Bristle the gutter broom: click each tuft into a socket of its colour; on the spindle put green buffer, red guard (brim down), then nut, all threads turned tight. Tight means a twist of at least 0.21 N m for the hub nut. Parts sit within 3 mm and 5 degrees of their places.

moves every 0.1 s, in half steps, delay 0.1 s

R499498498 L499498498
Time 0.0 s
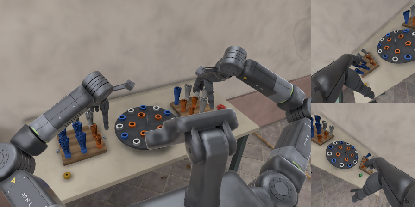C536 R546630444500600500463500593096t515488623i521606624m504606625r487607622l472604602e622620406 L451643428500600500537500407096t515512623i521394624m504394625r487393622l472396602e407623354

B502497501
B509491502
B518481504
B527472505
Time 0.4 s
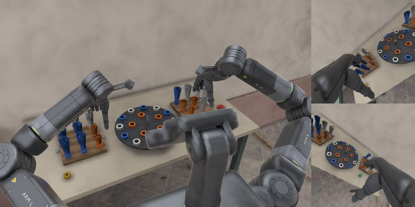C536 R546630447500600500463500593096t515488623i521606624m504606625r487607622l472604602e623620411 L452642430500600500537500407096t515512623i521394624m504394625r487393622l472396602e409623358

B534463507
B541457508
B544454509
B545453509
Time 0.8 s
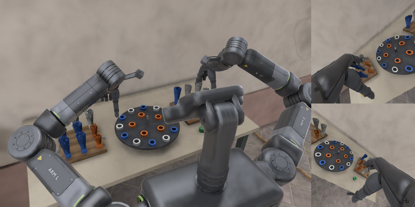C536 R554631471500600500461500592096t515488623i521606624m504606625r487607622l472604602e631620434 L460643452500600500539500408096t515512623i521394624m504394625r487393622l472396602e418623376

B544453509
B543455509
B539460508
B532467507
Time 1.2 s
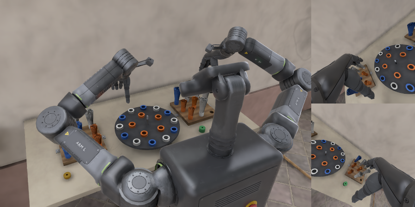C536 R561631495500600499458500591096t515488623i521606624m504606625r487607622l472604602e639620461 L468643474500600500542500409096t515512623i521394624m504394625r487393622l472396602e427623397

B524475505
B515484504
B506493501
hold
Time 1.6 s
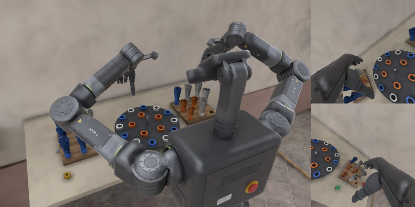C536 R563631505500600499457501590096t515488623i521606624m504606625r487607622l472604602e641620471 L470643483500600499543500410096t515512623i521394624m504394625r487393622l472396602e430623405

hold
hold
hold
hold
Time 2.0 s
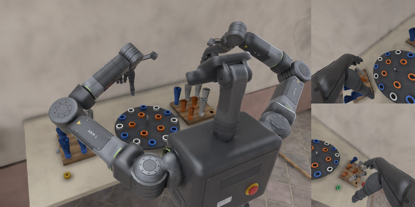C536 R563630504500600500457500590096t515488623i521606624m504606625r487607622l472604602e642620471 L470643482500600500543500410096t515512623i521394624m504394625r487393622l472396602e430623405

hold
hold
hold
hold
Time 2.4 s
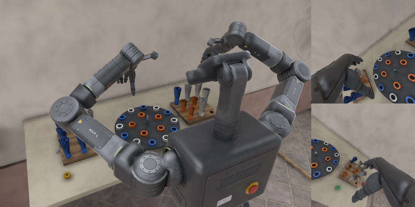C536 R563631505500600500457500590096t515488623i521606624m504606625r487607622l472604602e642620471 L470643482500600500543500410096t515512623i521394624m504394625r487393622l472396602e430623406

hold
hold
Li501500500r500508501l500501501
Li502500500m501500500r500538496l502520507
Li502500500m502500500r502563471l505552498
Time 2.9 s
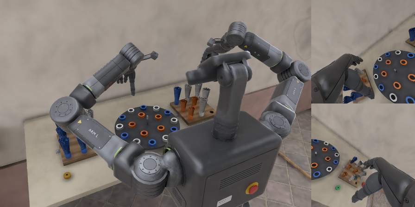C536 R563631505500600500457500590096t515488623i521606624m504606625r487607622l472604602e642620471 L470643482500600500543500410096t515512623i522395624m504394625r487399622l472397603e430623406

Lr502552451l507562471
Lr502525452l505540452
Lr501504474l502512464
Ll500499483
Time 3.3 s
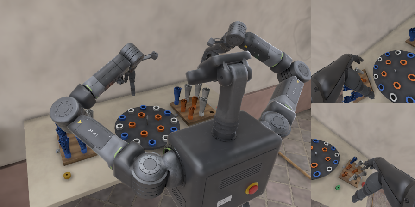C536 R563630505500600500457500590096t515488623i521606624m504606625r487607622l472604602e642620471 L470643482500600500543500410096t515512623i523394624m506394625r490460571l479463569e430623406

Lr500500498
Lr500500498
Ri501500500r500492501l500499501 Ll500500499
Ri502500500m501500500r500462496l502480507
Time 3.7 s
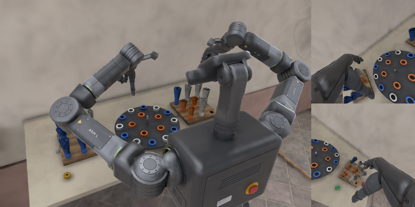C536 R563630505500600500457500590096t515488623i521606624m504606625r487605622l472604602e642620471 L470643482500600500543500410096t515512623i523394624m506394625r490460566l478461560e430623406

Rm502500500r502437471l505448498
Ri502500500m502500500r502448450l507438471
Rr502475452l505460452
Rr501496474l502488464
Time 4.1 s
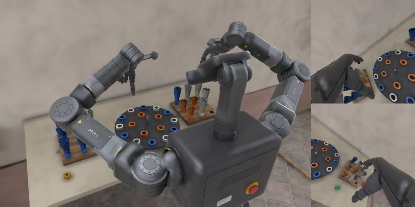C536 R563630505500600500457500590096t515488623i524605624m506606625r489541583l478542588e642620471 L470643482500600500543500410096t515512623i523394624m506394625r490460566l478461560e430623406

Rl500501483
hold
R497506503t500505501i500492501m500494500r500500499l500500497 L493506495500502500500t500495501i500509501m500506500
R492520512500504500500t500511501i500486501m500489500 L482518490500504500500t500489501i500514501m500511500
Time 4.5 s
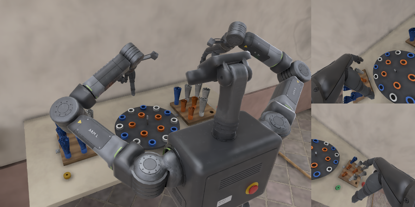C536 R563631505500600500457500590096t515488623i524605624m506606625r490540567l478539561e642620471 L470643482500600500543500410096t515512623i523395624m506394625r490460566l478461560e430623406

R486538523500508500500t500511501i500486500m500488500 L467536484500508500500t500489501i501514500m500512500
R478552532500512500500t500513500i500489500m500488500 L452550479500514500500t500487500i501511500m500512500
R472566543500518500500t500512500i500488500m500488500 L439564474500522500500t500488500i500512500m500512500
R468576548502522501500t500513500i500489500m500488500 L432572472501530498500t500488500i500506500m500512500
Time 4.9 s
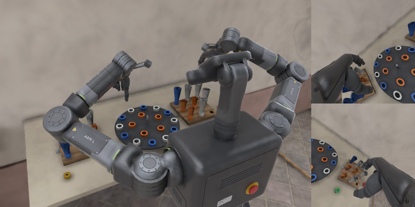C536 R559642512500600499465501594067t515505624i524585625m506589625r490540567l478539560e639624474 L461653479500600499533500406067t515495624i524415625m506411625r490460566l478461560e423631396

R469582553502528501500t500506500i500495500m500490500 L428578468501534498500t500495500i500505500m500510500
R468586554502532501500t500504500i500497500m500495500 L429578466502538501500t500496500i500504500m500505500
R467586556500534500500t500503500i500499500m500497500 L430578469502538501500t500496500m500503500
R468586554500532500500t500499500m500499500 L433580472500538500500e481528428
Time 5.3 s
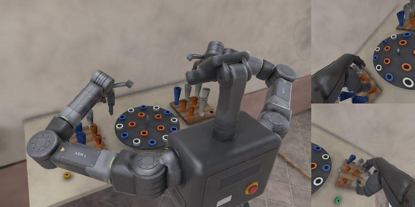C536 R553657522500600499483501599052t515512624i524579625m506580625r490540567l478539560e633628478 L448668473500600500511500401053t515488624i524421625m506420625r490460566l478461560e418640383

R470586555502532501500t500505500i500496500m500496500r500501499l501500499 L433584472500536500500i500502500m500502500l501500499
R472588554503532499500t500502500i500499500m500499500l501500500 L437586474500534500500t500491499i500505499m500505499r500500498l501500498
R474588550503530499500t500506500i500498500m500497500r500500499 L449582476500526500500t500498500i500501500m500501500r500499500l501500500
R474592548502528501500t499500500i500502500m500501500 L464574483500518500500t500501500i500498500m501499500r500500501
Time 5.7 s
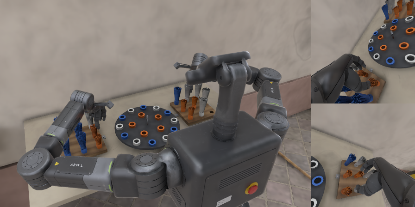C536 R546678535500600499508500600046t515516624i524577625m506577625r490540566l479539559e619636484 L434688467500600500485500401042t515481624i524425625m506424625r490460565l479461559e415647368

R480584539502522501500t500499500 L481556489502512501500l500500501
R486574527502514501500 L493538495
R492556516502508501500r500500501 L501522498m500499500
R498538506
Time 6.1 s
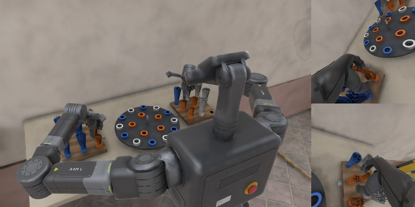C536 R542693541500600500519500598048t515515624i524578625m506578625r490540566l479539559e612642485 L431697466500600500479500402048t515485624i524422625m507422625r490460566l479461560e415650365

R500520500
R503508499
R503500499
hold
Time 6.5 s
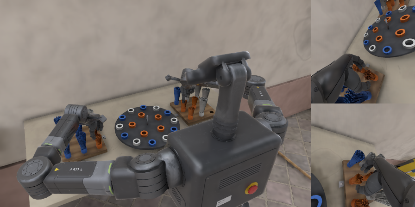C536 R542697542500600500520500598048t515515624i524578625m506578625r490540566l479539560e610644485 L431697466500600500479500402048t515485624i524422625m507422625r490460566l479461560e415651366

L501498498
hold
hold
R503496499 L503496497
R503494499
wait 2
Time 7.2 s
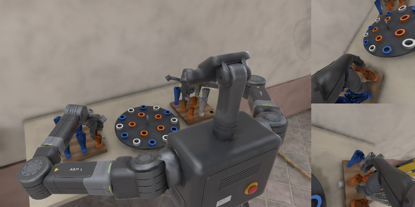C536 R542697542500600500520500598048t515515624i524578625m506578625r490540566l479539560e610644485 L431697466500600500479500402048t515485624i524422625m507422625r490460566l479461560e415650365

hold
L503510499t500495500i500505500m500505500
L503524499
L503532499t500495500m500505500
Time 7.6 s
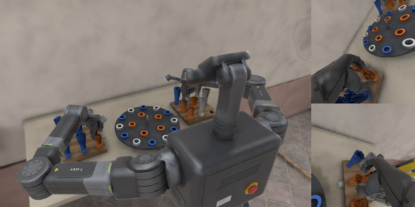C536 R542697542500600500520500598048t515515624i524578625m506578625r490540566l479539560e610644485 L431700466500600500479500402041t515481624i524426625m507425625r490460566l479461560e415651365

L502530501t500496500i500504500m500505500
L503522499t500496500i500504500m500505500
L503512499t500496500i500504500m500505500
L503504499t500496500i500504500m500505500
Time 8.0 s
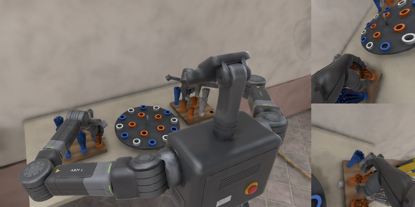C536 R542697542500600500520500598048t515515624i524578625m506578625r490540566l479539560e610644485 L432705466500600500479500402031t515477624i524430625m507431625r490460566l479461560e415653365

Lt500496500i500504500m500505500
Lt500501500i500504500m500502500
L501498498t500499500i499500500
L501492498t500490498i499503499m500504498r500500498l500500499
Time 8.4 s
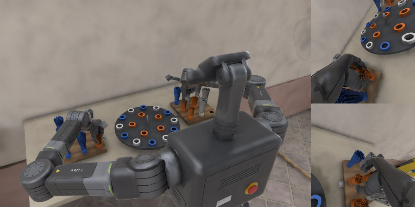C536 R542697542500600500520500598048t515515624i524578625m506578625r490540566l479539560e610644485 L432705466500600500479500402028t515477625i524433625m507434626r490460566l479461560e415653366

L501484498t501481495i499506498m499507497r500500497l501500497
L503464499t502477493i499509497m499510496r500500497
L504446499t502479494r500500497l501500497
L520430503500498500500i499511497m500511496r500500497l501500497
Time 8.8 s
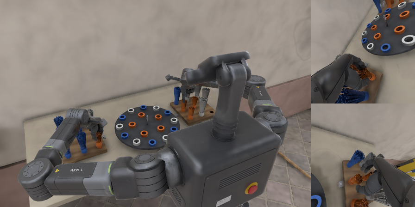C536 R542697542500600500520500598048t515515624i524578625m506578625r490540566l479539560e610644485 L432699466500600500479500402024t516473624i523433625m506434625r490460563l479461557e415652365

L540426506t501480494r500500497e498474518
L567436513500496500500r500500497l500500498e501476532
L586452515500494500500
R503498499 L600464518500494500500i499510498m500510496r500499497l500499498
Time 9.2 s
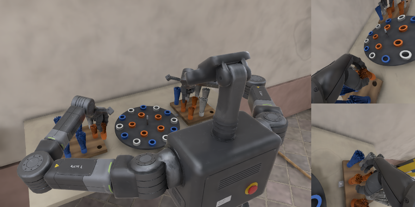C536 R542697542500600500520500598048t515515624i524578625m506578625r490540566l479539560e610644485 L441688468500600500482500402024t516473624i524433625m506435625r490460560l479461554e415648368

L600470518500494500500
L602474519498492499500
L602478519500492500500r499499499l500499499
L604482518500492500500
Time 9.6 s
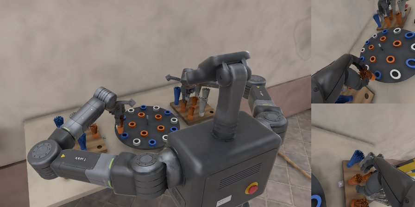C536 R542697542500600500520500598048t515515624i524578625m506578625r490540566l479539560e610644485 L464682473500600500488500401024t516473624i524434625m507435625r490459557l479460552e418647384

L600486516500494500500e531494575
L590494515500494500500i498510497r500498499l500499499e532494566
L576506512
L552518508
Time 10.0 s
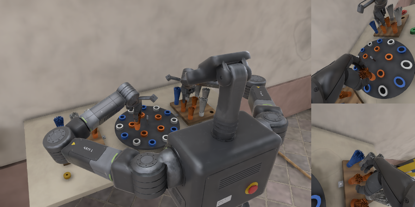C536 R542697542500600500520500598048t515515624i524578625m506578625r490540566l479539560e611644485 L483681477500600500492500400024t516473624i524434625m507435625r490458556l478458551e425647398

L531528502500498500500
L511524500
L503516499
L499508497
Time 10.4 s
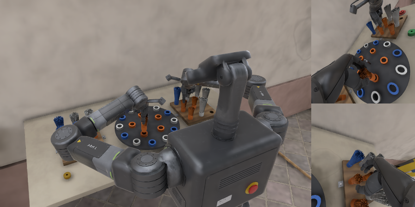C536 R542697542500600500520500598048t515515624i524578625m506578625r490540566l479539560e610644485 L487686478500600500493500400024t516473624i524434625m507435625r490457556l478458551e427650400

hold
hold
hold
L498502499501500496500
L496508501502500494500
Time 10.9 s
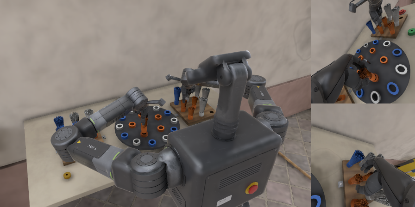C536 R542697542500600500520500598048t515515624i524578625m506578625r490540566l479539560e610644485 L487686478500600500492500400024t516473624i524434625m507435625r490457556l478458551e427650400

L496514501
L498516499
L501516498
L501514498
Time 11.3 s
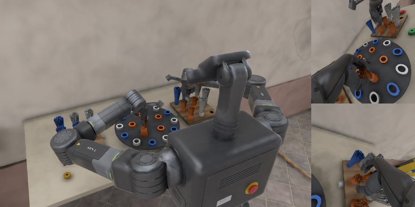C536 R542697542500600500520500598048t515515624i524578625m506578625r490540566l479539560e610644485 L486690478502600500492501400024t516473624i524434625m507435625r490457556l478458551e426652399

L501508498
hold
hold
R501512498t500505500i500495500m500495500 Lt500490498i499505499m500505499
R501526498 L501496498t501500500i500501500m500501500
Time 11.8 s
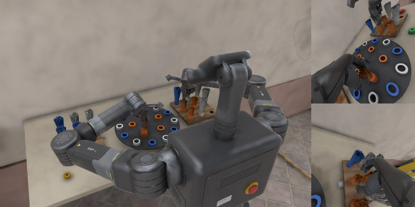C536 R542697542500600500520500598048t515515624i524578625m506578625r490540566l479539560e610644485 L486691478502600500493501400024t516473624i524434625m507435625r490457556l478458551e426653398

R503534499t500505500i500495500m500495500 Lt500501500i500499500m500499500
R501532498t500504500i500495500m500495500 L501494498t500501500i500498500m500498500
R501524498t500504500i500495500m500495500 L501490498t500501500i500498500m500498500
R499514496t500504500i500495500m500495500 L501486498t500502500i500497500m500497500
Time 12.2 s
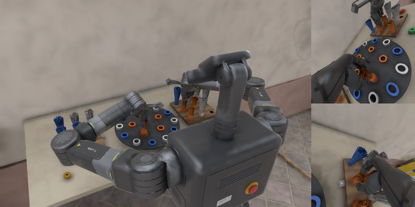C536 R542704542500600500520500598034t515521624i524571625m506571625r490540566l479539560e610647485 L486691478502600500493501400029t516476624i524431626m507433625r490457556l478458551e426653398

R501504496t500504500i500495500m500495500 L499480496t500508500i500492500m500491500r500501502l501502502
Rt500505500i500495500m500495500 L499474496504500499500t499513500i500487500m500486500r500502506l501503503
Rt499500500i500497500m500495500 L499462496513500500500m500488500r500500505l500502505
Rt500505499i499498499m500498499r500500499 L502456501519500500500t500506500r500501503
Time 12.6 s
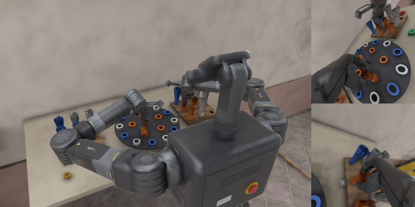C536 R543705542500600500520500598027t515524625i524566626m506566626r490540566l479539560e610648485 L486688478502600502492502400045t516483625i524423626m507424626r490459559l479460553e426652398

R499492497t501514496i499494498m500495497r500500497l500501498 L505466527521500501500t500502500r500500502
R501482498t502523493i499491497m500492496l500500497 L507488553518500502500r500500502l501500502e512502521
R500462500t502522493i499490497m500491496r500500497l501500497 L506510544512500502500r500500502
R500444500t502521494i498489497m500490496r500500497l501500497 L504522518r500500502l501500502
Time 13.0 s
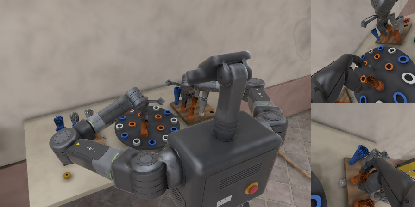C536 R543703542500600500520500598024t515526624i524565625m506565625r490540564l479539557e610646485 L487682485501599516492516402057t515490624i524418626m507417626r490459563l479461557e427651400

R495424496500496500500r500500497 L503532499r500500502l500500502
R490418492498492499500r500500497l500500498 L500540494r500500502
R476418489500486500500r500500497l500500498 L498542495r500501501
R460426486500482500500 L496534499r500501501
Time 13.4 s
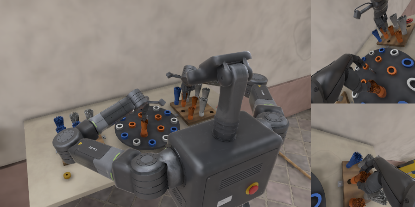C536 R542688541500600500516500599024t515526624i524565625m506565625r490540560l479539554e610639486 L488684486501598518492518402054t514487624i524417626m507417626r490459565l479461559e428653400

R445442481500478500500r500501497l500501498 L496502501t501504501
R433454479498474499500 L490468499
R427468472498472499500 L465460490t502505501
R425474465500472500500r499501499l500501499 L437470474503502499500t500501500e466478448
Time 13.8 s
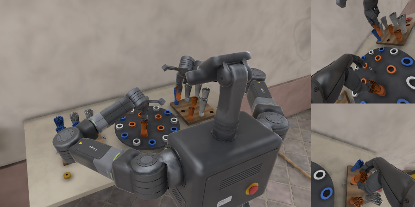C536 R532678537500600500503500600024t515526624i524565625m506565625r490541557l479540552e606636486 L487682486501599515492515401057t515489624i524417626m507417626r490460566l479461559e427652401

R425482461502472501500 L417490460498504499500t500499500
R424490463502470501500 L406492458496504501500
R425498465500470500500r500502499l500501499 L403496462493504502500
R425504467499470502500 L402496465493506502500
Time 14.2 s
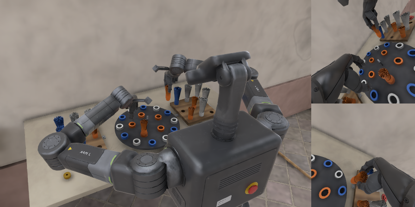C536 R516675530500600500482500598024t515526624i524565625m506565625r490541557l478541551e598634487 L472679480501599514490515402058t515490625i524417626m507417626r490460566l479461559e420648388

R425506467499472502500 L404496466493506502500
R425506467500472500500 L404494464491506501500
R423508464502474501500 L405496462491506501500
R425514465502476501500 L403498462491506501500e489484447
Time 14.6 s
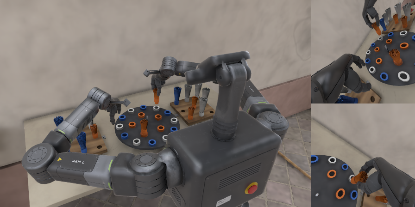C536 R498676523500600500460500592024t515526624i524565625m506565625r490543556l478542551e585635486 L449678472501600508486508401057t515490625i524417626m507417626r490460566l479461559e415645371

R428520468499480502500 L404500464493506502500
R436524471499482502500 L404500464493506502500
R456530480500488500500 L407508463493504502500
R477532488500492500500 L413514465493504502500
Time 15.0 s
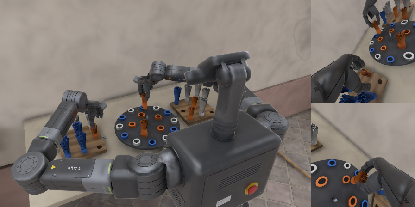C536 R484681516500600500447500585024t515526624i524565625m506565625r490543556l478542551e575638484 L428679464501600503481503402057t515490625i524417626m507417626r490460566l479461559e414644362

R491526495 L429524473
R501516498 L452530481497502501500
R504506499 L476530489
L493526495
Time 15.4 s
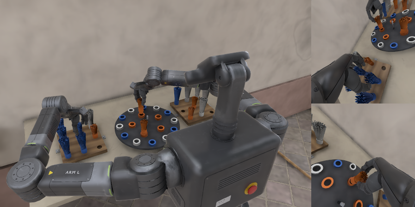C536 R481686515500600500445500584024t515526624i524565625m506565625r490543556l478542551e574640484 L415684458501600500480500402057t515490625i524417626m507417626r490460566l479461559e414645358

L503514499
hold
hold
hold
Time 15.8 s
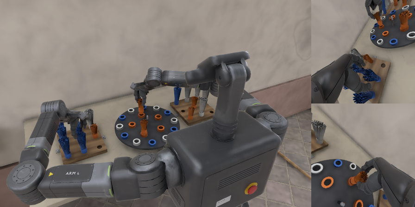C536 R481686515500600500445500584024t515526624i524565625m506565625r490543556l478542551e574640484 L414687458500600500480500402057t515490625i524417626m507417626r490460566l479461559e414646358

hold
hold
L504496501
hold
L504496499
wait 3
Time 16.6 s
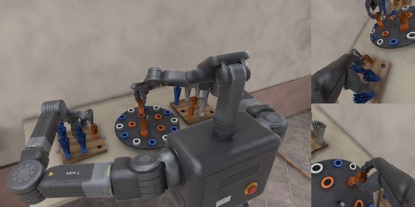C536 R481686515500600500445500584024t515526624i524565625m506565625r490543556l478542551e574640484 L415687458500600500480500402057t515490625i524417626m507417626r490460566l479461559e414646358

R502504501
R501510503
R501516503
R502516501
R503516499
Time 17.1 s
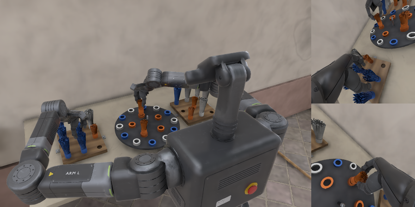C536 R481688516500600500445500584024t515526624i524565625m506565625r490543556l478542551e574641484 L415687458500600500480500402057t515490625i524417626m507417626r490460566l479461559e414646358

R503514497
R503508499t503521494
hold
hold
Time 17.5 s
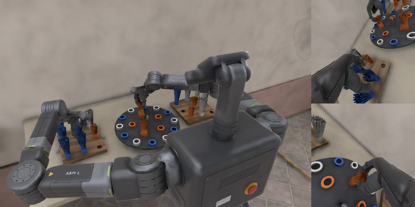C536 R481692516500600500445500584024t515526624i524565625m506565625r490543556l478542551e574642484 L415687458500600500480500402057t515490625i524417626m507417626r490460566l479461559e414646358

hold
hold
R503498499t502516496i499491498m499492498 L503514499t500498500i500503500m500503500
R503496499t501505499i500497499m500497499 L503532499t500495500i500505500m500505500
R503494499t500499500i500501500m500501500 L503540499i500505500m500505500
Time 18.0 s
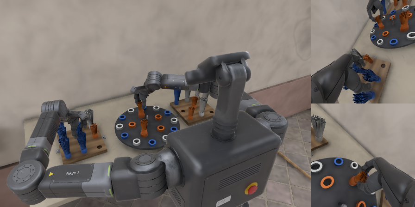C536 R481692516500600500445500584024t515526624i524565625m506565625r490543556l478542551e574642484 L415688458500600500480500402056t515489625i524418626m507418626r490460566l479461559e414646358

R503494499t500499500 L503536499t500496500i500505500m500506500
R503490499t500499500i499502500m500502500 L503526499t500496500i500506500m500506500
R504488499t500498500i500502500m500502500 L503518499t500496500i500506500m500506500
R504480499502500501500t500495500i500507500m500507500r500499501l500499501 Lt500496500i500506500m500506500
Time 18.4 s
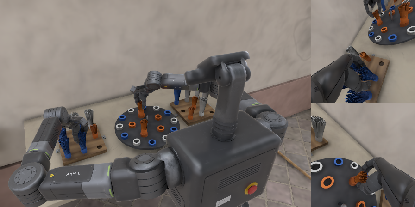C536 R481691516500600500445500584029t515524624i524568626m506567625r490543556l478542551e574642484 L415696458500600500480500402042t516483625i524426626m507426626r490460566l479461559e414648358

R505472498505500504500t500490500i500511500m500512500r500499502 Lt499496500i500506500m500506500
R503460497510500508500t500488500i500513500m500514500r500498506l501498505 Lt499495500i500506500m500506500
R502454501516500510500t500492500r500499504l501499504 Lt500496499i499503499m500502499
R486466523519500511500l501499506 L503492499t501487497i499505498m499504497r500500498l500500499
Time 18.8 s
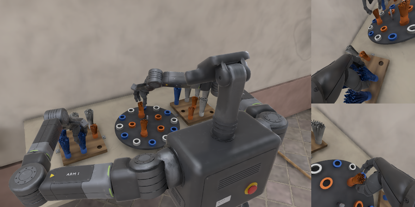C536 R481686516498600503445496584049t515515624i524578626m506578625r490541558l478540553e576640484 L415697458500600500480500402036t515482625i524431626m507431626r490460566l479461559e414649358

R471486545518500510500r500498503 L503482499t502479495i499508497m499508496r500500497l501500497
R476510538510500508500r500498503l500499504 L503462499t502477494i499511497m499510496r500500497e497484501
R491524514r500499503l500500502 L504444499t502478495m500510497r500500497l501499497e497478503
R502536501r500500502 L522434499i498512497r500500497
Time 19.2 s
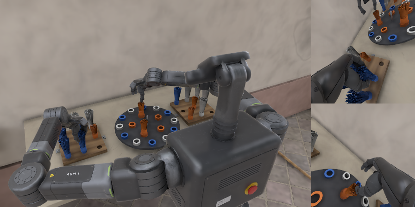C536 R477682523491599514446484583057t515511624i524583626m506583625r490539563l479539559e574640484 L415694458500600500480500402033t515479624i524431625m506432625r490460563l479461557e414647358

R507546498 L542436500r500500497l500500498
R506548500r500501501 L561450502r500500497l500500498
R506540502t500497501r500501501 L569464508
R502504505 L575476510r500499497l500499498
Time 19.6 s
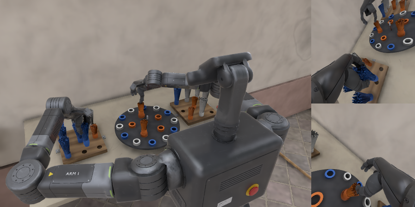C536 R477684522489598514446483582053t515515623i524583626m506583625r490539565l478539560e573641484 L422681458500600501480501402033t515479624i524431625m506432625r490460560l479460554e414644358

R508468507t500493502 L579480511
R535460508t500493501 L580482507
R573468504502500501500t500499500 L585480500r499499499l500499499
R601486504 L588480497e503492529
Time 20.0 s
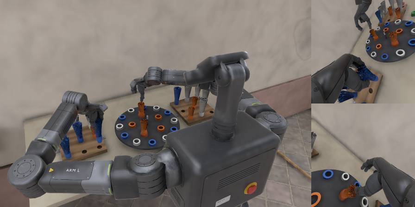C536 R481680524491599513446484583059t515509625i524583626m506583625r490540566l478539560e581638486 L439678460500600500480500402033t515479624i524431625m506432625r490459557l479459552e414643363

R608492506498500499500t500502500 L587480499500502500500e503490533
R607496508495500496500 L584486502r500499499
R607498510493500495500 L582488501
R607496510493500495500 L582490501
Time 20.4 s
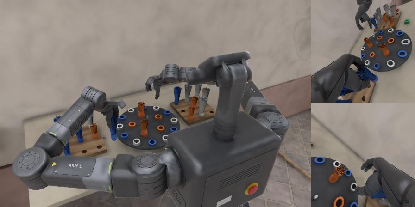C536 R502678525492599512446486583057t515510625i524583626m506583625r490540566l478539560e601637487 L457674460500600500479500402033t515479624i524431625m506432625r490458556l478459551e414642370

R607496508493500495500 L582488501
R609496509493500495500 L585488500
R609496509493500495500 L585490500
R609498509493500495500 L584494502
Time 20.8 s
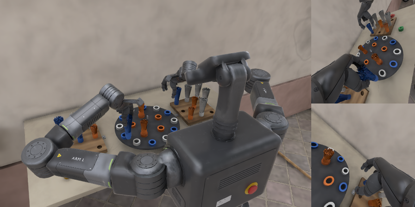C536 R522678527495600508446491583057t515511625i524583626m506583625r490540566l478539560e615637485 L471673461500600500479500402033t515479624i524431625m506432625r490458556l478459551e416642378

R607498508493500495500 L582498501e524492564
R607502510493500495500 L582502501
R605504509495500496500 L577508499
R607510508495500496500 L558518499
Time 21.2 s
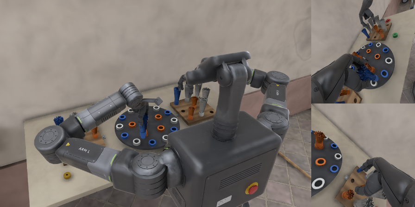C536 R547679530498600503445496584057t515511625i524583626m506583625r490540566l478539560e636637477 L490673462500600500479500402033t515479624i524431625m506432625r490458556l478459551e422641395

R602514506 L534526499
R581522505496500499500 L515524499
R556528503 L505516498
R530530500
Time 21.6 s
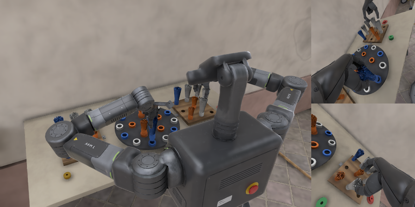C536 R564682532499600501445499584057t515511625i524583626m506583625r490540566l478539560e646638470 L497677462500600500479500402033t515479624i524431625m506432625r490458556l478459551e425643398

R511524500 L497502497
R499514497
hold
hold
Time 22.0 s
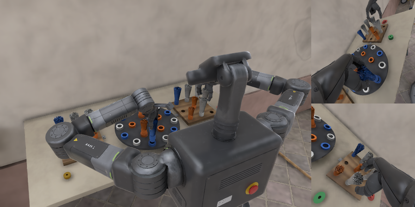C536 R568687532499600500445500584057t515511625i524583626m506583625r490540566l478539560e648639468 L497678462500600500479500402033t515479624i524431625m506432625r490458556l478459551e424644398

R499496497
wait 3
R497496497 L495498496
hold
hold
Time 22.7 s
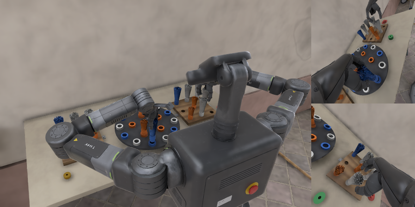C536 R568687532499600500445500584057t515511625i524583626m506583625r490540566l478539560e648639469 L497678462500600500479500402033t515479624i524431625m506432625r490458556l478459551e424644397

hold
L501504498
L501510498
L501514498
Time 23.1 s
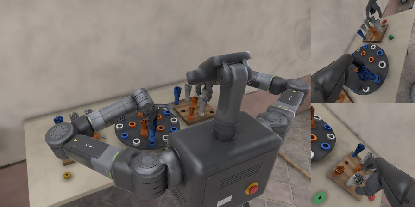C536 R568687532499600500445500584057t515511625i524583626m506583625r490540566l478539560e648639469 L497679462500600500479500402033t515479624i524431625m506432625r490458556l478459551e424644397

L499516496
L499516496
L499514497
L499508497
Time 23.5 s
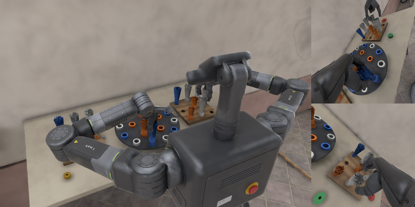C536 R568687532499600500445500584057t515511625i524583626m506583625r490540566l478539560e648639469 L497683462500600500479500402033t515479624i524431625m506432625r490458556l478459551e424646397

hold
hold
R499514497t500502500i500497500m500497500 Lt501484497i499509498m500507498
R499532497501500498500t500504500i500495500m500495500 L499496497t500494499i500503499m500503499
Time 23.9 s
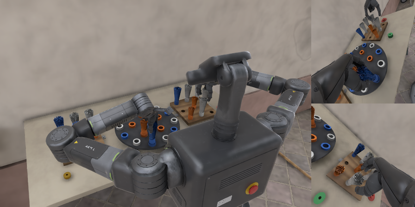C536 R568688532499600500445500584056t515511625i524582626m506583625r490540566l478539560e648640469 L497683462500600500479500402033t515479624i524431625m506432625r490458556l478459551e424647397

R499542497i500495500m500495500 Lt500501500i500499500m500499500
R499536497t500504500i500495500m500495500 L499494497t500501500
R499526496t500504500i500494500m500495500 L499492497t500501500i500498500m500498500
R499516496t500504500i500494500m500495500 L501486496t500502500i500498500m500498500
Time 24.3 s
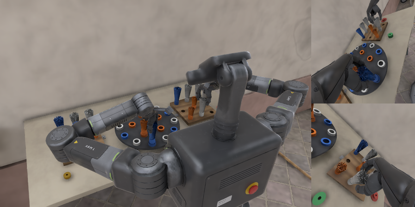C536 R568696532500600500445500584045t515516625i524575626m506576625r490540566l478539560e647642469 L497683462500600500479500402037t515482624i524429625m506430625r490458556l478459551e424647397

Rt500504500i500494500m500495500 L499478496502500501500t500505500i500494500m500493500r500501501l500501501
R499500497t500505500i500494500m500495500 L499466496504500499500t500509500i500489500m500488500r500503503l500501504
Rt500505500i500494500m500495500 L498452495511498498500t500507500r500501506l500501503
R499496497t500500499i500499500m500495500 L498446499518498496500t500503500r500501505l501502503
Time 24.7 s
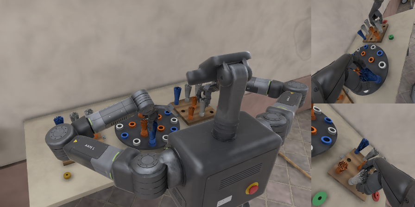C536 R568697532500600500445500584036t515519625i524569626m506570626r490540566l478539560e647642469 L497677462501600504479504402056t515489624i524419625m506419625r490460560l478460554e424644397

R499490497t500505499i499496499m500498499 L503462527521500495500l501502503e500492500
R499480497t501515497i499493498m500496498r500500498l501500498 L511484553520500497500r500500502l501501503
R498460499t501523495i498490497m500493497r500500497 L510506544513500498500r500500502
R499440497r500500497l501500497 L503520516r500500502l500500502
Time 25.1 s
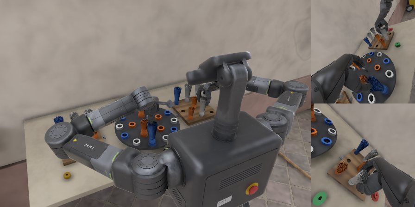C536 R568695532500600500445500584034t515520624i524569626m506569625r490540565l479539559e647642469 L498672469503599516480516403058t515490624i524417625m506417625r490460563l479461557e424644398

R492414493500498500500t502521495i498489497m500491497r500500497 L498530499r500500502
R483400483t502523495i499487497m500490497r500500497l500500498e494468506 L498538495r500500502
R464400475500496500500r500500497l500500498e488466511 L497540497l500499501
R449408465r500500497l500500498 L494532498t501504501
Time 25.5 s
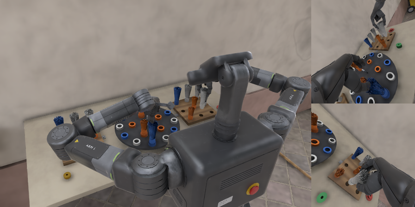C536 R566678530500600501445499583033t515521624i524569626m506569625r490540561l479540556e647637469 L499674470503598517480518404054t514486623i524417625m506417625r490460566l478462559e425646398

R432422457498494499500l500501498 L496500501t502505501
R422434449498494499500r500501497l500501498 L490468503501500498500t502507502
R415444440500494500500 L462466506t502506501
R413448433500494500500t503522494l500501498 L427480502503500499500t500501500
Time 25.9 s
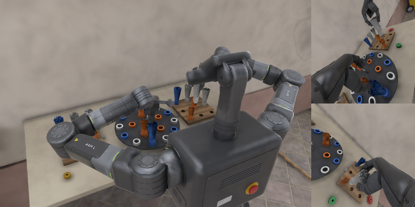C536 R550661519500600500441500581033t515521625i525568626m506569625r490541557l479541553e638631475 L496670471503599516480516403059t515491625i524417625m506417625r490460566l478461560e424644397

R411456428500492500500 L403500500498500499500t500498499
R407464427500492500500r499501499 L393506503497500501500e468494429
R410472432500492500500e427470527 L392508506496500501500
R408476431500492500500e421466525 L391506508495500502500
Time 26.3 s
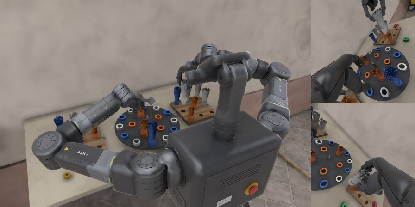C536 R534655506500600500437500578033t516521624i525569626m506569625r490541556l478541552e628627480 L478671471503599514480515403057t516489624i524417625m506417625r490460566l478461560e419644386

R408480429500492500500r500502499 L391506508493500502500
R409484428500492500500 L392508506493500502500
R411488428500492500500 L392508506493500502500
R410492430499492502500 L394506507495500502500
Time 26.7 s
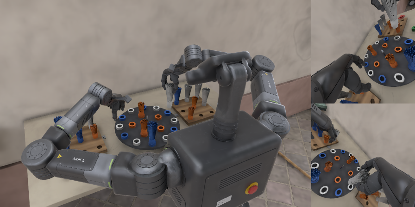C536 R513651490501600500433500574033t516521624i525569626m506569625r490543556l478541551e606620485 L452673473502600508479509403057t515489624i524417625m506417625r490460566l478461560e415643375

R408498429499492502500 L394508507495500502500
R410506430500494500500 L395512508493500502500
R412518431500494500500 L395514508493500502500
R415532434499494502500 L395514509495500502500
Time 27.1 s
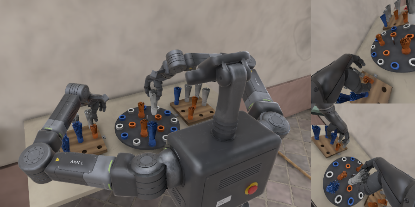C536 R496652477501600500429500571033t516521624i525569626m506569625r490543556l478541551e591617484 L433676474502600504479505402057t515489624i524417625m506417625r490460566l478461560e415643373

R424552439499494502500 L395518508495500502500e503498516
R436568448499494502500 L402524508495500502500
R456578463 L420530506
R474574478500496500500 L447536505499500504500
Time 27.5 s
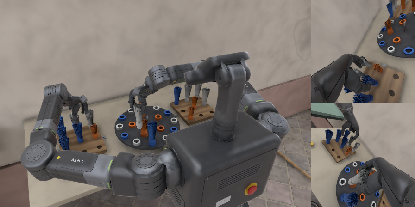C536 R479666465500600500426500568033t516521624i525569626m506569625r490543556l478541551e570623482 L409681476501600500479501402057t515489624i524417625m506417625r490460566l478461560e416644377

R489566488 L474532501
R498550493 L492524499
R501534496501500503500 L501514498
R503520497
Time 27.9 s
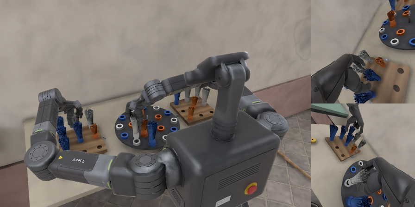C536 R478677463500600500426500567033t516521624i525569626m506569625r490543556l478541551e568628482 L405687476500600500479500402057t515489624i524417625m506417625r490460566l478461560e417646378

hold
L504496499
R502498501
hold
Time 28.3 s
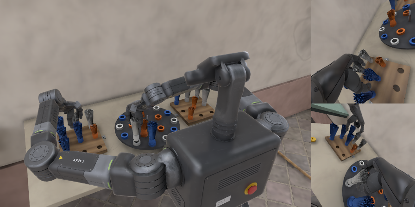C536 R478679463500600500426500567033t516521624i525569626m506569625r490543556l478541551e568629482 L405687476500600500479500402057t515489624i524417625m506417625r490460566l478461560e417647378

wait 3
R506498500 L506496500
hold
L506496500
hold
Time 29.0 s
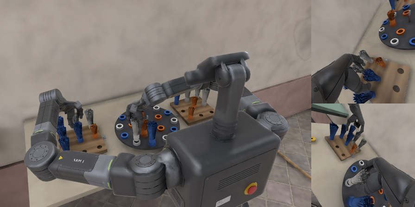C536 R478679463500600500426500567033t516521624i525569626m506569625r490543556l478541551e569629482 L406687476500600500479500402057t515489624i524417625m506417625r490460566l478461560e417646378

hold
R504502501498500499500
R503506503496500501500
R503512503496500501500
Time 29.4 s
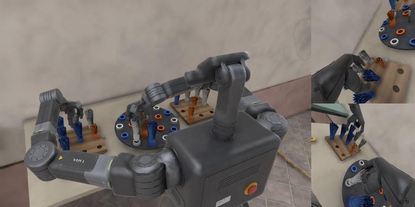C536 R478679463500600500426500567033t516521624i525569626m506569625r490543556l478541551e569629482 L406687476500600500479500402057t515489624i524417625m506417625r490460566l478461560e417646378

R502514501
R503516499
R503514497
R503508499
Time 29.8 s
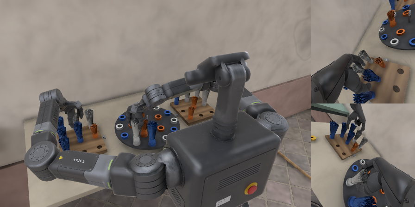C536 R478683464500600498426502567033t516521624i525569626m506569625r490543556l478541551e569632482 L406687476500600500479500402057t515489624i524417625m506417625r490460566l478461560e417646378

hold
hold
hold
R503496499t501511498i498493498m500495498 L503514499t500494500i500505500m500505500
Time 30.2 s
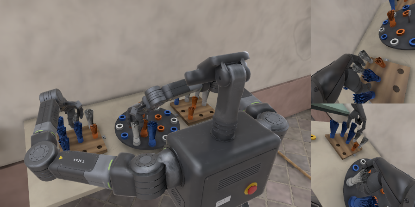C536 R478684464500600498426501567033t516521624i525569626m506569625r490543556l478541551e569632482 L406687476500600500479500402057t515489624i524417625m506417625r490460566l478461560e417646378

Rt500500499i500499500m500499500 L503532499
R503494499t500499500i500501500m500501500 L503540499498500499500i500505500m500505500
R503492499t500499500i500502500m500502500 L503534499t499496500i500505500m500505500
R504490499t500499500i500503500m500503500 L503526499t499496500i500505500m500505500
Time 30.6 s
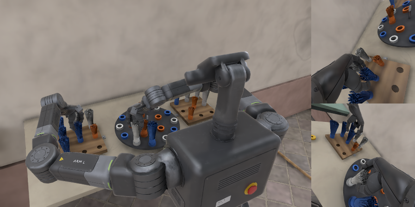C536 R478683464500600498426502567037t516518624i525570626m506570625r490543556l478541551e569632482 L406695476500600500479500402045t515483624i524423625m506423625r490460566l478461560e417649378

R504486499t500498500i500503500m500503500 L503516499i500505500m500505500
R503478499502500501500t500493500i500509500m500508500r500498504l500499502 L503506499t500497500i500505500m500505500
R503468497503500503500t500491500i499511500m500511500l501498505 Lt500497500i500505500m500505500
R504454495509500510500t500494500r500498507l500499504 Lt500501500i500502500m500505500
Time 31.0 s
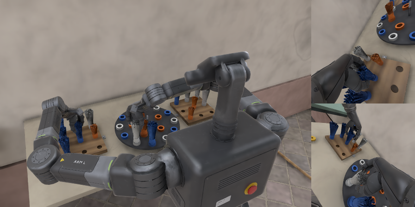C536 R478679464499600499426500567052t516512624i525579626m506579626r490541559l478540554e569630482 L406697476500600500479500402037t515481624i524429625m506429625r490460566l478461560e417651378

R502446501514500514500t500498500 L503496499t501497500m500501500
R481460519518500515500r500500504l500500502 L503492499t501488498i499504499m500504498r500499498l501500498
R461484533516500514500r500500502 L503482499t502479496i499508498m500507497r500500497
R467508527511500510500r500500502 L502462501t502478495i499510498m500509497r500500497l501500497
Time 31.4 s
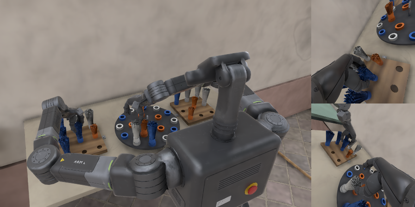C536 R474672467489599510426486566058t515510624i524583626m506583625r490541564l478540557e569627482 L406696476500600500479500402034t515479624i524430625m506430625r490460564l479461558e417650378

R488522511r500500502l500500502 L504442501i499512497m499511497r500500497e497472501
R503532499 L511418504500498500500t501479495r500500497l501500498
R507540498 L522406510500496500500i498512497r500500497l500500498
R506542500t499498501l501500501 L539412527500496500500r500500497l500500498
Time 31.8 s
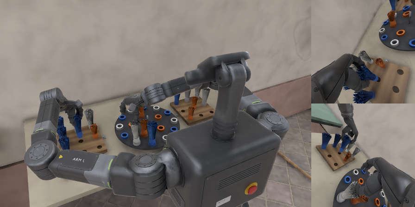C536 R471674469487598512427482566054t516514624i524583626m506583625r490541566l478540559e568628482 L407684476500600500480500402033t515479624i524430625m506431625r490460561l479461556e417646379

R503534503t499496501 L555428543500496500500
R501500504l501499501 L567448556500494500500r500499497l500499498
R506470508t499492502 L574462560500492500500
R532470524t500493501 L582472561500492500500e523480555
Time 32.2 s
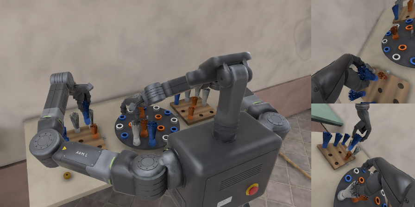C536 R472673469489599510426485566056t514512624i524583626m506583625r490541566l479539560e568628481 L419671485500600500484500401033t515479624i524430625m506431625r490460558l479460553e419640386

R567486539502500501500t501499500 L590476557500492500500r500499499l500499498e527478556
R590508551498500499500t501502500 L593482556499490502500
R596516559497500497500 L592490558501490503500
R596520564497500497500t500502500 L587496560502490501500r499499499
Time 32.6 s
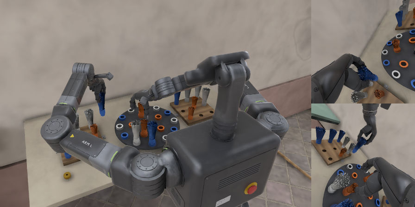C536 R485672478488599510426484566059t515509625i524583626m506583625r490541566l479539560e580627485 L436667498500600499491499400033t515479624i524430625m506431625r490459557l478459551e424636397

R594520563495500496500 L585502560500492500500
R594518563496500494500 L585504560500492500500
R595518561496500494500 L586504558502492501500e556492562
R595520561496500494500 L586504558502490501500e562488560
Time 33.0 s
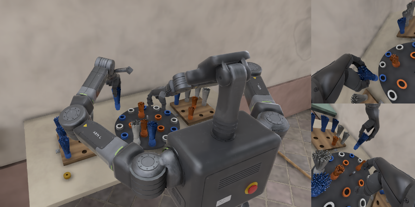C536 R504676491492599508426489566057t515511625i524583626m506583625r490541566l479539560e602630486 L453668511500600499497499400033t515479624i524430625m506431625r490458556l478459551e433635411

R595520561496500494500 L587504559502492501500e571490563
R594522563494500494500 L587510559500492500500e580496562
R592522562496500494500 L584514557500494500500e586498558
R592524562496500494500 L575518552500494500500
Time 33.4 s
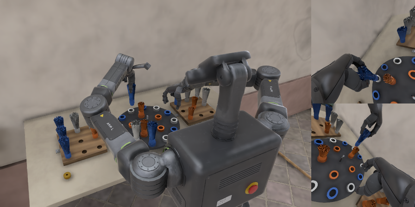C536 R524681505496600504425494566057t515511625i524583626m506583625r490541566l479539560e621632483 L471670524500600499503499400033t515479624i524430625m506431625r490458556l478459551e447633423

R591526560496500494500 L563520544502496501500
R589530559 L543528528
R586536556497500497500 L526530516502498501500
R569540546 L509524505
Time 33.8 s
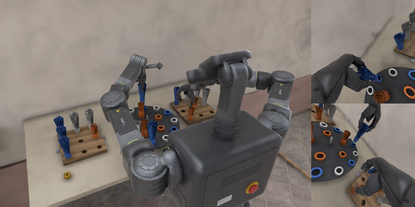C536 R545689519499600501425499566057t515511625i524583626m506583625r490541566l479539560e637635476 L483676533500600499505499400033t515479624i524430625m506431625r490458556l478459551e464635433

R548540532499500497500 L502514501
R524536515 L497508497
R508528503 L499502496501500498500
R499514497
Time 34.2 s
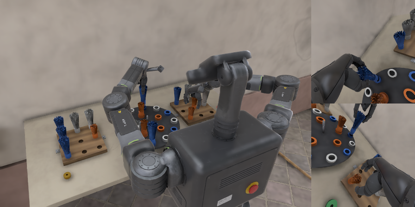C536 R552697524500600500425500566057t515511625i524583626m506583625r490541566l479539560e640638474 L484679533500600500506500400033t515479624i524430625m506431625r490458556l478459551e464637433

hold
Lt500479495r500499499
R499498496 L499496497
hold
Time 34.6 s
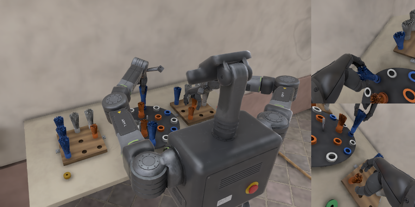C536 R552697524500600500425500566057t515511625i524583626m506583625r490541566l479539560e640639474 L484679533500600500506500400033t514479624i524430625m506431625r490457556l478459551e464637433

hold
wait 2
R497496497 L496498494
R495496496
L496498494
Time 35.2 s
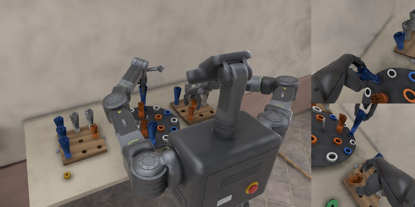C536 R551697524500600500425500567057t515511625i524583626m506583625r490541566l479539560e640639474 L483678533500600500506500400033t513479624i524430625m506431625r490457556l478459551e463637433

Lt503479495
hold
hold
L501502496
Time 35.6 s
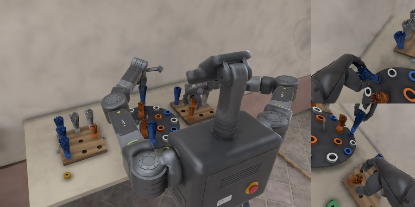C536 R551697524500600500425500566057t515511625i524583626m506583625r490541566l479539560e640639474 L483679533500600500506500400033t514479624i524430625m506431625r490457556l478459551e463637433

L501506496
L501512496
L499514496
L499516496
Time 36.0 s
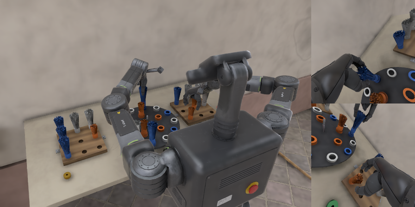C536 R551697524500600500425500566057t515511625i524583626m506583625r490541566l479539560e640639474 L484680533500600500506500400033t514479624i524430625m506431625r490457556l478459551e463638433

L497514497
L499508497
hold
hold
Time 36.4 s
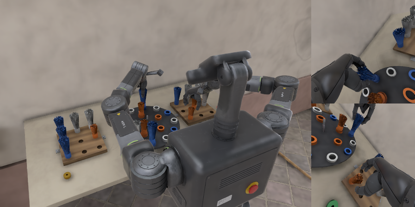C536 R551697524500600500425500567057t515511625i524583626m506583625r490541566l479539560e640639474 L484683533500600500506500400033t514479624i524430625m506431625r490457556l478459551e463639432

hold
R498512499t500504500i500496500m500495500 Lt501489498i499506499m500505498
R498526499 L499496496t500501500i500501500m500501500
R499532497i500496500m500495500 Li500499500m500499500
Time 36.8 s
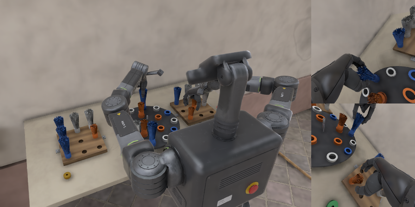C536 R551699524500600500425500566053t515513625i524581626m506581626r490541566l479539560e640639474 L484683533500600500506500400034t514479624i524430625m506431625r490457556l478459551e463639432

R501526498t500504500i500494500m500495500 L499494497t500501500i500498500m500498500
R501522498m500495500 L499490497t500501500i500497500m500497500
R499512497t500504500i500494500m500495500 L499486497t500502500i500497500m500497500
R499504497t500505500i500493500m500495500 L499476496502500501500t501507500i500492500m500491500r500501504l500500502
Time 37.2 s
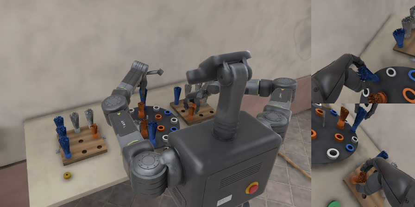C536 R551705524500600500425500566043t515517625i524575626m506574625r490541566l479539560e639641474 L484682533500600500506500400039t514482624i524427625m506428626r490457556l478459551e463639433

Rt500505500i500493500m500495500 L498468495504500499500t501508500i500491500m500489500l500501503
Rt500506500i500493500m500495500 L498452493513500500500t501506500r500502507l501502506e475482491
Rt500506500i500493500m500495500 L498446499519500500500i500496500m501496500l500501503e472480488
Rt500506500i500493500m500495500 L497460527521500501500r500500503e504488501
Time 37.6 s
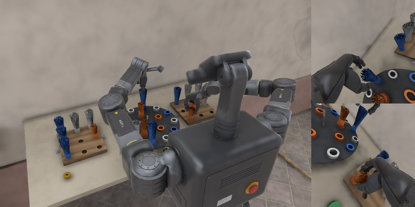C536 R551705524500600500425500566028t515524625i524566626m506567626r490541566l479539560e639642475 L483674533500600508506508400057t515489624i524418625m506417626r490459562l478460556e459635431

Rt500501499i500498499m500494499 L495484556521500501500r500500502l500500502e542500519
R501492498t500507498i499495498m500498499 L497510545r500500502
R501482498t501516496i499492498m500496498r500500498l500500498 L498524518506500500500r500500502
R497462497t502523494i498489497m500493497r500500497 L498538499r500500502l501500502
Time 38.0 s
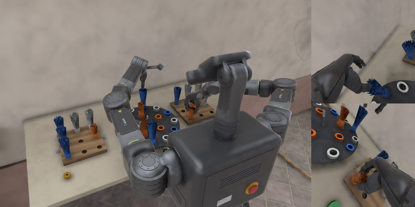C536 R551705524500600500425500567026t515524625i524564626m506565625r490541566l479539560e639642474 L483673542499599516506516402058t515490624i524417625m507417626r490459565l478460558e464636433

R494444494l501500497e499476502 L498550495
R488436492500502500500m499491496r500500497 L497552497
R479440488i498488496r500500497l501501497 L496544501
R463452478498502499500r500500497 L494506504t500506502
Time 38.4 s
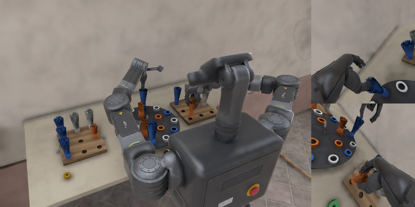C536 R549692521500600501426499567024t515526624i524564626m506565625r490540562l479539556e639637475 L483674541500599517505517402052t514484623i524417625m507417626r490459566l479460559e465637433

R451464470498504499500 L489468502t501508502l500501500
R444470461m500492497r500500497l500500498 L466464488502500501500t501508502
R445470453500504500500 L438476465502500501500t501502500
R445474447501506498500 L417498447498500499500t500499500e422502457
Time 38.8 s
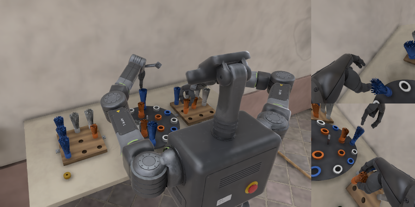C536 R539686515500600499428500569023t514525624i524563626m506565625r490540559l479540553e633634478 L477670539499599516506516401060t515492625i524417625m507417626r490459566l479461559e459636431

R444476448503506499500r500501498l500501498 L408504442496500501500t500498499
R445480453500504500500 L407508446494500500500
R446486455500506500500 L409512446492500499500
R446486455500506500500t503520494r499501499l500501499 L408510448492500499500
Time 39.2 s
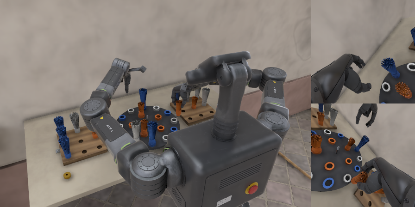C536 R529683506500600500430500571023t514525624i524563626m506565625r491541557l479541552e627633481 L460672529499599513506513401058t515490624i524417625m507417626r490459566l479461559e447636423

R445486453500506500500 L407508446492500499500
R443488450500504500500 L405508445492500499500e455502459
R443492450500504500500r500502499 L409510446492500499500e461500461
R445498453500504500500 L408512448492500499500e467502463
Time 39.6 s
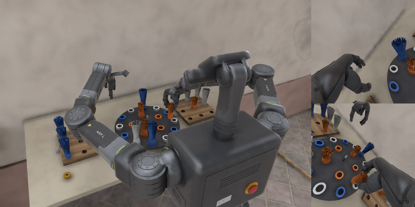C536 R516680495500600500433500575023t515526624i524563626m506565625r490542556l478541551e612631485 L439674516500600506506506400058t515490624i524417625m507417626r490459566l479461559e434638412

R448508456 L410518447492500499500
R461520467500502500500 L410522447494500500500
R476528479 L414528450494500500500
R491524488e487506502 L431532461496500501500
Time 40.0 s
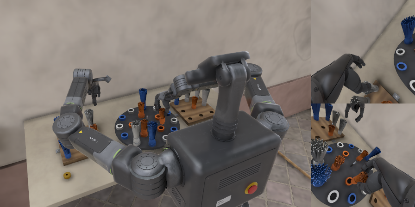C536 R508683489501600500435500576023t515526624i524563626m506565625r490543556l478541551e603631486 L422678507500600502506502400058t515490624i524417625m507417626r490459566l479461559e429640405

R499516496 L457538472
L480534484497500501500
R503502499 L494526494
L502512501
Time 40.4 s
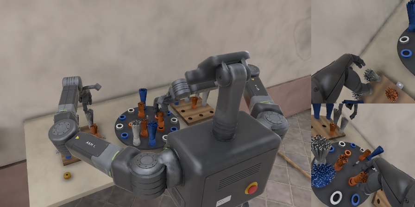C536 R507686488501600500435500576023t515526624i524563626m506565625r490543556l478541551e601632487 L414686502500600500506500400058t515490624i524417625m507417626r490459566l479461559e426643401

hold
hold
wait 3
R504498501 L504498499
R506498502
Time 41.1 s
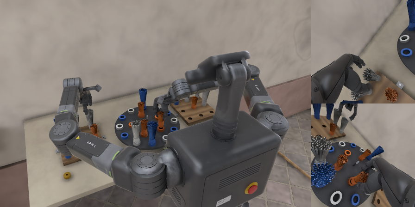C536 R507687488500600500435500576023t515526624i524563626m506565625r490543556l478541551e601632487 L414687502500600500506500400058t515490624i524417625m507417626r490459566l479461559e427644402

hold
hold
Rt504520495m500493498 L503496499
hold
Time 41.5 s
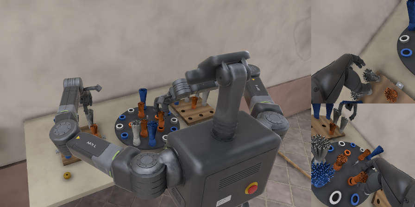C536 R508687488500600500434500576023t515526624i524563626m506565625r490543556l478541551e602632487 L414687502500600500506500400058t515490624i524417625m507417626r490459566l479461559e427644402

R501500498499502502500
R500504500494502504500
R500510500
R502514501t503521494i498487496m500492497
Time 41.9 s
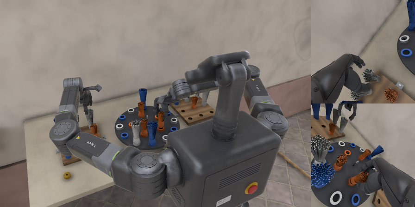C536 R507687488499600497435501576024t516526625i524564626m506565625r490543556l478541551e602634487 L414687502500600500506500400058t515490624i524417625m507417626r490459566l479461559e427644402

R503516499
R503516499t503522494
R503514499i497486495
Rt503523493m500491496
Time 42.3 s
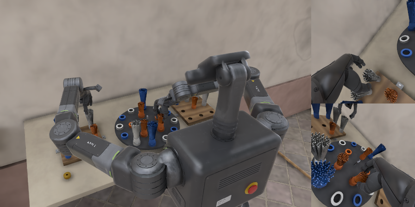C536 R507691488499600497435501576023t516526624i525564626m506565625r490543556l478541551e602636487 L414687502500600500506500400058t515490624i524417625m507417626r490459566l479461559e427644402

hold
hold
R501496498t501512497i499493498m500496498 L503514499t500495500i500505500m500505500
R501494498t500501500i501500500m500500501 L503532499
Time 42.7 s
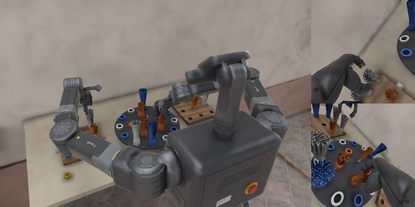C536 R508692488499600497435501576023t516526624i524563626m506565625r490543556l478541551e602636487 L414687502500600500506500400058t515490624i524417625m507417626r490459566l479461559e427644402

Rt500499500i500501500m500501500 L503542499t500495500i500505500m500506500
R503494499t500499500i499502500m500501500 L503534499502500501500t500496500i500505500m500506500
R503492499t500498500i499502500m500502500 L503526499t500496500i500505500m500506500
R503486499t500498500i500502500m500503500 L501516498t500496500i500505500m500506500
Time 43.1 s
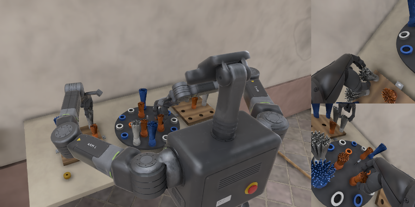C536 R507691488499600497435501576028t515523625i524566626m506566625r490543556l478541551e602635487 L414695502500600500506500400046t515484624i524423626m507424626r490459566l479461559e427648402

R503480499t500493500i500510500m500508500r500498504l500500502 Lt500496500i500505500m500506500
R503474499503500503500t500489500i500514500m500513500r500499503l500499503 L503502497t500496500i500505500m500506500
R503462497510500508500t500489500i500514499m500513500r500498507l501498506 Lt500501500i500506500m500501500
R501456498518500510500t500494500r500499504l500499503 L503498499t500499500i500501500m500502499
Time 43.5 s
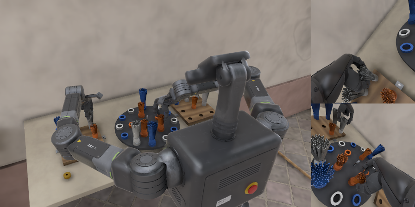C536 R508688488498600498435500576043t515517625i524575626m506575625r490542558l478541553e603634487 L414697502500600500506500400037t515481624i524429626m507430626r490459566l479461559e427649401

R483466519521500512500r500500504 L503492499t500490498i499503499m500505498r500500499
R467488539519500511500r500500502l500500502 L503482499t501481496i499506498m499508497r500500497l501500497
R471508534513500507500r500500502 L501462498e496478499
R488522515r500500502 L503444499i499508498m500509497r500500497e496468501
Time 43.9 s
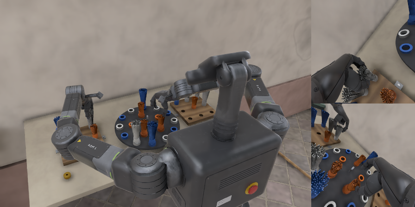C536 R503682494490599512436484575057t515511625i524583625m506583625r490541564l478540557e601633487 L414695502500600500506500400034t515480624i524431625m506431625r490459564l479461558e427647401

R500532500r500500502l500500502 L512434502t501483497i499509498r500500497l501499497
R506542496r500499501 L525438507t501481496i499510498m500511497
R507542498500500500500r500499501l501500501 L537452515t502479495m499511496r500500497
R506536502l501499501 L547462523t502478495i498510497m499511496r500500497l500500498
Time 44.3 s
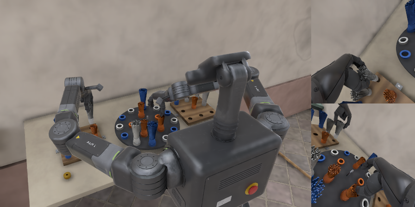C536 R502684494489598513436483575056t514512624i524583625m506583625r490541566l478540559e601635487 L416685503500600500506500400034t515480624i524431625m506431625r490460561l479460555e427643402

R503502503t502496501 L552474527m500511496l500500498
R507470509 L556476528r500499497
R529462527503506503500t502495500 L558478527
R559472544501512503500t500499500 L560476521l500499499
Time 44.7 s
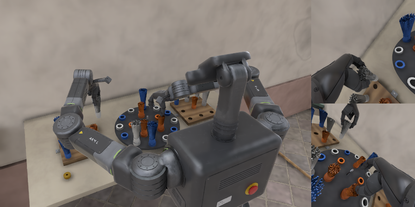C536 R502681496490599512436484575058t515510625i524583625m506583625r490540566l479539560e603632487 L428678509500600500506500400033t515480624i523431625m506432625r490459558l479460552e430639407

R584488557500520500500t500501500 L564476518
R589492566496524499500t499501500 L563480520i499510498r499499499e524482530
R589496572494528498500 L562484524
R586496575494532500500 L559486525r500499499l500499499
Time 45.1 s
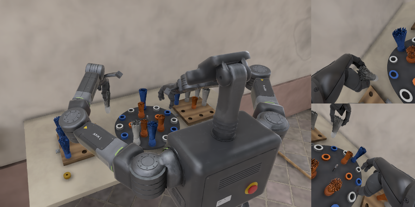C536 R519679508491599512448486584058t515510625i524583625m506583625r490540566l479539560e617632484 L440674513500600500506500400033t515480624i524431625m506432625r490458557l479459551e435636413

R587496573494536498500 L558488523
R587494571494538498500 L560490521
R585494570494538498500e532494488 L560490521
R585496570492538497500e525492490 L560492521
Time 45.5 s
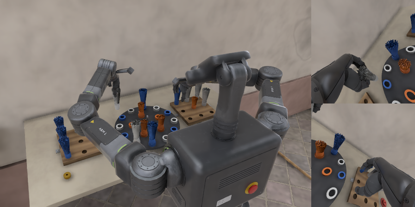C536 R537678524495599509471490595058t515510625i524583625m506583625r490540566l479539560e626632481 L452673519500600500506500400033t515480624i524431625m506432625r490458556l478458551e441635418

R585498570492538497500e518492491 L558498523
R585498570494536498500 L556506522
R587500571494536498500 L543520515
R585504570494532498500 L527528507
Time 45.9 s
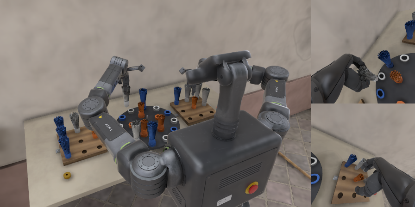C536 R552678537498600505493495600058t515510625i524583625m506583625r490540566l479539560e629631480 L463673524500600500506500400033t515480624i524431625m506432625r490458556l478458551e447634423

R585506570494530498500 L510524501
R582512567497526497500 L503516499
R568522554499520497500
R550530539499512497500 L499500496
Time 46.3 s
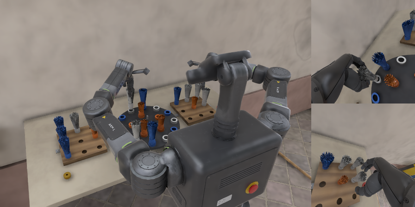C536 R570680552499600501515499599058t515510625i524583625m506583625r490540566l479539560e630632479 L467678525500600500506500400033t515480624i524431625m506432625r490458556l478458551e449637424

R525530519500506500500
R507524505 L499498497
R499514497 L499498497
hold
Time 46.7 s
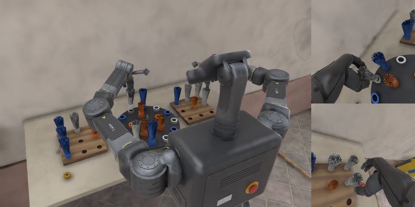C536 R577687558500600500521500598058t515510625i524583625m506583625r490540566l479539560e630635479 L467678525500600500506500400033t515480624i524431625m506432625r490458556l478458551e449637424

hold
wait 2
R497496497 L498498495
R495494496
hold
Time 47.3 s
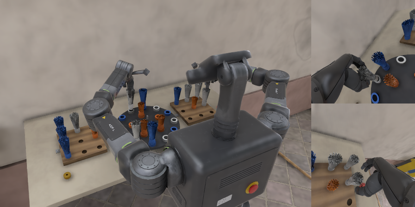C536 R576687558500600500520500598058t515510625i524583625m506583625r490540566l479539560e630635479 L467678525500600500506500400033t515480624i524431625m506432625r490458556l478458551e448638424

hold
hold
L496502501499500496500
L493508502498500493500
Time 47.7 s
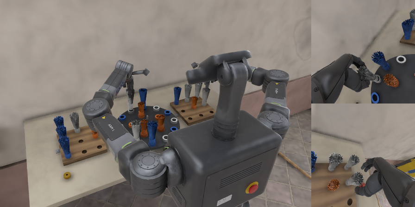C536 R576687558500600500520500598058t515510625i524583625m506583625r490540566l479539560e630634479 L466679525501600500506500400033t515480624i524431625m506432625r490458556l478458551e448638424

L496514501498500495500
L499516497
L499516497
L499514497
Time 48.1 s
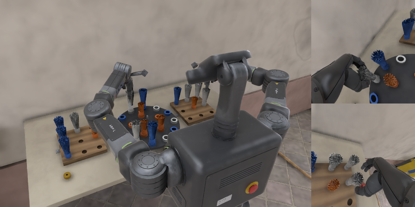C536 R576687558500600500520500598058t515510625i524583625m506583625r490540566l479539560e630634479 L466682525503600499505498400033t515480624i524431625m506432625r490458556l478458551e449639425

L499508497
hold
hold
R501516498t500505500i500495500m500495500 L499498496t501489498i499505499m500505499
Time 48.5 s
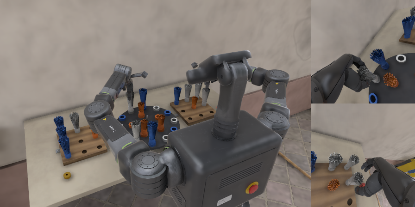C536 R576687558500600500520500598058t515510625i524583625m506583625r490540566l479539560e630634479 L466683526503600499506499400033t515480624i524431625m506432625r490458556l478458551e449640425

R499532497 L499496496t500501500i500501500m500501500
R499540497i500495500m500495500 L499494497i500499500m500499500
R499536497t500504500i500495500m500495500 L499494497t500501500i500498500m500498500
R499526497t500504500i500495500m500495500 L499490497t500501500i500497500m500498500
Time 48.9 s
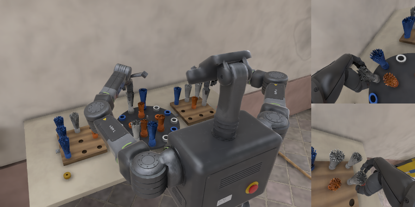C536 R576694558500600500520500598048t515515625i524578625m506578625r490540566l479539560e630637480 L466683526503600499506498400037t515482624i524430626m506430626r490458556l478458551e449640425

R499516497t500504500i500495500m500495500 L499486496t500502500i500497500m500497500
Rt500504500i500495500m500495500 L499476496502500501500t500508500i500491500m500490500r500500503l500501503
R501500496t500504500i500496500m500495500 L499466496506500502500t500509500i500489500m500489500r500501504
Rt500505500i500496500m500495500 L499452496514500503500t500506500r500503504l501502506
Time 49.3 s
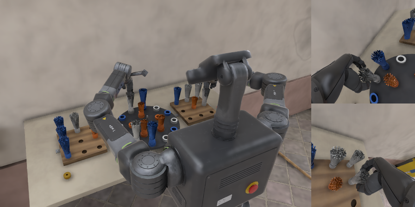C536 R576697558500600500521500598037t515519625i524572625m506572626r490540566l479539560e629638480 L466680525502600499506499400049t515487624i524423626m506423626r490458558l478459552e449639425

Rt500500499i500498500m500500499 L499446497520500503500t500501500r500501505l500501503e474478484
R499492497t500509498i499497499m500496498r500500499l500500499 L498460523522500504500
R499482497t501517496i499494498m500492497r500500497l500500497 L500482549522500504500r500500504l500500502
R498460499t502523495i499491498m500489497l501500497 L502508543515500501500t500499500
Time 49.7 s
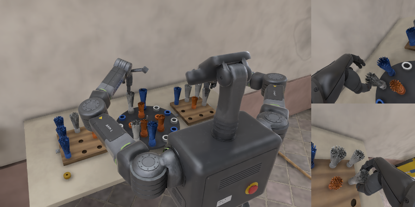C536 R576697558500600500520500598035t515520624i524570625m506570625r490540566l479539559e630639480 L466672529500599513505513401058t515490624i524417626m506417626r490459563l478460556e445636422

R498444495r500500497 L500526517r500500502
R489432471i499490498r500500497l501501497e508470496 L498538499l501500502
R479434446500498500500m499488496r500500497 L498548493
R471448426498496499500r500500497l500500498 L498552495
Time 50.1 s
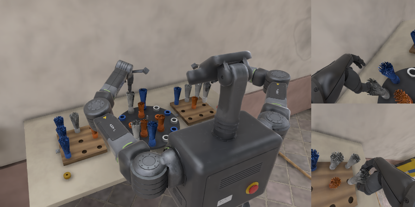C536 R575686554500600501520500598033t515522624i524570625m507570625r490540562l479539555e631635479 L466674534500598518505518402053t516485624i524417626m506417626r490460566l479461559e449638425

R465468418498494499500r500500497l500500498 L494542498t499506501
R460478414498494499500 L493504502t500509502
R458482415498494499500 L489468500t500511502
R455482410498494499500r500501498l500501498 L469464480t500510501
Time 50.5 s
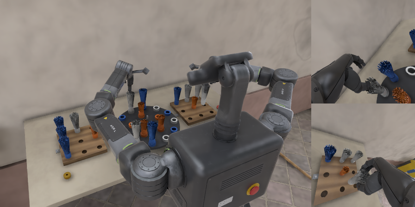C536 R569679537500600500517500599033t515522624i524570625m506570625r491540559l479540553e635632477 L466674533500599516505516401055t515487624i524417626m506417626r490459566l479461559e450638425

R456480404500492500500 L445474453502502501500t500502500
R452480402500492500500 L427496432499504502500t500498500e430506441
R448482407500492500500t501521495r499501499l500501499 L422502428497506501500e433502438
R446486413498490499500 L418506431496508501500
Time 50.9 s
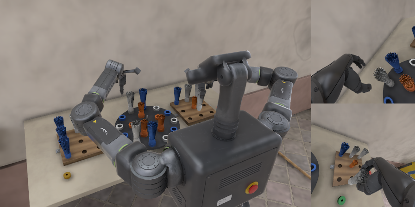C536 R558675516500600501511499599033t515522624i524570625m506570625r490541557l479541551e634630477 L453670522499599516503516401059t515491625i524417626m506417626r490459566l479461559e437637414

R444488419498490499500e460482518 L418508433494508500500
R439488419498492499500r500502499 L418508431494510500500t500499500
R437488420500492500500 L418506431494510500500
R432490421500492500500 L416506430494510500500
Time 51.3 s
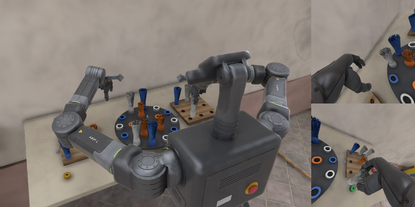C536 R548674502500600500506500600033t515522624i524570625m506570625r490542556l478541551e628627480 L438672510500599512497512401058t515490625i524417626m506417626r490459566l479461559e429639405

R431492425498492499500 L420506432494510500500
R428492428498492499500e415472519 L419508429492510499500
R427494432499492502500e410456509 L418508431492510499500
R426496434500494500500e408442502 L420508432494508500500
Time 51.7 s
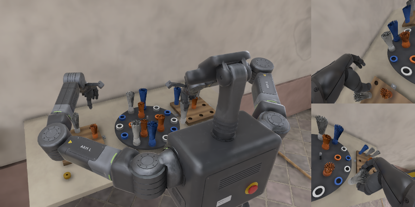C536 R532672485500600500499500600033t515522624i524570625m506570625r490543556l478541551e607621485 L419674494501600507489507401058t515490625i524417626m506417626r490459566l479461559e420641390

R427500436500494500500e403456498 L422510432493508502500e482500455
R431504442500494500500e408462491 L422514432493508502500
R440506449e419468488 L421508434496508501500
R458520462e437492493 L424524433494508500500
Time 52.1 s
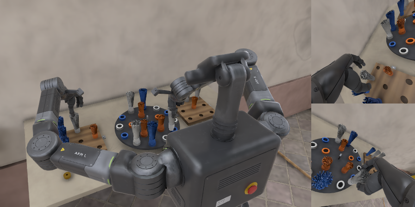C536 R517673473500600501495499600033t515522624i524570625m506570625r490543556l478541551e588612483 L402677479500600503484503401058t515490625i524417626m506417626r490459566l479461559e417641381

R474522476e458510498 L426522438496506501500
R491522490e480512502 L441528450497504501500
R499516497499498502500 L460534463497504501500
R503508499 L482532479
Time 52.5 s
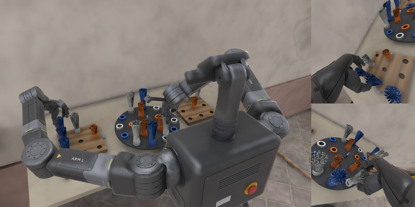C536 R513678470500600500495500600033t515522624i524570625m506570625r490543556l478541551e582614482 L390684469500600501480501402058t515490625i524417626m506417626r490459566l479461559e416643377

L496524492
L503512499
hold
hold
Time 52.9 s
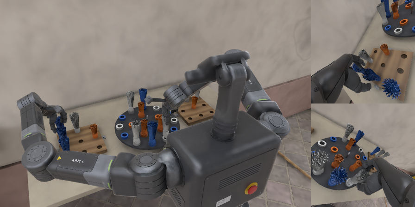C536 R513678470500600500495500600033t515522624i524570625m506570625r490543556l478541551e582614483 L389687468500600500479500402058t515490625i524417626m506417626r490459566l479461559e416645376

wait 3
R506500500 L506496502
hold
hold
L504496499
hold
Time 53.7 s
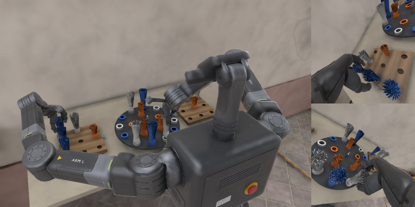C536 R514679470500600500495500600033t515522624i524570625m506570625r490543556l478541551e583614483 L389687468500600500479500402058t515490625i524417626m506417626r490459566l479461559e416645376

hold
R504502501
R506508502
R506514502 L503498499
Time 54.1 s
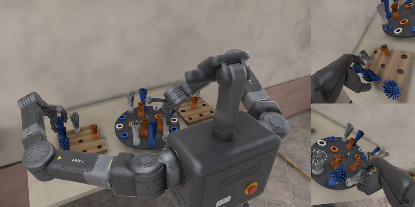C536 R514679470500600500495500600033t515522624i524570625m506570625r490543556l478541551e583614483 L389687468500600500479500402058t515490625i524417626m506417626r490459566l479461559e416645376

R504516499
R503516499
R503514499
R503508499
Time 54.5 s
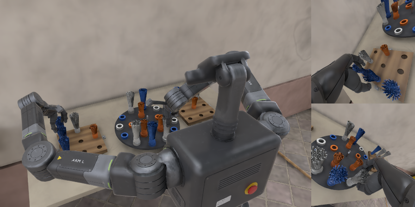C536 R514683470500600500495500600033t515522624i524570625m506570625r490543556l478541551e582617483 L389687468500600500480500402058t515490625i524417626m506417626r490459566l479461559e416645376

hold
hold
hold
Rt501511498i499495499m500494498 L503514499t500497500i500505500m500506500
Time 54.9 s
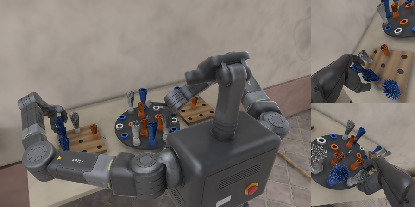C536 R514684470500600500495500600033t515522624i524570625m506570625r490543556l478541551e582617483 L389687468500600500480500402058t515490625i524417626m506417626r490459566l479461559e416645376

R502496501t500499500i500499500m500499500 L503532499
Ri500501500m500501500 L503540499t500496500i500505500m500506500
R503494499t500499500i500502500m500502500 L503534499t500496500i500505500m500506500
R503490499t500499500i500503500m500503500 L503526499t500496500i500506500m500506500
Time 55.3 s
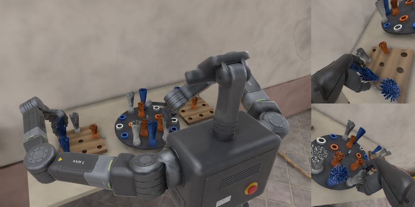C536 R514683470500600500495500600037t515519624i524571625m506572626r490543556l478541551e582617483 L389695468500600500479500402047t515486625i524423626m506425626r490459566l479461559e416648376

R503486499t500498500i500503500m500503500 L503516499t500496500i500506500m500506500
R503478499503500499500t500493500i500508500m500508500r500499504l500500502 Lt500495500i500506500m500506500
R503468497504500499500t500492500i500510500m500509500l500499503 Lt500495500i500506500m500506500
R503452497511500500500r500498507l501498506e494460487 Lt500494500i500506500m500506500
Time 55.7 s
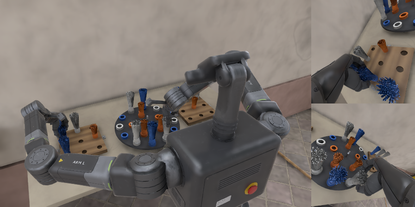C536 R514680470500600501495499600047t515515625i524577625m506578626r490542558l478541552e583615483 L389697468500600500479500402036t515482625i524430626m506431626r490459566l479461559e417649376

R502446501518500502500i499504500l500499504e491438478 Lt500494499i499502500m500503499
R501460528521500501500r500501503e497448480 L503490497t501486497i499505498m500506497r500500498l500500498
R498484552521500501500r500500502l500500502 L503482497t501477494i499509497m500509495r500500497
R501508545513500500500r500500502 L503460499t501476494i499511497m499511495l500500497
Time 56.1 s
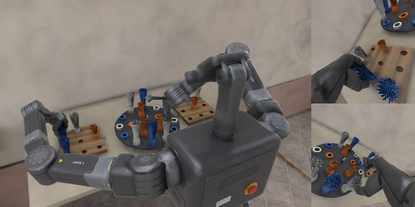C536 R514672474500599513495487599057t515510624i524583625m506582626r490542563l478540557e582606480 L389696468500600500479500402034t515480625i524431626m506433626r490459565l479461558e417649376

R503522522r500499502 L508438503i498512497m499512496r500500497
R504530501l501500501 L533426503t502477494r500500497l501499498
R503538497r500499501 L562426505500498500500l501499498e493470485
R505540498l500500501 L588436510r500500497l500499498e493476483
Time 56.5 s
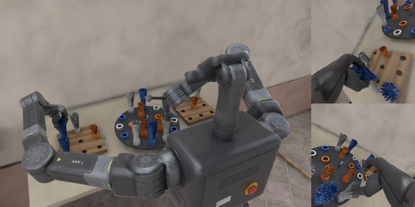C536 R513674478498599517495483598054t515514624i523583625m506582626r490540566l479540559e582607480 L395683468500600500480500402032t515479624i523431625m506433626r490460561l479460555e415644374

R506530500 L601446514500498500500e495480485
R507498505t500494501 L610456518498498499500r500499497l500500498e497482490
R507468511t500493502 L608456519
R516466538t500494501 L613456517500498500500l500499498
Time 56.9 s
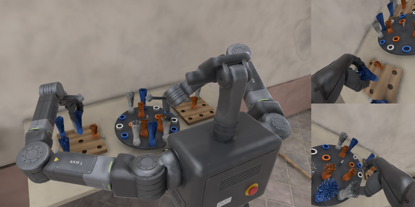C536 R513672479499599515495484599058t515510624i523583625m506582626r490540566l478540559e584606480 L416673472500600500481500402032t515479624i523431625m506433626r491459558l479459553e415640373

R530482564503496499500t500499500 L613458510500496500500r499499499
R544500586498494499500t500502500 L616456509
R548504598496494501500 L617458512500496500500
R550508605496492501500t500502500e586538509 L614462513r500499499l500500499
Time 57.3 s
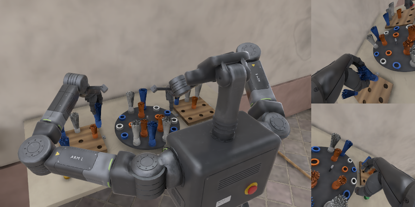C536 R520671496499599514491486599058t515510625i523583625m506582626r490540566l478540559e598608482 L439665474499600500484500401032t515479624i523431625m506433626r490458557l478458552e416637378

R547508606496490501500e577536504 L612464512501496498500
R547508606496490501500 L614464513
R548506604494490498500 L615464511498496499500e527468562
R548506604494490498500 L617466512
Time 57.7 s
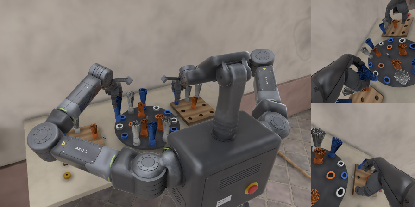C536 R528673515499599511485489598057t515511625i523583625m506582626r490540566l478540559e610613482 L459659477500600500486500401032t515479624i523431625m506433626r490457556l478458551e418634386

R546508603494488500500 L614468513500496500500
R547510601494488500500 L617476512
R546510603494490500500 L617480512501496498500
R546512603494490500500 L617488512e556474571
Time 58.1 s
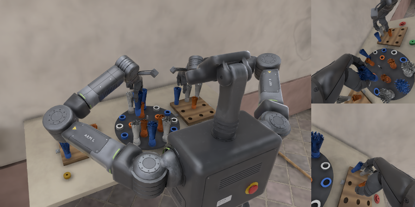C536 R538675537500600505477495597057t515511625i523583625m506582626r490540566l478540559e617617482 L483653480500600500488500401032t515479624i523431625m506433626r490457556l478458551e426628400

R543514600496490501500 L615494511500496500500e561474568
R541518599496492499500 L615506511e567482568
R541522595498494499500 L613520510502498501500e570494565
R532532577498494499500 L600546510e563512556
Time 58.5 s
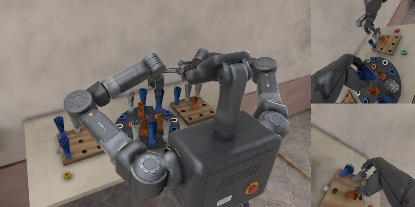C536 R548680560500600500471500596057t515511625i523583625m506582626r490540566l478540559e614624484 L510655484500600500491500400032t515479624i523431625m506433626r490457556l478458551e442623418

R521534554 L584564508501498498500e557524548
R510534527 L561578502
R502524507 L536576500
R497512497 L516564497502498501500
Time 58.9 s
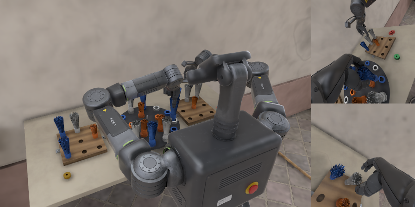C536 R551687568500600500469500595057t515511625i523583625m506582626r490540566l478540559e610629485 L524669486500600500492500400032t515479624i523431625m506433626r490457556l478458551e450629425

L506552496
L503534497t501477494
L501520498
L498508499
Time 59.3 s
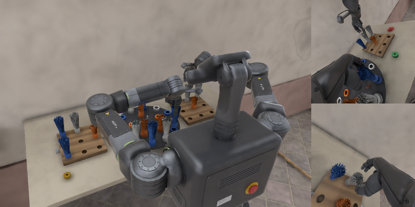C536 R551687568500600500469500595057t515511625i523583625m506582626r490540566l478540559e610630485 L525678486500600500493500400032t515479624i523431625m506433626r490457556l478458551e451634426

hold
hold
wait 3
R498496495 L498496495
R496496494 L496498494
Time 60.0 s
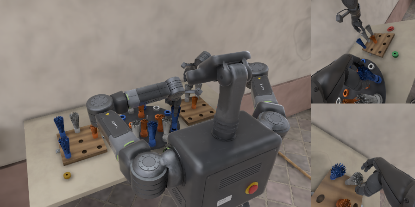C536 R551687568500600500469500595057t515511625i523583625m506582626r490540566l478540559e610630485 L525679486500600500493500400032t515479624i523431625m506433626r490457556l478458551e451635426

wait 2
R499496497
hold
L499498497498500499500
L497502501497500497500
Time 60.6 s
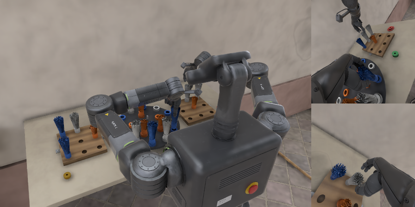C536 R551687568500600500469500595057t515511625i523583625m506582626r490540566l478540559e610629485 L524679485500600500493500400032t515479624i523431625m506433626r490457556l478458551e450635426

L497508503498500495500
L497512501
L499514497
L499516497500500500500
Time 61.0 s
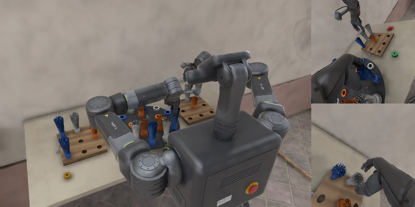C536 R551687568500600500469500595057t515511625i523583625m506582626r490540566l478540559e610629485 L524681486502600498493499400032t515479624i523431625m506433626r490457556l478458551e450637426

L499514497
L499508497
hold
hold
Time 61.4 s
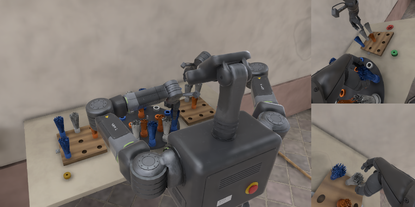C536 R551687568500600500469500595057t515511625i523583625m506582626r490540566l478540559e610629485 L524684486502600498493498400032t515479624i523431625m506433626r490457556l478458551e450638426

R499514497i500499500m500499500 L499496497t500480495i499511497m500511496
R499532497500498500500t500504500i500495500m500495500 L499494497t500491498i500505499m500505498e500490500
R499542497 L499494497t501500500i500499500m500499500
R499536497500500500500t500504500i500495500m500495500 L499492497t501501500
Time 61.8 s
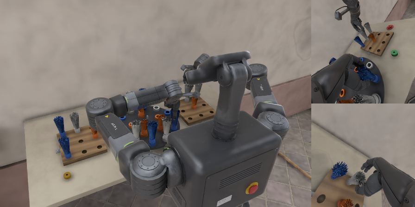C536 R551693568500600500468500595050t515513625i523579625m506579626r490540566l478540559e610632486 L524683486502600498493499400034t514481624i524431625m506432626r490457556l478458551e450637425

R499526496t500504500i500495500m500494500 L499492496t500501500i500498500m500498500
R499516496t500504500i500495500 L499486496t500501500i500498500m500498500
Rt500504500i500495500m500494500 L499478496502500501500t500503500i500496500m500496500
Rt500505500i500495500m500494500 L499468497504500499500t500508500i500491500m500489500r500500503l500501504
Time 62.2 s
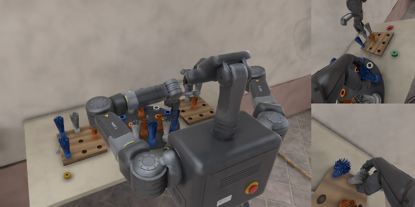C536 R551697568500600500469500595041t515517625i523574625m506573626r490540566l478540559e609634486 L524682486502600498493498400039t515483625i524428626m506430626r490457556l478458551e450636425

R499496497t500505500i500495500m501494500 L498454495513500500500t500510500i500490500m500488500r500501504l500501503
Rt499500500i500495500m501499500 L498446499521500501500t500506500r500502507l501502506
R497490497t500505499i500499500m500497499 L502458524525500500500t500501500r500501504l501500503
R499482497t501514497i500496499m499494497r500501498l501500499 L505482551523500500500t500498500r500499503l500500503
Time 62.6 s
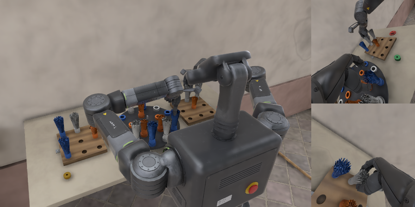C536 R551697568500600500469500595036t515518625i524569626m507570626r490540566l478540559e609634486 L524672487502600509493509401059t515491625i524418626m506418626r490459562l478460556e449633425

R499462497t502523495i499492498m499490496r500500497l501500497 L507508541513500500500r500500502l500500502
R499444496t502523494i499490497m500489496r500500497 L503522516r500500502
R495434485500496500500t502523494i498489497m500488496r500500497l501500498 L501532498502500501500e500514500
R490438473500492500500r500500497l500500498 L498540495r500501501l501500501
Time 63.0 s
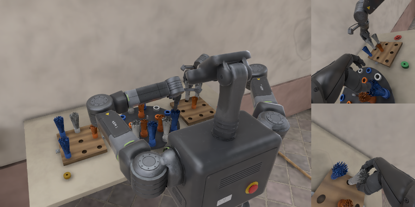C536 R550688567500600500468500595033t516522624i524570625m506569625r490540563l479540556e610630485 L525673494502598517493517402055t515487624i524417626m506417626r490459565l478460558e451634426

R484452460500488500500r500500497l500500498 L496542494m500500499r500501501
R479466452500486500500r500500497l500500498 L497532497t500506501r500501501
R476476447498484499500 L496500501t500509501l500501501
R475480445498482499500r500501497l500501498 L491468501t500511501
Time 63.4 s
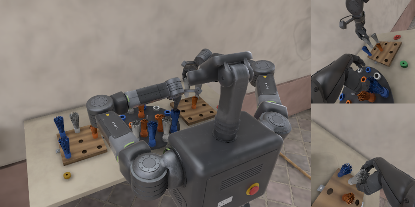C536 R547680558500600500459500591033t516521624i524570625m506569625r491540559l479540554e616625484 L525674494501599516493516401053t515485624i524417626m506417625r490460566l479461559e451634426

R476480443500480500500 L463468497t501509501
R475476438500478500500 L429484490502500501500t500501500e446492462
R476478436500478500500r499501499l500501499 L403508485500500500500t500497500e431506448
R475482438500476500500 L393514485498500499500e430510441
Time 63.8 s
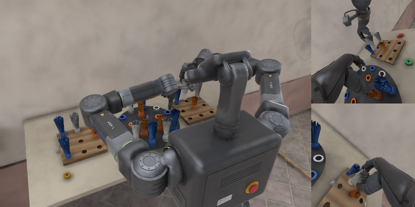C536 R542676546500600500446500584033t516521624i524570625m506569625r490541557l478541552e621623482 L513671493501599516493516402059t515492625i524417626m506417625r490460566l479461560e442633419

R478488443498476499500e513490492 L392518487496500501500
R478490448498478499500r500501499l500501499 L393516492494500500500
R480488448500478500500 L393516490494500500500
R480490444499478502500 L391518489494500500500
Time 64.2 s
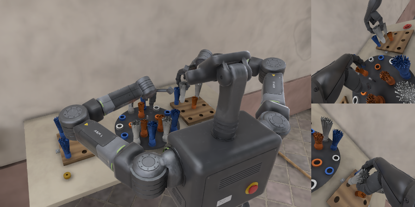C536 R538674535501600500433500574033t516521624i524570625m506569625r490542556l478542551e624622481 L491675491501599512493512401058t515490625i524417626m506417625r490460566l479461560e430635407

R478488441499476502500 L390516489494500500500
R476488441500476500500 L391516489494500500500
R476490441500478500500 L391518489493500502500e471502450
R476492441500478500500 L393520490493500502500e476500453
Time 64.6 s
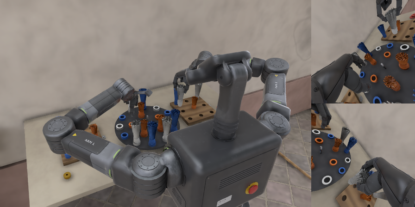C536 R534673525500600500423500563033t516521624i524570625m506569625r490542556l478542551e626622480 L471679489501600508492508401057t515490625i524417626m506417625r490460566l479461560e424637397

R477494439498480499500 L393520490e479504457
R475496438498480499500 L393520490496500501500
R475502438500482500500 L393524490493500502500
R476506441500486500500 L395524491
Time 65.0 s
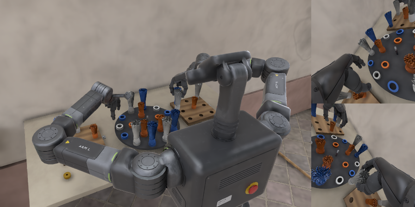C536 R529672513500600500414500552033t516521624i524570625m506569625r490542556l478542551e626621480 L449683487501600504492504400057t515490625i524417626m506417625r490460566l479461560e419638388

R482518454500490500500 L398530489496500501500
R490524467499492502500 L402534489496498501500
R495524483 L422538492
R500518494498498499500 L444538495
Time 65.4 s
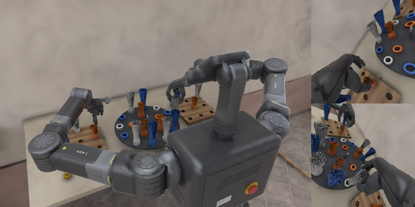C536 R526676504500600500411500545033t516521624i524570625m506569625r490542556l478542551e625622480 L428690485501600500493501400057t515490625i524417626m506417625r490460566l479461560e418641383

L472534496499500502500e500508500
R503502499500500500500 L491528497
L501512498
L503504499500500500500
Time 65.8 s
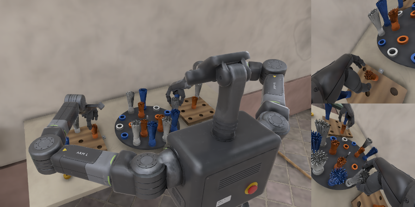C536 R526678504500600500411500545033t516521624i524570625m506569625r490542556l478542551e625623481 L422697484500600500493500400057t515490625i524417626m506417625r490460566l479461560e418644382

hold
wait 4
R504498499 L503496499
hold
hold
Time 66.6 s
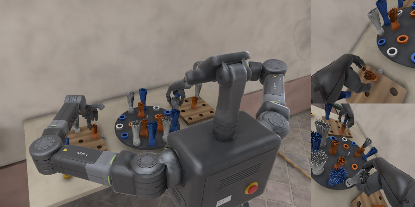C536 R526678504500600500411500545033t516521624i524570625m506569625r490542556l478542551e625624480 L423697484500600500493500400057t515490625i524417626m506417625r490460566l479461560e418644382

L503498499
hold
hold
R500504500
R498510499t501522494i499488497r500501500e497500503
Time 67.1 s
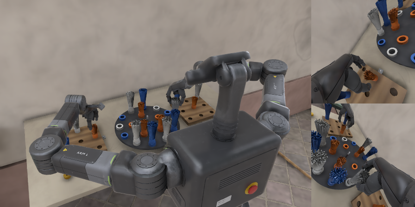C536 R526678504500600500411500545033t516521624i524570625m506569625r490542556l478542551e625624480 L423697484500600500493500400057t515490625i524417626m506417625r490460566l479461560e418644382

R498514499e495500502
R501514498e497502501
R501516498
R503516499
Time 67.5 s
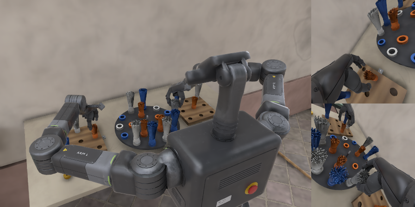C536 R526682504500600500411500545033t515521624i524569625m506569625r490543556l478542551e624624481 L423697484500600500493500400057t515490625i524417626m506417625r490460566l479461560e418644382

R503510499
hold
hold
R501498498t501517497i499491498m500491498 L501512498t500498500i500503500m500502500
R501496498t500506499i499497499m500497499 L503524499t500495500i500505500m500505500
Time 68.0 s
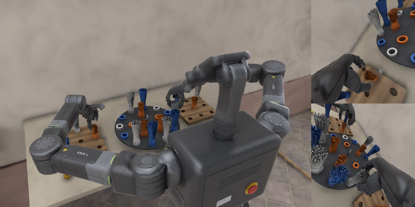C536 R526684504500600500411500545033t515521624i524569625m506569625r490543556l478542551e625625481 L423697484500600500493500400057t515490625i524417626m506417625r490460566l479461560e418644382

R501494498t500499500i500501500m500501500 L503532499i500505500
R501494498t500499500i500502500 L502528501t500496500i500505500m500505500
R501490498t500499500i500502500m500502500 L501522498t500496500i500505500m500505500
R501486498t500498500i500502500m500502500 L503512499t500496500i500505500
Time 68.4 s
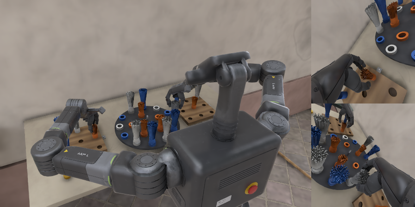C536 R526683504500600500411500545037t515519624i524571625m506570626r490543556l478542551e624625481 L423703484500600500493500400048t515485625i524423626m506422625r490460566l479461560e418647383

R503478499501500503500t500495500i500505500m500507500r500499501l500499501 Lt500496500i500506500m500504500
R503468499502500505500t500490500i500510500m500511500r500500503l501498504 L503500499t500496500i500506500m500504500
R505452498507500511500t500493500r500499504l500499503 Lt500495500i500506500m500504500
R501444498509500516500r500497504l501498505 Lt500495500i500506500m500504500
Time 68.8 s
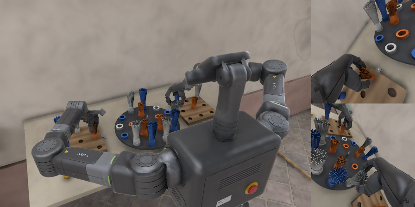C536 R526679504499600500411499545048t515514625i524577625m506578626r490542557l478541552e625624480 L423705484500600500493500400036t515480625i524430626m506428625r490460566l479461560e418648383

R475458510510500519500i499502500r500498505l500500503 Lt500495500i500506500m500504500
R452484523509500518500r500499505l500500503 L501496498t500495500i500504500m501504501
R458508521506500513500t500501500l500500502 L500492500t500500499i500501499m501504500
R482524509502500505500t500501500r500500502 L500484500m500505500
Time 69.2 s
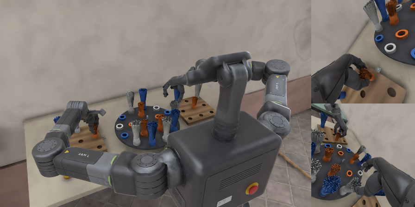C536 R519672507486599507412484544058t515510625i523583625m506583626r490540564l478540557e625624481 L423705484500600500493500400028t515477625i524435626m506433626r490460566l479461560e418648383

R500534500r500500501e499508502 L503462499t500494499i499505499m500502499
R506542496r500500501l500500501 L505442498t501484497i499508498m500504498r500500498l500499498
R505542498t500498500 L513434500t501480496i499510498m500505498r500500497l501500497
R504536499 L525440507t502482496m499506498r500500497l501499497
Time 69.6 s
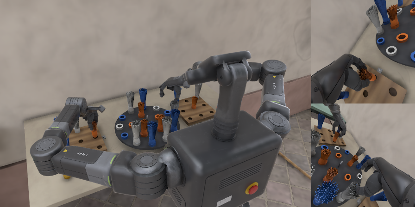C536 R518674508484598508412482544055t514513624i523583625m506583626r490540566l478540558e624624481 L423698484500600500493500400026t515476624i524436626m507435625r490460565l479461559e418645383

R503502503t502496501l501499501 L540450514m499507497r500500497l501499497
R506466508t503494502 L555460517t503483496i498510497m499508497r500500497
R521452524501506503500 L564466516t503482496m500508497r500500497l500500498e507480524
R544458537500512500500t501499500 L570468512t503482495r500500497l500500498e507480522
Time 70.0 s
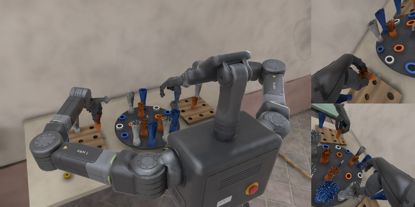C536 R518672508486599507412484544057t515510624i523583625m506583626r490540566l479539560e624623481 L430688486500600500493500400025t514475624i525436626m506435625r490460561l479460555e418641385

R562490552497520497500t500502500 L571472508t503481495i498511497l500500498e510484527
R569512563495526496500 L573476511r500499497l500499498e513488530
R570530567495530496500 L570482512l500499498e513490528
R567536568496532494500 L571484515
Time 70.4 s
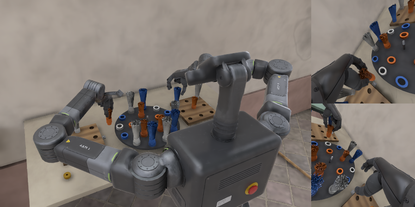C536 R531670521489599507420487558057t516510625i523583625m506583626r490540566l479539560e631624478 L446683489500600500493500400024t514475624i525436626m506435625r490459558l479459553e421637391

R566536566494534494500 L571486515r499499499l500499499
R565538563494536494500 L572488513
R565542561494536494500e502504501 L573496511
R563544561494534494500e497504501 L566504511r500498499
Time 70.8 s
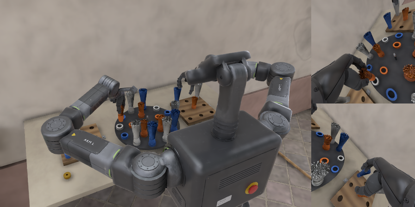C536 R544678535494600504436493576057t515511625i523583625m506583626r490540566l479539560e633626478 L461680493500600500493500400024t514475624i525436626m506435625r490458556l478458551e425636399

R561546562496530494500 L549518507
R558554557496526494500 L528526504
R544554543498520495500 L513526500
R527550526499514496500 L503516499
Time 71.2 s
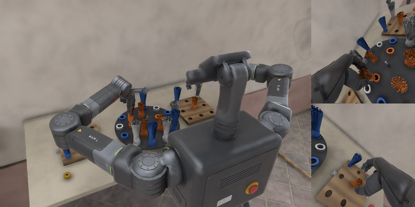C536 R557689547499600500453499588057t515511625i523583625m506583626r490540566l479539560e631629479 L470685495500600500493500400024t514475624i525436626m506435625r490457556l478458551e427638403

R511540510 L499508497
R504528501
R501512498500500500500
hold
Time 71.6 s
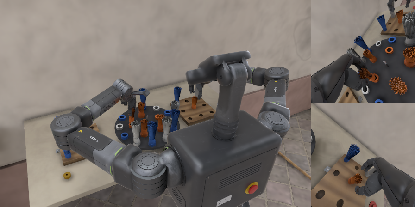C536 R560697550500600500457500590057t515511625i523583625m506583626r490540566l479539560e630631479 L470687495500600500493500400024t514475624i525436626m506435625r490457556l478458551e427639403

hold
Lt504481495i497511496
hold
hold
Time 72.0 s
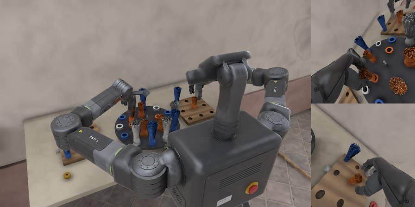C536 R560697550500600500457500590057t515511625i523583625m506583626r490540566l479539560e630632479 L470687495500600500493500400025t515475625i524436626m506435625r490457556l478458551e427639403

hold
R497496497 L498498495
Lt503480494i498512496
Lt503479494
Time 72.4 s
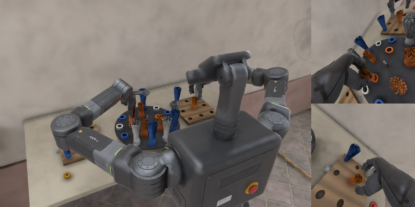C536 R559697550500600500457500590057t515511625i523583625m506583626r490540566l479539560e630632479 L470687495500600500493500400025t515475625i524436626m506435625r490457556l478458551e427639403

Lm500508497
Lt503479494i498513496
hold
L500500500t503478494m499509497
L499504502499500496500
L499510502t503477493
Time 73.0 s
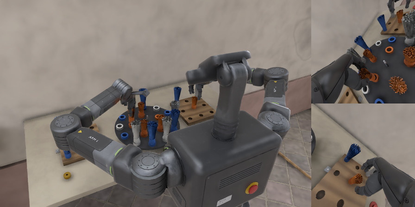C536 R559697550500600500457500590057t515511625i523583625m506583626r490540566l479539560e630632479 L470687495500600500493500400024t515475624i524436626m506435625r490457556l478458551e427639403

L498514499499500496500
L499514497
L499514497e501502503
L501512498
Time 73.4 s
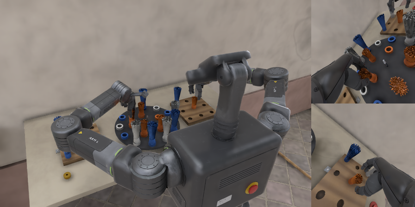C536 R559697550500600500457500590057t515511625i523583625m506583626r490540566l479539560e630632479 L470690495503600499493499400024t515475624i524436626m506435625r490457556l478458551e427641403

hold
hold
L499498497
Lt502478493m500509496
R499500497t500502500i500497500m500497500 Lt501483495i498511497m500507497
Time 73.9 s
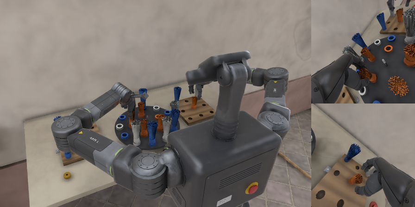C536 R559697550500600500457500590057t515511625i523583625m506583626r490540566l479539560e630632479 L470692495503600499493499400024t515474624i524436626m506435625r490457556l478458551e427641403

R499512497t500504500i500495500m500494500 L499496497t500494499i500504499m500502499
R499524496 Lt501500500i500499500m500499500
R499530496t499504499i500495500m500494499 L499494497t501501500i500498500m500499500
R499528497t499504500i500495500m500494500 L499492497t501501500i500498500m500498500
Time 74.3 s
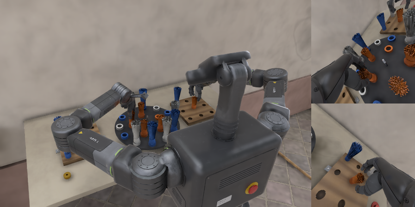C536 R559702550500600500457500590047t515515625i523577625m506576626r490540566l479539560e630633480 L470691495503600499493499400028t515476625i524434626m506433625r490457556l478458551e427641403

R499520497t500504500i500495500m500495500 L501490498t500502500i500498500m500498500
R499512497t500504500i500495500m500495500 L501488498t500505500i500494500m500494500r500501501l500501501
R499504497t500505500i500495500m500494500 L501482496502500501500t500510500i500488500m500490500r500501502l500500503
Rt500505500i500495500m500495500 L499474496504500501500t500512500i500486500m500486500r500502506l500501504
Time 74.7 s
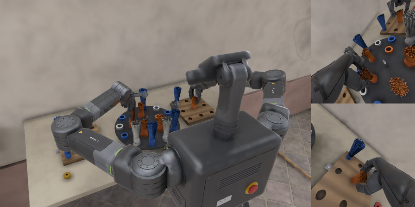C536 R559705550500600500457500590037t515519625i523571625m506570625r490540566l479539560e629635480 L470690495503600499493500400036t515480625i524429626m506429625r490458556l478459552e427640403

Rt500505500i500495500m500495500 L498462495512500502500t500508500r500501504l501503504
Rt500505500i500495500m500494500 L501456498519500500500r500501506l501502504
Rt500505500i500495500 L502468524523500500500r500501505l501501504
R499496497t500502499i500499499m500499499 L504488550523500502500l500500502
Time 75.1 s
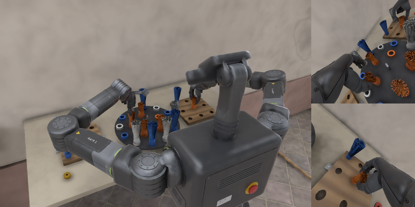C536 R559705550500600500457500590027t515523625i524566626m506564626r490540566l479539560e629635480 L470682497502599511493511401058t515490625i524417626m506417625r490460564l479461558e426639400

R501492498t501511498i500497499m500496498r500500499l500500499 L504510544r500500502l500500502
R501482498t501519495i499493498m500492496r500500497l500500497 L502522518
R499460497t502523493i499490497m500490495l501500497 L500534500e502512501
R495440496m500489496r500500497 L498546493
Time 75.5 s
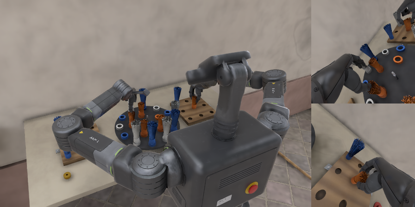C536 R559702550500600500457500590024t516526624i524566625m506564625r490540564l479539557e629634480 L471683504501598517493517402057t515489624i524417626m506417625r490460566l478461560e428641403

R480424495i498488497m500488496r500500497l501501497 L496548494500500500500
R462422495500498500500t501521494r500500497 L495538496t499504501
R431432492500496500500r500500497l500500498e464466513 L494504500t500504501
R409448487498494499500r500500497l500500498 L487470500t501505501
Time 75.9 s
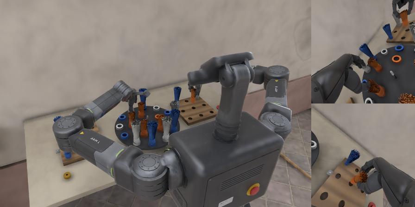C536 R552687548499600500455499590024t516525624i523565626m507564626r491540560l479540554e626628481 L471684503501599516492516402055t514487624i524417626m506417625r490460566l478461560e428640404

R400462477499494497500 L456458497502498501500
R400468465500494500500 L424464488500498500500t501501500
R399472449502494501500r499501498l500501498 L398480481498496499500t500499500
R404480441502494501500 L388484482496494499500t500499500e477490462
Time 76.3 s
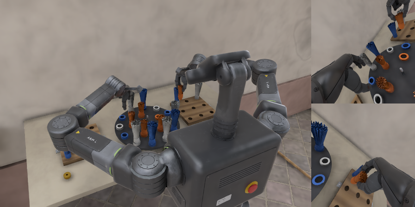C536 R532681542500600500452500588024t516525624i523565626m507564626r490540558l479540552e614624484 L458678502501599515494515401058t515490625i524417626m506417625r490460566l478461560e424638398

R411486435500494500500 L382486486494494500500t500499500e483488471
R420492427500494500500r500502499l500501499 L383488488491494501500e490490481
R429494420500494500500 L384488487491494501500
R435500413500494500500 L385488485491492501500
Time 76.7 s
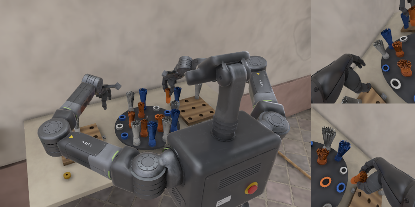C536 R516679529500600500448500586024t516525624i523565626m507564626r490542556l478541551e606622485 L437676499501599510498510401058t515490625i524417626m506417625r490460566l478461560e422636394

R446506417500494500500e461492501 L385494485489492500500
R457514430e463494502 L388498488491492501500
R473522450499498502500 L390510489493494502500
R485528469 L394522488493494502500
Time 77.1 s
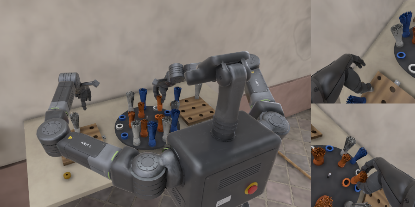C536 R505682513500600501446500584024t516525624i523565626m507564626r490542556l478542551e597620485 L409676496500600503503503400058t515490625i524417626m506417625r490460566l478461560e422636394

R496526486 L419540488
R501518496 L451546493497498501500
R503508499 L480542497
L494530498
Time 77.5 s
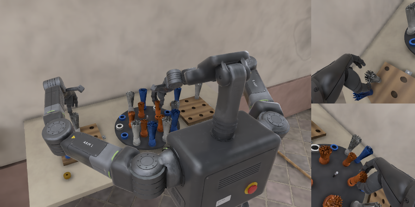C536 R504686511500600500446500584024t516525624i523565626m507564626r490542556l478542551e596622486 L397685494501600500505500400058t515490625i524417626m506417625r490460566l478461560e424640397

L503514499
L503502499
hold
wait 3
R506498500 L506496500
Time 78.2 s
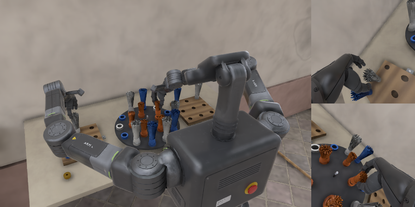C536 R504686511500600500445500584024t516525624i523565626m507564626r490542556l478542551e596622486 L397687494500600501505501400058t515490625i524417626m506417625r490460566l478461560e424641397

hold
hold
hold
R503504499
R502508501
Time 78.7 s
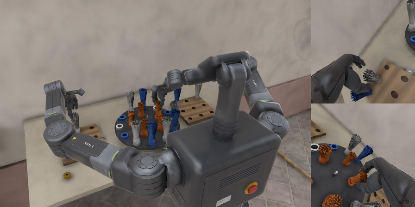C536 R505686511500600500445500584024t516525624i523565626m507564626r490542556l478542551e597622486 L397687495500600501505501400058t515490625i524417626m506417625r490460566l478461560e424641397

R502514501
R501514498
R501516498
R503514499
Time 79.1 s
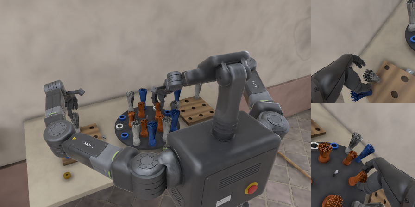C536 R504690512500600500445500584024t516525624i523565626m507564626r490542556l478542551e596624486 L397687495500600501505501400058t515490625i524417626m506417625r490460566l478461560e424641397

R504510499
hold
hold
hold
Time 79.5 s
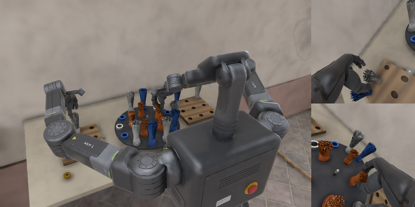C536 R505692512500600500445500584024t516525624i523565626m507564626r490542556l478542551e596625486 L397687495500600501505501400058t515490625i524417626m506417625r490460566l478461560e424641397

R503498499t500511498i500494499m499494498 L503514497t500495500i500504500m501505500
R503496499t500499500i500499500m500499500 L503532497
R501494498i500501500m500501500 L503540497i500504500m500505500e502512501
R501494498t500499500i499502500m500502500 L503536499t500496500i500506500m500505500
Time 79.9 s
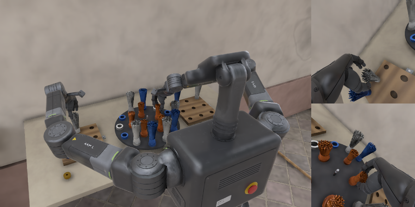C536 R505691512500600500445500584026t515524625i524565626m506564626r490542556l478542551e596625486 L397691494500600500505500400051t515486625i524420626m507420626r490460566l478461560e424643397

R503490499t500499500i500503500m500503500 L503524499t500496500i500507500m500505500
R503486499t500498500i500503500m500503500 L503516497t500496500i500507499m500505500
R503480499502500501500t500493500i500508500m500510500r500500503l500499503 L503506497t500496500i500508499m500505500
R503474497504500501500t500489500i500513500m500514500r500499504 Lt500496500i500507500m500505500
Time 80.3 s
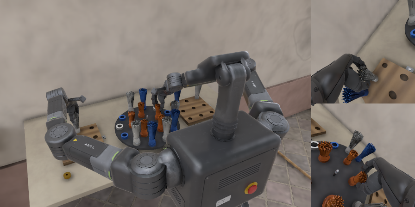C536 R505690512500600500446500584031t515522625i524569626m506567626r490542556l478542551e596624486 L397697494500600501505501400040t515482625i524428626m506426626r490460566l478461560e424645397

R503462497511500506500t500489500i500512500m500513500r500497504l501498506 Lt500500499i499500500m500505500
R502454501516500510500t500494499m500508499r500499505l500499504 L503496499m500506500
R488466523517500512500m500503499r500500504l500500503 L503492499t501491499i499505499m500503499l501500499
R473486546517500512500r500501503l500500502 L504482499t501482497i499510498m500505497r500500497l501500497
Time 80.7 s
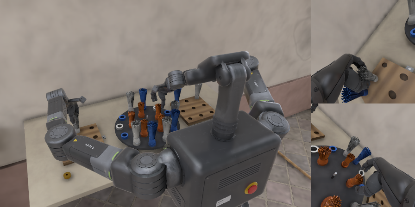C536 R504682512495600508446490583057t515510624i524582626m506583625r490540562l478540557e598621485 L397697494500600501505501400037t515483624i523430625m506432626r490460566l478461560e424645397

R476510538r500500502 L503462499t501485498i500507499m500504498
R490524516r500500502 L504444499t501484497i499508498m500506497r500500497l501500497
R502534501502500501500l501500501 L518430496t501483497i499509498m499507498r500500497l501500497
R508544496t500500501r500500501 L538428494t501481496i499510497m499509497
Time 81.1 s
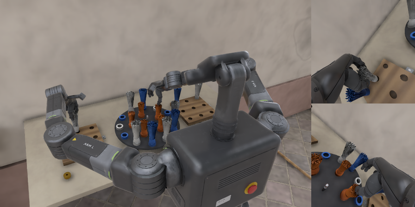C536 R499683519491599514446483583057t515511624i524582626m506583625r490540565l478540558e596624486 L397691494500600501505500400034t515480624i524432626m507431625r490460563l479461557e424642397

R507544498t499498501 L559442495497500501500t502479495i498511497r500500497l500500498
R506538502 L572460500t502478495i498512497m500510497r500500497l500500498
R505504504t500495502 L578474502498500499500e491480484
R507468509t501494502 L580476501r500499498l500499498e491480482
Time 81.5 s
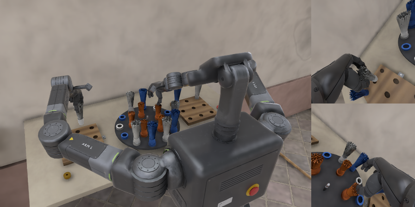C536 R500684518490599514446483582053t514514623i524582626m506583625r490541566l479540559e595625486 L408679493499600500505500400033t515480624i524432625m506431625r490460559l479461554e422637394

R524462530502502501500 L582476497e495482490
R545468546500502500500t500499500 L588474491e498486493
R563486561496504499500t500501499 L591476488r499499499l500499499e501486498
R568490573495506496500t500502499 L591480490
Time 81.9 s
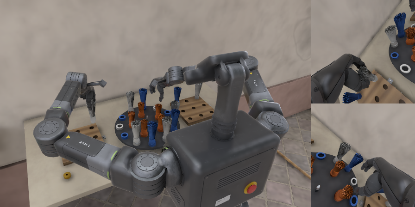C536 R505679525492599512447485583059t515509625i524582626m506583625r490541566l479540559e601622485 L427674493500600500505500400033t515480624i524432625m506431625r491459557l479460552e420633391

R566496578493508495500 L587486493
R564496578491508495500 L585492494r500499499l500499500
R564496578491508495500 L582498495
R563498575491508495500 L577506493
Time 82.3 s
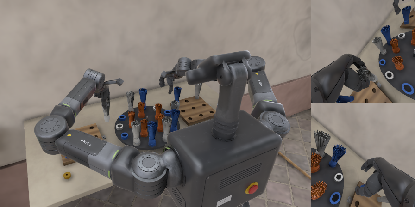C536 R519678541496600507451492587057t515511624i524582626m506583625r490541566l479540559e605623485 L445672491500600500506500400033t515480624i524432625m506431625r490458556l478458551e422632393

R565506574491508495500 L556518492
R562514571493508495500 L534526495e504504508
R546526555494506498500 L514524496
R530534536496504499500 L505516498
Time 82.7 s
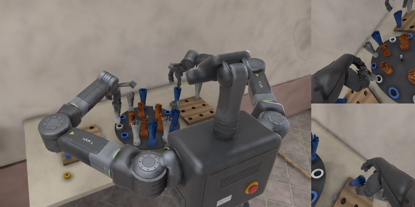C536 R530680555499600501455498589057t515511624i524582626m506583625r490541566l479540559e605625486 L454676491500600500505500400033t515480624i524432625m506431625r490458556l478458551e422632395

R514532515 L501508498
R506524502
R501512498
hold
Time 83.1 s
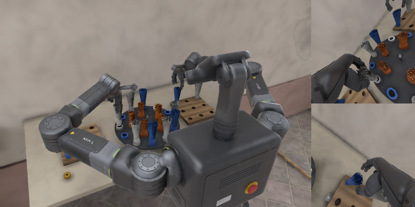C536 R534687560500600499457500590057t515511624i524582626m506583625r490541566l479540559e604629486 L455678491500600500505500400033t515480624i524432625m506431625r490458556l478458551e422633395

hold
hold
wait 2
R499496496 L499498497
L497498497
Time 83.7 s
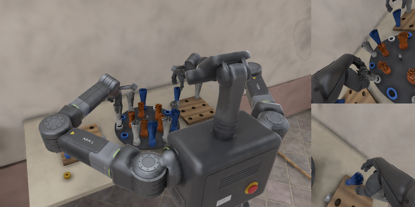C536 R534687560500600500457500590057t515511624i524582626m506583625r490541566l479540559e604630486 L455678491500600500505500400033t515480624i524432625m506431625r490458556l478458551e422633395

hold
hold
hold
L502500501499500496500
L502502501498500493500
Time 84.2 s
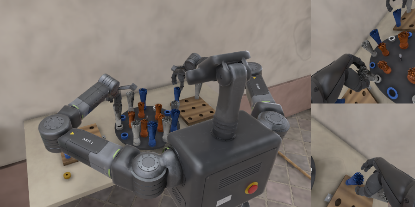C536 R534687560500600500457500590057t515511624i524582626m506583625r490541566l479540559e604630486 L454678491500600500505500400033t515480624i524432625m506431625r490458556l478458551e422633395

R499498497 L500504500
L501504498
L501510498
L501514498
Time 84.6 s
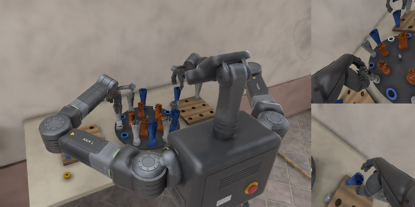C536 R533687560500600500457500590057t515511624i524582626m506583625r490541566l479540559e604630486 L455680491503600499505499400033t515480624i524432625m506431625r490458556l478458551e422634395

L501518498
L501516498
hold
hold
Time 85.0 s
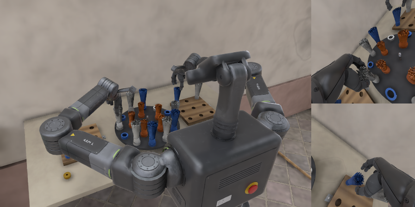C536 R533687560500600500457500590057t515511624i524582626m506583625r490541566l479540559e604630486 L455683491503600499505499400033t515480624i524432625m506431625r490458556l478458551e422636395

hold
R501514498t500506500i500496499m500495500 Lt501489498i499506498m500505498
R501532498 L501496498t501500500i500501500m500501500
R501542498i500495500m500495500 Lt500501500i500499500m500499500
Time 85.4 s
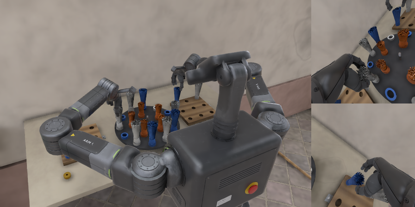C536 R534689560500600500457500590052t515514624i524580625m506580625r490541566l479540559e604630486 L455683491503600499505499400034t515480624i524432625m506431625r490458556l478458551e422636395

R501536498t500504500i500495500m500495500 L501494498t500501500i500498500m500498500
R501526496t500504500i500495500m500495500 L501490498t500501500i500498500m500497500
R501516496i500495500m500495500 L501486498t500502500i500497500m500497500
R501506498t500503500i500496500m500495500 L501478496503500499500t500507500i500490500m500491500r500500503l501502502
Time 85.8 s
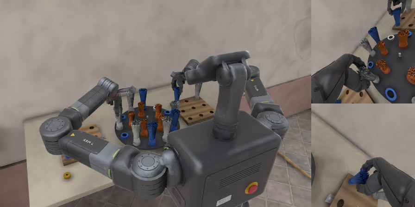C536 R533697560500600500457500590039t515519624i524573625m506573625r490541566l479540559e603634487 L455682491503600499505499400040t515483625i524429626m506428625r490458556l478458551e422635395

Rt500503500i500496500m500495500 L501468496506500500500t500509500i500488500m500489500r500501504l501502503
Rt500499500i500495500m500498500 L501452496512500502500t500506500r500503504l501502506
Ri500498500m500501500 L500444500520500505500t500501500r500501505
R501492496t500508499i500498499m500497499r500500499 L500458525523498506500r500501504l500501503
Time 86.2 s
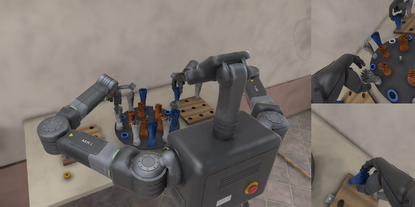C536 R533697560500600500457500590037t515518624i524570625m506571625r490541566l479540559e603634487 L455674492502600507505507400058t515490625i524417626m506417625r490460562l479461557e421633392

R501482496t501518497i499495499m500493498r500500497l500500498 L499484551521498505500r500499503l500500502e511502523
R500460500t501513498i499496499m500494498e498476499 L501508545514500503500r500500502l500500502e512506526
R501444498t501513498i499494499m499493498r500500497l500500497 L500524519r500500502
R496430488502504501500t501515497i499493498m499492497r500500497 L498534499
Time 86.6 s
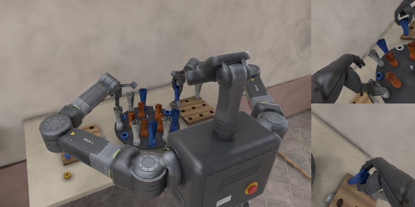C536 R533691560500600500457500590034t515521624i523570625m506571625r490540563l479540557e603630486 L454673500499598517506517402057t515489624i524417626m506417625r490460565l479461559e423634395

R492436476500508500500t501517496i499492498m500491497l501501498 L498546493
R483448464500514500500t502519496i499491498m500490497r500500497l501501498 L498548495
R477460456499518497500t502520495i499491498m500490497l500501498 L494538498t499506501
R473470450499520497500r500501497l500500498 L494504500t499508501
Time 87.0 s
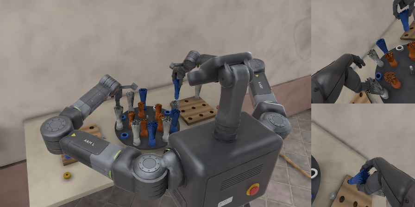C536 R531680553500600500465500594033t515521624i523570625m506570625r490540559l479541554e604623485 L455674499500598518505518402051t515483623i524417626m506417625r490460566l479461559e423635395

R473474450500520500500l500500498 L491470497t499510501
R476478449500522500500 L468466476502500501500t499508501
R479476444500524500500r499501498l500501498 L445480447500500500500t500501500e473490444
R481476440500524500500 L425500425497500501500t500498500e467500425
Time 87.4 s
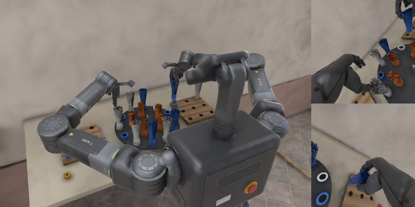C536 R526676543500600500480500598033t515522624i523570625m506570625r490542557l479541552e603618484 L448670495499599516506516401061t515493625i524417626m506417625r490460566l479461559e420633390

R478478441500522500500 L415506421496500501500e470500417
R476486443500522500500 L411512422492500499500t500498500
R474490442500522500500 L412512426490500499500
R476498441498522499500t501513497i499494499m500493498r500501499 L413514427489500500500
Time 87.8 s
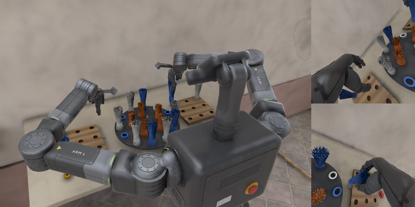C536 R521672531500600501496499600033t515522624i523570625m506570625r490542556l478542551e599614484 L431673479500599511506511401058t515490625i524417626m506417625r490460566l479461559e415634373

R478504441498518499500 L412512424489500500500
R484516454500512500500r500501500 L415512423490500499500
R490526469500508500500 L415514423492500499500
R496526486 L417520428491500501500
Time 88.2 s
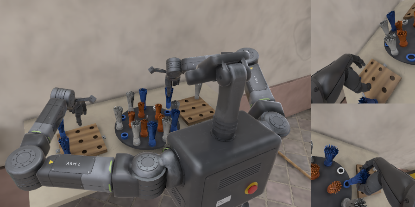C536 R517676521500600501506499600034t515521624i523570625m506570625r490543556l478542551e594613484 L413676463500600505506505400058t515490625i524417626m506417625r490460566l479461559e413636359

R501520496498502499500 L420528432491500501500
L435536443
L455540459
R503498499 L478536477498500499500e501502485
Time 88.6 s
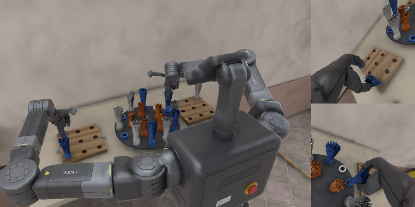C536 R517678521501600500507500600034t515521624i523570625m506570625r490543556l478542551e593614484 L399683451500600501506501400058t515490625i524417626m506417625r490460566l479461559e414638350

L494528492
L503512499
L504504499499500502500
hold
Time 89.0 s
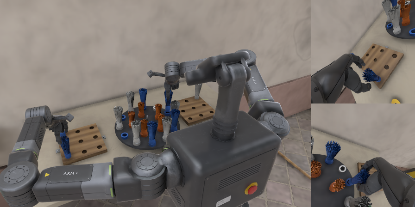C536 R517679521501600500507500600034t515521624i523570625m506570625r490543556l478542551e593615484 L398687450500600500506500400058t515490625i524417626m506417625r490460566l479461559e414638350

hold
L503496499
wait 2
R504498499 L504496501
L506494502
hold
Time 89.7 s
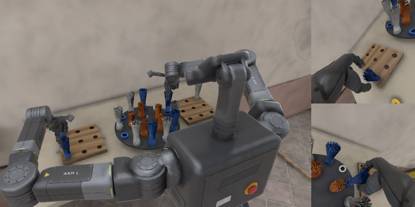C536 R517679521501600500507500600034t515521624i523570625m506570625r490543556l478542551e593615484 L398687450500600500506500400058t515490625i524417626m506417625r490460566l479461559e414638350

hold
L503498499
hold
R504500501501500503500
R504504501500500506500
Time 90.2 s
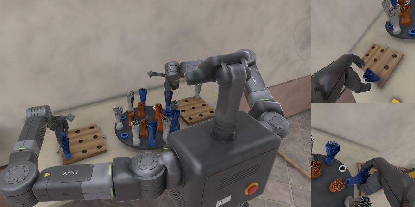C536 R517679521500600500507500600034t515521624i523570625m506570625r490543556l478542551e593615484 L398687450500600500506500400058t515490625i524417626m506417625r490460566l479461559e414638350

R504510501
R504514499
R504516499
R503516499
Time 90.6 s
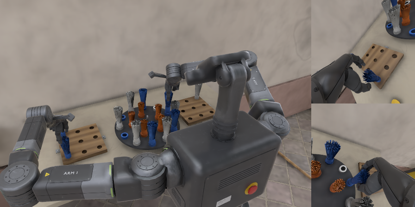C536 R518682521498600500507501600034t515521624i523570625m506570625r490543556l478542551e594617484 L398687450500600500506500400058t515490625i524417626m506417625r490460566l479461559e414638350

R503512499
R503506499499500502500t500513497
hold
hold
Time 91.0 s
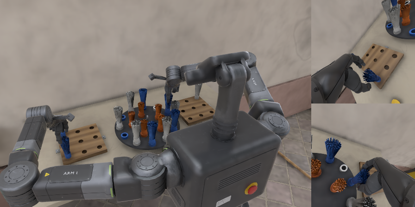C536 R518683521497600499507501600034t515521624i523570625m506570625r490543556l478542551e594618485 L398687450500600500506500400058t515490625i524417626m506417625r490460566l479461559e414638350

R503498499t500510498i500495499m500495498 L503514499t500498500i500503500m500503500
R503496499t500503500i500498500m500498500 L501532498t500496500i500505500m500505500
R503494499t500499500i500501500m500501500 L501542496t500496500m500505500
Ri500502500m500501500 L503536499t500496500i500505500m500505500
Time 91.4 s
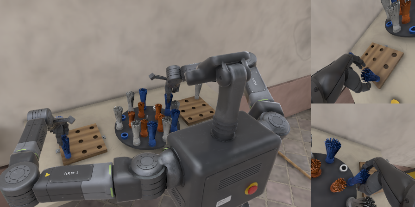C536 R518683521497600499507501600035t515520624i524570625m506571625r490543556l478542551e594617485 L398692450500600500506500400052t515487625i524421626m506420626r490460566l479461559e414639350

R503490499t500499500i500502500m500502500 L503526499t500496500i500505500m500505500
R503486499t500498500i500503500m500502500 L503516499t500496500i500505500m500505500
R503478499503500499500t500494500i500506500m500506500r500499501l500499501 L503506499t500496500i500506500m500505500
R503468499507500498500t500491500i500510500m500510500r500499502 Lt500495500i500506500m500505500
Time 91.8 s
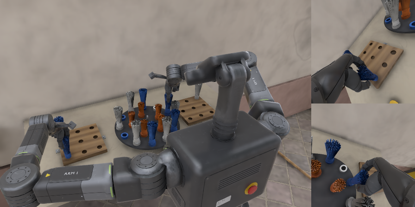C536 R518681521498600500507500600043t515517624i524575625m506575625r490543556l478541551e595616484 L398697450500600500506500400040t515482625i524428626m506427626r490460566l479461559e414640350

R501452496513500498500m500508500r500498506l500498505 Lt500495500i500506500m500506500
R502446501518500496500t500497500r500499504 Lt500500499i500501500m500506500
R505460527521500495500 L503490499t500494499i499503499m500502499
R507486553521502495500r500498503l501499503 L503482499t501485497i499506498m500504497r500500498l500500498
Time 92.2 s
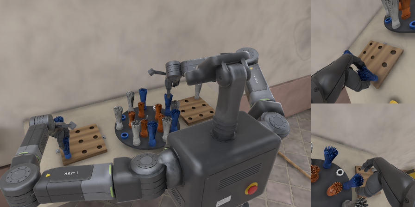C536 R518672522500600510507490599057t514510624i524582625m506583625r490541561l478539555e594612483 L398697450500600500506500400036t515482625i524431626m506431626r490460566l479461559e414640350

R507508547r500498503 L502462501t502478496i499509498m500507497r500500497l501500497
R504524518504500499500r500499503 L506446502i499509498r500500497
R504534501l500500502 L521432505500502500500t501480495i499511497m499510497r500500497l501499497
R505544498r500501501 L541430510500506500500t501479495i498512497r500500497
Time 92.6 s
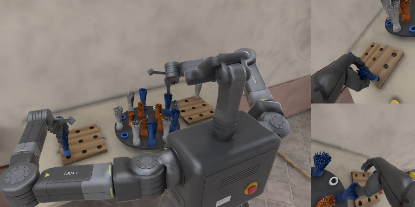C536 R518674530501598517508483598055t515513624i524582625m506583625r490539564l479538558e593613484 L399688450500600500505500400033t515479624i524431625m506430625r490460562l479461556e414638350

R507546498t500497501r500501501 L560442521500508500500r500500497l500500498
R506538502r500501501 L574462530498510499500m500511496r500500497l500500498e499486521
R507502505t501493502 L580472537498514499500i499512497l500500498e499486527
R509468510t500491502 L580476537500516500500
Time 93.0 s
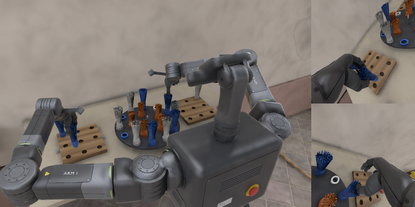C536 R518674529500599516508484598051t515516624i524582625m506583625r490540565l478538559e593614484 L411679454500600500499500400033t515479624i523431625m506431625r490460559l479460554e413636353

R529466527503498497500t500492501e525482494 L584480534500516500500r500499498l500499498
R550480543500494500500t500499500e544490496 L582478525500516500500
R573502558497492501500t500502499 L588480522500518500500
R582508567496490501500 L588480527500518500500t502478494r499499499l500499499
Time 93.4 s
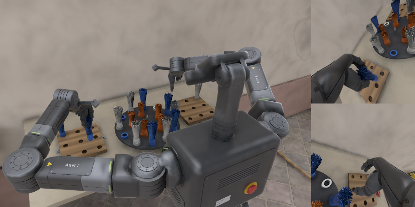C536 R526670538501599515504485599058t515509625i524582625m506583625r490540566l478538559e601612483 L429675461500600500486500401033t515479624i524431625m506431625r491459557l478459551e413634361

R584512574494488500500 L587484529501516498500
R580512575492488499500 L585486530501516498500
R578510572491486501500 L583490529500516500500r500498499e509488552
R579510570491486501500 L586494528500514500500
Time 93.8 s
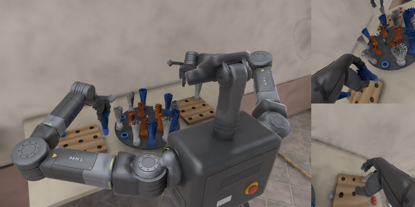C536 R543673553500600509495491599057t515510624i524582625m506583625r490540566l478538559e612617483 L447673468500600500474500403033t515479624i524431625m506431625r490458556l478458551e415633372

R580514568492486499500 L581500524500512500500
R579518570492486499500 L573508522500510500500
R577522570494488500500 L552518516
R572528566494490500500 L533526509501504498500
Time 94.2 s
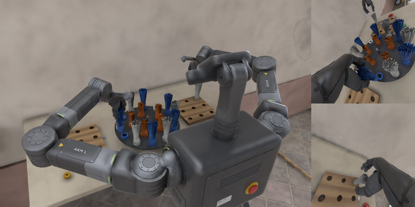C536 R559677568500600502486498599057t515510624i524582625m506583625r490540566l478538559e615623483 L461674473500600499468499405033t515479624i524431625m506431625r490457555l478458551e417633381

R557536550496492499500 L514524503
R537538532498494499500 L503516499
R518534515
R507524505
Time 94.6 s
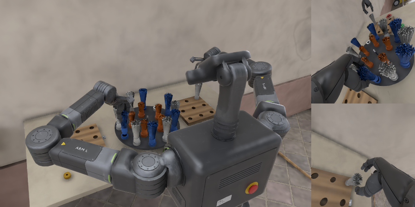C536 R568685576500600500482500598057t515510624i524582625m506583625r490540566l478538559e613629485 L463678474501600500467500406033t515479624i524431625m506431625r490457555l478458551e417635382

R501512498 L501496498502500501500
L501498498
hold
hold
hold
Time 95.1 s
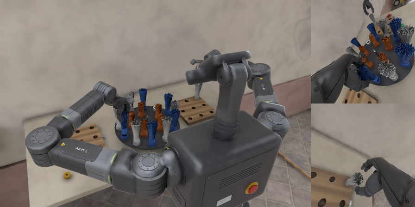C536 R568687576500600500482500598057t515510624i524582625m506583625r490540566l478538559e613630485 L463678474500600500467500406033t515479624i524431625m506431625r490457555l478458551e417635382

hold
R498496495 L497498497
hold
Lt503479495m500510497
hold
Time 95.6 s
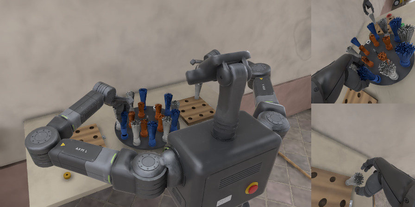C536 R567687576500600500482500598057t515510624i524582625m506583625r490540566l478538559e613630485 L463679474500600500467500406033t515479624i524431625m506431625r490457555l478458551e417635382

hold
L501502496
L503508497
L503514497
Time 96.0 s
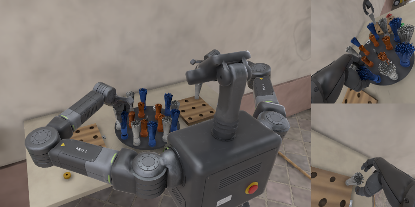C536 R567687576500600500482500598057t515510624i524582625m506583625r490540566l478538559e613630485 L463679474500600500467500406033t515479624i524431625m506431625r490457555l478458551e417636382

L501516496
L501518496
L499516497
L501508498
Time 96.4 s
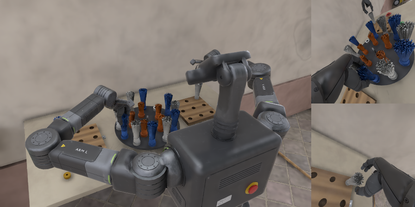C536 R567687576500600500482500598057t515510624i524582625m506583625r490540566l478538559e613630485 L463683473500600500467500406033t515479624i524431625m506431625r490457555l478458551e417637382

hold
hold
hold
R501514498t500503500i500497500m500497500 Lt501484497i498509498m500508498
R501532498t500505500i500495500m500495500 L499496497t500494499i499503499m500503499
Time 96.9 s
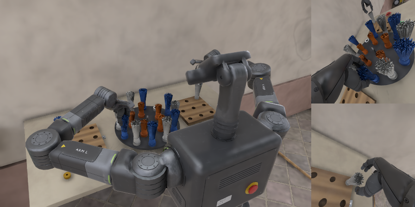C536 R567687576500600500482500598057t515510624i524582625m506583625r490540566l478538559e613630485 L463684474500600500467500406033t515479624i524431625m506431625r490457555l478458551e417638382

R499540497t500505500i500495500m500495500 L501494498t500501500i500499500m500499500
R499536497t500505500i500495500m500495500 L501494498t500501500
R499526497t500504500i500495500m500495500 L501490498t500501500i500498500m500498500
R501516496t499504500i500495500m500495500 L499486497t500502500i500498500m500498500
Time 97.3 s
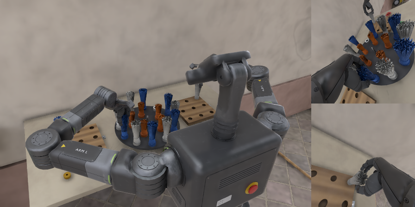C536 R567695576500600500482500598046t516515624i524577625m506577625r490540566l478538559e612633485 L463683474500600500467500406037t515481625i524430625m506429625r490457555l478458551e417637382

R501506496t499504500i500495500m500495500 L499478497t500505500i500493500m500494500r500501501l500501501e500486500
Rt500504500i500495500m500495500 L499468496504500499500t500510500i500489500m500489500r500501502
Rt500504500i500495500m500495500 L499452496511500498500t500507500r500501505l500501504
R499496497t500501500i500499500m500499500 L502444501517500493500t500503500r500501504l501501504
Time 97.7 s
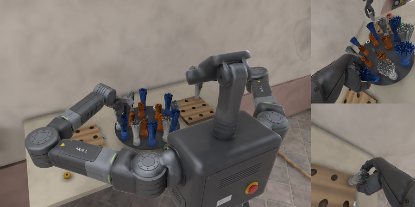C536 R567697576500600500482500598037t515519624i524571626m506571626r490540566l478538559e612635485 L463679473500600501467501406049t515486625i524423626m506422626r490458556l478459551e417635381

R499490497t501509498i499496499m500497498r500500499l501501499 L510460527520500492500r500502506l501501506
R499482497t502518496i499493498m500493497r500500497l501501497 L517486553520500492500r500501505
R500464500t502522494i499490497m499490496 L516510546r500501505l500501504
R499444497t501521495r500500497l501500497 L506522519r500500502l500500502
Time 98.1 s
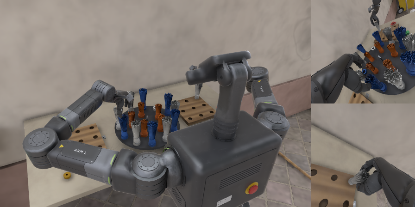C536 R567696576500600500482500598034t515521624i524570625m506570625r490540564l479539558e612634485 L465672479505599514467515407057t515490625i524418625m506417626r490460563l479461557e417635381

R489426490500498500500t501521495i498488497m500489497r500500497 L501532498r500500501
R474418478500496500500l500500498 L499542491
R454432469500494500500r500500497l500500498 L498544495500500500500
R437450461500494500500 L494536498t499505501e498508495
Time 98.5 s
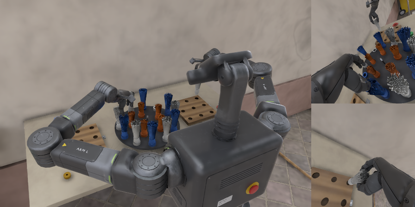C536 R565683574500600500480500598033t515522624i524569625m506570625r490540561l479539555e613628485 L466674482505598516467517407053t516485624i524418625m506417626r490460566l478461559e418637383

R426468457498494499500r500501497l500501498e491468497 L496502499t500507501e498494495
R423474454498492499500 L489470500501498498500t500508501e498486495
R424478452500490500500 L461466503503494499500t500507501e495490485
R424480446500490500500r499501499l500501499 L426480499500488500500t500501500e491494471
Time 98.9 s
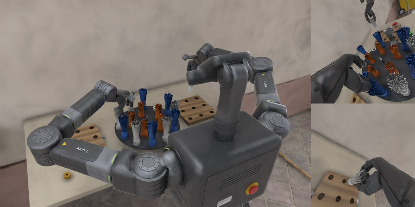C536 R552675566500600500476500597033t515521624i524569625m506569625r490541558l479540553e612622484 L465672482506599515467516407058t515490625i524418625m506417626r490460566l478461559e418635384

R426480444500490500500 L401500497498480499500t500498500
R424484444500490500500 L391506502496476499500
R424492446500490500500r500501499l500501499 L386510504494470500500
R424492450500490500500 L387508507494468500500
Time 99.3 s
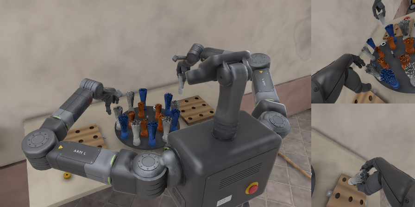C536 R534672553500600500468500595033t515521624i524569625m506569625r490542557l478541552e606618484 L444671483504599513482514403058t515490625i524418625m506417626r490460566l478461559e416635378

R426494451500490500500 L389508508493464502500
R425494448499490502500 L387508507491464501500e502492507
R426496446499490502500 L390508506491462501500e504490514
R428500447500492500500 L390508506491462501500e506494519
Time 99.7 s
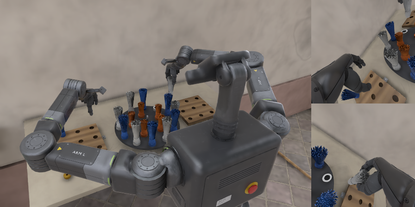C536 R520671544500600500462500593033t515521624i524569625m506569625r490542556l478542551e600617484 L423673484502600509503509400058t515490625i524418625m506417626r490460566l478461559e416635378

R431508450500494500500 L390512506493464502500e508498526
R437514456500494500500 L389516507493466502500e511500534
R454524467 L390522506493470502500e514504539
R473526480 L398526506494474500500e518508551
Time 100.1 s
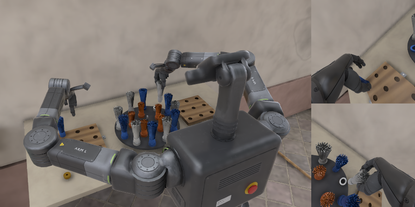C536 R504673533500600500457500590033t515522624i524569625m506569625r490542556l478542551e589617484 L397677485500600503531502405058t515490625i524418625m506417626r490460566l478461559e418634385

R491524490 L418532505497480501500
R499514496 L446534504499488502500
R505510498 L472536501499494504500
L492526499
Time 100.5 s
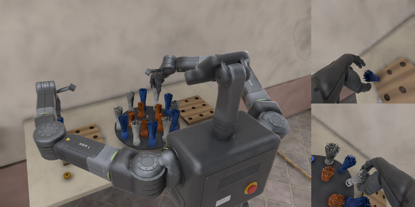C536 R502678531500600500457500590033t515521624i524569625m506569625r490542556l478542551e588618484 L382683486501600500542500409058t515490625i524418625m506417626r490460566l478461559e420637390

L503514499
R503496499
L503498499500500500500
hold
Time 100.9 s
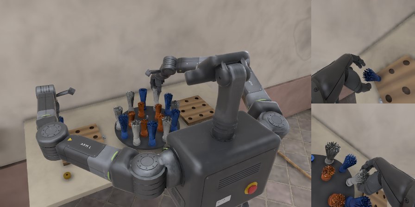C536 R502678531500600500457500590033t515522624i524569625m506569625r490542556l478542551e588618484 L380687486500600500543500410058t515490625i524418625m506417626r490460566l478461559e421638391

hold
hold
L504496499
R504498499 L506496500
hold
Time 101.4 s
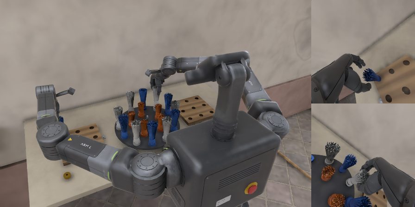C536 R502678531500600500457500590033t515522624i524569625m506569625r490542556l478542551e588618484 L380687486500600500543500410058t515490625i524418625m506417626r490460566l478461559e421638392

L506496500
R504498499
hold
L503496497
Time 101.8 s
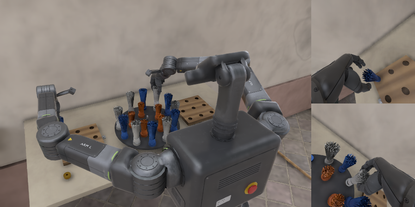C536 R502679532500600500457500590033t515522624i524569625m506569625r490542556l478542551e588618484 L381687486500600500543500410058t515490625i524418625m506417626r490460566l478461559e421638392

R503500499
R503504499
R504508499
R504512499
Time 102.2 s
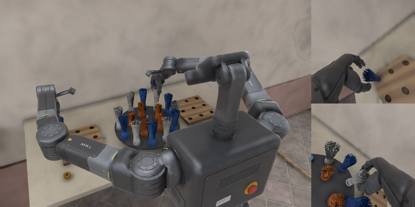C536 R502680532500600500457500590033t515522624i524569625m506569625r490542556l478542551e588619485 L381687486500600500543500410058t515490625i524418625m506417626r490460566l478461559e421638391

R503516499
R503518499
R503514499
hold
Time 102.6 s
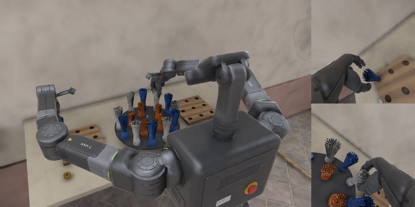C536 R502683532500600500457500590033t515522624i524569625m506569625r490542556l478542551e588621485 L381687486500600500543500410058t515490625i524418625m506417626r490460566l478461559e421638391

hold
hold
Rt501512498i499494499m500494498 L503514499t500496500i500505500m500505500
R503496499t500501500i500499500m500499500 L503530499
R503494499t500499500i500501500m500501500 L503540499t500496500i500505500m500505500
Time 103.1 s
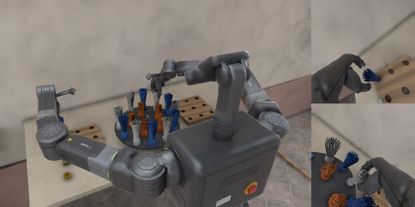C536 R502683532500600500457500590033t515521624i524569625m506570625r490542556l478542551e588621485 L381688486500600500543500410056t515489625i524419626m506418626r490460566l478461559e421639392

R503492499t500499500i500502500m500502500 L503534499t500496500i500505500m500506500
R503490499t500499500i500502500m500502500 L503526499t500496500i500505500m500506500
R504488499t500498500i500503500m500503500 L503514499t500496500i500506500m500506500
R504478499502500501500t500493500i500508500m500509500r500498502l500499501 L503506499t500495500i500506500m500506500
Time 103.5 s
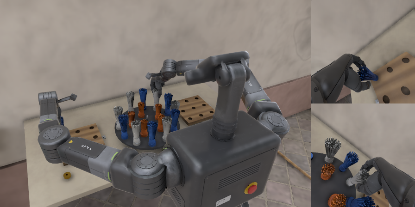C536 R502683532500600500457500590038t515519624i524572625m506572626r490542556l478542551e588620485 L380696486500600500543500410043t515484625i524426626m506426626r490460566l478461559e421643392

R503468497504500501500t500491500i500510500m500510500r500498506l501498505 Lt500495500i500506500m500506500
R504452495511498506500t500494500l500499503e513470494 Lt500499500i500503500m500506500
R502444501516498508500l501499505e517470493 L503496497t500492498i499503499m500503498
R489458526520500509500r500500502l501499504e497488497 L503490497t501483496i499507498m500506497r500500497l501500497
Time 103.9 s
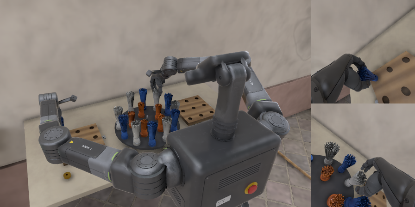C536 R502675532497600505456494590056t514511624i524582625m506582626r490540561l478540555e591615484 L380697486500600500543500410036t515482625i524431626m506432626r490460566l478461559e421643392

R476486549518500509500r500500502 L503482499t502475494i498510497m499508496
R481512542513500507500r500500502l500499502 L502462501t502478495m499510497r500500497
R493524519r500500502 L506446502t502478494i498512497m500511496r500500497l501500498
R502534501r500500502l500500501 L520432503i499512497l501500498
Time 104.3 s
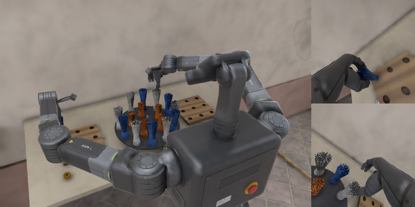C536 R498673539493599515457483589057t514510624i524583625m506583626r490540564l479539559e587617484 L380694486500600500543500410033t515479624i523431625m506431625r490460563l479461557e421642392

R506548496 L538430507t501478495r500500497l500500498
R505550498r500500501 L556446516r500500497l500500498e499470497
R504542501t502497501 L568464524e500474500
R502504505t502495502 L574472530r500499498l500499498e502480501
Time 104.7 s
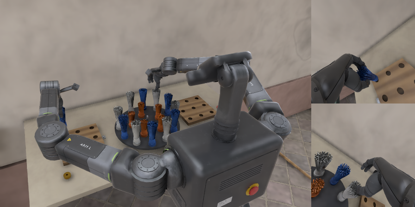C536 R498674539491598516457482589053t514515623i524583625m506583626r490540566l478539560e587619484 L387681487500600500544500410033t515480624i524431625m507431625r490460559l479460554e421636391

R509468505t503493502 L572474530e504484506
R534456501503498499500t502493501 L577476527e507484511
R565462489502496501500t500498500 L578472519r499499499l500499499
R593494482500492500500t499501500 L582472514
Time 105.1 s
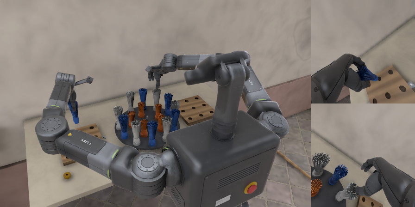C536 R500670540493599515456484589058t516509625i524583625m506583626r490540566l479539560e590616484 L402677494500600500543500410033t515480624i524431625m507431625r491459558l479460552e421632393

R603518479498490499500 L583474517
R605536480495488496500 L581480522r500499499l500499499
R597542477493486495500 L578482525
R595546470493484495500e592516480 L579484524e521482531
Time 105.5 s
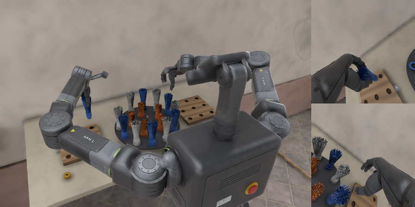C536 R520672536493599513451485586057t515510625i524583625m506583626r490540566l479539560e610616483 L418672497500600500544500410033t515480624i524431625m507431625r490458557l478458551e423630396

R592546462493484495500 L579484522
R586544454493484495500 L578486519
R583548446493484495500 L580490520
R578552443493484495500 L577494521t502484497i499508498m499507498r500499499
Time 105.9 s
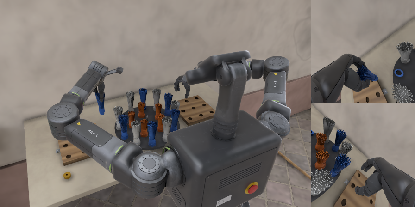C536 R541683528495600508440491579057t515510625i524583625m506583626r490540566l479539560e633622477 L436669503500600500544500410033t515480624i524431625m507431625r490458556l478458551e429627405

R571554438493484495500 L577500521t502483497i499509498m499508498
R566556434493484495500 L576514520t502481496i498510498m499509498r500499500e532496537
R561558435495484496500 L566524517t502478495i498511498m500510497
R555564435495486496500 L545532512t502477494i498512497
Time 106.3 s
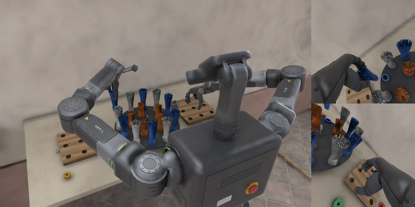C536 R554693517497600503432496573057t515510625i524583625m506583626r490540566l479539560e644626471 L450670507500600500543500410034t515480624i524431625m506431626r490457555l478458551e434626410

R547570438495490496500 L522538504m500510496
R533568454497492497500 L504530499
R519560471 L499518497t501484497i499508498m500507498
R507546486498498499500 L499506497
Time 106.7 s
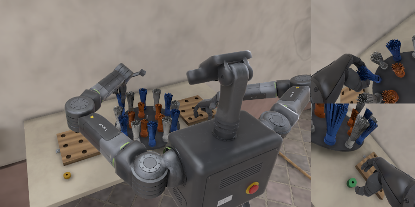C536 R565709505500600501426499567057t515510625i524583625m506583626r490540566l479539560e653634464 L456677509500600500543500410033t516480624i524431626m506432625r490457556l478458551e436629414

R503530492 L499502497
R501514498e494500506
Re497496503
hold
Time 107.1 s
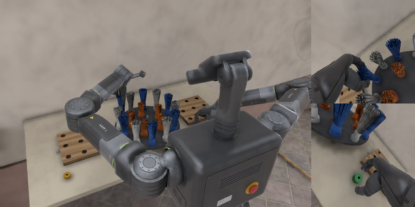C536 R566715504500600500426500567057t515510625i524583625m506583626r490540566l479539560e652634465 L456679510500600500543500410034t515480624i524431626m506431626r490457556l478458551e436630414

hold
hold
R499498497
hold
L495498496
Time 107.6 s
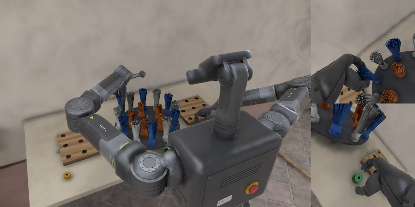C536 R566715504500600500426500567057t515510625i524583625m506583626r490540566l479539560e652634465 L456678509500600500543500410034t515480624i524431626m506431626r490457556l478458551e436629414

hold
hold
hold
L499502497
L498508499
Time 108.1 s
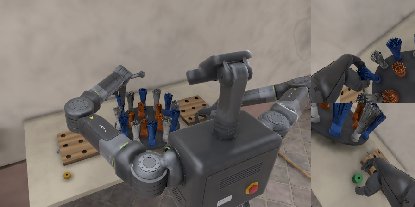C536 R566715504500600500426500567057t515510625i524583625m506583626r490540566l479539560e652634465 L456678509500600500543500410034t515480624i524431626m506431626r490457556l478458551e436630413

L498512499
L499514497
L499516497
L499516497
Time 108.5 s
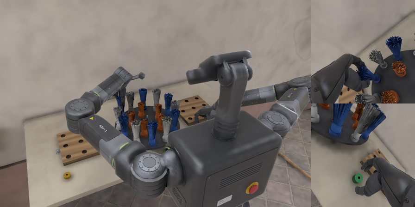C536 R566715504500600500426500567057t515510625i524583625m506583626r490540566l479539560e652634465 L456682510500600500543500410034t515480624i524431626m506431626r490457556l478458551e436631413

hold
hold
L501498496t500484497m499508497
hold
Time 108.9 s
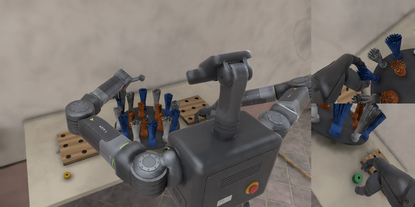C536 R566715504500600500426500567057t515510625i524583625m506583626r490540566l479539560e652634465 L456683510500600500543500410034t515480624i524431626m506431626r490457556l478458551e436632414

L499498497
R499506497t500503500i500495500m500495500 Lt500492499i500504499m500504499
R497522497 L499496497t501500500i500499500m501500500
R497532497t500504500i500495500m500495500 Lt500501500m501499500
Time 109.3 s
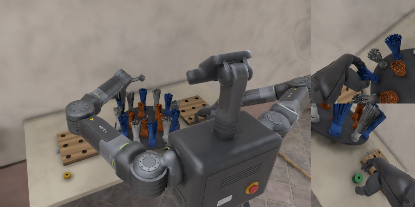C536 R566716504500600500426500567056t515511625i524582625m506582626r490540566l479539560e652634465 L456683510500600500543500410034t515480625i524431626m506432626r490457556l478458551e436632414

R499528497t500504500i500495500m500494500e496518505 L499494497t500501500i500498500m500498500
R499516497t500504500i500495500m500494500e499514502 L499492497t500501500i500498500m500498500
Rt500504500i500495500m500494500e500510500 L499488497t500502500i500497500m500497500
Rt500505500i500494500m500494500 L499480497502500501500t500507500i500491500m500491500r500502503l501502502
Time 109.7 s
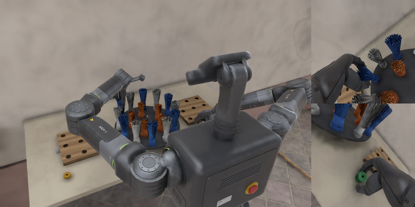C536 R566722504500600499426500567042t515516625i524574626m506573626r490540566l479539560e651638466 L456683510500600500543500410039t515483625i524428626m506429626r490457556l478458551e436632414

Rt500505500i500495500m500494500 L499474496504500501500t500509500i500489500m500488500r500503504l500501503e499484497
Rt500506500i500494500m500494500 L499462496508500503500t500506500r500502506l501502506e494480492
Rt500506500i500494500m500494500 L502446494513500505500t500501500l500501504e490476486
Rt499506500i500494500m500494500 L494452511518500509500e496480492
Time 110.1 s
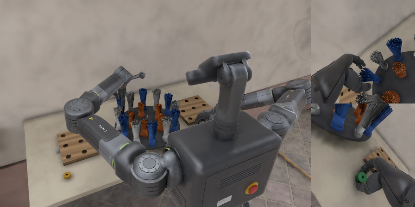C536 R566722504500600500426500567029t516522625i524567626m506566626r490540566l479539560e651638466 L456677510498600503543504410058t515490625i524417626m506417626r490460561l479460555e435628412

R499498497t500503499i500499499m500498499 L480470539520500509500r500500502l500500502
Rt500510498i499497499m500496498r500500499l500500499 L475498546516500508500m500501500r500500502
Rt501517496i499494498m499494497r500500497l501500497 L484518528r500500502
R499494497t502520495i499492498m499491496 L494532506r500500502l500500501
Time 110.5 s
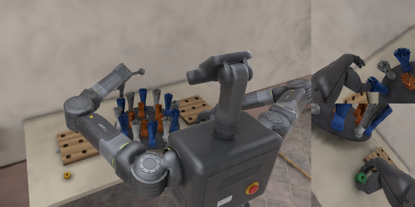C536 R565722504500600500426500567027t515523625i524565625m507565626r490540565l478539559e651638466 L452673517492599515543517411057t515489625i524417626m506417626r490460564l478460558e436629414

R499488496i499492498r500500497l501501497 L499540496
R499476497t502519495i498491498m500490496r500500497l501500498 L498550493
R497460501500498500500t501519495l500500498 L495550496t500504500m500500499l501500501
R494442504r500500497l500500498 L494526500
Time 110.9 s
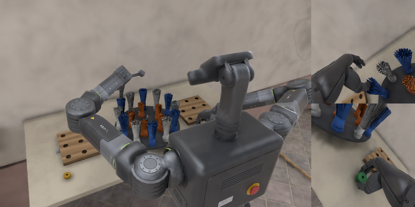C536 R566718503500600500426500567025t516524625i524565626m506564625r490540561l479540555e652636465 L453674517493598516543518411052t515485624i524417626m506417626r490460566l478460559e436630414

R490424505500498500500 L493484502t500508501l501501501
R486408504501496498500i499491497r500501497l500501498 L485460488501502503500t500508501e487472483
R482394498501494498500 L474456459504506501500e464474458
R475388493500494500500 L463480425502510501500t500499500
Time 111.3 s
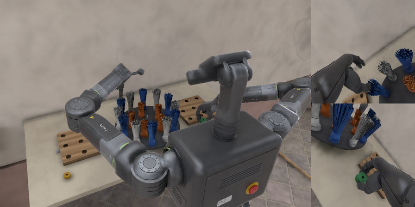C536 R564705504500600500424500565025t515524625i524565626m506564625r490540559l479540553e654633463 L452671517493599514542516411059t515491624i524417626m506417625r490460566l479461560e436628413

R465392490500494500500r500501499l500501498 L456508408498512499500
R451396493500492500500 L450522406496516501500t500498500
R438406495500492500500e457456531 L448534407494520500500
R424420494498492499500r499501499e442446539 L450538412494522500500
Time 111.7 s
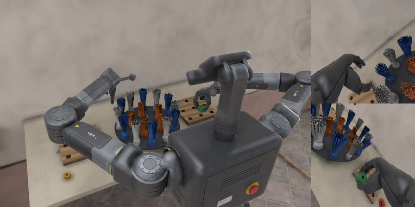C536 R558683503500600500421500562025t515524625i524564625m506564625r490541557l478541551e652627464 L443671500494599514535516407058t515490624i524417626m506417625r490460566l479461560e424628397

R412436492500492500500 L451538411494524498500
R401454491500492500500 L452538409494526498500e468516404
R396470489500492500500 L451538411494526500500e475512402
R391486489500492500500 L453540411494526500500e482512407
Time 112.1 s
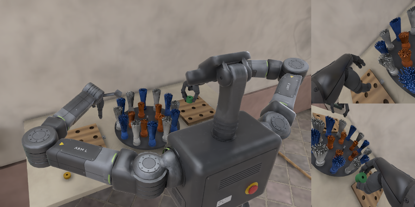C536 R537669501500600500417500556025t515524625i524564625m506564625r490542556l478541551e633615475 L432680479497599511516511402058t515490624i524417626m506417625r490460566l479461560e415633372

R389498490500492500500 L453542411494526500500
R391508491502494501500 L455542412494526500500
R391514491501494503500 L453542411494526500500
R393524490501494503500 L453544411494526500500
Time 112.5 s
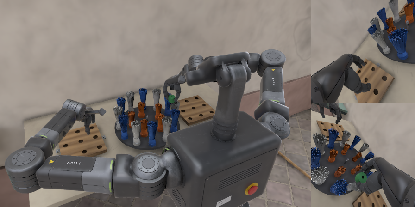C536 R517669500501600500415501552025t515524625i524564625m506564625r490542556l478541551e616612481 L424688464498600508500508400058t515490624i524417626m506417625r490460566l479461560e413636358

R399534492501494503500e395510516 L454542414494526500500
R413546493500494500500e407514510 L456544414494526500500
R436556494 L457546417494524500500
R463560497501498503500 L459550418494520500500
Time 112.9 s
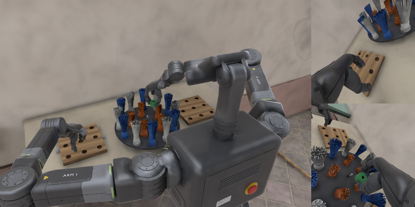C536 R494677497501600499412501548025t515524625i524564625m506564625r490542556l478541551e592616484 L413699443500600503480503402058t515490624i524417626m506417625r490460566l479461560e415638341

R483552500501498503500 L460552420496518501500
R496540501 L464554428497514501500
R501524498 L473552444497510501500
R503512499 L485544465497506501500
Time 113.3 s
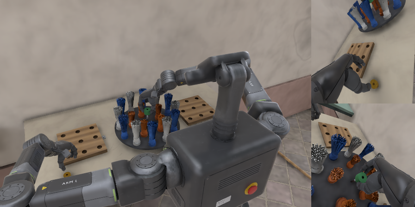C536 R490688497500600500412500547025t515524625i524564625m506564625r490542556l478541551e588621485 L405710428500600501469501405058t515490624i524417626m506417625r490460566l479461560e417639334

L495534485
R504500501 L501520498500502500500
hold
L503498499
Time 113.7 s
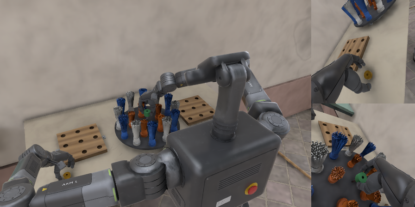C536 R490689497500600500412500547025t515524625i524564625m506564625r490542556l478541551e589621485 L403717425500600500467500406058t515490624i524417626m506417625r490460566l479461560e416640335

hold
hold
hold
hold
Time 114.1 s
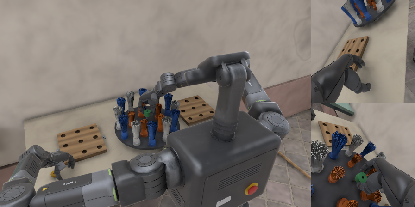C536 R490689497500600500412500547025t515524625i524564625m506564625r490542556l478541551e589621485 L403717424500600500467500406058t515490624i524417626m506417625r490460566l479461560e416640335

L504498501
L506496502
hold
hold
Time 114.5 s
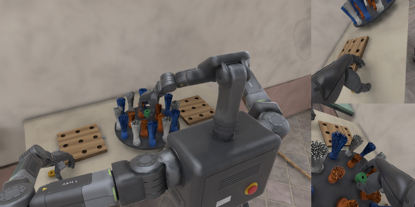C536 R490689497500600500412500547025t515524625i524564625m506564625r490542556l478541551e589621485 L404717425500600500467500406058t515490624i524417626m506417625r490460566l479461560e416640335

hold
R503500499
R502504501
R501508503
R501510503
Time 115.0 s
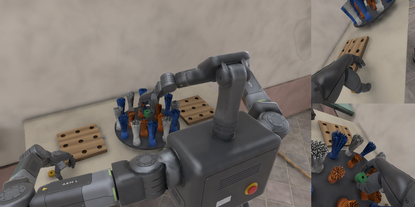C536 R490690498500600500412500547025t515524625i524564625m506564625r490542556l478541551e588622485 L404717425500600500467500406058t515490624i524417626m506417625r490460566l479461560e416640335

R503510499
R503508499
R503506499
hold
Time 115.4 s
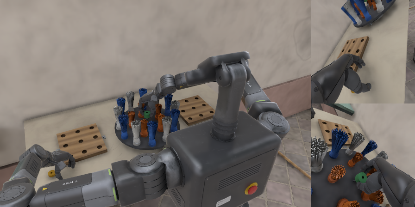C536 R490692498500600500412500547025t515524625i524564625m506564625r490542556l478541551e588623485 L404717425500600500467500406058t515490624i524417626m506417625r490460566l479461560e416640335

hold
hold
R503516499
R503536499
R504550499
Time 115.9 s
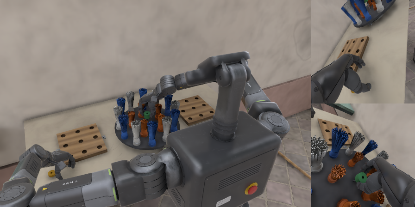C536 R490695498500600500412500547025t515524625i524564625m506564625r490542556l478541551e587625486 L404717425500600500467500406058t515490624i524417626m506417625r490460566l479461560e416640335

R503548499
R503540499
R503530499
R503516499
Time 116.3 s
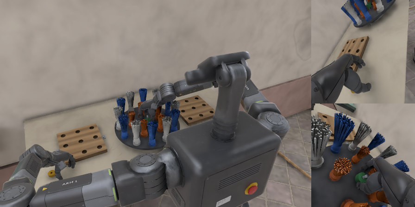C536 R490704498500600500412500547025t515524625i524564625m506564625r490542556l478541551e586630486 L404717425500600500467500406058t515490624i524417626m506417625r490460566l479461560e416640335

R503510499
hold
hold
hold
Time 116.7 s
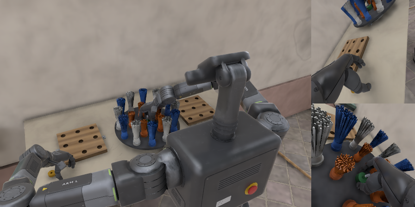C536 R490706498500600500412500547025t515524625i524564625m506564625r490542556l478541551e586631486 L404717425500600500467500406058t515490624i524417626m506417625r490460566l479461560e416640335

R503498499t501510498i499495499m500495498 L480498503
R503494499t499500500i500499500m500499500 L457498508
R503492499t500499500i500501500m500501500 L444498510
R503486499t500499500i500502500m500502500 L444496508
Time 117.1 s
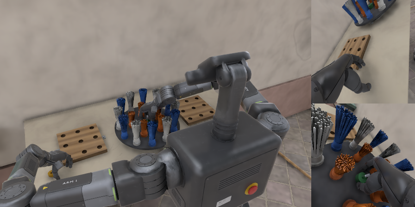C536 R490706498500600500412500547027t515522625i524565626m506565626r490542556l478541551e586631486 L398717426500600500467500406058t515490624i524417626m506417625r490460566l479461560e415641339

R503474499t500499500i500502500m500502500 L445496506
R503458499t500498500i500503500m500503500 L449496507
R503440499t500493500i500509500m500509500r500500503l500500502 L469496504
R504424501t500492500i500511500m500511500r500499504l500499503
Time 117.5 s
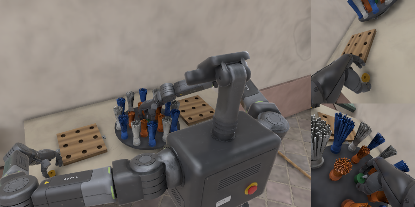C536 R490700497500600500412500547033t515521625i524568626m506568626r490542556l478541551e587627486 L386717427501600500467500406058t515490624i524417626m506417625r490460566l479461560e414643345

R506406502500502500500t500495500r501497505l501498506e509444493 L501496498
R515394505500506500500r500499505
R531396513500510500500r500500504l500500503
R551408522500512500500r500501503l500500502
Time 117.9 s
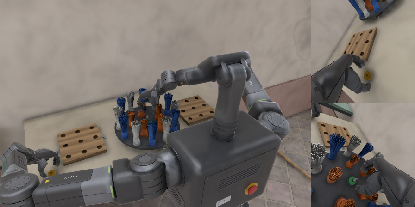C536 R491681499500600500413500550049t515514625i524578626m506578626r490540563l479539557e592616484 L386717427500600500467500406058t515490624i524417626m506417625r490460566l479461560e414643344

R572428536500514500500r500500502l500500502
R588450544500516500500r500500502
R597476549500518500500
R602492549500520500500e577498487
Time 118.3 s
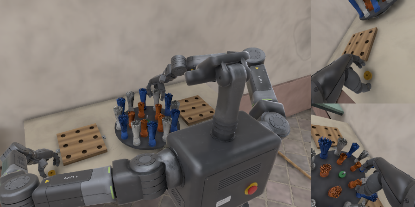C536 R506668506500600500419500559049t515514625i524578626m506579626r490540565l478540559e607612482 L386717427500600500467500406058t515490624i524417626m506417625r490460566l479461560e414643345

R600508548500520500500l501499501
R599514550500522500500
R598524547498522499500
R599528550500524500500
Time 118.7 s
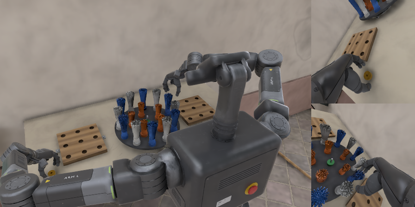C536 R526670517500600500429500570049t515514625i524578626m506579626r490540566l479539560e622615480 L386717427500600500467500406058t515490624i524417626m506417625r490460566l479461560e414643345

R598532547500524500500
R598534547501524498500e552516480
R596536547501522498500
R595536549500524500500
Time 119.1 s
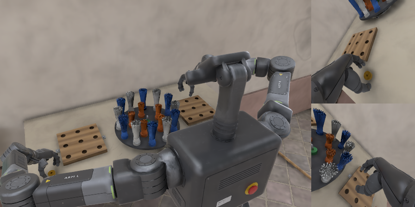C536 R546677527500600500441500581049t515514625i524578626m506579626r490540566l479539560e634619476 L386717427500600500467500406058t515490624i524417626m506417625r490460566l479461560e414643345

R594540546500524500500
R594540546500524500500
R594544546500522500500
R596544547500522500500
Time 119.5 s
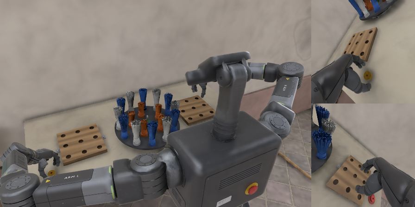C536 R565685537500600500456500590049t515514625i524578626m506579626r490540566l479539560e642625472 L386717427500600500467500406058t515490624i524417626m506417625r490460566l479461560e414643345

R594546546501520498500e522518485
R590546545503520499500e517514489
R588548544502518501500 Le499492502
R587552543500516500500
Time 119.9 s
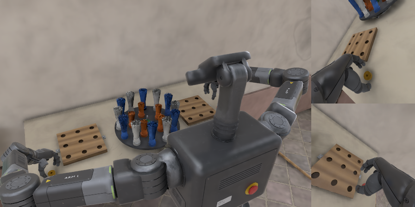C536 R581694546500600500468500595049t515514625i524578626m506579626r490540566l479539560e645628470 L386717427500600500467500406058t515490624i524417626m506417625r490460566l479461560e414643345

R587558543500516500500
R580564539500514500500
R560562530502510501500
R538556520503506499500
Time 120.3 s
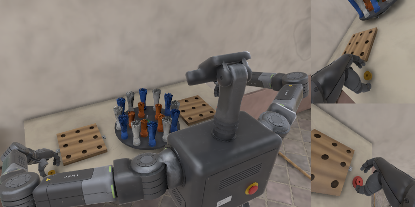C536 R599706555500600499478501598049t515514625i524578626m506579626r490540566l479539560e646632470 L386716427500600500467500406058t515490624i524417626m506417625r490460566l479461560e414642345

R518542509
R508530503500502500500
R501514498
hold
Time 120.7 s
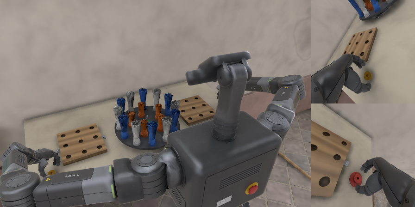C536 R604717558500600500481500598049t515514625i524578626m506579626r490540566l479539560e644636471 L386717427500600500467500406058t515490624i524417626m506417625r490460566l479461560e414642345

R501498498
hold
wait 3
R498498499 L498500499
hold
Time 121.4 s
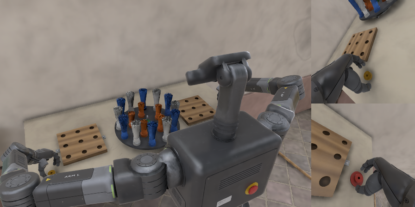C536 R604717558500600500482500598049t515514625i524578626m506579626r490540566l479539560e644636471 L386717427500600500467500406058t515490624i524417626m506417625r490460566l479461560e414642345

hold
L501498498
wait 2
R501510498t500505500i500494500m500494500
R501520498
R501522498t500506500i500494500m500494500
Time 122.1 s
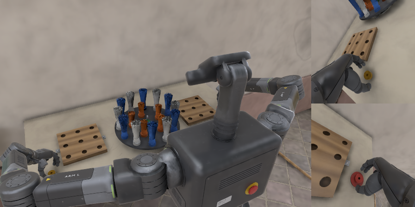C536 R603718558500600500482500598044t515517625i524575626m506575626r490540566l479539560e643637472 L385717427500600500467500406058t515490624i524417626m506417625r490460566l479461560e414642345

R501516498t500506500i500494500m500494500
R501508498t500506500i500494500m500494500
Rt500506499i500494499m500494499
Rt500506499i500494499m500494499
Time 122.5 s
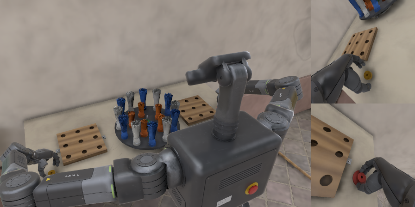C536 R603722557500600500482500598031t515523625i524569626m506569626r490540566l479539560e643638472 L385717427500600500467500406058t515490624i524417626m506417625r490460566l479461560e414642345

Rt500501500i500494500m500494500
Rt500505499i499499500m500498499l500500499
Rt501512497i499497499m500496498r500500498l500500498
Rt502520495i498495498m500494497r500500497l501500497
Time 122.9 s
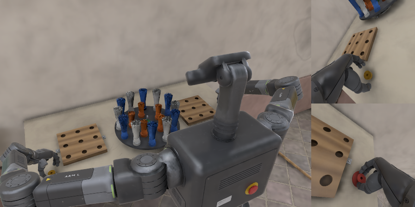C536 R603722557500600500482500598026t515524625i524565626m506565626r490540566l479539559e643638472 L385717427500600500467500406058t515490624i524417626m506417625r490460566l479461560e414642345

Rt502518495i499492498m499492497r500500497
Rt502518495i499491497m499491496r500500497l501500497
Rr500500497
R502492501m500491497r500500497l500500498
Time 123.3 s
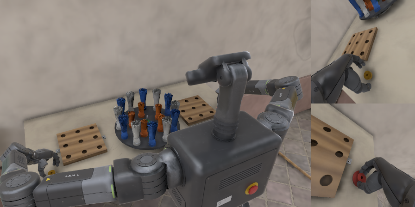C536 R603722557500600500482500598023t515527624i524565625m506565625r490540562l479539556e643638472 L385717427500600500467500406058t515490624i524417626m506417625r490460566l479461560e414642345

R501484498t501517495r500500497l500500498
R495468496500498500500
R486452491500496500500i498491498r500501497l500501498
R470438483500494500500e512474491
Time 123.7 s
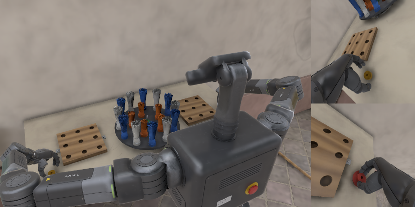C536 R603718557500600500481500598023t515527624i524565625m506565625r490540559l479539554e644636471 L386717427500600500467500406058t515490624i524417626m506417625r490460566l479461560e414642345

R452434473500492500500e509468493
R432432463500488500500i498490497r499501499l500501499
R422434457500486500500
R416436455500484500500
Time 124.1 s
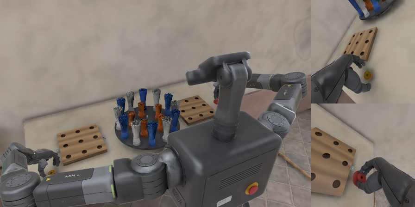C536 R592704551500600500474500597023t515527624i524565625m506565625r490541557l479540552e646631470 L386717427500600500467500406058t515490624i524417626m506417625r490460566l479461560e414643345

R413440452500482500500r500501499l500501499
R410442453500480500500
R411444452498480499500
R409446451497478501500e471470515
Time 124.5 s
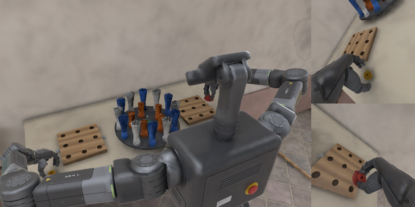C536 R576694543500600501464499593023t515527624i524565625m506565625r490542556l478541551e644628471 L385717427500600500467500406058t515490624i524417626m506417625r490460566l479461560e414642345

R411448452499478502500
R408448453500476500500
R409450451500476500500
R409450451500476500500
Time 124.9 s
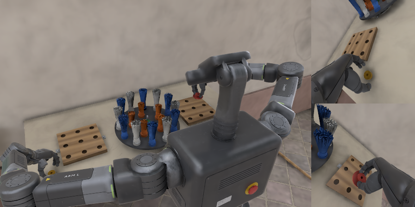C536 R555682532501600500447500585023t515527624i524565625m506565625r490542556l478542551e636621475 L385717427500600500467500406058t515490624i524417626m506417625r490460566l479461560e414642345

R409454451499476502500
R407454450499476502500e445468519
R407458450499476502500
R407460450500476500500
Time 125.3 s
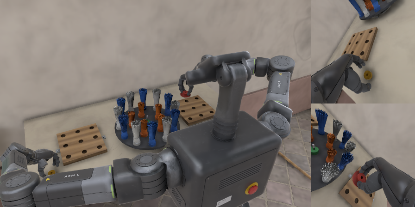C536 R538674523500600500435500576023t515527624i524565625m506565625r490542556l478542551e628617478 L385717427500600500467500406058t515490624i524417626m506417625r490460566l479461560e414642345

R405464450500478500500
R405470450500478500500
R404480447499480502500
R404492447499480502500e420486510
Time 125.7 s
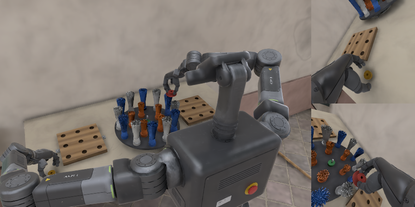C536 R515667511501600500422500563023t515527624i524565625m506565625r490542556l478542551e610612482 L385717427500600500467500406058t515490624i524417626m506417625r490460566l479461560e414642345

R406506448499482502500
R415532453500484500500
R425556459500486500500
R447572471502488501500t500517496r500501500
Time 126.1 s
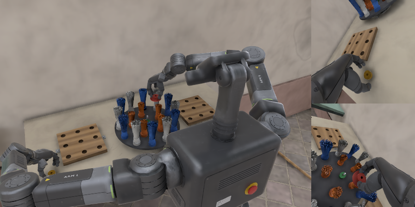C536 R496671501501600500415501553023t515527624i524565625m506565625r490542556l478542551e594613483 L385717427500600500467500406058t515490624i524417626m506417625r490460566l479461560e414642345

R470574483501490503500
R488564492
R498550495499496502500
R501532498
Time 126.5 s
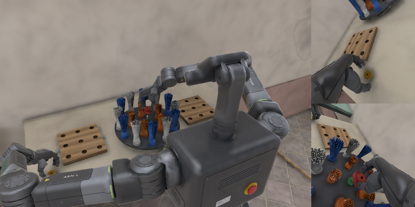C536 R490684497500600500412500548023t514527624i524565625m506565625r490543556l478542551e589619485 L385717427500600500467500406058t515490624i524417626m506417625r490460566l479461560e414642345

R503518499
R503506499
hold
Rt503517495
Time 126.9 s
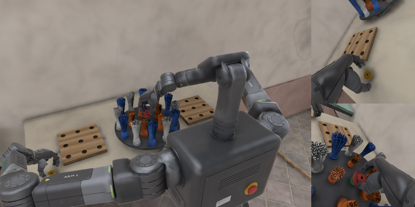C536 R490689497500600500412500547023t513527624i524565625m506565625r490543556l478542551e589621485 L385717427500600500467500406058t515490624i524417626m506417625r490460566l479461560e414642345

hold
hold
hold
hold
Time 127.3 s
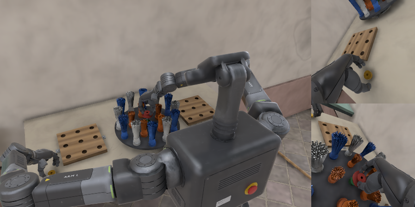C536 R490689497500600500412500547023t514527624i524565625m506565625r490543556l478542551e589621485 L385717427500600500467500406058t515490624i524417626m506417625r490460566l479461560e414642345

R504496499
hold
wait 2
R502500501
R502506501
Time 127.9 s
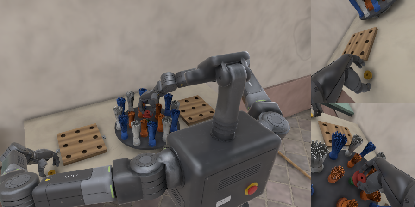C536 R490689497500600500412500547023t514527624i524565625m506565625r490543556l478542551e589621485 L385717427500600500467500406058t515490624i524417626m506417625r490460566l479461560e414642345

R502510501
R503510499
R503508499
R503508499
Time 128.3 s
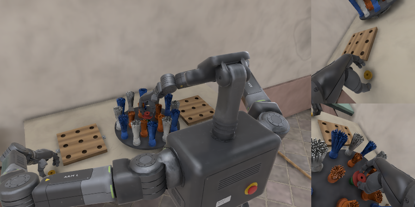C536 R490691498500600500412500547023t514527624i524565625m506565625r490543556l478542551e589623485 L385717427500600500467500406058t515490624i524417626m506417625r490460566l479461560e414642345

R503506499
hold
hold
hold
R503512499
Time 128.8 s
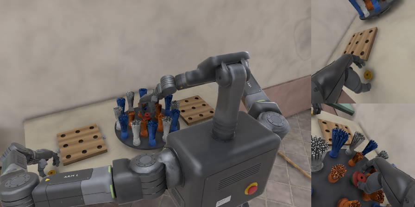C536 R490692497500600500412500547023t514527624i524565625m506565625r490543556l478542551e588623485 L385717427500600500467500406058t515490624i524417626m506417625r490460566l479461560e414642345

R503528499e489508500
R503534499
R502526501
R504520499
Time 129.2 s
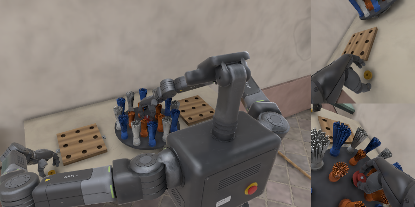C536 R490699497500600500412500547023t514527624i524565625m506565625r490543556l478542551e587626486 L385717427500600500467500406058t515490624i524417626m506417625r490460566l479461560e414642345

R503512499
hold
hold
hold
hold
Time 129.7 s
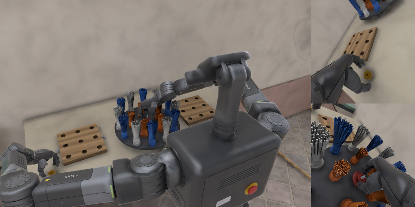C536 R490700497500600500412500547023t514526624i524565625m506565625r490543556l478542551e587627486 L385717427500600500467500406058t515490624i524417626m506417625r490460566l479461560e414642345

R504498499t502513497i499493498m500494498 L503512497t500497500i500502500m500502500
R504496499t501504499i500498499m500498499 L501524496t500495500i500505500m500505500
R503492499t500499500i500501500m500501500 L501526496t500495500
R503486499i500501500m500501500 L503518499t500496500i500505500m500505500
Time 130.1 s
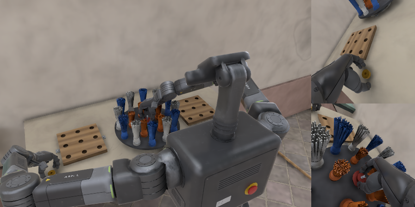C536 R490700497500600500412500547025t515526624i524566625m506565625r490543556l478542551e587627486 L385720427500600500467500406051t515487624i524420626m506421625r490460566l479461560e414643346

R503472499t500498500i500502500m500502500 L503508499t500496500i500505500m500505500
R503458499t500498500i500502500m500502500 Lt500496500i500506500
R504438499t500495500i500505500m500506500r500499501l500499501 L503496499t500496500i500506500m500504500
R512424502500502500500t500491500i500510500m500511500r500500503 Lt500496500i500506500m500504500
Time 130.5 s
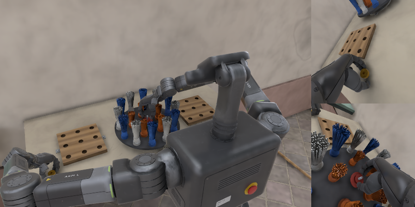C536 R490692497500600500412500547031t514522624i524569625m506569626r490543556l478541551e588623485 L385723427500600500467500406039t515481624i524428626m506427625r490460566l479461560e414644346

R533412509500506500500t500486500i500515500m500515500r500499504l501498505 Lt500496500i500506500m500504500
R558414516500510500500t500487500i499514500m500514500r500499503l501499504 Lt500496500i500507500m500504501
R581422524500514500500r500497504l501498504 Lt500495500i500507500m500504501
R594438529500516500500r500498504l500500504 Lt500495500i500507500m500505500
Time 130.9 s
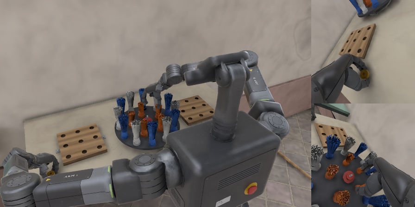C536 R498677500500600500415500552060t514509625i524584625m506584626r490541560l479539555e595616484 L385723427500600500467500406030t515477625i524434626m506431626r490460566l479461560e414644346

R603452532500518500500t501499500i500501500r500498503e585474481 Lt500500499i500502500m500506500
R605462533500518500500r500500502l500500502e588484478 Li499501499m500506500
R609468534501520498500r500500502l501500501e587494476 Lt500497500i499505499m500501500
R609474534499520497500e586502473 Lt501489498i499507498m500502498r500500499l500500499
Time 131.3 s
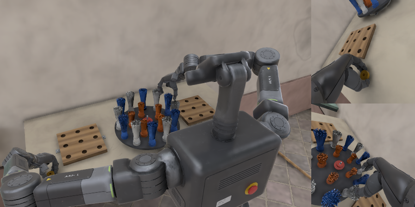C536 R521667508500600501423499564064t515507625i523586625m506586626r490539565l479539559e619611480 L385723427500600500467500406026t515478624i524437626m506437626r490460566l479461560e414644346

R609476534498520499500r500501501e583506470 L503490499t501482497i499509498m500504497r500500497l500500497
R609478534500520500500r500501501e580510467 L502482501t501481496i499509497m500506497
R611482535500518500500e576518465 L508466503500496500500t501483496r500500497l501500497
R611486535501516498500e573518462 L516452508500492500500r500500497l501499497
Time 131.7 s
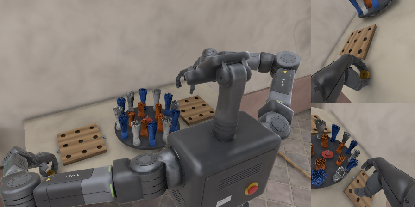C536 R543663516500600500433500574064t515507625i523586625m506586626r490540566l479539559e636614473 L386720427500600500468500405023t515475624i525439626m506436625r490460563l479461557e414643345

R613488536500516500500 L533438520500486500500t502483496i498510497m499508497
R608496532500514500500 L551434531500480500500t502482495r500500497l500500498
R592510528500510500500 L568430543500474500500l500500498
R567522521501506498500 L576430548500468500500r500499497l500500498
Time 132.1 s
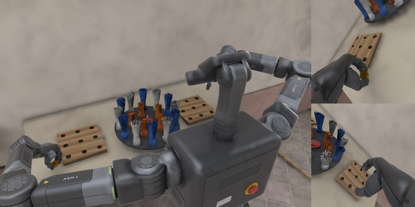C536 R564662522499600500440499580064t515507625i523586625m506586626r490540566l479539559e649619465 L395707433500600500481500402023t515475624i525439626m505436625r491460559l479461554e415639341

R536528511501504498500 L581434552500462500500l500499498
R513526505 L578442551500460500500
R502516501 L574448549500460500500r499499499l500499499
L572452549501458498500
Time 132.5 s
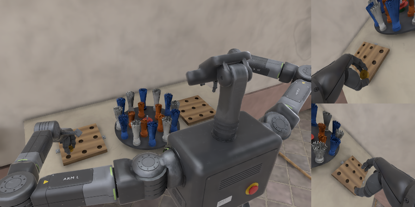C536 R569667524500600500441500581064t515507625i523586625m506586626r490540566l479539559e651622464 L409696442500600500504500400022t515475624i525439626m505436625r491459557l479460552e415637341

L569456546501458498500e493482549
L567458545500458500500i497510497r500499499l500499499
R501498498 L566458542500458500500
L566460542500460500500
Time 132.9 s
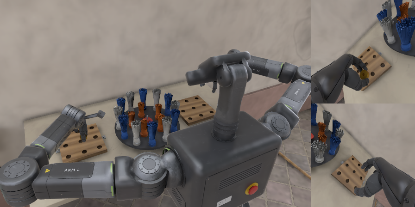C536 R569668524500600500442500581064t515507625i523586625m506586626r490540566l479539559e651622464 L424686453500600500536500407023t515475624i524439626m505436625r490458556l478458551e413633353

L564462542500460500500
L564464540501458498500
L563466539501458498500
L564464540500460500500e525470602
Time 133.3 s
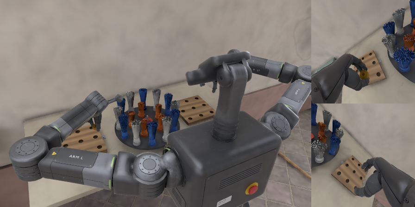C536 R569668524500600500442500581064t515507625i523586625m506586626r490540566l479539559e651622464 L437679462500600500561500421023t515475624i524439626m505436625r490458556l478458551e415630371

L564466540500460500500e532470602
L564466540500460500500e539470601
L564472540500460500500e547478601
L566466542500460500500e558472601
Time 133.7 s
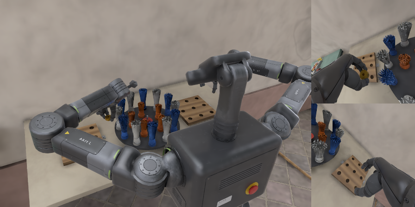C536 R569668524500600500442500581064t515507625i523586625m506586626r490540566l479539559e651622464 L449674469500600500579500438023t515475624i524439626m505436625r490458556l478458551e420626387

L569472544500460500500
Re500500500 L571472544500460500500e577468595
L575480546500460500500e588452586
L578482549500460500500e602438578
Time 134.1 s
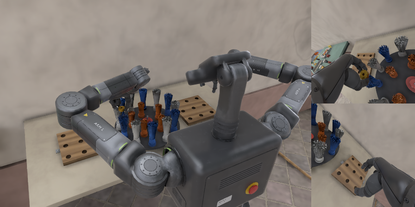C536 R569668524500600500442500581064t515507625i523586625m506586626r490540566l479539559e651622464 L463668479500600500593500463023t515475624i524439626m505436625r490458556l478458551e433620407

L581492552500460500500e611456575
L585506553500460500500e616490575
L581530552502462501500e611526571
Re498492499 L573554547502466501500e601558561
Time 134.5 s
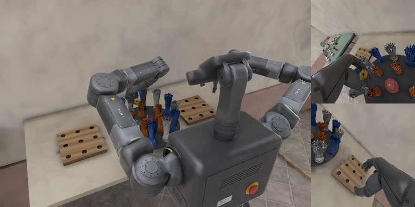C536 R569668524500600500442500581064t515507625i523586625m506586626r490540566l479539559e651622464 L482670492500600500600500495023t515475624i524439626m505436625r490458556l478458551e461614428

L550570533502472501500e573578547
L530572517501478498500e549572530
L511566504501486498500e528556518
L504552499502492501500
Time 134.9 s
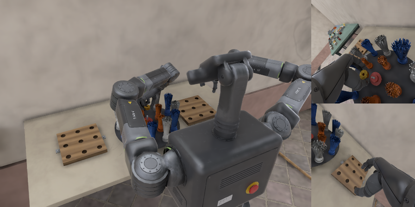C536 R569668524500600500442500581064t515507625i523586625m506586626r490540566l479539559e651621464 L490683497500600499599500511023t515475624i524439626m505436625r490458556l478458551e471625435

L501534498502496501500
L501518498
L499508497
hold
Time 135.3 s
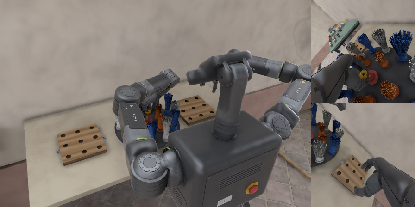C536 R569668524500600500442500581064t515507625i523586625m506586626r490540566l479539559e651621464 L490690498500600500599500513023t515475624i524439626m505436625r490458556l478458551e473631436

hold
L499496497
Lt501483496r500499500
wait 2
R495498496 L498496495
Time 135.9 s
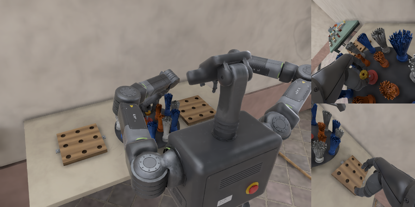C536 R569668524500600500442500581064t515507625i523586625m506586626r490540566l479539559e651621464 L490690498500600500599500513023t514475624i524439626m505436625r490457556l478458551e473631436

hold
hold
hold
hold
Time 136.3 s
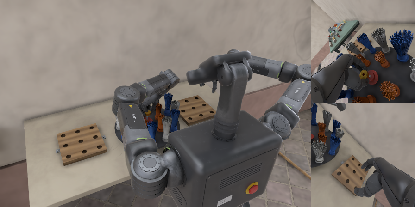C536 R569668524500600500442500581064t515507625i523586625m506586626r490540566l479539559e651621464 L490690497500600500599500513023t514475624i524439626m505436625r490457556l478458551e472631436

L499502497504498501500
L497506497508500501500
L497508497508500501500e492514499
L496508499e494518498
L496508499502500501500e501522503
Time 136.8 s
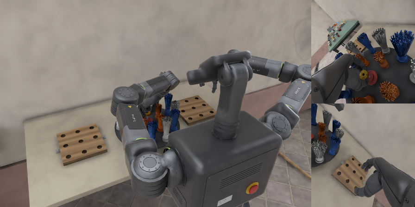C536 R569668524500600500442500581064t515507625i523586625m506586626r490540566l479539559e651621464 L490691498499600504599500513023t514475624i524439626m505436625r490457556l478458551e471632435

L499508497e502514501
L499508497
L499508496
L499510496
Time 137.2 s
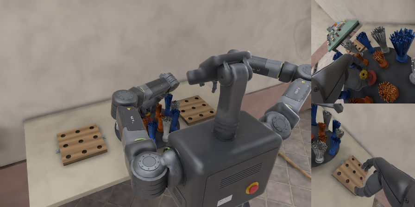C536 R569668524500600500442500581064t515507625i523586625m506586626r490540566l479539559e651621464 L490693498499600505599501513023t514475624i524439626m505436625r490457556l478458551e470635435

L499508497
L499508497
L499508497
L499506497
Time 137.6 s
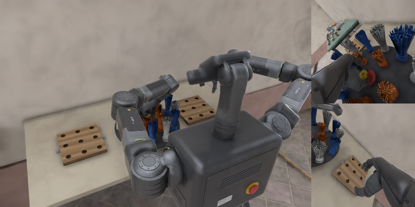C536 R569668524500600500442500581064t515507625i523586625m506586626r490540566l479539559e651621464 L490696498499600505599501513023t514475624i524439626m505436625r490457556l478458551e470637435

hold
L499498497
hold
hold
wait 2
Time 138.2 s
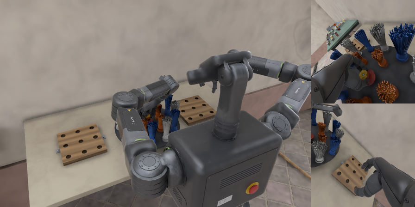C536 R569668524500600500442500581064t515507625i523586625m506586626r490540566l479539559e651621464 L490696498499600505599501513023t514475624i524439626m505436625r490457556l478458551e470637435

Lt501482495m501508497
L499498497500508500500
L499498497500522500500
L499498497500550500500
L501498498500582500500
L501498498500604500500e418474462
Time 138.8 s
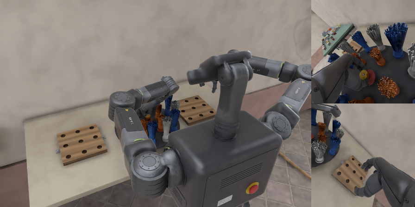C536 R569668524500600500442500581064t515507625i523586625m506586626r490540566l479539559e651621464 L490696498499600505600501496023t514475624i524439626m507436625r490457556l478458551e466636434

L501498498500612500500
L501498498500612500500e416484449
L501498498501614498500
L499498496501612498500e425496442
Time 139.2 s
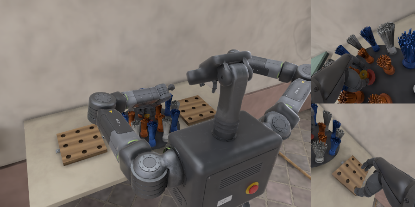C536 R569668524500600500442500581064t515507625i523586625m506586626r490540566l479539559e651621464 L490696498502600503569501428023t514475624i524439626m507436625r490457556l478458551e449632425

L499498496501610498500
L499498496500600500500e460490463
L499498497501588498500
L499498497501576498500
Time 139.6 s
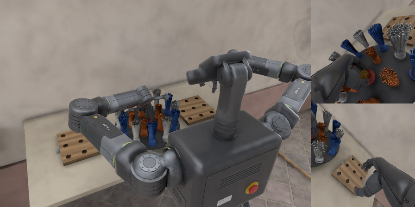C536 R569668524500600500442500581064t515507625i523586625m506586626r490540566l479539559e651621464 L491696498504600500500500400023t515474624i524438626m507435625r490457556l478458551e437631414

L497498497501570498500
L499498497500568500500
L499498497500570500500e506560506
L499498497498572499500e520580516
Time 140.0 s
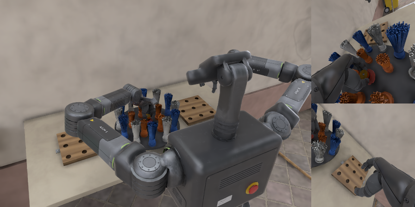C536 R569668524500600500442500581064t515507625i523586625m506586626r490540566l479539559e651621464 L491696497504600499450501414023t515474624i524438626m507435625r490457556l478458551e435634412

L496498499498584499500e542586530
L497498497498596499500
L497500497500602500500
L497500497500600500500
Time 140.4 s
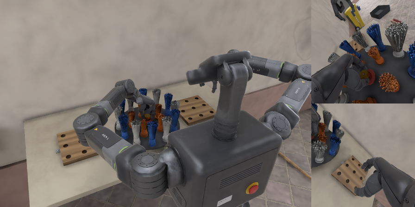C536 R569668524500600501442500581064t515507625i523586625m506586626r490540566l479539559e651621464 L491696497502600496411500455023t515474624i524438626m507435625r490457556l478458551e442649418

L497498497500578500500
L497498497500542500500
hold
hold
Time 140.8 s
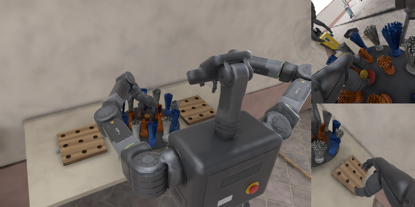C536 R569668524500600500442500581064t515507625i523586625m506586626r490540566l479539559e651621464 L491696497501600496400501507023t515474624i524438626m507436625r490457556l478458551e457648428

hold
L496496499504498501500t500487497i499508498m499507498
L496494501509492503500t500496499i500503499m500502499
L496496501508458503500t500501500i500499500m500499500
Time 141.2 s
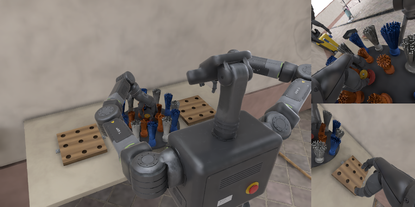C536 R569668524500600500442500581064t515507625i523586625m506586626r490540566l479539559e651621464 L491696497501600497400501507023t515474624i524438626m506435626r490457556l478458551e455648427

L496498501504420501500i499499500e415510440
L494498500502400501500t500502500i499499500m500499500
L496498499502404501500t500503500i499499499m500499499
L498498499503408499500t500505500i499496499m500496499r500501501l500501501
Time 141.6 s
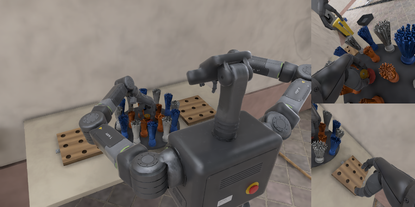C536 R569668524500600500442500581064t515507625i523586625m506586626r490540566l479539559e651621464 L490696497499600499407499464027t515476624i525434627m507432626r490457556l478458551e443649419

L498498499501410498500t500503500i499493498m500496499r500500503
L499498497501414498500t499500500i499494498r500502506l501502505
L501496496503418499500t500499500i500497499m500499500r500501503l501501504
L501496496502416501500i500501500r500503504l501502504
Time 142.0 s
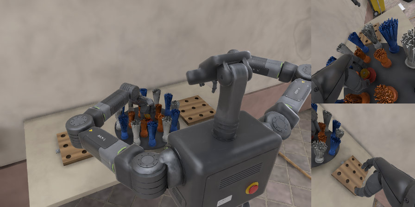C536 R569668524500600500442500581064t515507625i523586625m506586626r490540566l479539559e651621464 L490696497500600500452499412037t515479624i523427625m507428625r490458560l479460554e434645411

L501496498500412500500t500499500i500502501r500502504l501502503
L501498498501404498500l500501503
L501500498500394500500
L501498498500384500500r500499501
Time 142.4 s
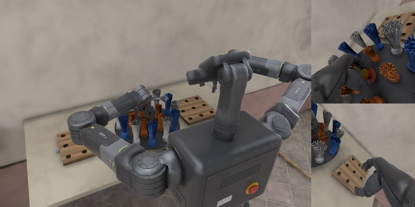C536 R569668524500600500442500581064t515507625i523586625m506586626r490540566l479539559e651621464 L490696497500600500515500401035t515478624i523429625m507428625r490461565l479462558e439644417

L500498500500378500500r500499501l500499501e584506564
L501498498500376500500
L499498496499378502500e602500559
L500500494497376501500e607472557
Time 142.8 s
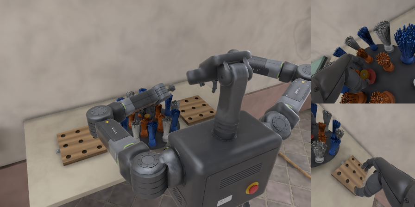C536 R569668524500600500442500581064t515507625i523586625m506586626r490540566l479539559e651621464 L490696498501600501584500446035t515478624i523429625m507428625r490460566l478461559e457646429

L499498497497378501500e610468548
L505494493500396500500
L517496483500442500500e555496517
L519500477500496500500e507488505
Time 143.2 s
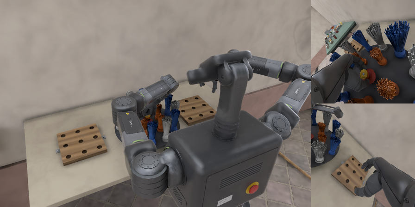C536 R569668524500600500442500581064t515507625i523586625m506586626r490540566l479539559e651621464 L490696497500600500599500515035t515478624i523429625m507428625r490460566l478461559e472642435

L505496485500560500500e450468486
L495498490500602500500e416452473
L491500495500620500500i500505499
L492498497498622499500i500506499
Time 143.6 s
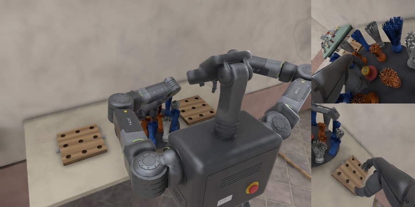C536 R569668524500600500441500581064t515507625i523586625m506586626r490540566l479539559e651621464 L491696495499600500597501476036t515478624i524425626m507428625r490460566l478461559e459634431

L496498501498624499500i500506499
L498498499501622498500i500507499
L499498497501622498500i500507499e415500434
L499498496501616498500i500508499
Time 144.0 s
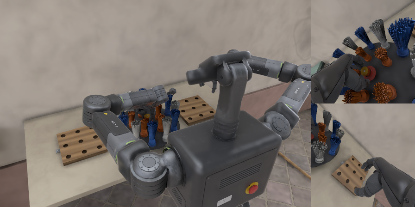C536 R569668524500600500442500581064t515507625i523586625m506586626r490540566l479539559e651621464 L490696495500600500544500410036t515478624i524426626m507428625r490460566l478461559e441633418

L499498496501602498500m499501500
L499498496501588498500i499509498m499502500e469500468
L496498494501580498500m500504500
L496498494500576500500
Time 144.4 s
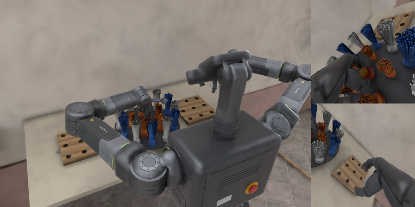C536 R569668524500600500442500581064t515507625i523586625m506586626r490540566l479539559e651621464 L490696495499600500475500403036t515478624i524428625m506426626r490460566l478461559e434633411

L494500494498574499500i499507499m500505499
L494500494498574499500m500506499
L491500495498580499500e518574515
L489500494498586499500i499504499m500507498e536592525
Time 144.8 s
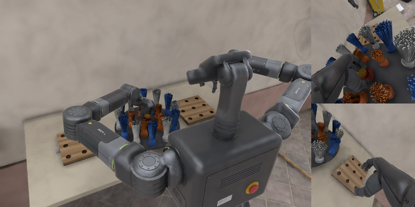C536 R569668524500600500442500581064t515507625i523586625m506586626r490540566l479539559e651621464 L490696495499600501434500424035t515478624i524431625m506425626r490460566l478461559e434637411

L487500493498592499500m500507498e557586541
L486500493496602499500i499502499e581548560
L487502495496600499500i499502500m501509497
L500500500496562499500i500501500
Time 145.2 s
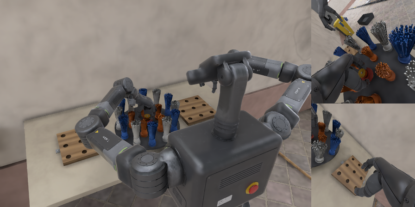C536 R569668524500600500442500581064t515507625i523586625m506586626r490540566l479539559e651621464 L489696495500600501401500489034t515478624i523432624m506425626r490460566l478461559e448652422

L511500506497510501500i500500501m500510497
L507500509497446501500i500498500
L499498508498402499500i500497500
L497498503499392497500i501497500m500503499e426508440
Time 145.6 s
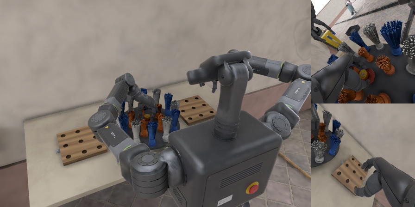C536 R569668524500600500441500581064t515507625i523586625m506586626r490540566l479539559e651621464 L490696497499600500401499483031t515478624i523432625m506432624r490460566l478461559e445654420

L499498497501400498500
L501498496501406498500m500501500
L501498496501410498500m499500500e469476474
L501498498499412497500m500499500
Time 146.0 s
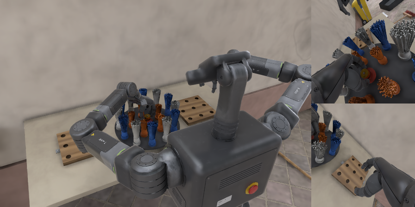C536 R569668524500600500442500581064t515507625i523586625m506586626r490540566l479539559e651621464 L490696497499600500435500424032t515478624i524429625m506433624r490460566l478461559e436651411

L499498497500412500500m500498500
L499500497500408500500m500497501
L501498498500404500500m500497501
L501496498501394498500e543500541
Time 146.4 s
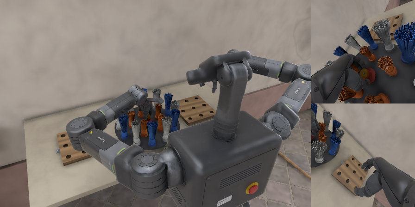C536 R569668524500600500442500581064t515507625i523586625m506586626r490540566l479539559e651621464 L490696497500600500493500400033t515478624i524429625m506430625r490460566l478461559e437649414

L498498499500384500500
L498498499500376500500
L501500498500374500500e596510566
L501498496499378502500e599484563
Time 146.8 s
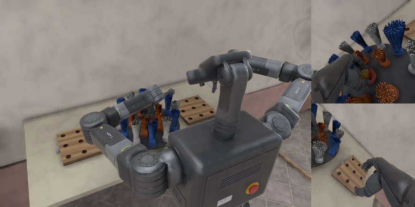C536 R569668524500600500442500581064t515507625i523586625m506586626r490540566l479539559e651621464 L490696498501600500559500419034t515478624i524429625m506429625r490460566l478461559e447650422

L499498496497378501500e603450562
L498496495497378501500e605446552
L500496494499386502500e602462540
L514496486500430500500
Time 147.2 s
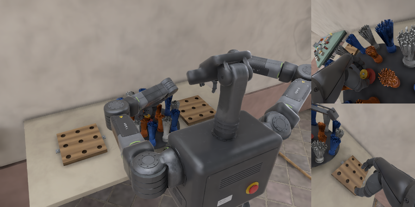C536 R569668524500600500442500581064t515507625i523586625m506586626r490540566l479539559e651621464 L490696497500600500600500503034t515478624i524429625m506429625r490460566l478461559e471642435

L520496479500484500500
L509496482500550500500e456480487
L498498489500598500500i499503500e420452474
L492498493500618500500e403448462
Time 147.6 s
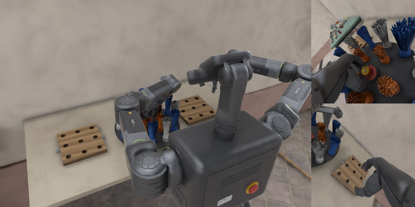C536 R569668524500600500441500581064t515507625i523586625m506586626r490540566l479539559e651621464 L492696495499600500600501500036t515478624i524425626m506429625r490460566l478461559e465637433

L492500497498622499500i499505499e402474453
L496500501498622499500i499506499e401492444
L497498501499622497500i500507499
L499498497501622498500i500507499e415496436
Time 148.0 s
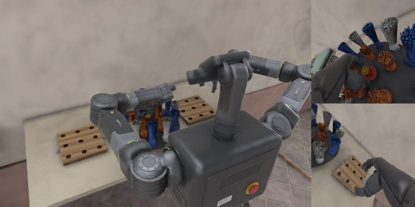C536 R569668524500600500441500581064t515507625i523586625m506586626r490540566l479539559e651621464 L490696495499600500565500424036t515478624i523425626m506429625r490460566l478461559e446633422

L499498496501618498500i500508499
L500498494501604498500i500508499
L499498496501590498500i500509499e467504467
L498498495501580498500
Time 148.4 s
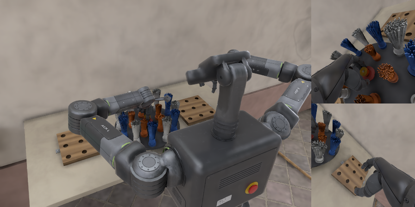C536 R569668524500600500442500581064t515507625i523586625m506586626r490540566l479539559e651621464 L490696495499600500500500400037t515478624i524426626m506426626r490460566l478461559e436633414

L496498494501576498500m500504499
L494500494499574497500i499507498m500505499
L492500493498574499500
L491500495498578499500i499505499m501506499e515562512
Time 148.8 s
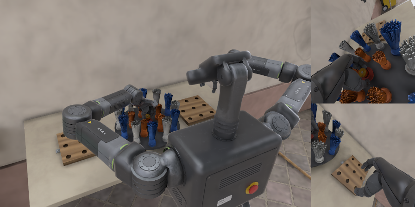C536 R569668524500600500442500581064t515507625i523586625m506586626r490540566l479539559e651621464 L490696495500600500442500419035t515478624i524431625m506425626r490460566l478461559e433637411

L491498495500586500500i499504499m501507499e532584524
L489500494498592499500i499503499e554586538
L486502493498600499500i499502499m500508498e574552556
L483502494496604499500i499501500
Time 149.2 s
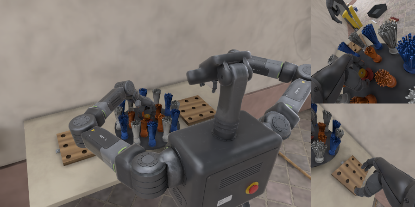C536 R569668524500600500442500581064t515507625i523586625m506586626r490540566l479539559e651621464 L489696495499600501405500467034t515478624i524432625m507426626r490460566l478461559e443652418

L487500493496570499500i499500500m499509497
Li500499501
L492500493497504501500i500497501m500509497
Li501497500m500510497
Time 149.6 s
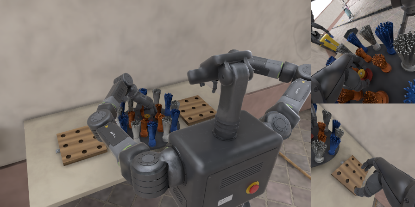C536 R569668524500600500442500581064t515507625i523586625m506586626r490540566l479539559e651621464 L488696495501600501400500508034t515478624i523432625m506426626r490460566l478461559e451651424

Li501498500
Lm500511497
hold
L494500498498488499500m500512496
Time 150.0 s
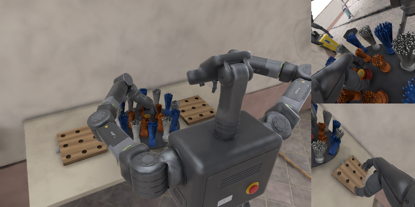C536 R569668524500600500442500581064t515507625i523586625m506586626r490540566l479539559e651621464 L488696495500600501400500508035t515478624i524429625m507426626r490460566l478461559e451651424

L502500507497448501500m499512496
L509500516497408501500
L507498515500392500500e436504448
L501498504501396498500
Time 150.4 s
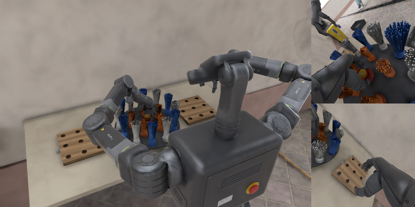C536 R569668524500600500442500581064t515507625i523586625m506586626r490540566l479539559e651621464 L490696496499600500403499477033t515478624i524429625m507430624r490460566l478461559e445652420

L499498497499406497500
L499498496499408497500m500502500
L499498496501410498500m500501500e483492483
L497500497501408498500m500499501
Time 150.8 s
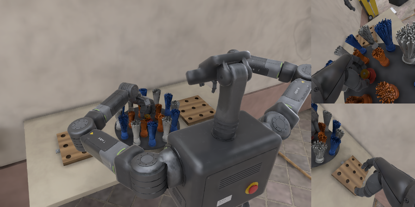C536 R569668524500600500442500581064t515507625i523586625m506586626r490540566l479539559e651621464 L490696497499600500444500417031t515478624i524429625m506434624r490460566l478461559e435650411

L497500497501404498500m500499500
L497500497500402500500m500499500
L501498498500394500500m500498501
L500498500500382500500m500497501
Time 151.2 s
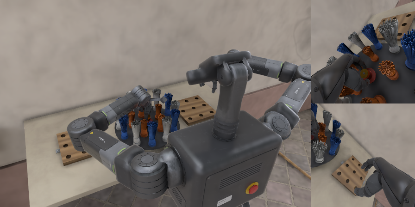C536 R569668524500600500442500581064t515507625i523586625m506586626r490540566l479539559e651621464 L490696497500600500507500400032t515478624i524429625m506432624r490460566l478461559e439650415

L500498500500376500500m500497501e581506565
L498498499500376500500
L499498497497376501500e601488563
L499500496497374501500m500499500e604458560
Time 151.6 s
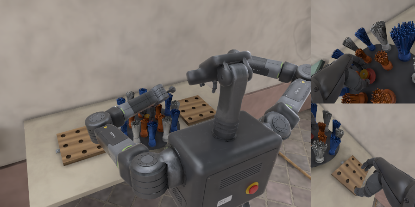C536 R569668524500600500442500581064t515507625i523586625m506586626r490540566l479539559e651621464 L490696498501600501573500431034t515478624i524429625m506430625r490460566l478461559e451652424

L499498496497374501500e606432554
L500496494499384502500e602454542
L511494487499426502500
L521496478500478500500e520492505
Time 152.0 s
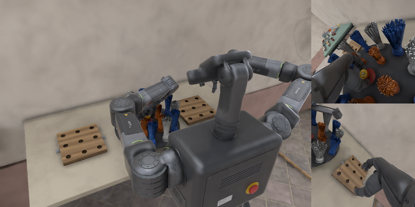C536 R569668524500600500442500581064t515507625i523586625m506586626r490540566l479539559e651621464 L491696497500600500598500518034t515478624i524429625m506429625r490460566l478461559e474643436

L511496481500542500500e462476489
L498498489500592500500e422452475
L491500495500620500500i499506499e405450464
L492498497498624499500i499506499e402474455
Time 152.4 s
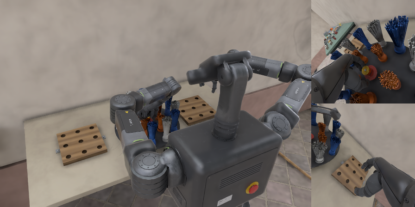C536 R569668524500600500441500581064t515507625i523586625m506586626r490540566l479539559e651621464 L492696495500600500600501493036t515478624i524424626m506429625r490460566l478461559e466638434

L494498498498622499500i499506499e404488447
L496498499501622498500i499507499
L499496497501622498500
L499498496501620498500i500508499e426498438
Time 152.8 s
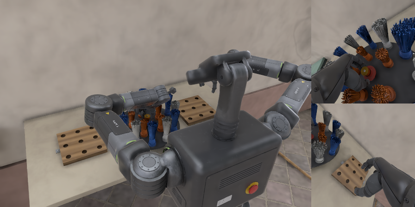C536 R569668524500600500442500581064t515507625i523586625m506586626r490540566l479539559e651621464 L490696495500600500559500419036t515478624i523426626m506429625r490460566l478461559e446633423

L499498496501608498500
L499498496501592498500i500509499
L499498496501584498500i500510499m500503500
L496498494501578498500
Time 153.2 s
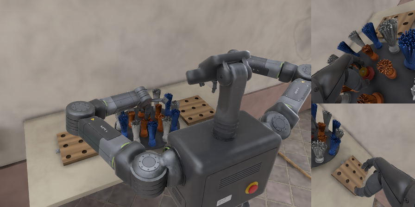C536 R569668524500600500442500581064t515507625i523586625m506586626r490540566l479539559e651621464 L490696495499600500487500401036t515478624i524427626m506426626r490460566l478461559e435633413

L494498494501574498500i499507498
L492500493498574499500m501505498
L491500495498578499500m501506498e513556511
L491498495498584499500i499504499e530582523
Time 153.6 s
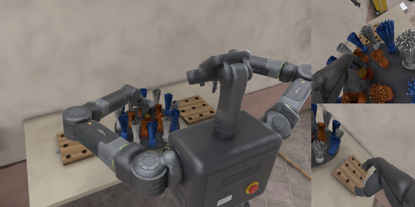C536 R569668524500600500442500581064t515507625i523586625m506586626r490540566l479539559e651621464 L490696495499600500432500426035t515478624i524431625m506425626r490460566l478461559e434640412

L489498494498590499500m500507498e551588535
L486500493498600499500m500508498e574556556
L485502495498606499500i499502500
L496500499498574499500i499501500m500509498
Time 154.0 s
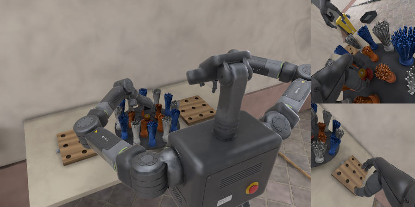C536 R569668524500600501442500581064t515507625i523586625m506586626r490540566l479539559e651621464 L489696495500600501401500484034t515478624i523432625m507425626r490460566l478461559e447652421

L509500505498526499500m499510497
L509500510497462501500i500498500
L503500510497412501500i501496500
L497498503498394499500m500503499e425508442
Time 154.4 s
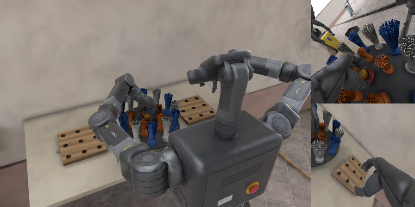C536 R569668524500600500442500581064t515507625i523586625m506586626r490540566l479539559e651621464 L490697497499600501400499496031t515478624i523432625m506432624r490460566l478461559e450651424

L498496499501398498500i501498501m500502500
L501496498501406498500m500501501
L501496498501412498500m500501500e466476471
L501498496501414498500m500499500
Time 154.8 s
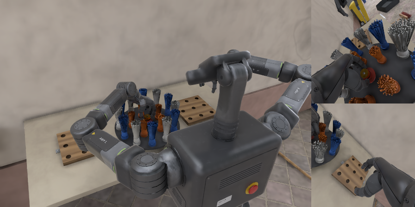C536 R569668524500600500442500581064t515507625i523586625m506586626r490540566l479539559e651621464 L490696498499600500432499427032t515478624i524429626m506433624r490460566l478461559e436650412

L499498496501416498500m500497501e492476497
L501498496501414498500m500496501
L499498497500410500500
L500498500500402500500
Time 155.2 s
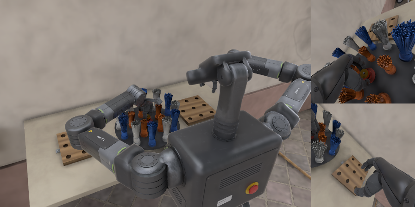C536 R569668524500600500442500581064t515507625i523586625m506586626r490540566l479539559e651621464 L490696497500600500485500401033t515478624i524429626m506430625r490460566l478461559e436647413

L500498500500390500500m500499500e554498551
L501498498500380500500
L498496499500378500500
L499498497499378502500e599510563
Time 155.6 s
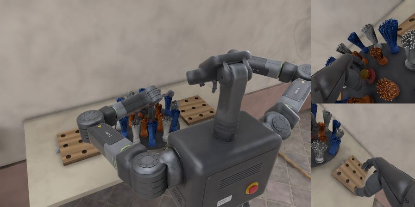C536 R569668524500600500442500581064t515507625i523586625m506586626r490540566l479539559e651621464 L490696498501600500559500420034t515478624i524429626m506429625r490460566l478461559e449648424

L499500496497378501500e602480559
L502500494497376501500e608454555
L499496497500376500500e609466545
L508494490500408500500
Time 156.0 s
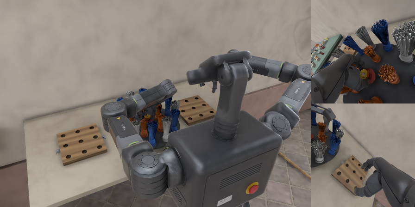C536 R569668524500600500442500581064t515507625i523586625m506586626r490540566l479539559e651621464 L490697498500600500600500493034t515478624i524429626m506429625r490460566l478461559e469643435

L520498479500456500500e542496513
L516498478500518500500e487484500
L503496486500576500500e440458485
L493498491500612500500i499505499e409450470
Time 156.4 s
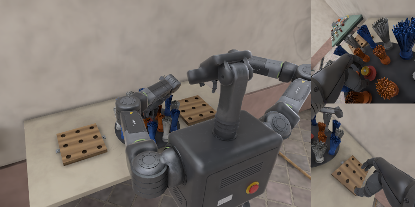C536 R569668524500600500442500581064t515507625i523586625m506586626r490540566l479539559e651621464 L493696495500600500599500511036t515478624i525425626m506429625r490460566l478461559e468639434

L491498495500624500500i499506499e397462455
L492500497498624499500i499506499
L496498501498622499500i499507498
L498498499500622500500
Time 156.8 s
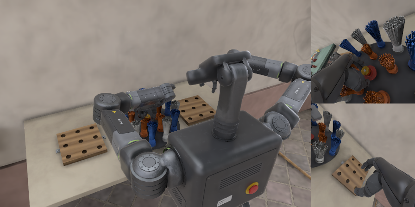C536 R569668524500600501441500581064t515507625i523586625m506586626r490540566l479539559e651621464 L491696495500600500580500440036t515478624i524425626m506429625r490460566l478461559e453634427

L501498498501624498500i500508498e421496436
L499498496501612498500i500508499
L500496494501596498500i500509499
L498498493501584498500m500502500
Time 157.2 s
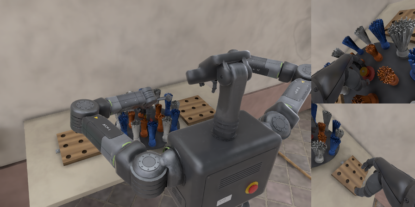C536 R569668524500600500442500581064t515507625i523586625m506586626r490540566l479539559e651621464 L490697495499600500501500400037t515478624i524426625m506426626r490460566l478461559e436633413

L498498495501580498500
L494498494501576498500i499508499m500505499
L493498495501574498500
L491500495498576499500m500506498
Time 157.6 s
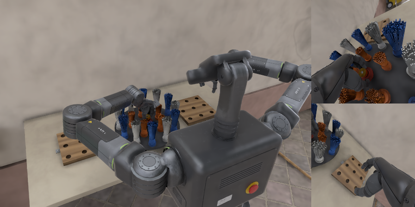C536 R569668524500600500442500581064t515507625i523586625m506586626r490540566l479539559e651621464 L490696495499600500453500412035t515478624i524430625m506425626r490460566l478461559e433635411

L491498495498582499500m501507498e523572519
L491498495498588499500i499504499e542588530
L486502493498596499500m500508498e562570547
L483502494498606499500i500502499e583522565
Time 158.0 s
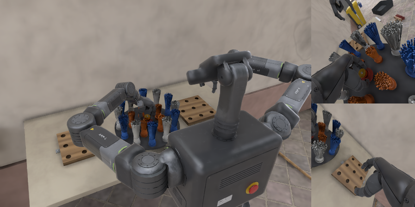C536 R569668524500600500442500581064t515507625i523586625m506586626r490540566l479539559e651621464 L489696495499600501409500459034t515478624i523432625m507426626r490460566l478461559e441651417

L491500497498588499500i500501499
L505500504498548499500m500510497
L511500506i500498500
L506498502497502501500i500496501
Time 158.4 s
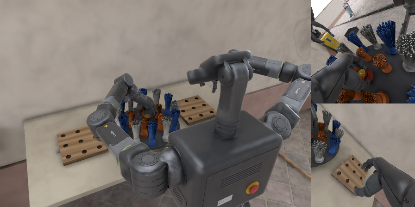C536 R569668524500600500442500581064t515507625i523586625m506586626r490540566l479539559e651621464 L489696496500600501400500507032t515478624i523433624m506429625r490460566l478461559e451650425

hold
Lm500503499
Lm500502499
L499498497500492500500i500499500m500502500
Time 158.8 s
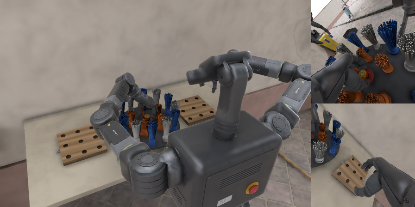C536 R569668524500600500441500581064t515507625i523586625m506586626r490540566l479539559e651621464 L490697496500600500400500508032t515478624i523430625m507432624r490460566l478461559e453649426

L499498502500454500500m499501500
L498498506500414500500m499500500
L497498503503398499500e423508441
L498498499503400499500m500499500
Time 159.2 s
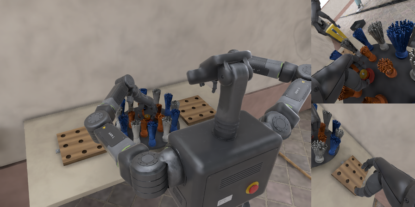C536 R569668524500600500442500581064t515507625i523586625m506586626r490540566l479539559e651621464 L490697497499600499405499469032t515478624i523429625m506432624r490460566l478461559e442651418

L501496498501408498500m500497501
L503496497501414498500
L503498497501416498500
L501498498501414498500
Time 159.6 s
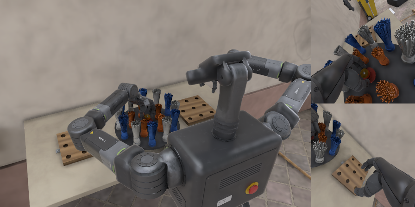C536 R569668524500600500442500581064t515507625i523586625m506586626r490540566l479539559e651621464 L490697497499600500437499423034t515478624i523429625m506429625r490460566l478461559e436649412

L499498497501412498500
L499498497500408500500
L500498500500402500500
L500498500500388500500
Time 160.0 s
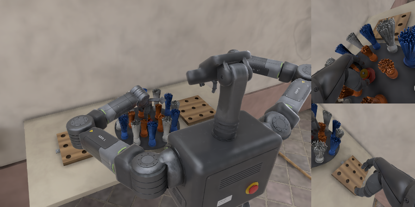C536 R569668524500600500442500581064t515507625i523586625m506586626r490540566l479539559e651621464 L490697497500600499501499400034t515478624i523429625m506429625r490460566l478461559e438648415

L501498498500380500500
L499498497499376502500e589508565
L499498497499376502500
L499498497499378502500e602480559
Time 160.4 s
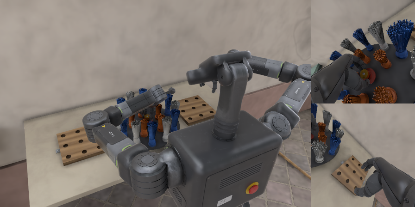C536 R569668524500600500442500581064t515507625i523586625m506586626r490540566l479539559e651621464 L490697498501600500568499426034t515478624i523429625m506429625r490460566l478461559e449649423

L502500494498378499500e603450556
L499496497499378502500e607454544
L508496490499408502500
L520496479500454500500e544492513
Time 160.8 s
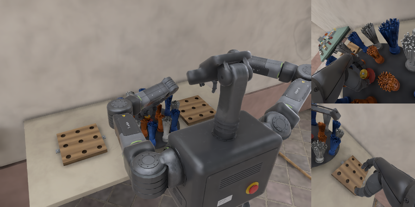C536 R569668524500600500442500581064t515507625i523586625m506586626r490540566l479539559e651621464 L490697498500600500600500503034t515478624i523429625m506429625r490460566l478461559e469643434

L516498478500518500500e482484496
L503496486501576498500i500502500e436458484
L492498493498610499500i500505500e409450468
L491498495498622499500i500506500e401464456
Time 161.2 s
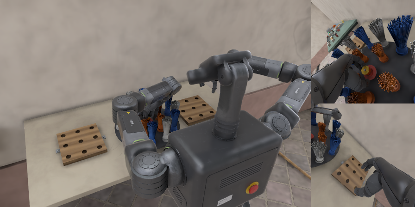C536 R569668524500600500441500581064t515507625i523586625m506586626r490540566l479539559e651621464 L492697495500600500599500490036t515478624i524424626m506429625r490460566l478461559e463636432

L494500498500622500500i500507499
L496500501501622498500
L498498499501622498500i499508499e410492436
L499498497500622500500i499508499
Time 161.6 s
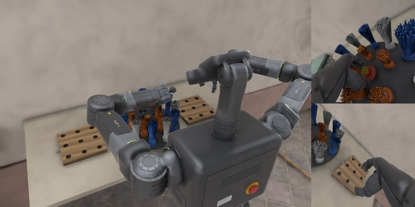C536 R569668524500600500441500581064t515507625i523586625m506586626r490540566l479539559e651621464 L490697495500600500565500424036t515478624i524425626m506429625r490460566l478461559e448634424

L499498496500612500500i499508499
L500498494501596498500i500509499m501501500e459502460
L498498493499584497500
L496498494499578497500i499509498
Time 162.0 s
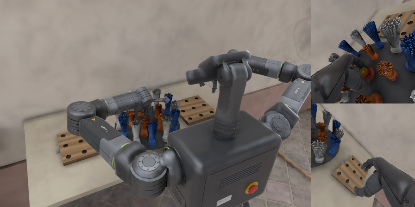C536 R569668524500600500442500581064t515507625i523586625m506586626r490540566l479539559e651621464 L490697495499600500485500401036t515478624i524428626m506426626r490460566l478461559e434633412

L496500494501576498500m500505499
L493500495501574498500
L491500495498576499500i499505499m500506498
L491498495498582499500m500506498e523574519
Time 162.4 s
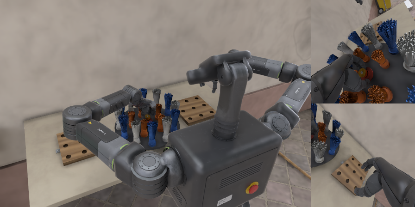C536 R569668524500600500442500581064t515507625i523586625m506586626r490540566l479539559e651621464 L490697495499600501442500419035t515478624i524431625m506425626r490460566l478461559e433637411

L489498494498586499500i499504499m500507498e541590529
L485500495498596499500i500503499m500507498e566582547
L483502494497606501500i500502499e589536565
L491502497496588499500i500502500m500509498e587500565
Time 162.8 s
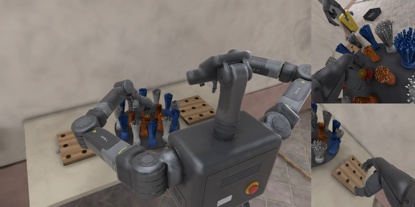C536 R569668524500600500442500581064t515507625i523586625m506586626r490540566l479539559e651621464 L489696495499600501403500477034t515478624i524432625m506425626r490460566l478461559e445653420

L506500502496548499500i499500500
L510500508498488499500m500509497
L506500508497430501500i500497501
L498500506498398499500i501497501m500503499
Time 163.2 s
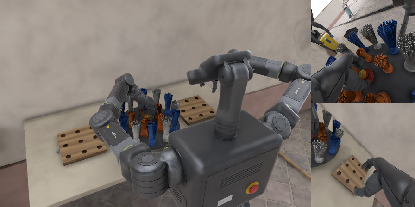C536 R569668524500600500442500581064t515507625i523586625m506586626r490540566l479539559e651621464 L490697497500600501400500496031t515478624i523432625m507432624r490460566l478461559e448653422

L497498501498394499500i501497500e432504442
L501498498501400498500m500501500
L501498498501408498500i500499500e459480466
L501498498501412498500m500499500
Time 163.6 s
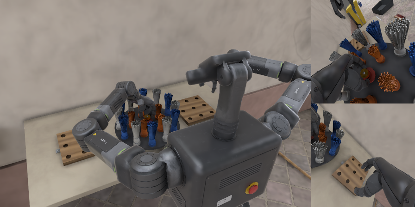C536 R569668524500600501441500581064t515507625i523586625m506586626r490540566l479539559e651621464 L490697497499600500422499438032t515478624i524429625m507433624r490460566l478461559e439653414

L499498497501414498500
L501498496501410498500m500497501e501484504
L499500497500408500500m500497501
L501496498500400500500
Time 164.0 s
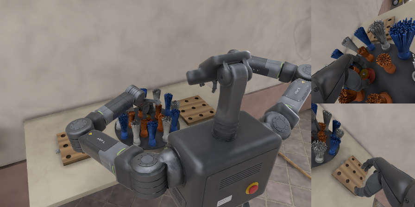C536 R569668524500600500442500581064t515507625i523586625m506586626r490540566l479539559e651621464 L490697497500600500473500404033t515478624i524428625m507431624r490460566l478461559e435649411

L501498498500390500500
L501498498500380500500e570506559
L498498499500378500500
L498496499500378500500
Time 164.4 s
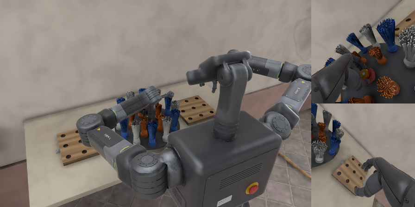C536 R569668524500600500442500581064t515507625i523586625m506586626r490540566l479539559e651621464 L490697497500600500547500412034t515478624i524428625m507429625r490460566l478461559e444650420

L499500496498378499500e601486561
L502500494497378501500e603450558
L499496497499378502500e607440551
L505496493499398502500e594462535
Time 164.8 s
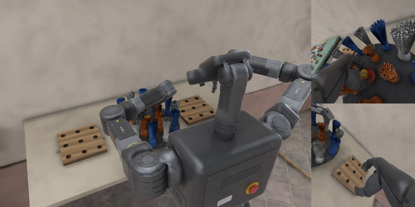C536 R569668524500600500442500581064t515507625i523586625m506586626r490540566l479539559e651621464 L490697497501600500597499477034t515478624i524428625m507429625r490460566l478461559e463647432

L517496483500444500500e552486516
L518498479500504500500e496494499
L505496485500566500500e444472484
L493498491500606500500i499505499e413452471
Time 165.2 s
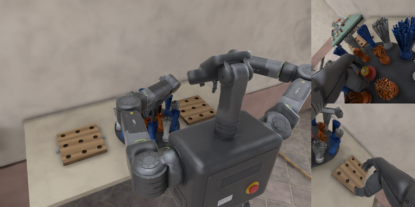C536 R569668524500600500442500581064t515507625i523586625m506586626r490540566l479539559e651621464 L493697495500600500599500514036t515478624i524424626m507429625r490460566l478461559e469640435

L489498494498622499500
L492498497498622499500i500506499
L496498499499622497500i500506499
L498498499501622498500i500507499
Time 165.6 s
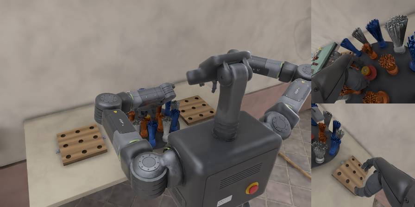C536 R569668524500600500441500581064t515507625i523586625m506586626r490540566l479539559e651621464 L490697495499600500576500435036t515478624i524425626m507429625r490460566l478461559e449634425

L501498498501622498500i500508499e422498438
L499498496501614498500i500508499
L500498494501600498500i500509499
L500498494501588498500i499509499
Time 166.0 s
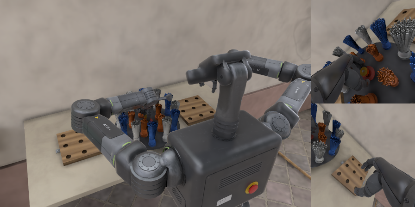C536 R569668524500600500442500581064t515507625i523586625m506586626r490540566l479539559e651621464 L490697495499600499513500401036t515478624i524426626m507427625r490460566l478461559e438633415

L498498495501580498500i499509499
L494498494501576498500m500505499
L491500495500572500500
L493500495498574499500m500506499
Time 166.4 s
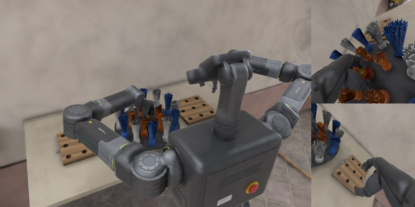C536 R569668524500600500442500581064t515507625i523586625m506586626r490540566l479539559e651621464 L490697495499600500455500411035t515478624i524430626m506425626r490460566l478461559e433635411

L491498495498580499500m499507499e521568518
L491498495498586499500i499504498e539586529
L487502493498594499500i499503499m500507498e557572541
L484502492496604499500i499502499m500508498
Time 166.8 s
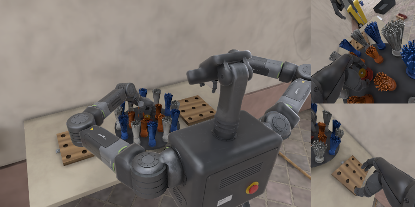C536 R569668524500600500442500581064t515507625i523586625m506586626r490540566l479539559e651621464 L490696495499600501414500449034t515478624i524432625m506426626r490460566l478461559e437647413

L489500496496596499500
L502500501496556499500i499502499m501509497
L510500501497520501500i499501500m501509497
L506498500m501507497
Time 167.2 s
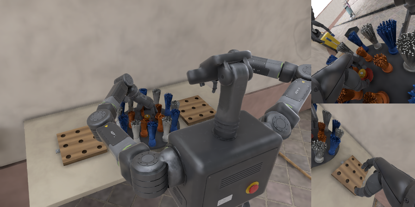C536 R569668524500600500442500581064t515507625i523586625m506586626r490540566l479539559e651621464 L490697496500600501400500507032t515478624i523432624m506430625r490460566l478461559e452650426

Li501498500
Li501497501m501503499
hold
L499498496498496499500m500502499
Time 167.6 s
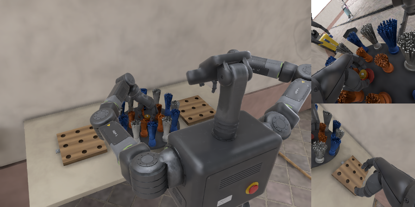C536 R569668524500600500441500581064t515507625i523586625m506586626r490540566l479539559e651621464 L490697496499600501400499508032t515478624i523430625m507432624r490460566l478461559e453650426

L498498499498464499500m500502500
L498498506500424500500m500501500e436510454
L497498503501402498500m500499500
L498498499501402498500m500499500
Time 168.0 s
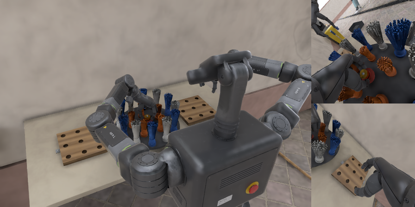C536 R569668524500600500442500581064t515507625i523586625m506586626r490540566l479539559e651621464 L490697497499600500402499482032t515478624i524429626m507432624r490460566l478461559e447651422

L501498498501404498500m500499500
L503498497503410499500m500499501
L501498496501414498500m500498501
L501496498501416498500
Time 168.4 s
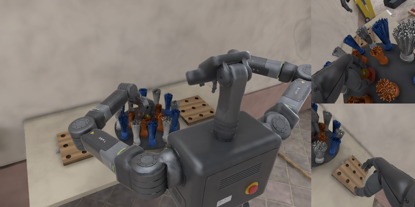C536 R569668524500600500442500581064t515507625i523586625m506586626r490540566l479539559e651621464 L490697497499600500434499425033t515478624i524429626m507430625r490460566l478461559e436650412

L501496498501414498500
L499498497500408500500
L499498497500400500500
L500498500500392500500
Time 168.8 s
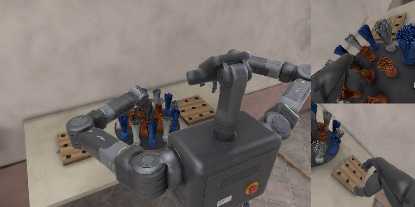C536 R569668524500600500442500581064t515507625i523586625m506586626r490540566l479539559e651621464 L490697497500600500497500400034t515478624i524429626m507429625r490460566l478461559e437647414

L500498500500390500500
L500498500500390500500
L499498497499390502500e584508555
L499498496499390502500e591500554
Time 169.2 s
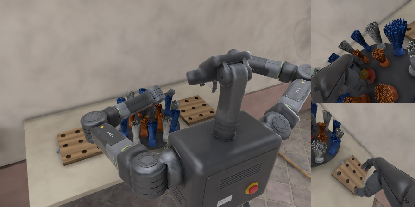C536 R569668524500600500442500581064t515507625i523586625m506586626r490540566l479539559e651621464 L490697498501600500560500420034t515478624i524429626m507429625r490460566l478461559e447649422

L499498496497390501500e594474552
L499500496498408499500e578462543
L499496496500448500500
hold
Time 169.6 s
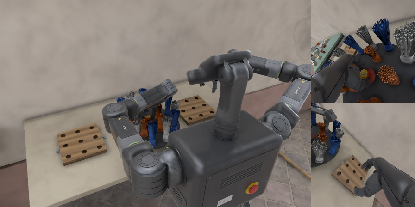C536 R569668524500600500442500581064t515507625i523586625m506586626r490540566l479539559e651621464 L490697498500600500598500481034t515478624i524429626m507429625r490460566l478461559e464646432

hold
hold
L499498497500504500500t500498500i500503500m499502500e501490503
L500498500500508500500t500495500i500506500m499505500e497484501
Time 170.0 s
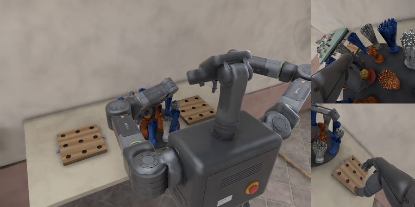C536 R569668524500600500442500581064t515507625i523586625m506586626r490540566l479539559e651621464 L490697497500600500599500488034t515478624i524429626m507429625r490460566l478461559e465645433

L501498498500514500500i500506500m500505500e492482499
L499498497500522500500t500495500i500506500m500505500
L497498497500538500500t500499500i500502500m500501500e469484487
L499498497500560500500t501489497i499507498m500505498r500500499l500500499
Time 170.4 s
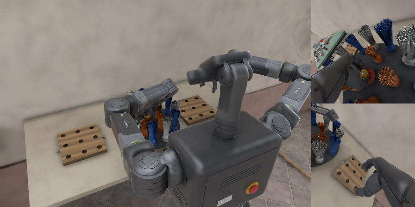C536 R569668524500600500442500581064t515507625i523586625m506586626r490540566l479539559e651621464 L490697497500600500598500478026t515475625i524434626m506433626r490460566l478461559e463642432

L499498497500584500500t502478493i498512496m500509496r500500497l501500497
L499498497500602500500t502471490i498515495m500512495
L499498497501610498500t502473490i498515495r500500497l501499497
L499496497501610498500t502472490i498516494m499512495r500500497
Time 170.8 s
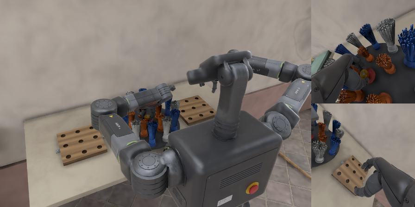C536 R569668524500600500442500581064t515507625i523586625m506586626r490540566l479539559e651621464 L490697497500600500564500423023t515473624i524435626m506435625r490460563l479461557e446639423

L499496497500598500500l500500498
L499496497500588500500r500500497l500500498e456498461
L499496497501580498500
L499498497501580498500t498473490i497516495m501512495r500499497l500499498
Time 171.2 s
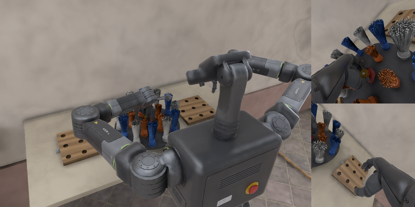C536 R569668524500600500442500581064t515507625i523586625m506586626r490540566l479539559e651621464 L490697497499600499503499400022t518472624i524435625m505436625r491460560l479460554e436639414

L499498497501580498500
L499496497501576498500
L498496499502558501500t494474490r499499499l500499499
L496496499502540501500e503506503
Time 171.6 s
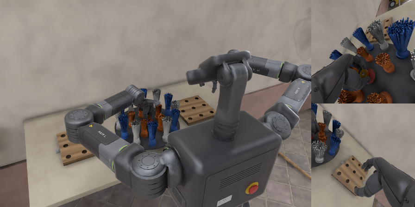C536 R569668524500600500442500581064t515507625i523586625m506586626r490540566l479539559e651621464 L490697497500600500451500413020t522471624i523436625m505436625r491459557l479459552e434642412

L496496499500530500500t491474490r499499499l500499499
L496498499500528500500
L496498499499526502500t489474490r500499499
L496498499499526502500
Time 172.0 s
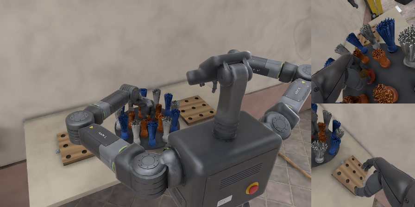C536 R569668524500600500442500581064t515507625i523586625m506586626r490540566l479539559e651621464 L491697497501600500434501425020t522471624i523436625m505437625r490458556l478458551e435643413

L496498499499528502500t488474490m501511496
L496498499500528500500
L499498497500494500500t486474490
hold
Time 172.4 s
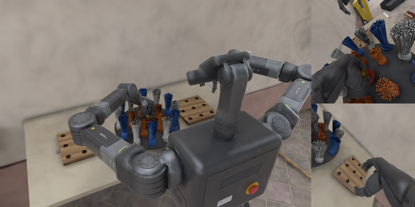C536 R569668524500600500442500581064t515507625i523586625m506586626r490540566l479539559e651621464 L491697497500600500423500436020t522471624i523436625m506436625r490457556l478458551e437645414

Lt485473489i499514495
hold
hold
Lt494483495i499508498m500507497
L496494499t498496499i499502499m500502499
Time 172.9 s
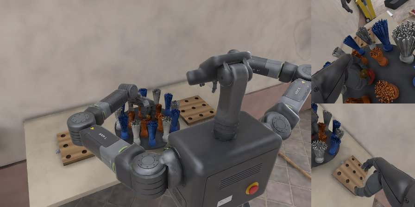C536 R569668524500600500442500581064t515507625i523586625m506586626r490540566l479539559e651621464 L491697497501600500429500430021t520472624i524437625m506436625r490457556l478458551e436644413

L496484499t500501500i499499500m500499500
L498472499t499501500i499499500m500499500
L498450499t499501500i500498500m500499500
L498436495500500500500t499501500i500498500m500498500
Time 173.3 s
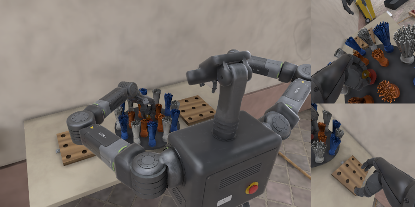C536 R569668524500600500442500581064t515507625i523586625m506586626r490540566l479539559e651621464 L490694498500600500428500430025t520474624i524435625m506435625r490457556l478458551e436643413

L496416488t498506500i500493500m500493500r500500503l501502502e493454495
L488402479t497511500i500488500m500488500r500501504l500501503e489446490
L477400462t496513500i500485500m500485500r500503504l501502506e479448476
L466408446r500502505e468456459
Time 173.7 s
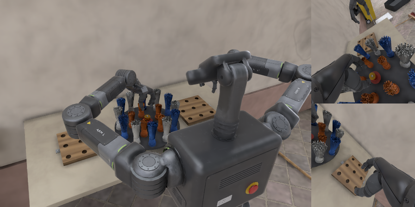C536 R569668524500600500442500581064t515507625i523586625m506586626r490540566l479539559e651621464 L488674494500600500428500430047t517484625i524423626m506422625r490459560l478460555e433632410

L457418436r500501505l500500503
L453422428t499502500r500499503l500500502
L452428426r500500502l500500502
L454434426r500500502
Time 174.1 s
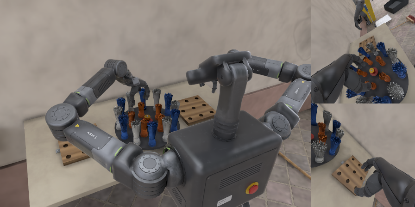C536 R569668524500600500442500581064t515507625i523586625m506586626r490540566l479539559e651621464 L479658480500600501428501430057t516489625i524417625m506417625r490460565l478460558e425626398

L459462435497500501500
L467494448
L483516471
L493522489
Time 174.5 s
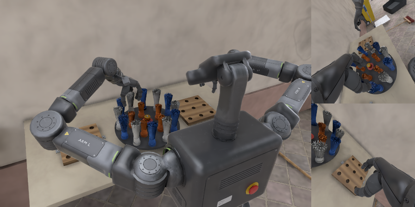C536 R569668524500600500442500581064t515507625i523586625m506586626r490540566l479539559e651621464 L473654470500600500428500430058t515490625i524417625m506417625r490460566l478460559e420626388

L499516497
hold
hold
hold
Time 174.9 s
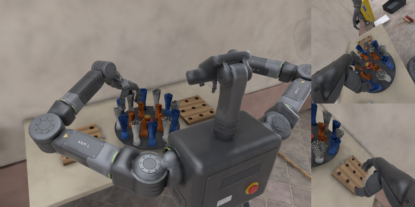C536 R569668524500600500442500581064t515507625i523586625m506586626r490540566l479539559e651621464 L473657470500600499428499430057t515490625i524417625m506417625r490460566l478460559e420627388

hold
hold
hold
hold
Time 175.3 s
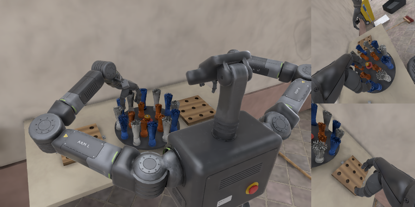C536 R569668524500600500442500581064t515507625i523586625m506586626r490540566l479539559e651621464 L473657470500600499428499430057t515490625i524417625m506417625r490460566l478460559e420627388

hold
hold
hold
hold
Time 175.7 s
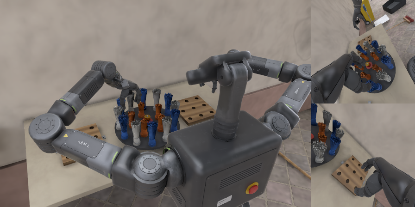C536 R569668524500600500442500581064t515507625i523586625m506586626r490540566l479539559e651621464 L473657470500600499428499430057t515490625i524417625m506417625r490460566l478460559e420627388

done
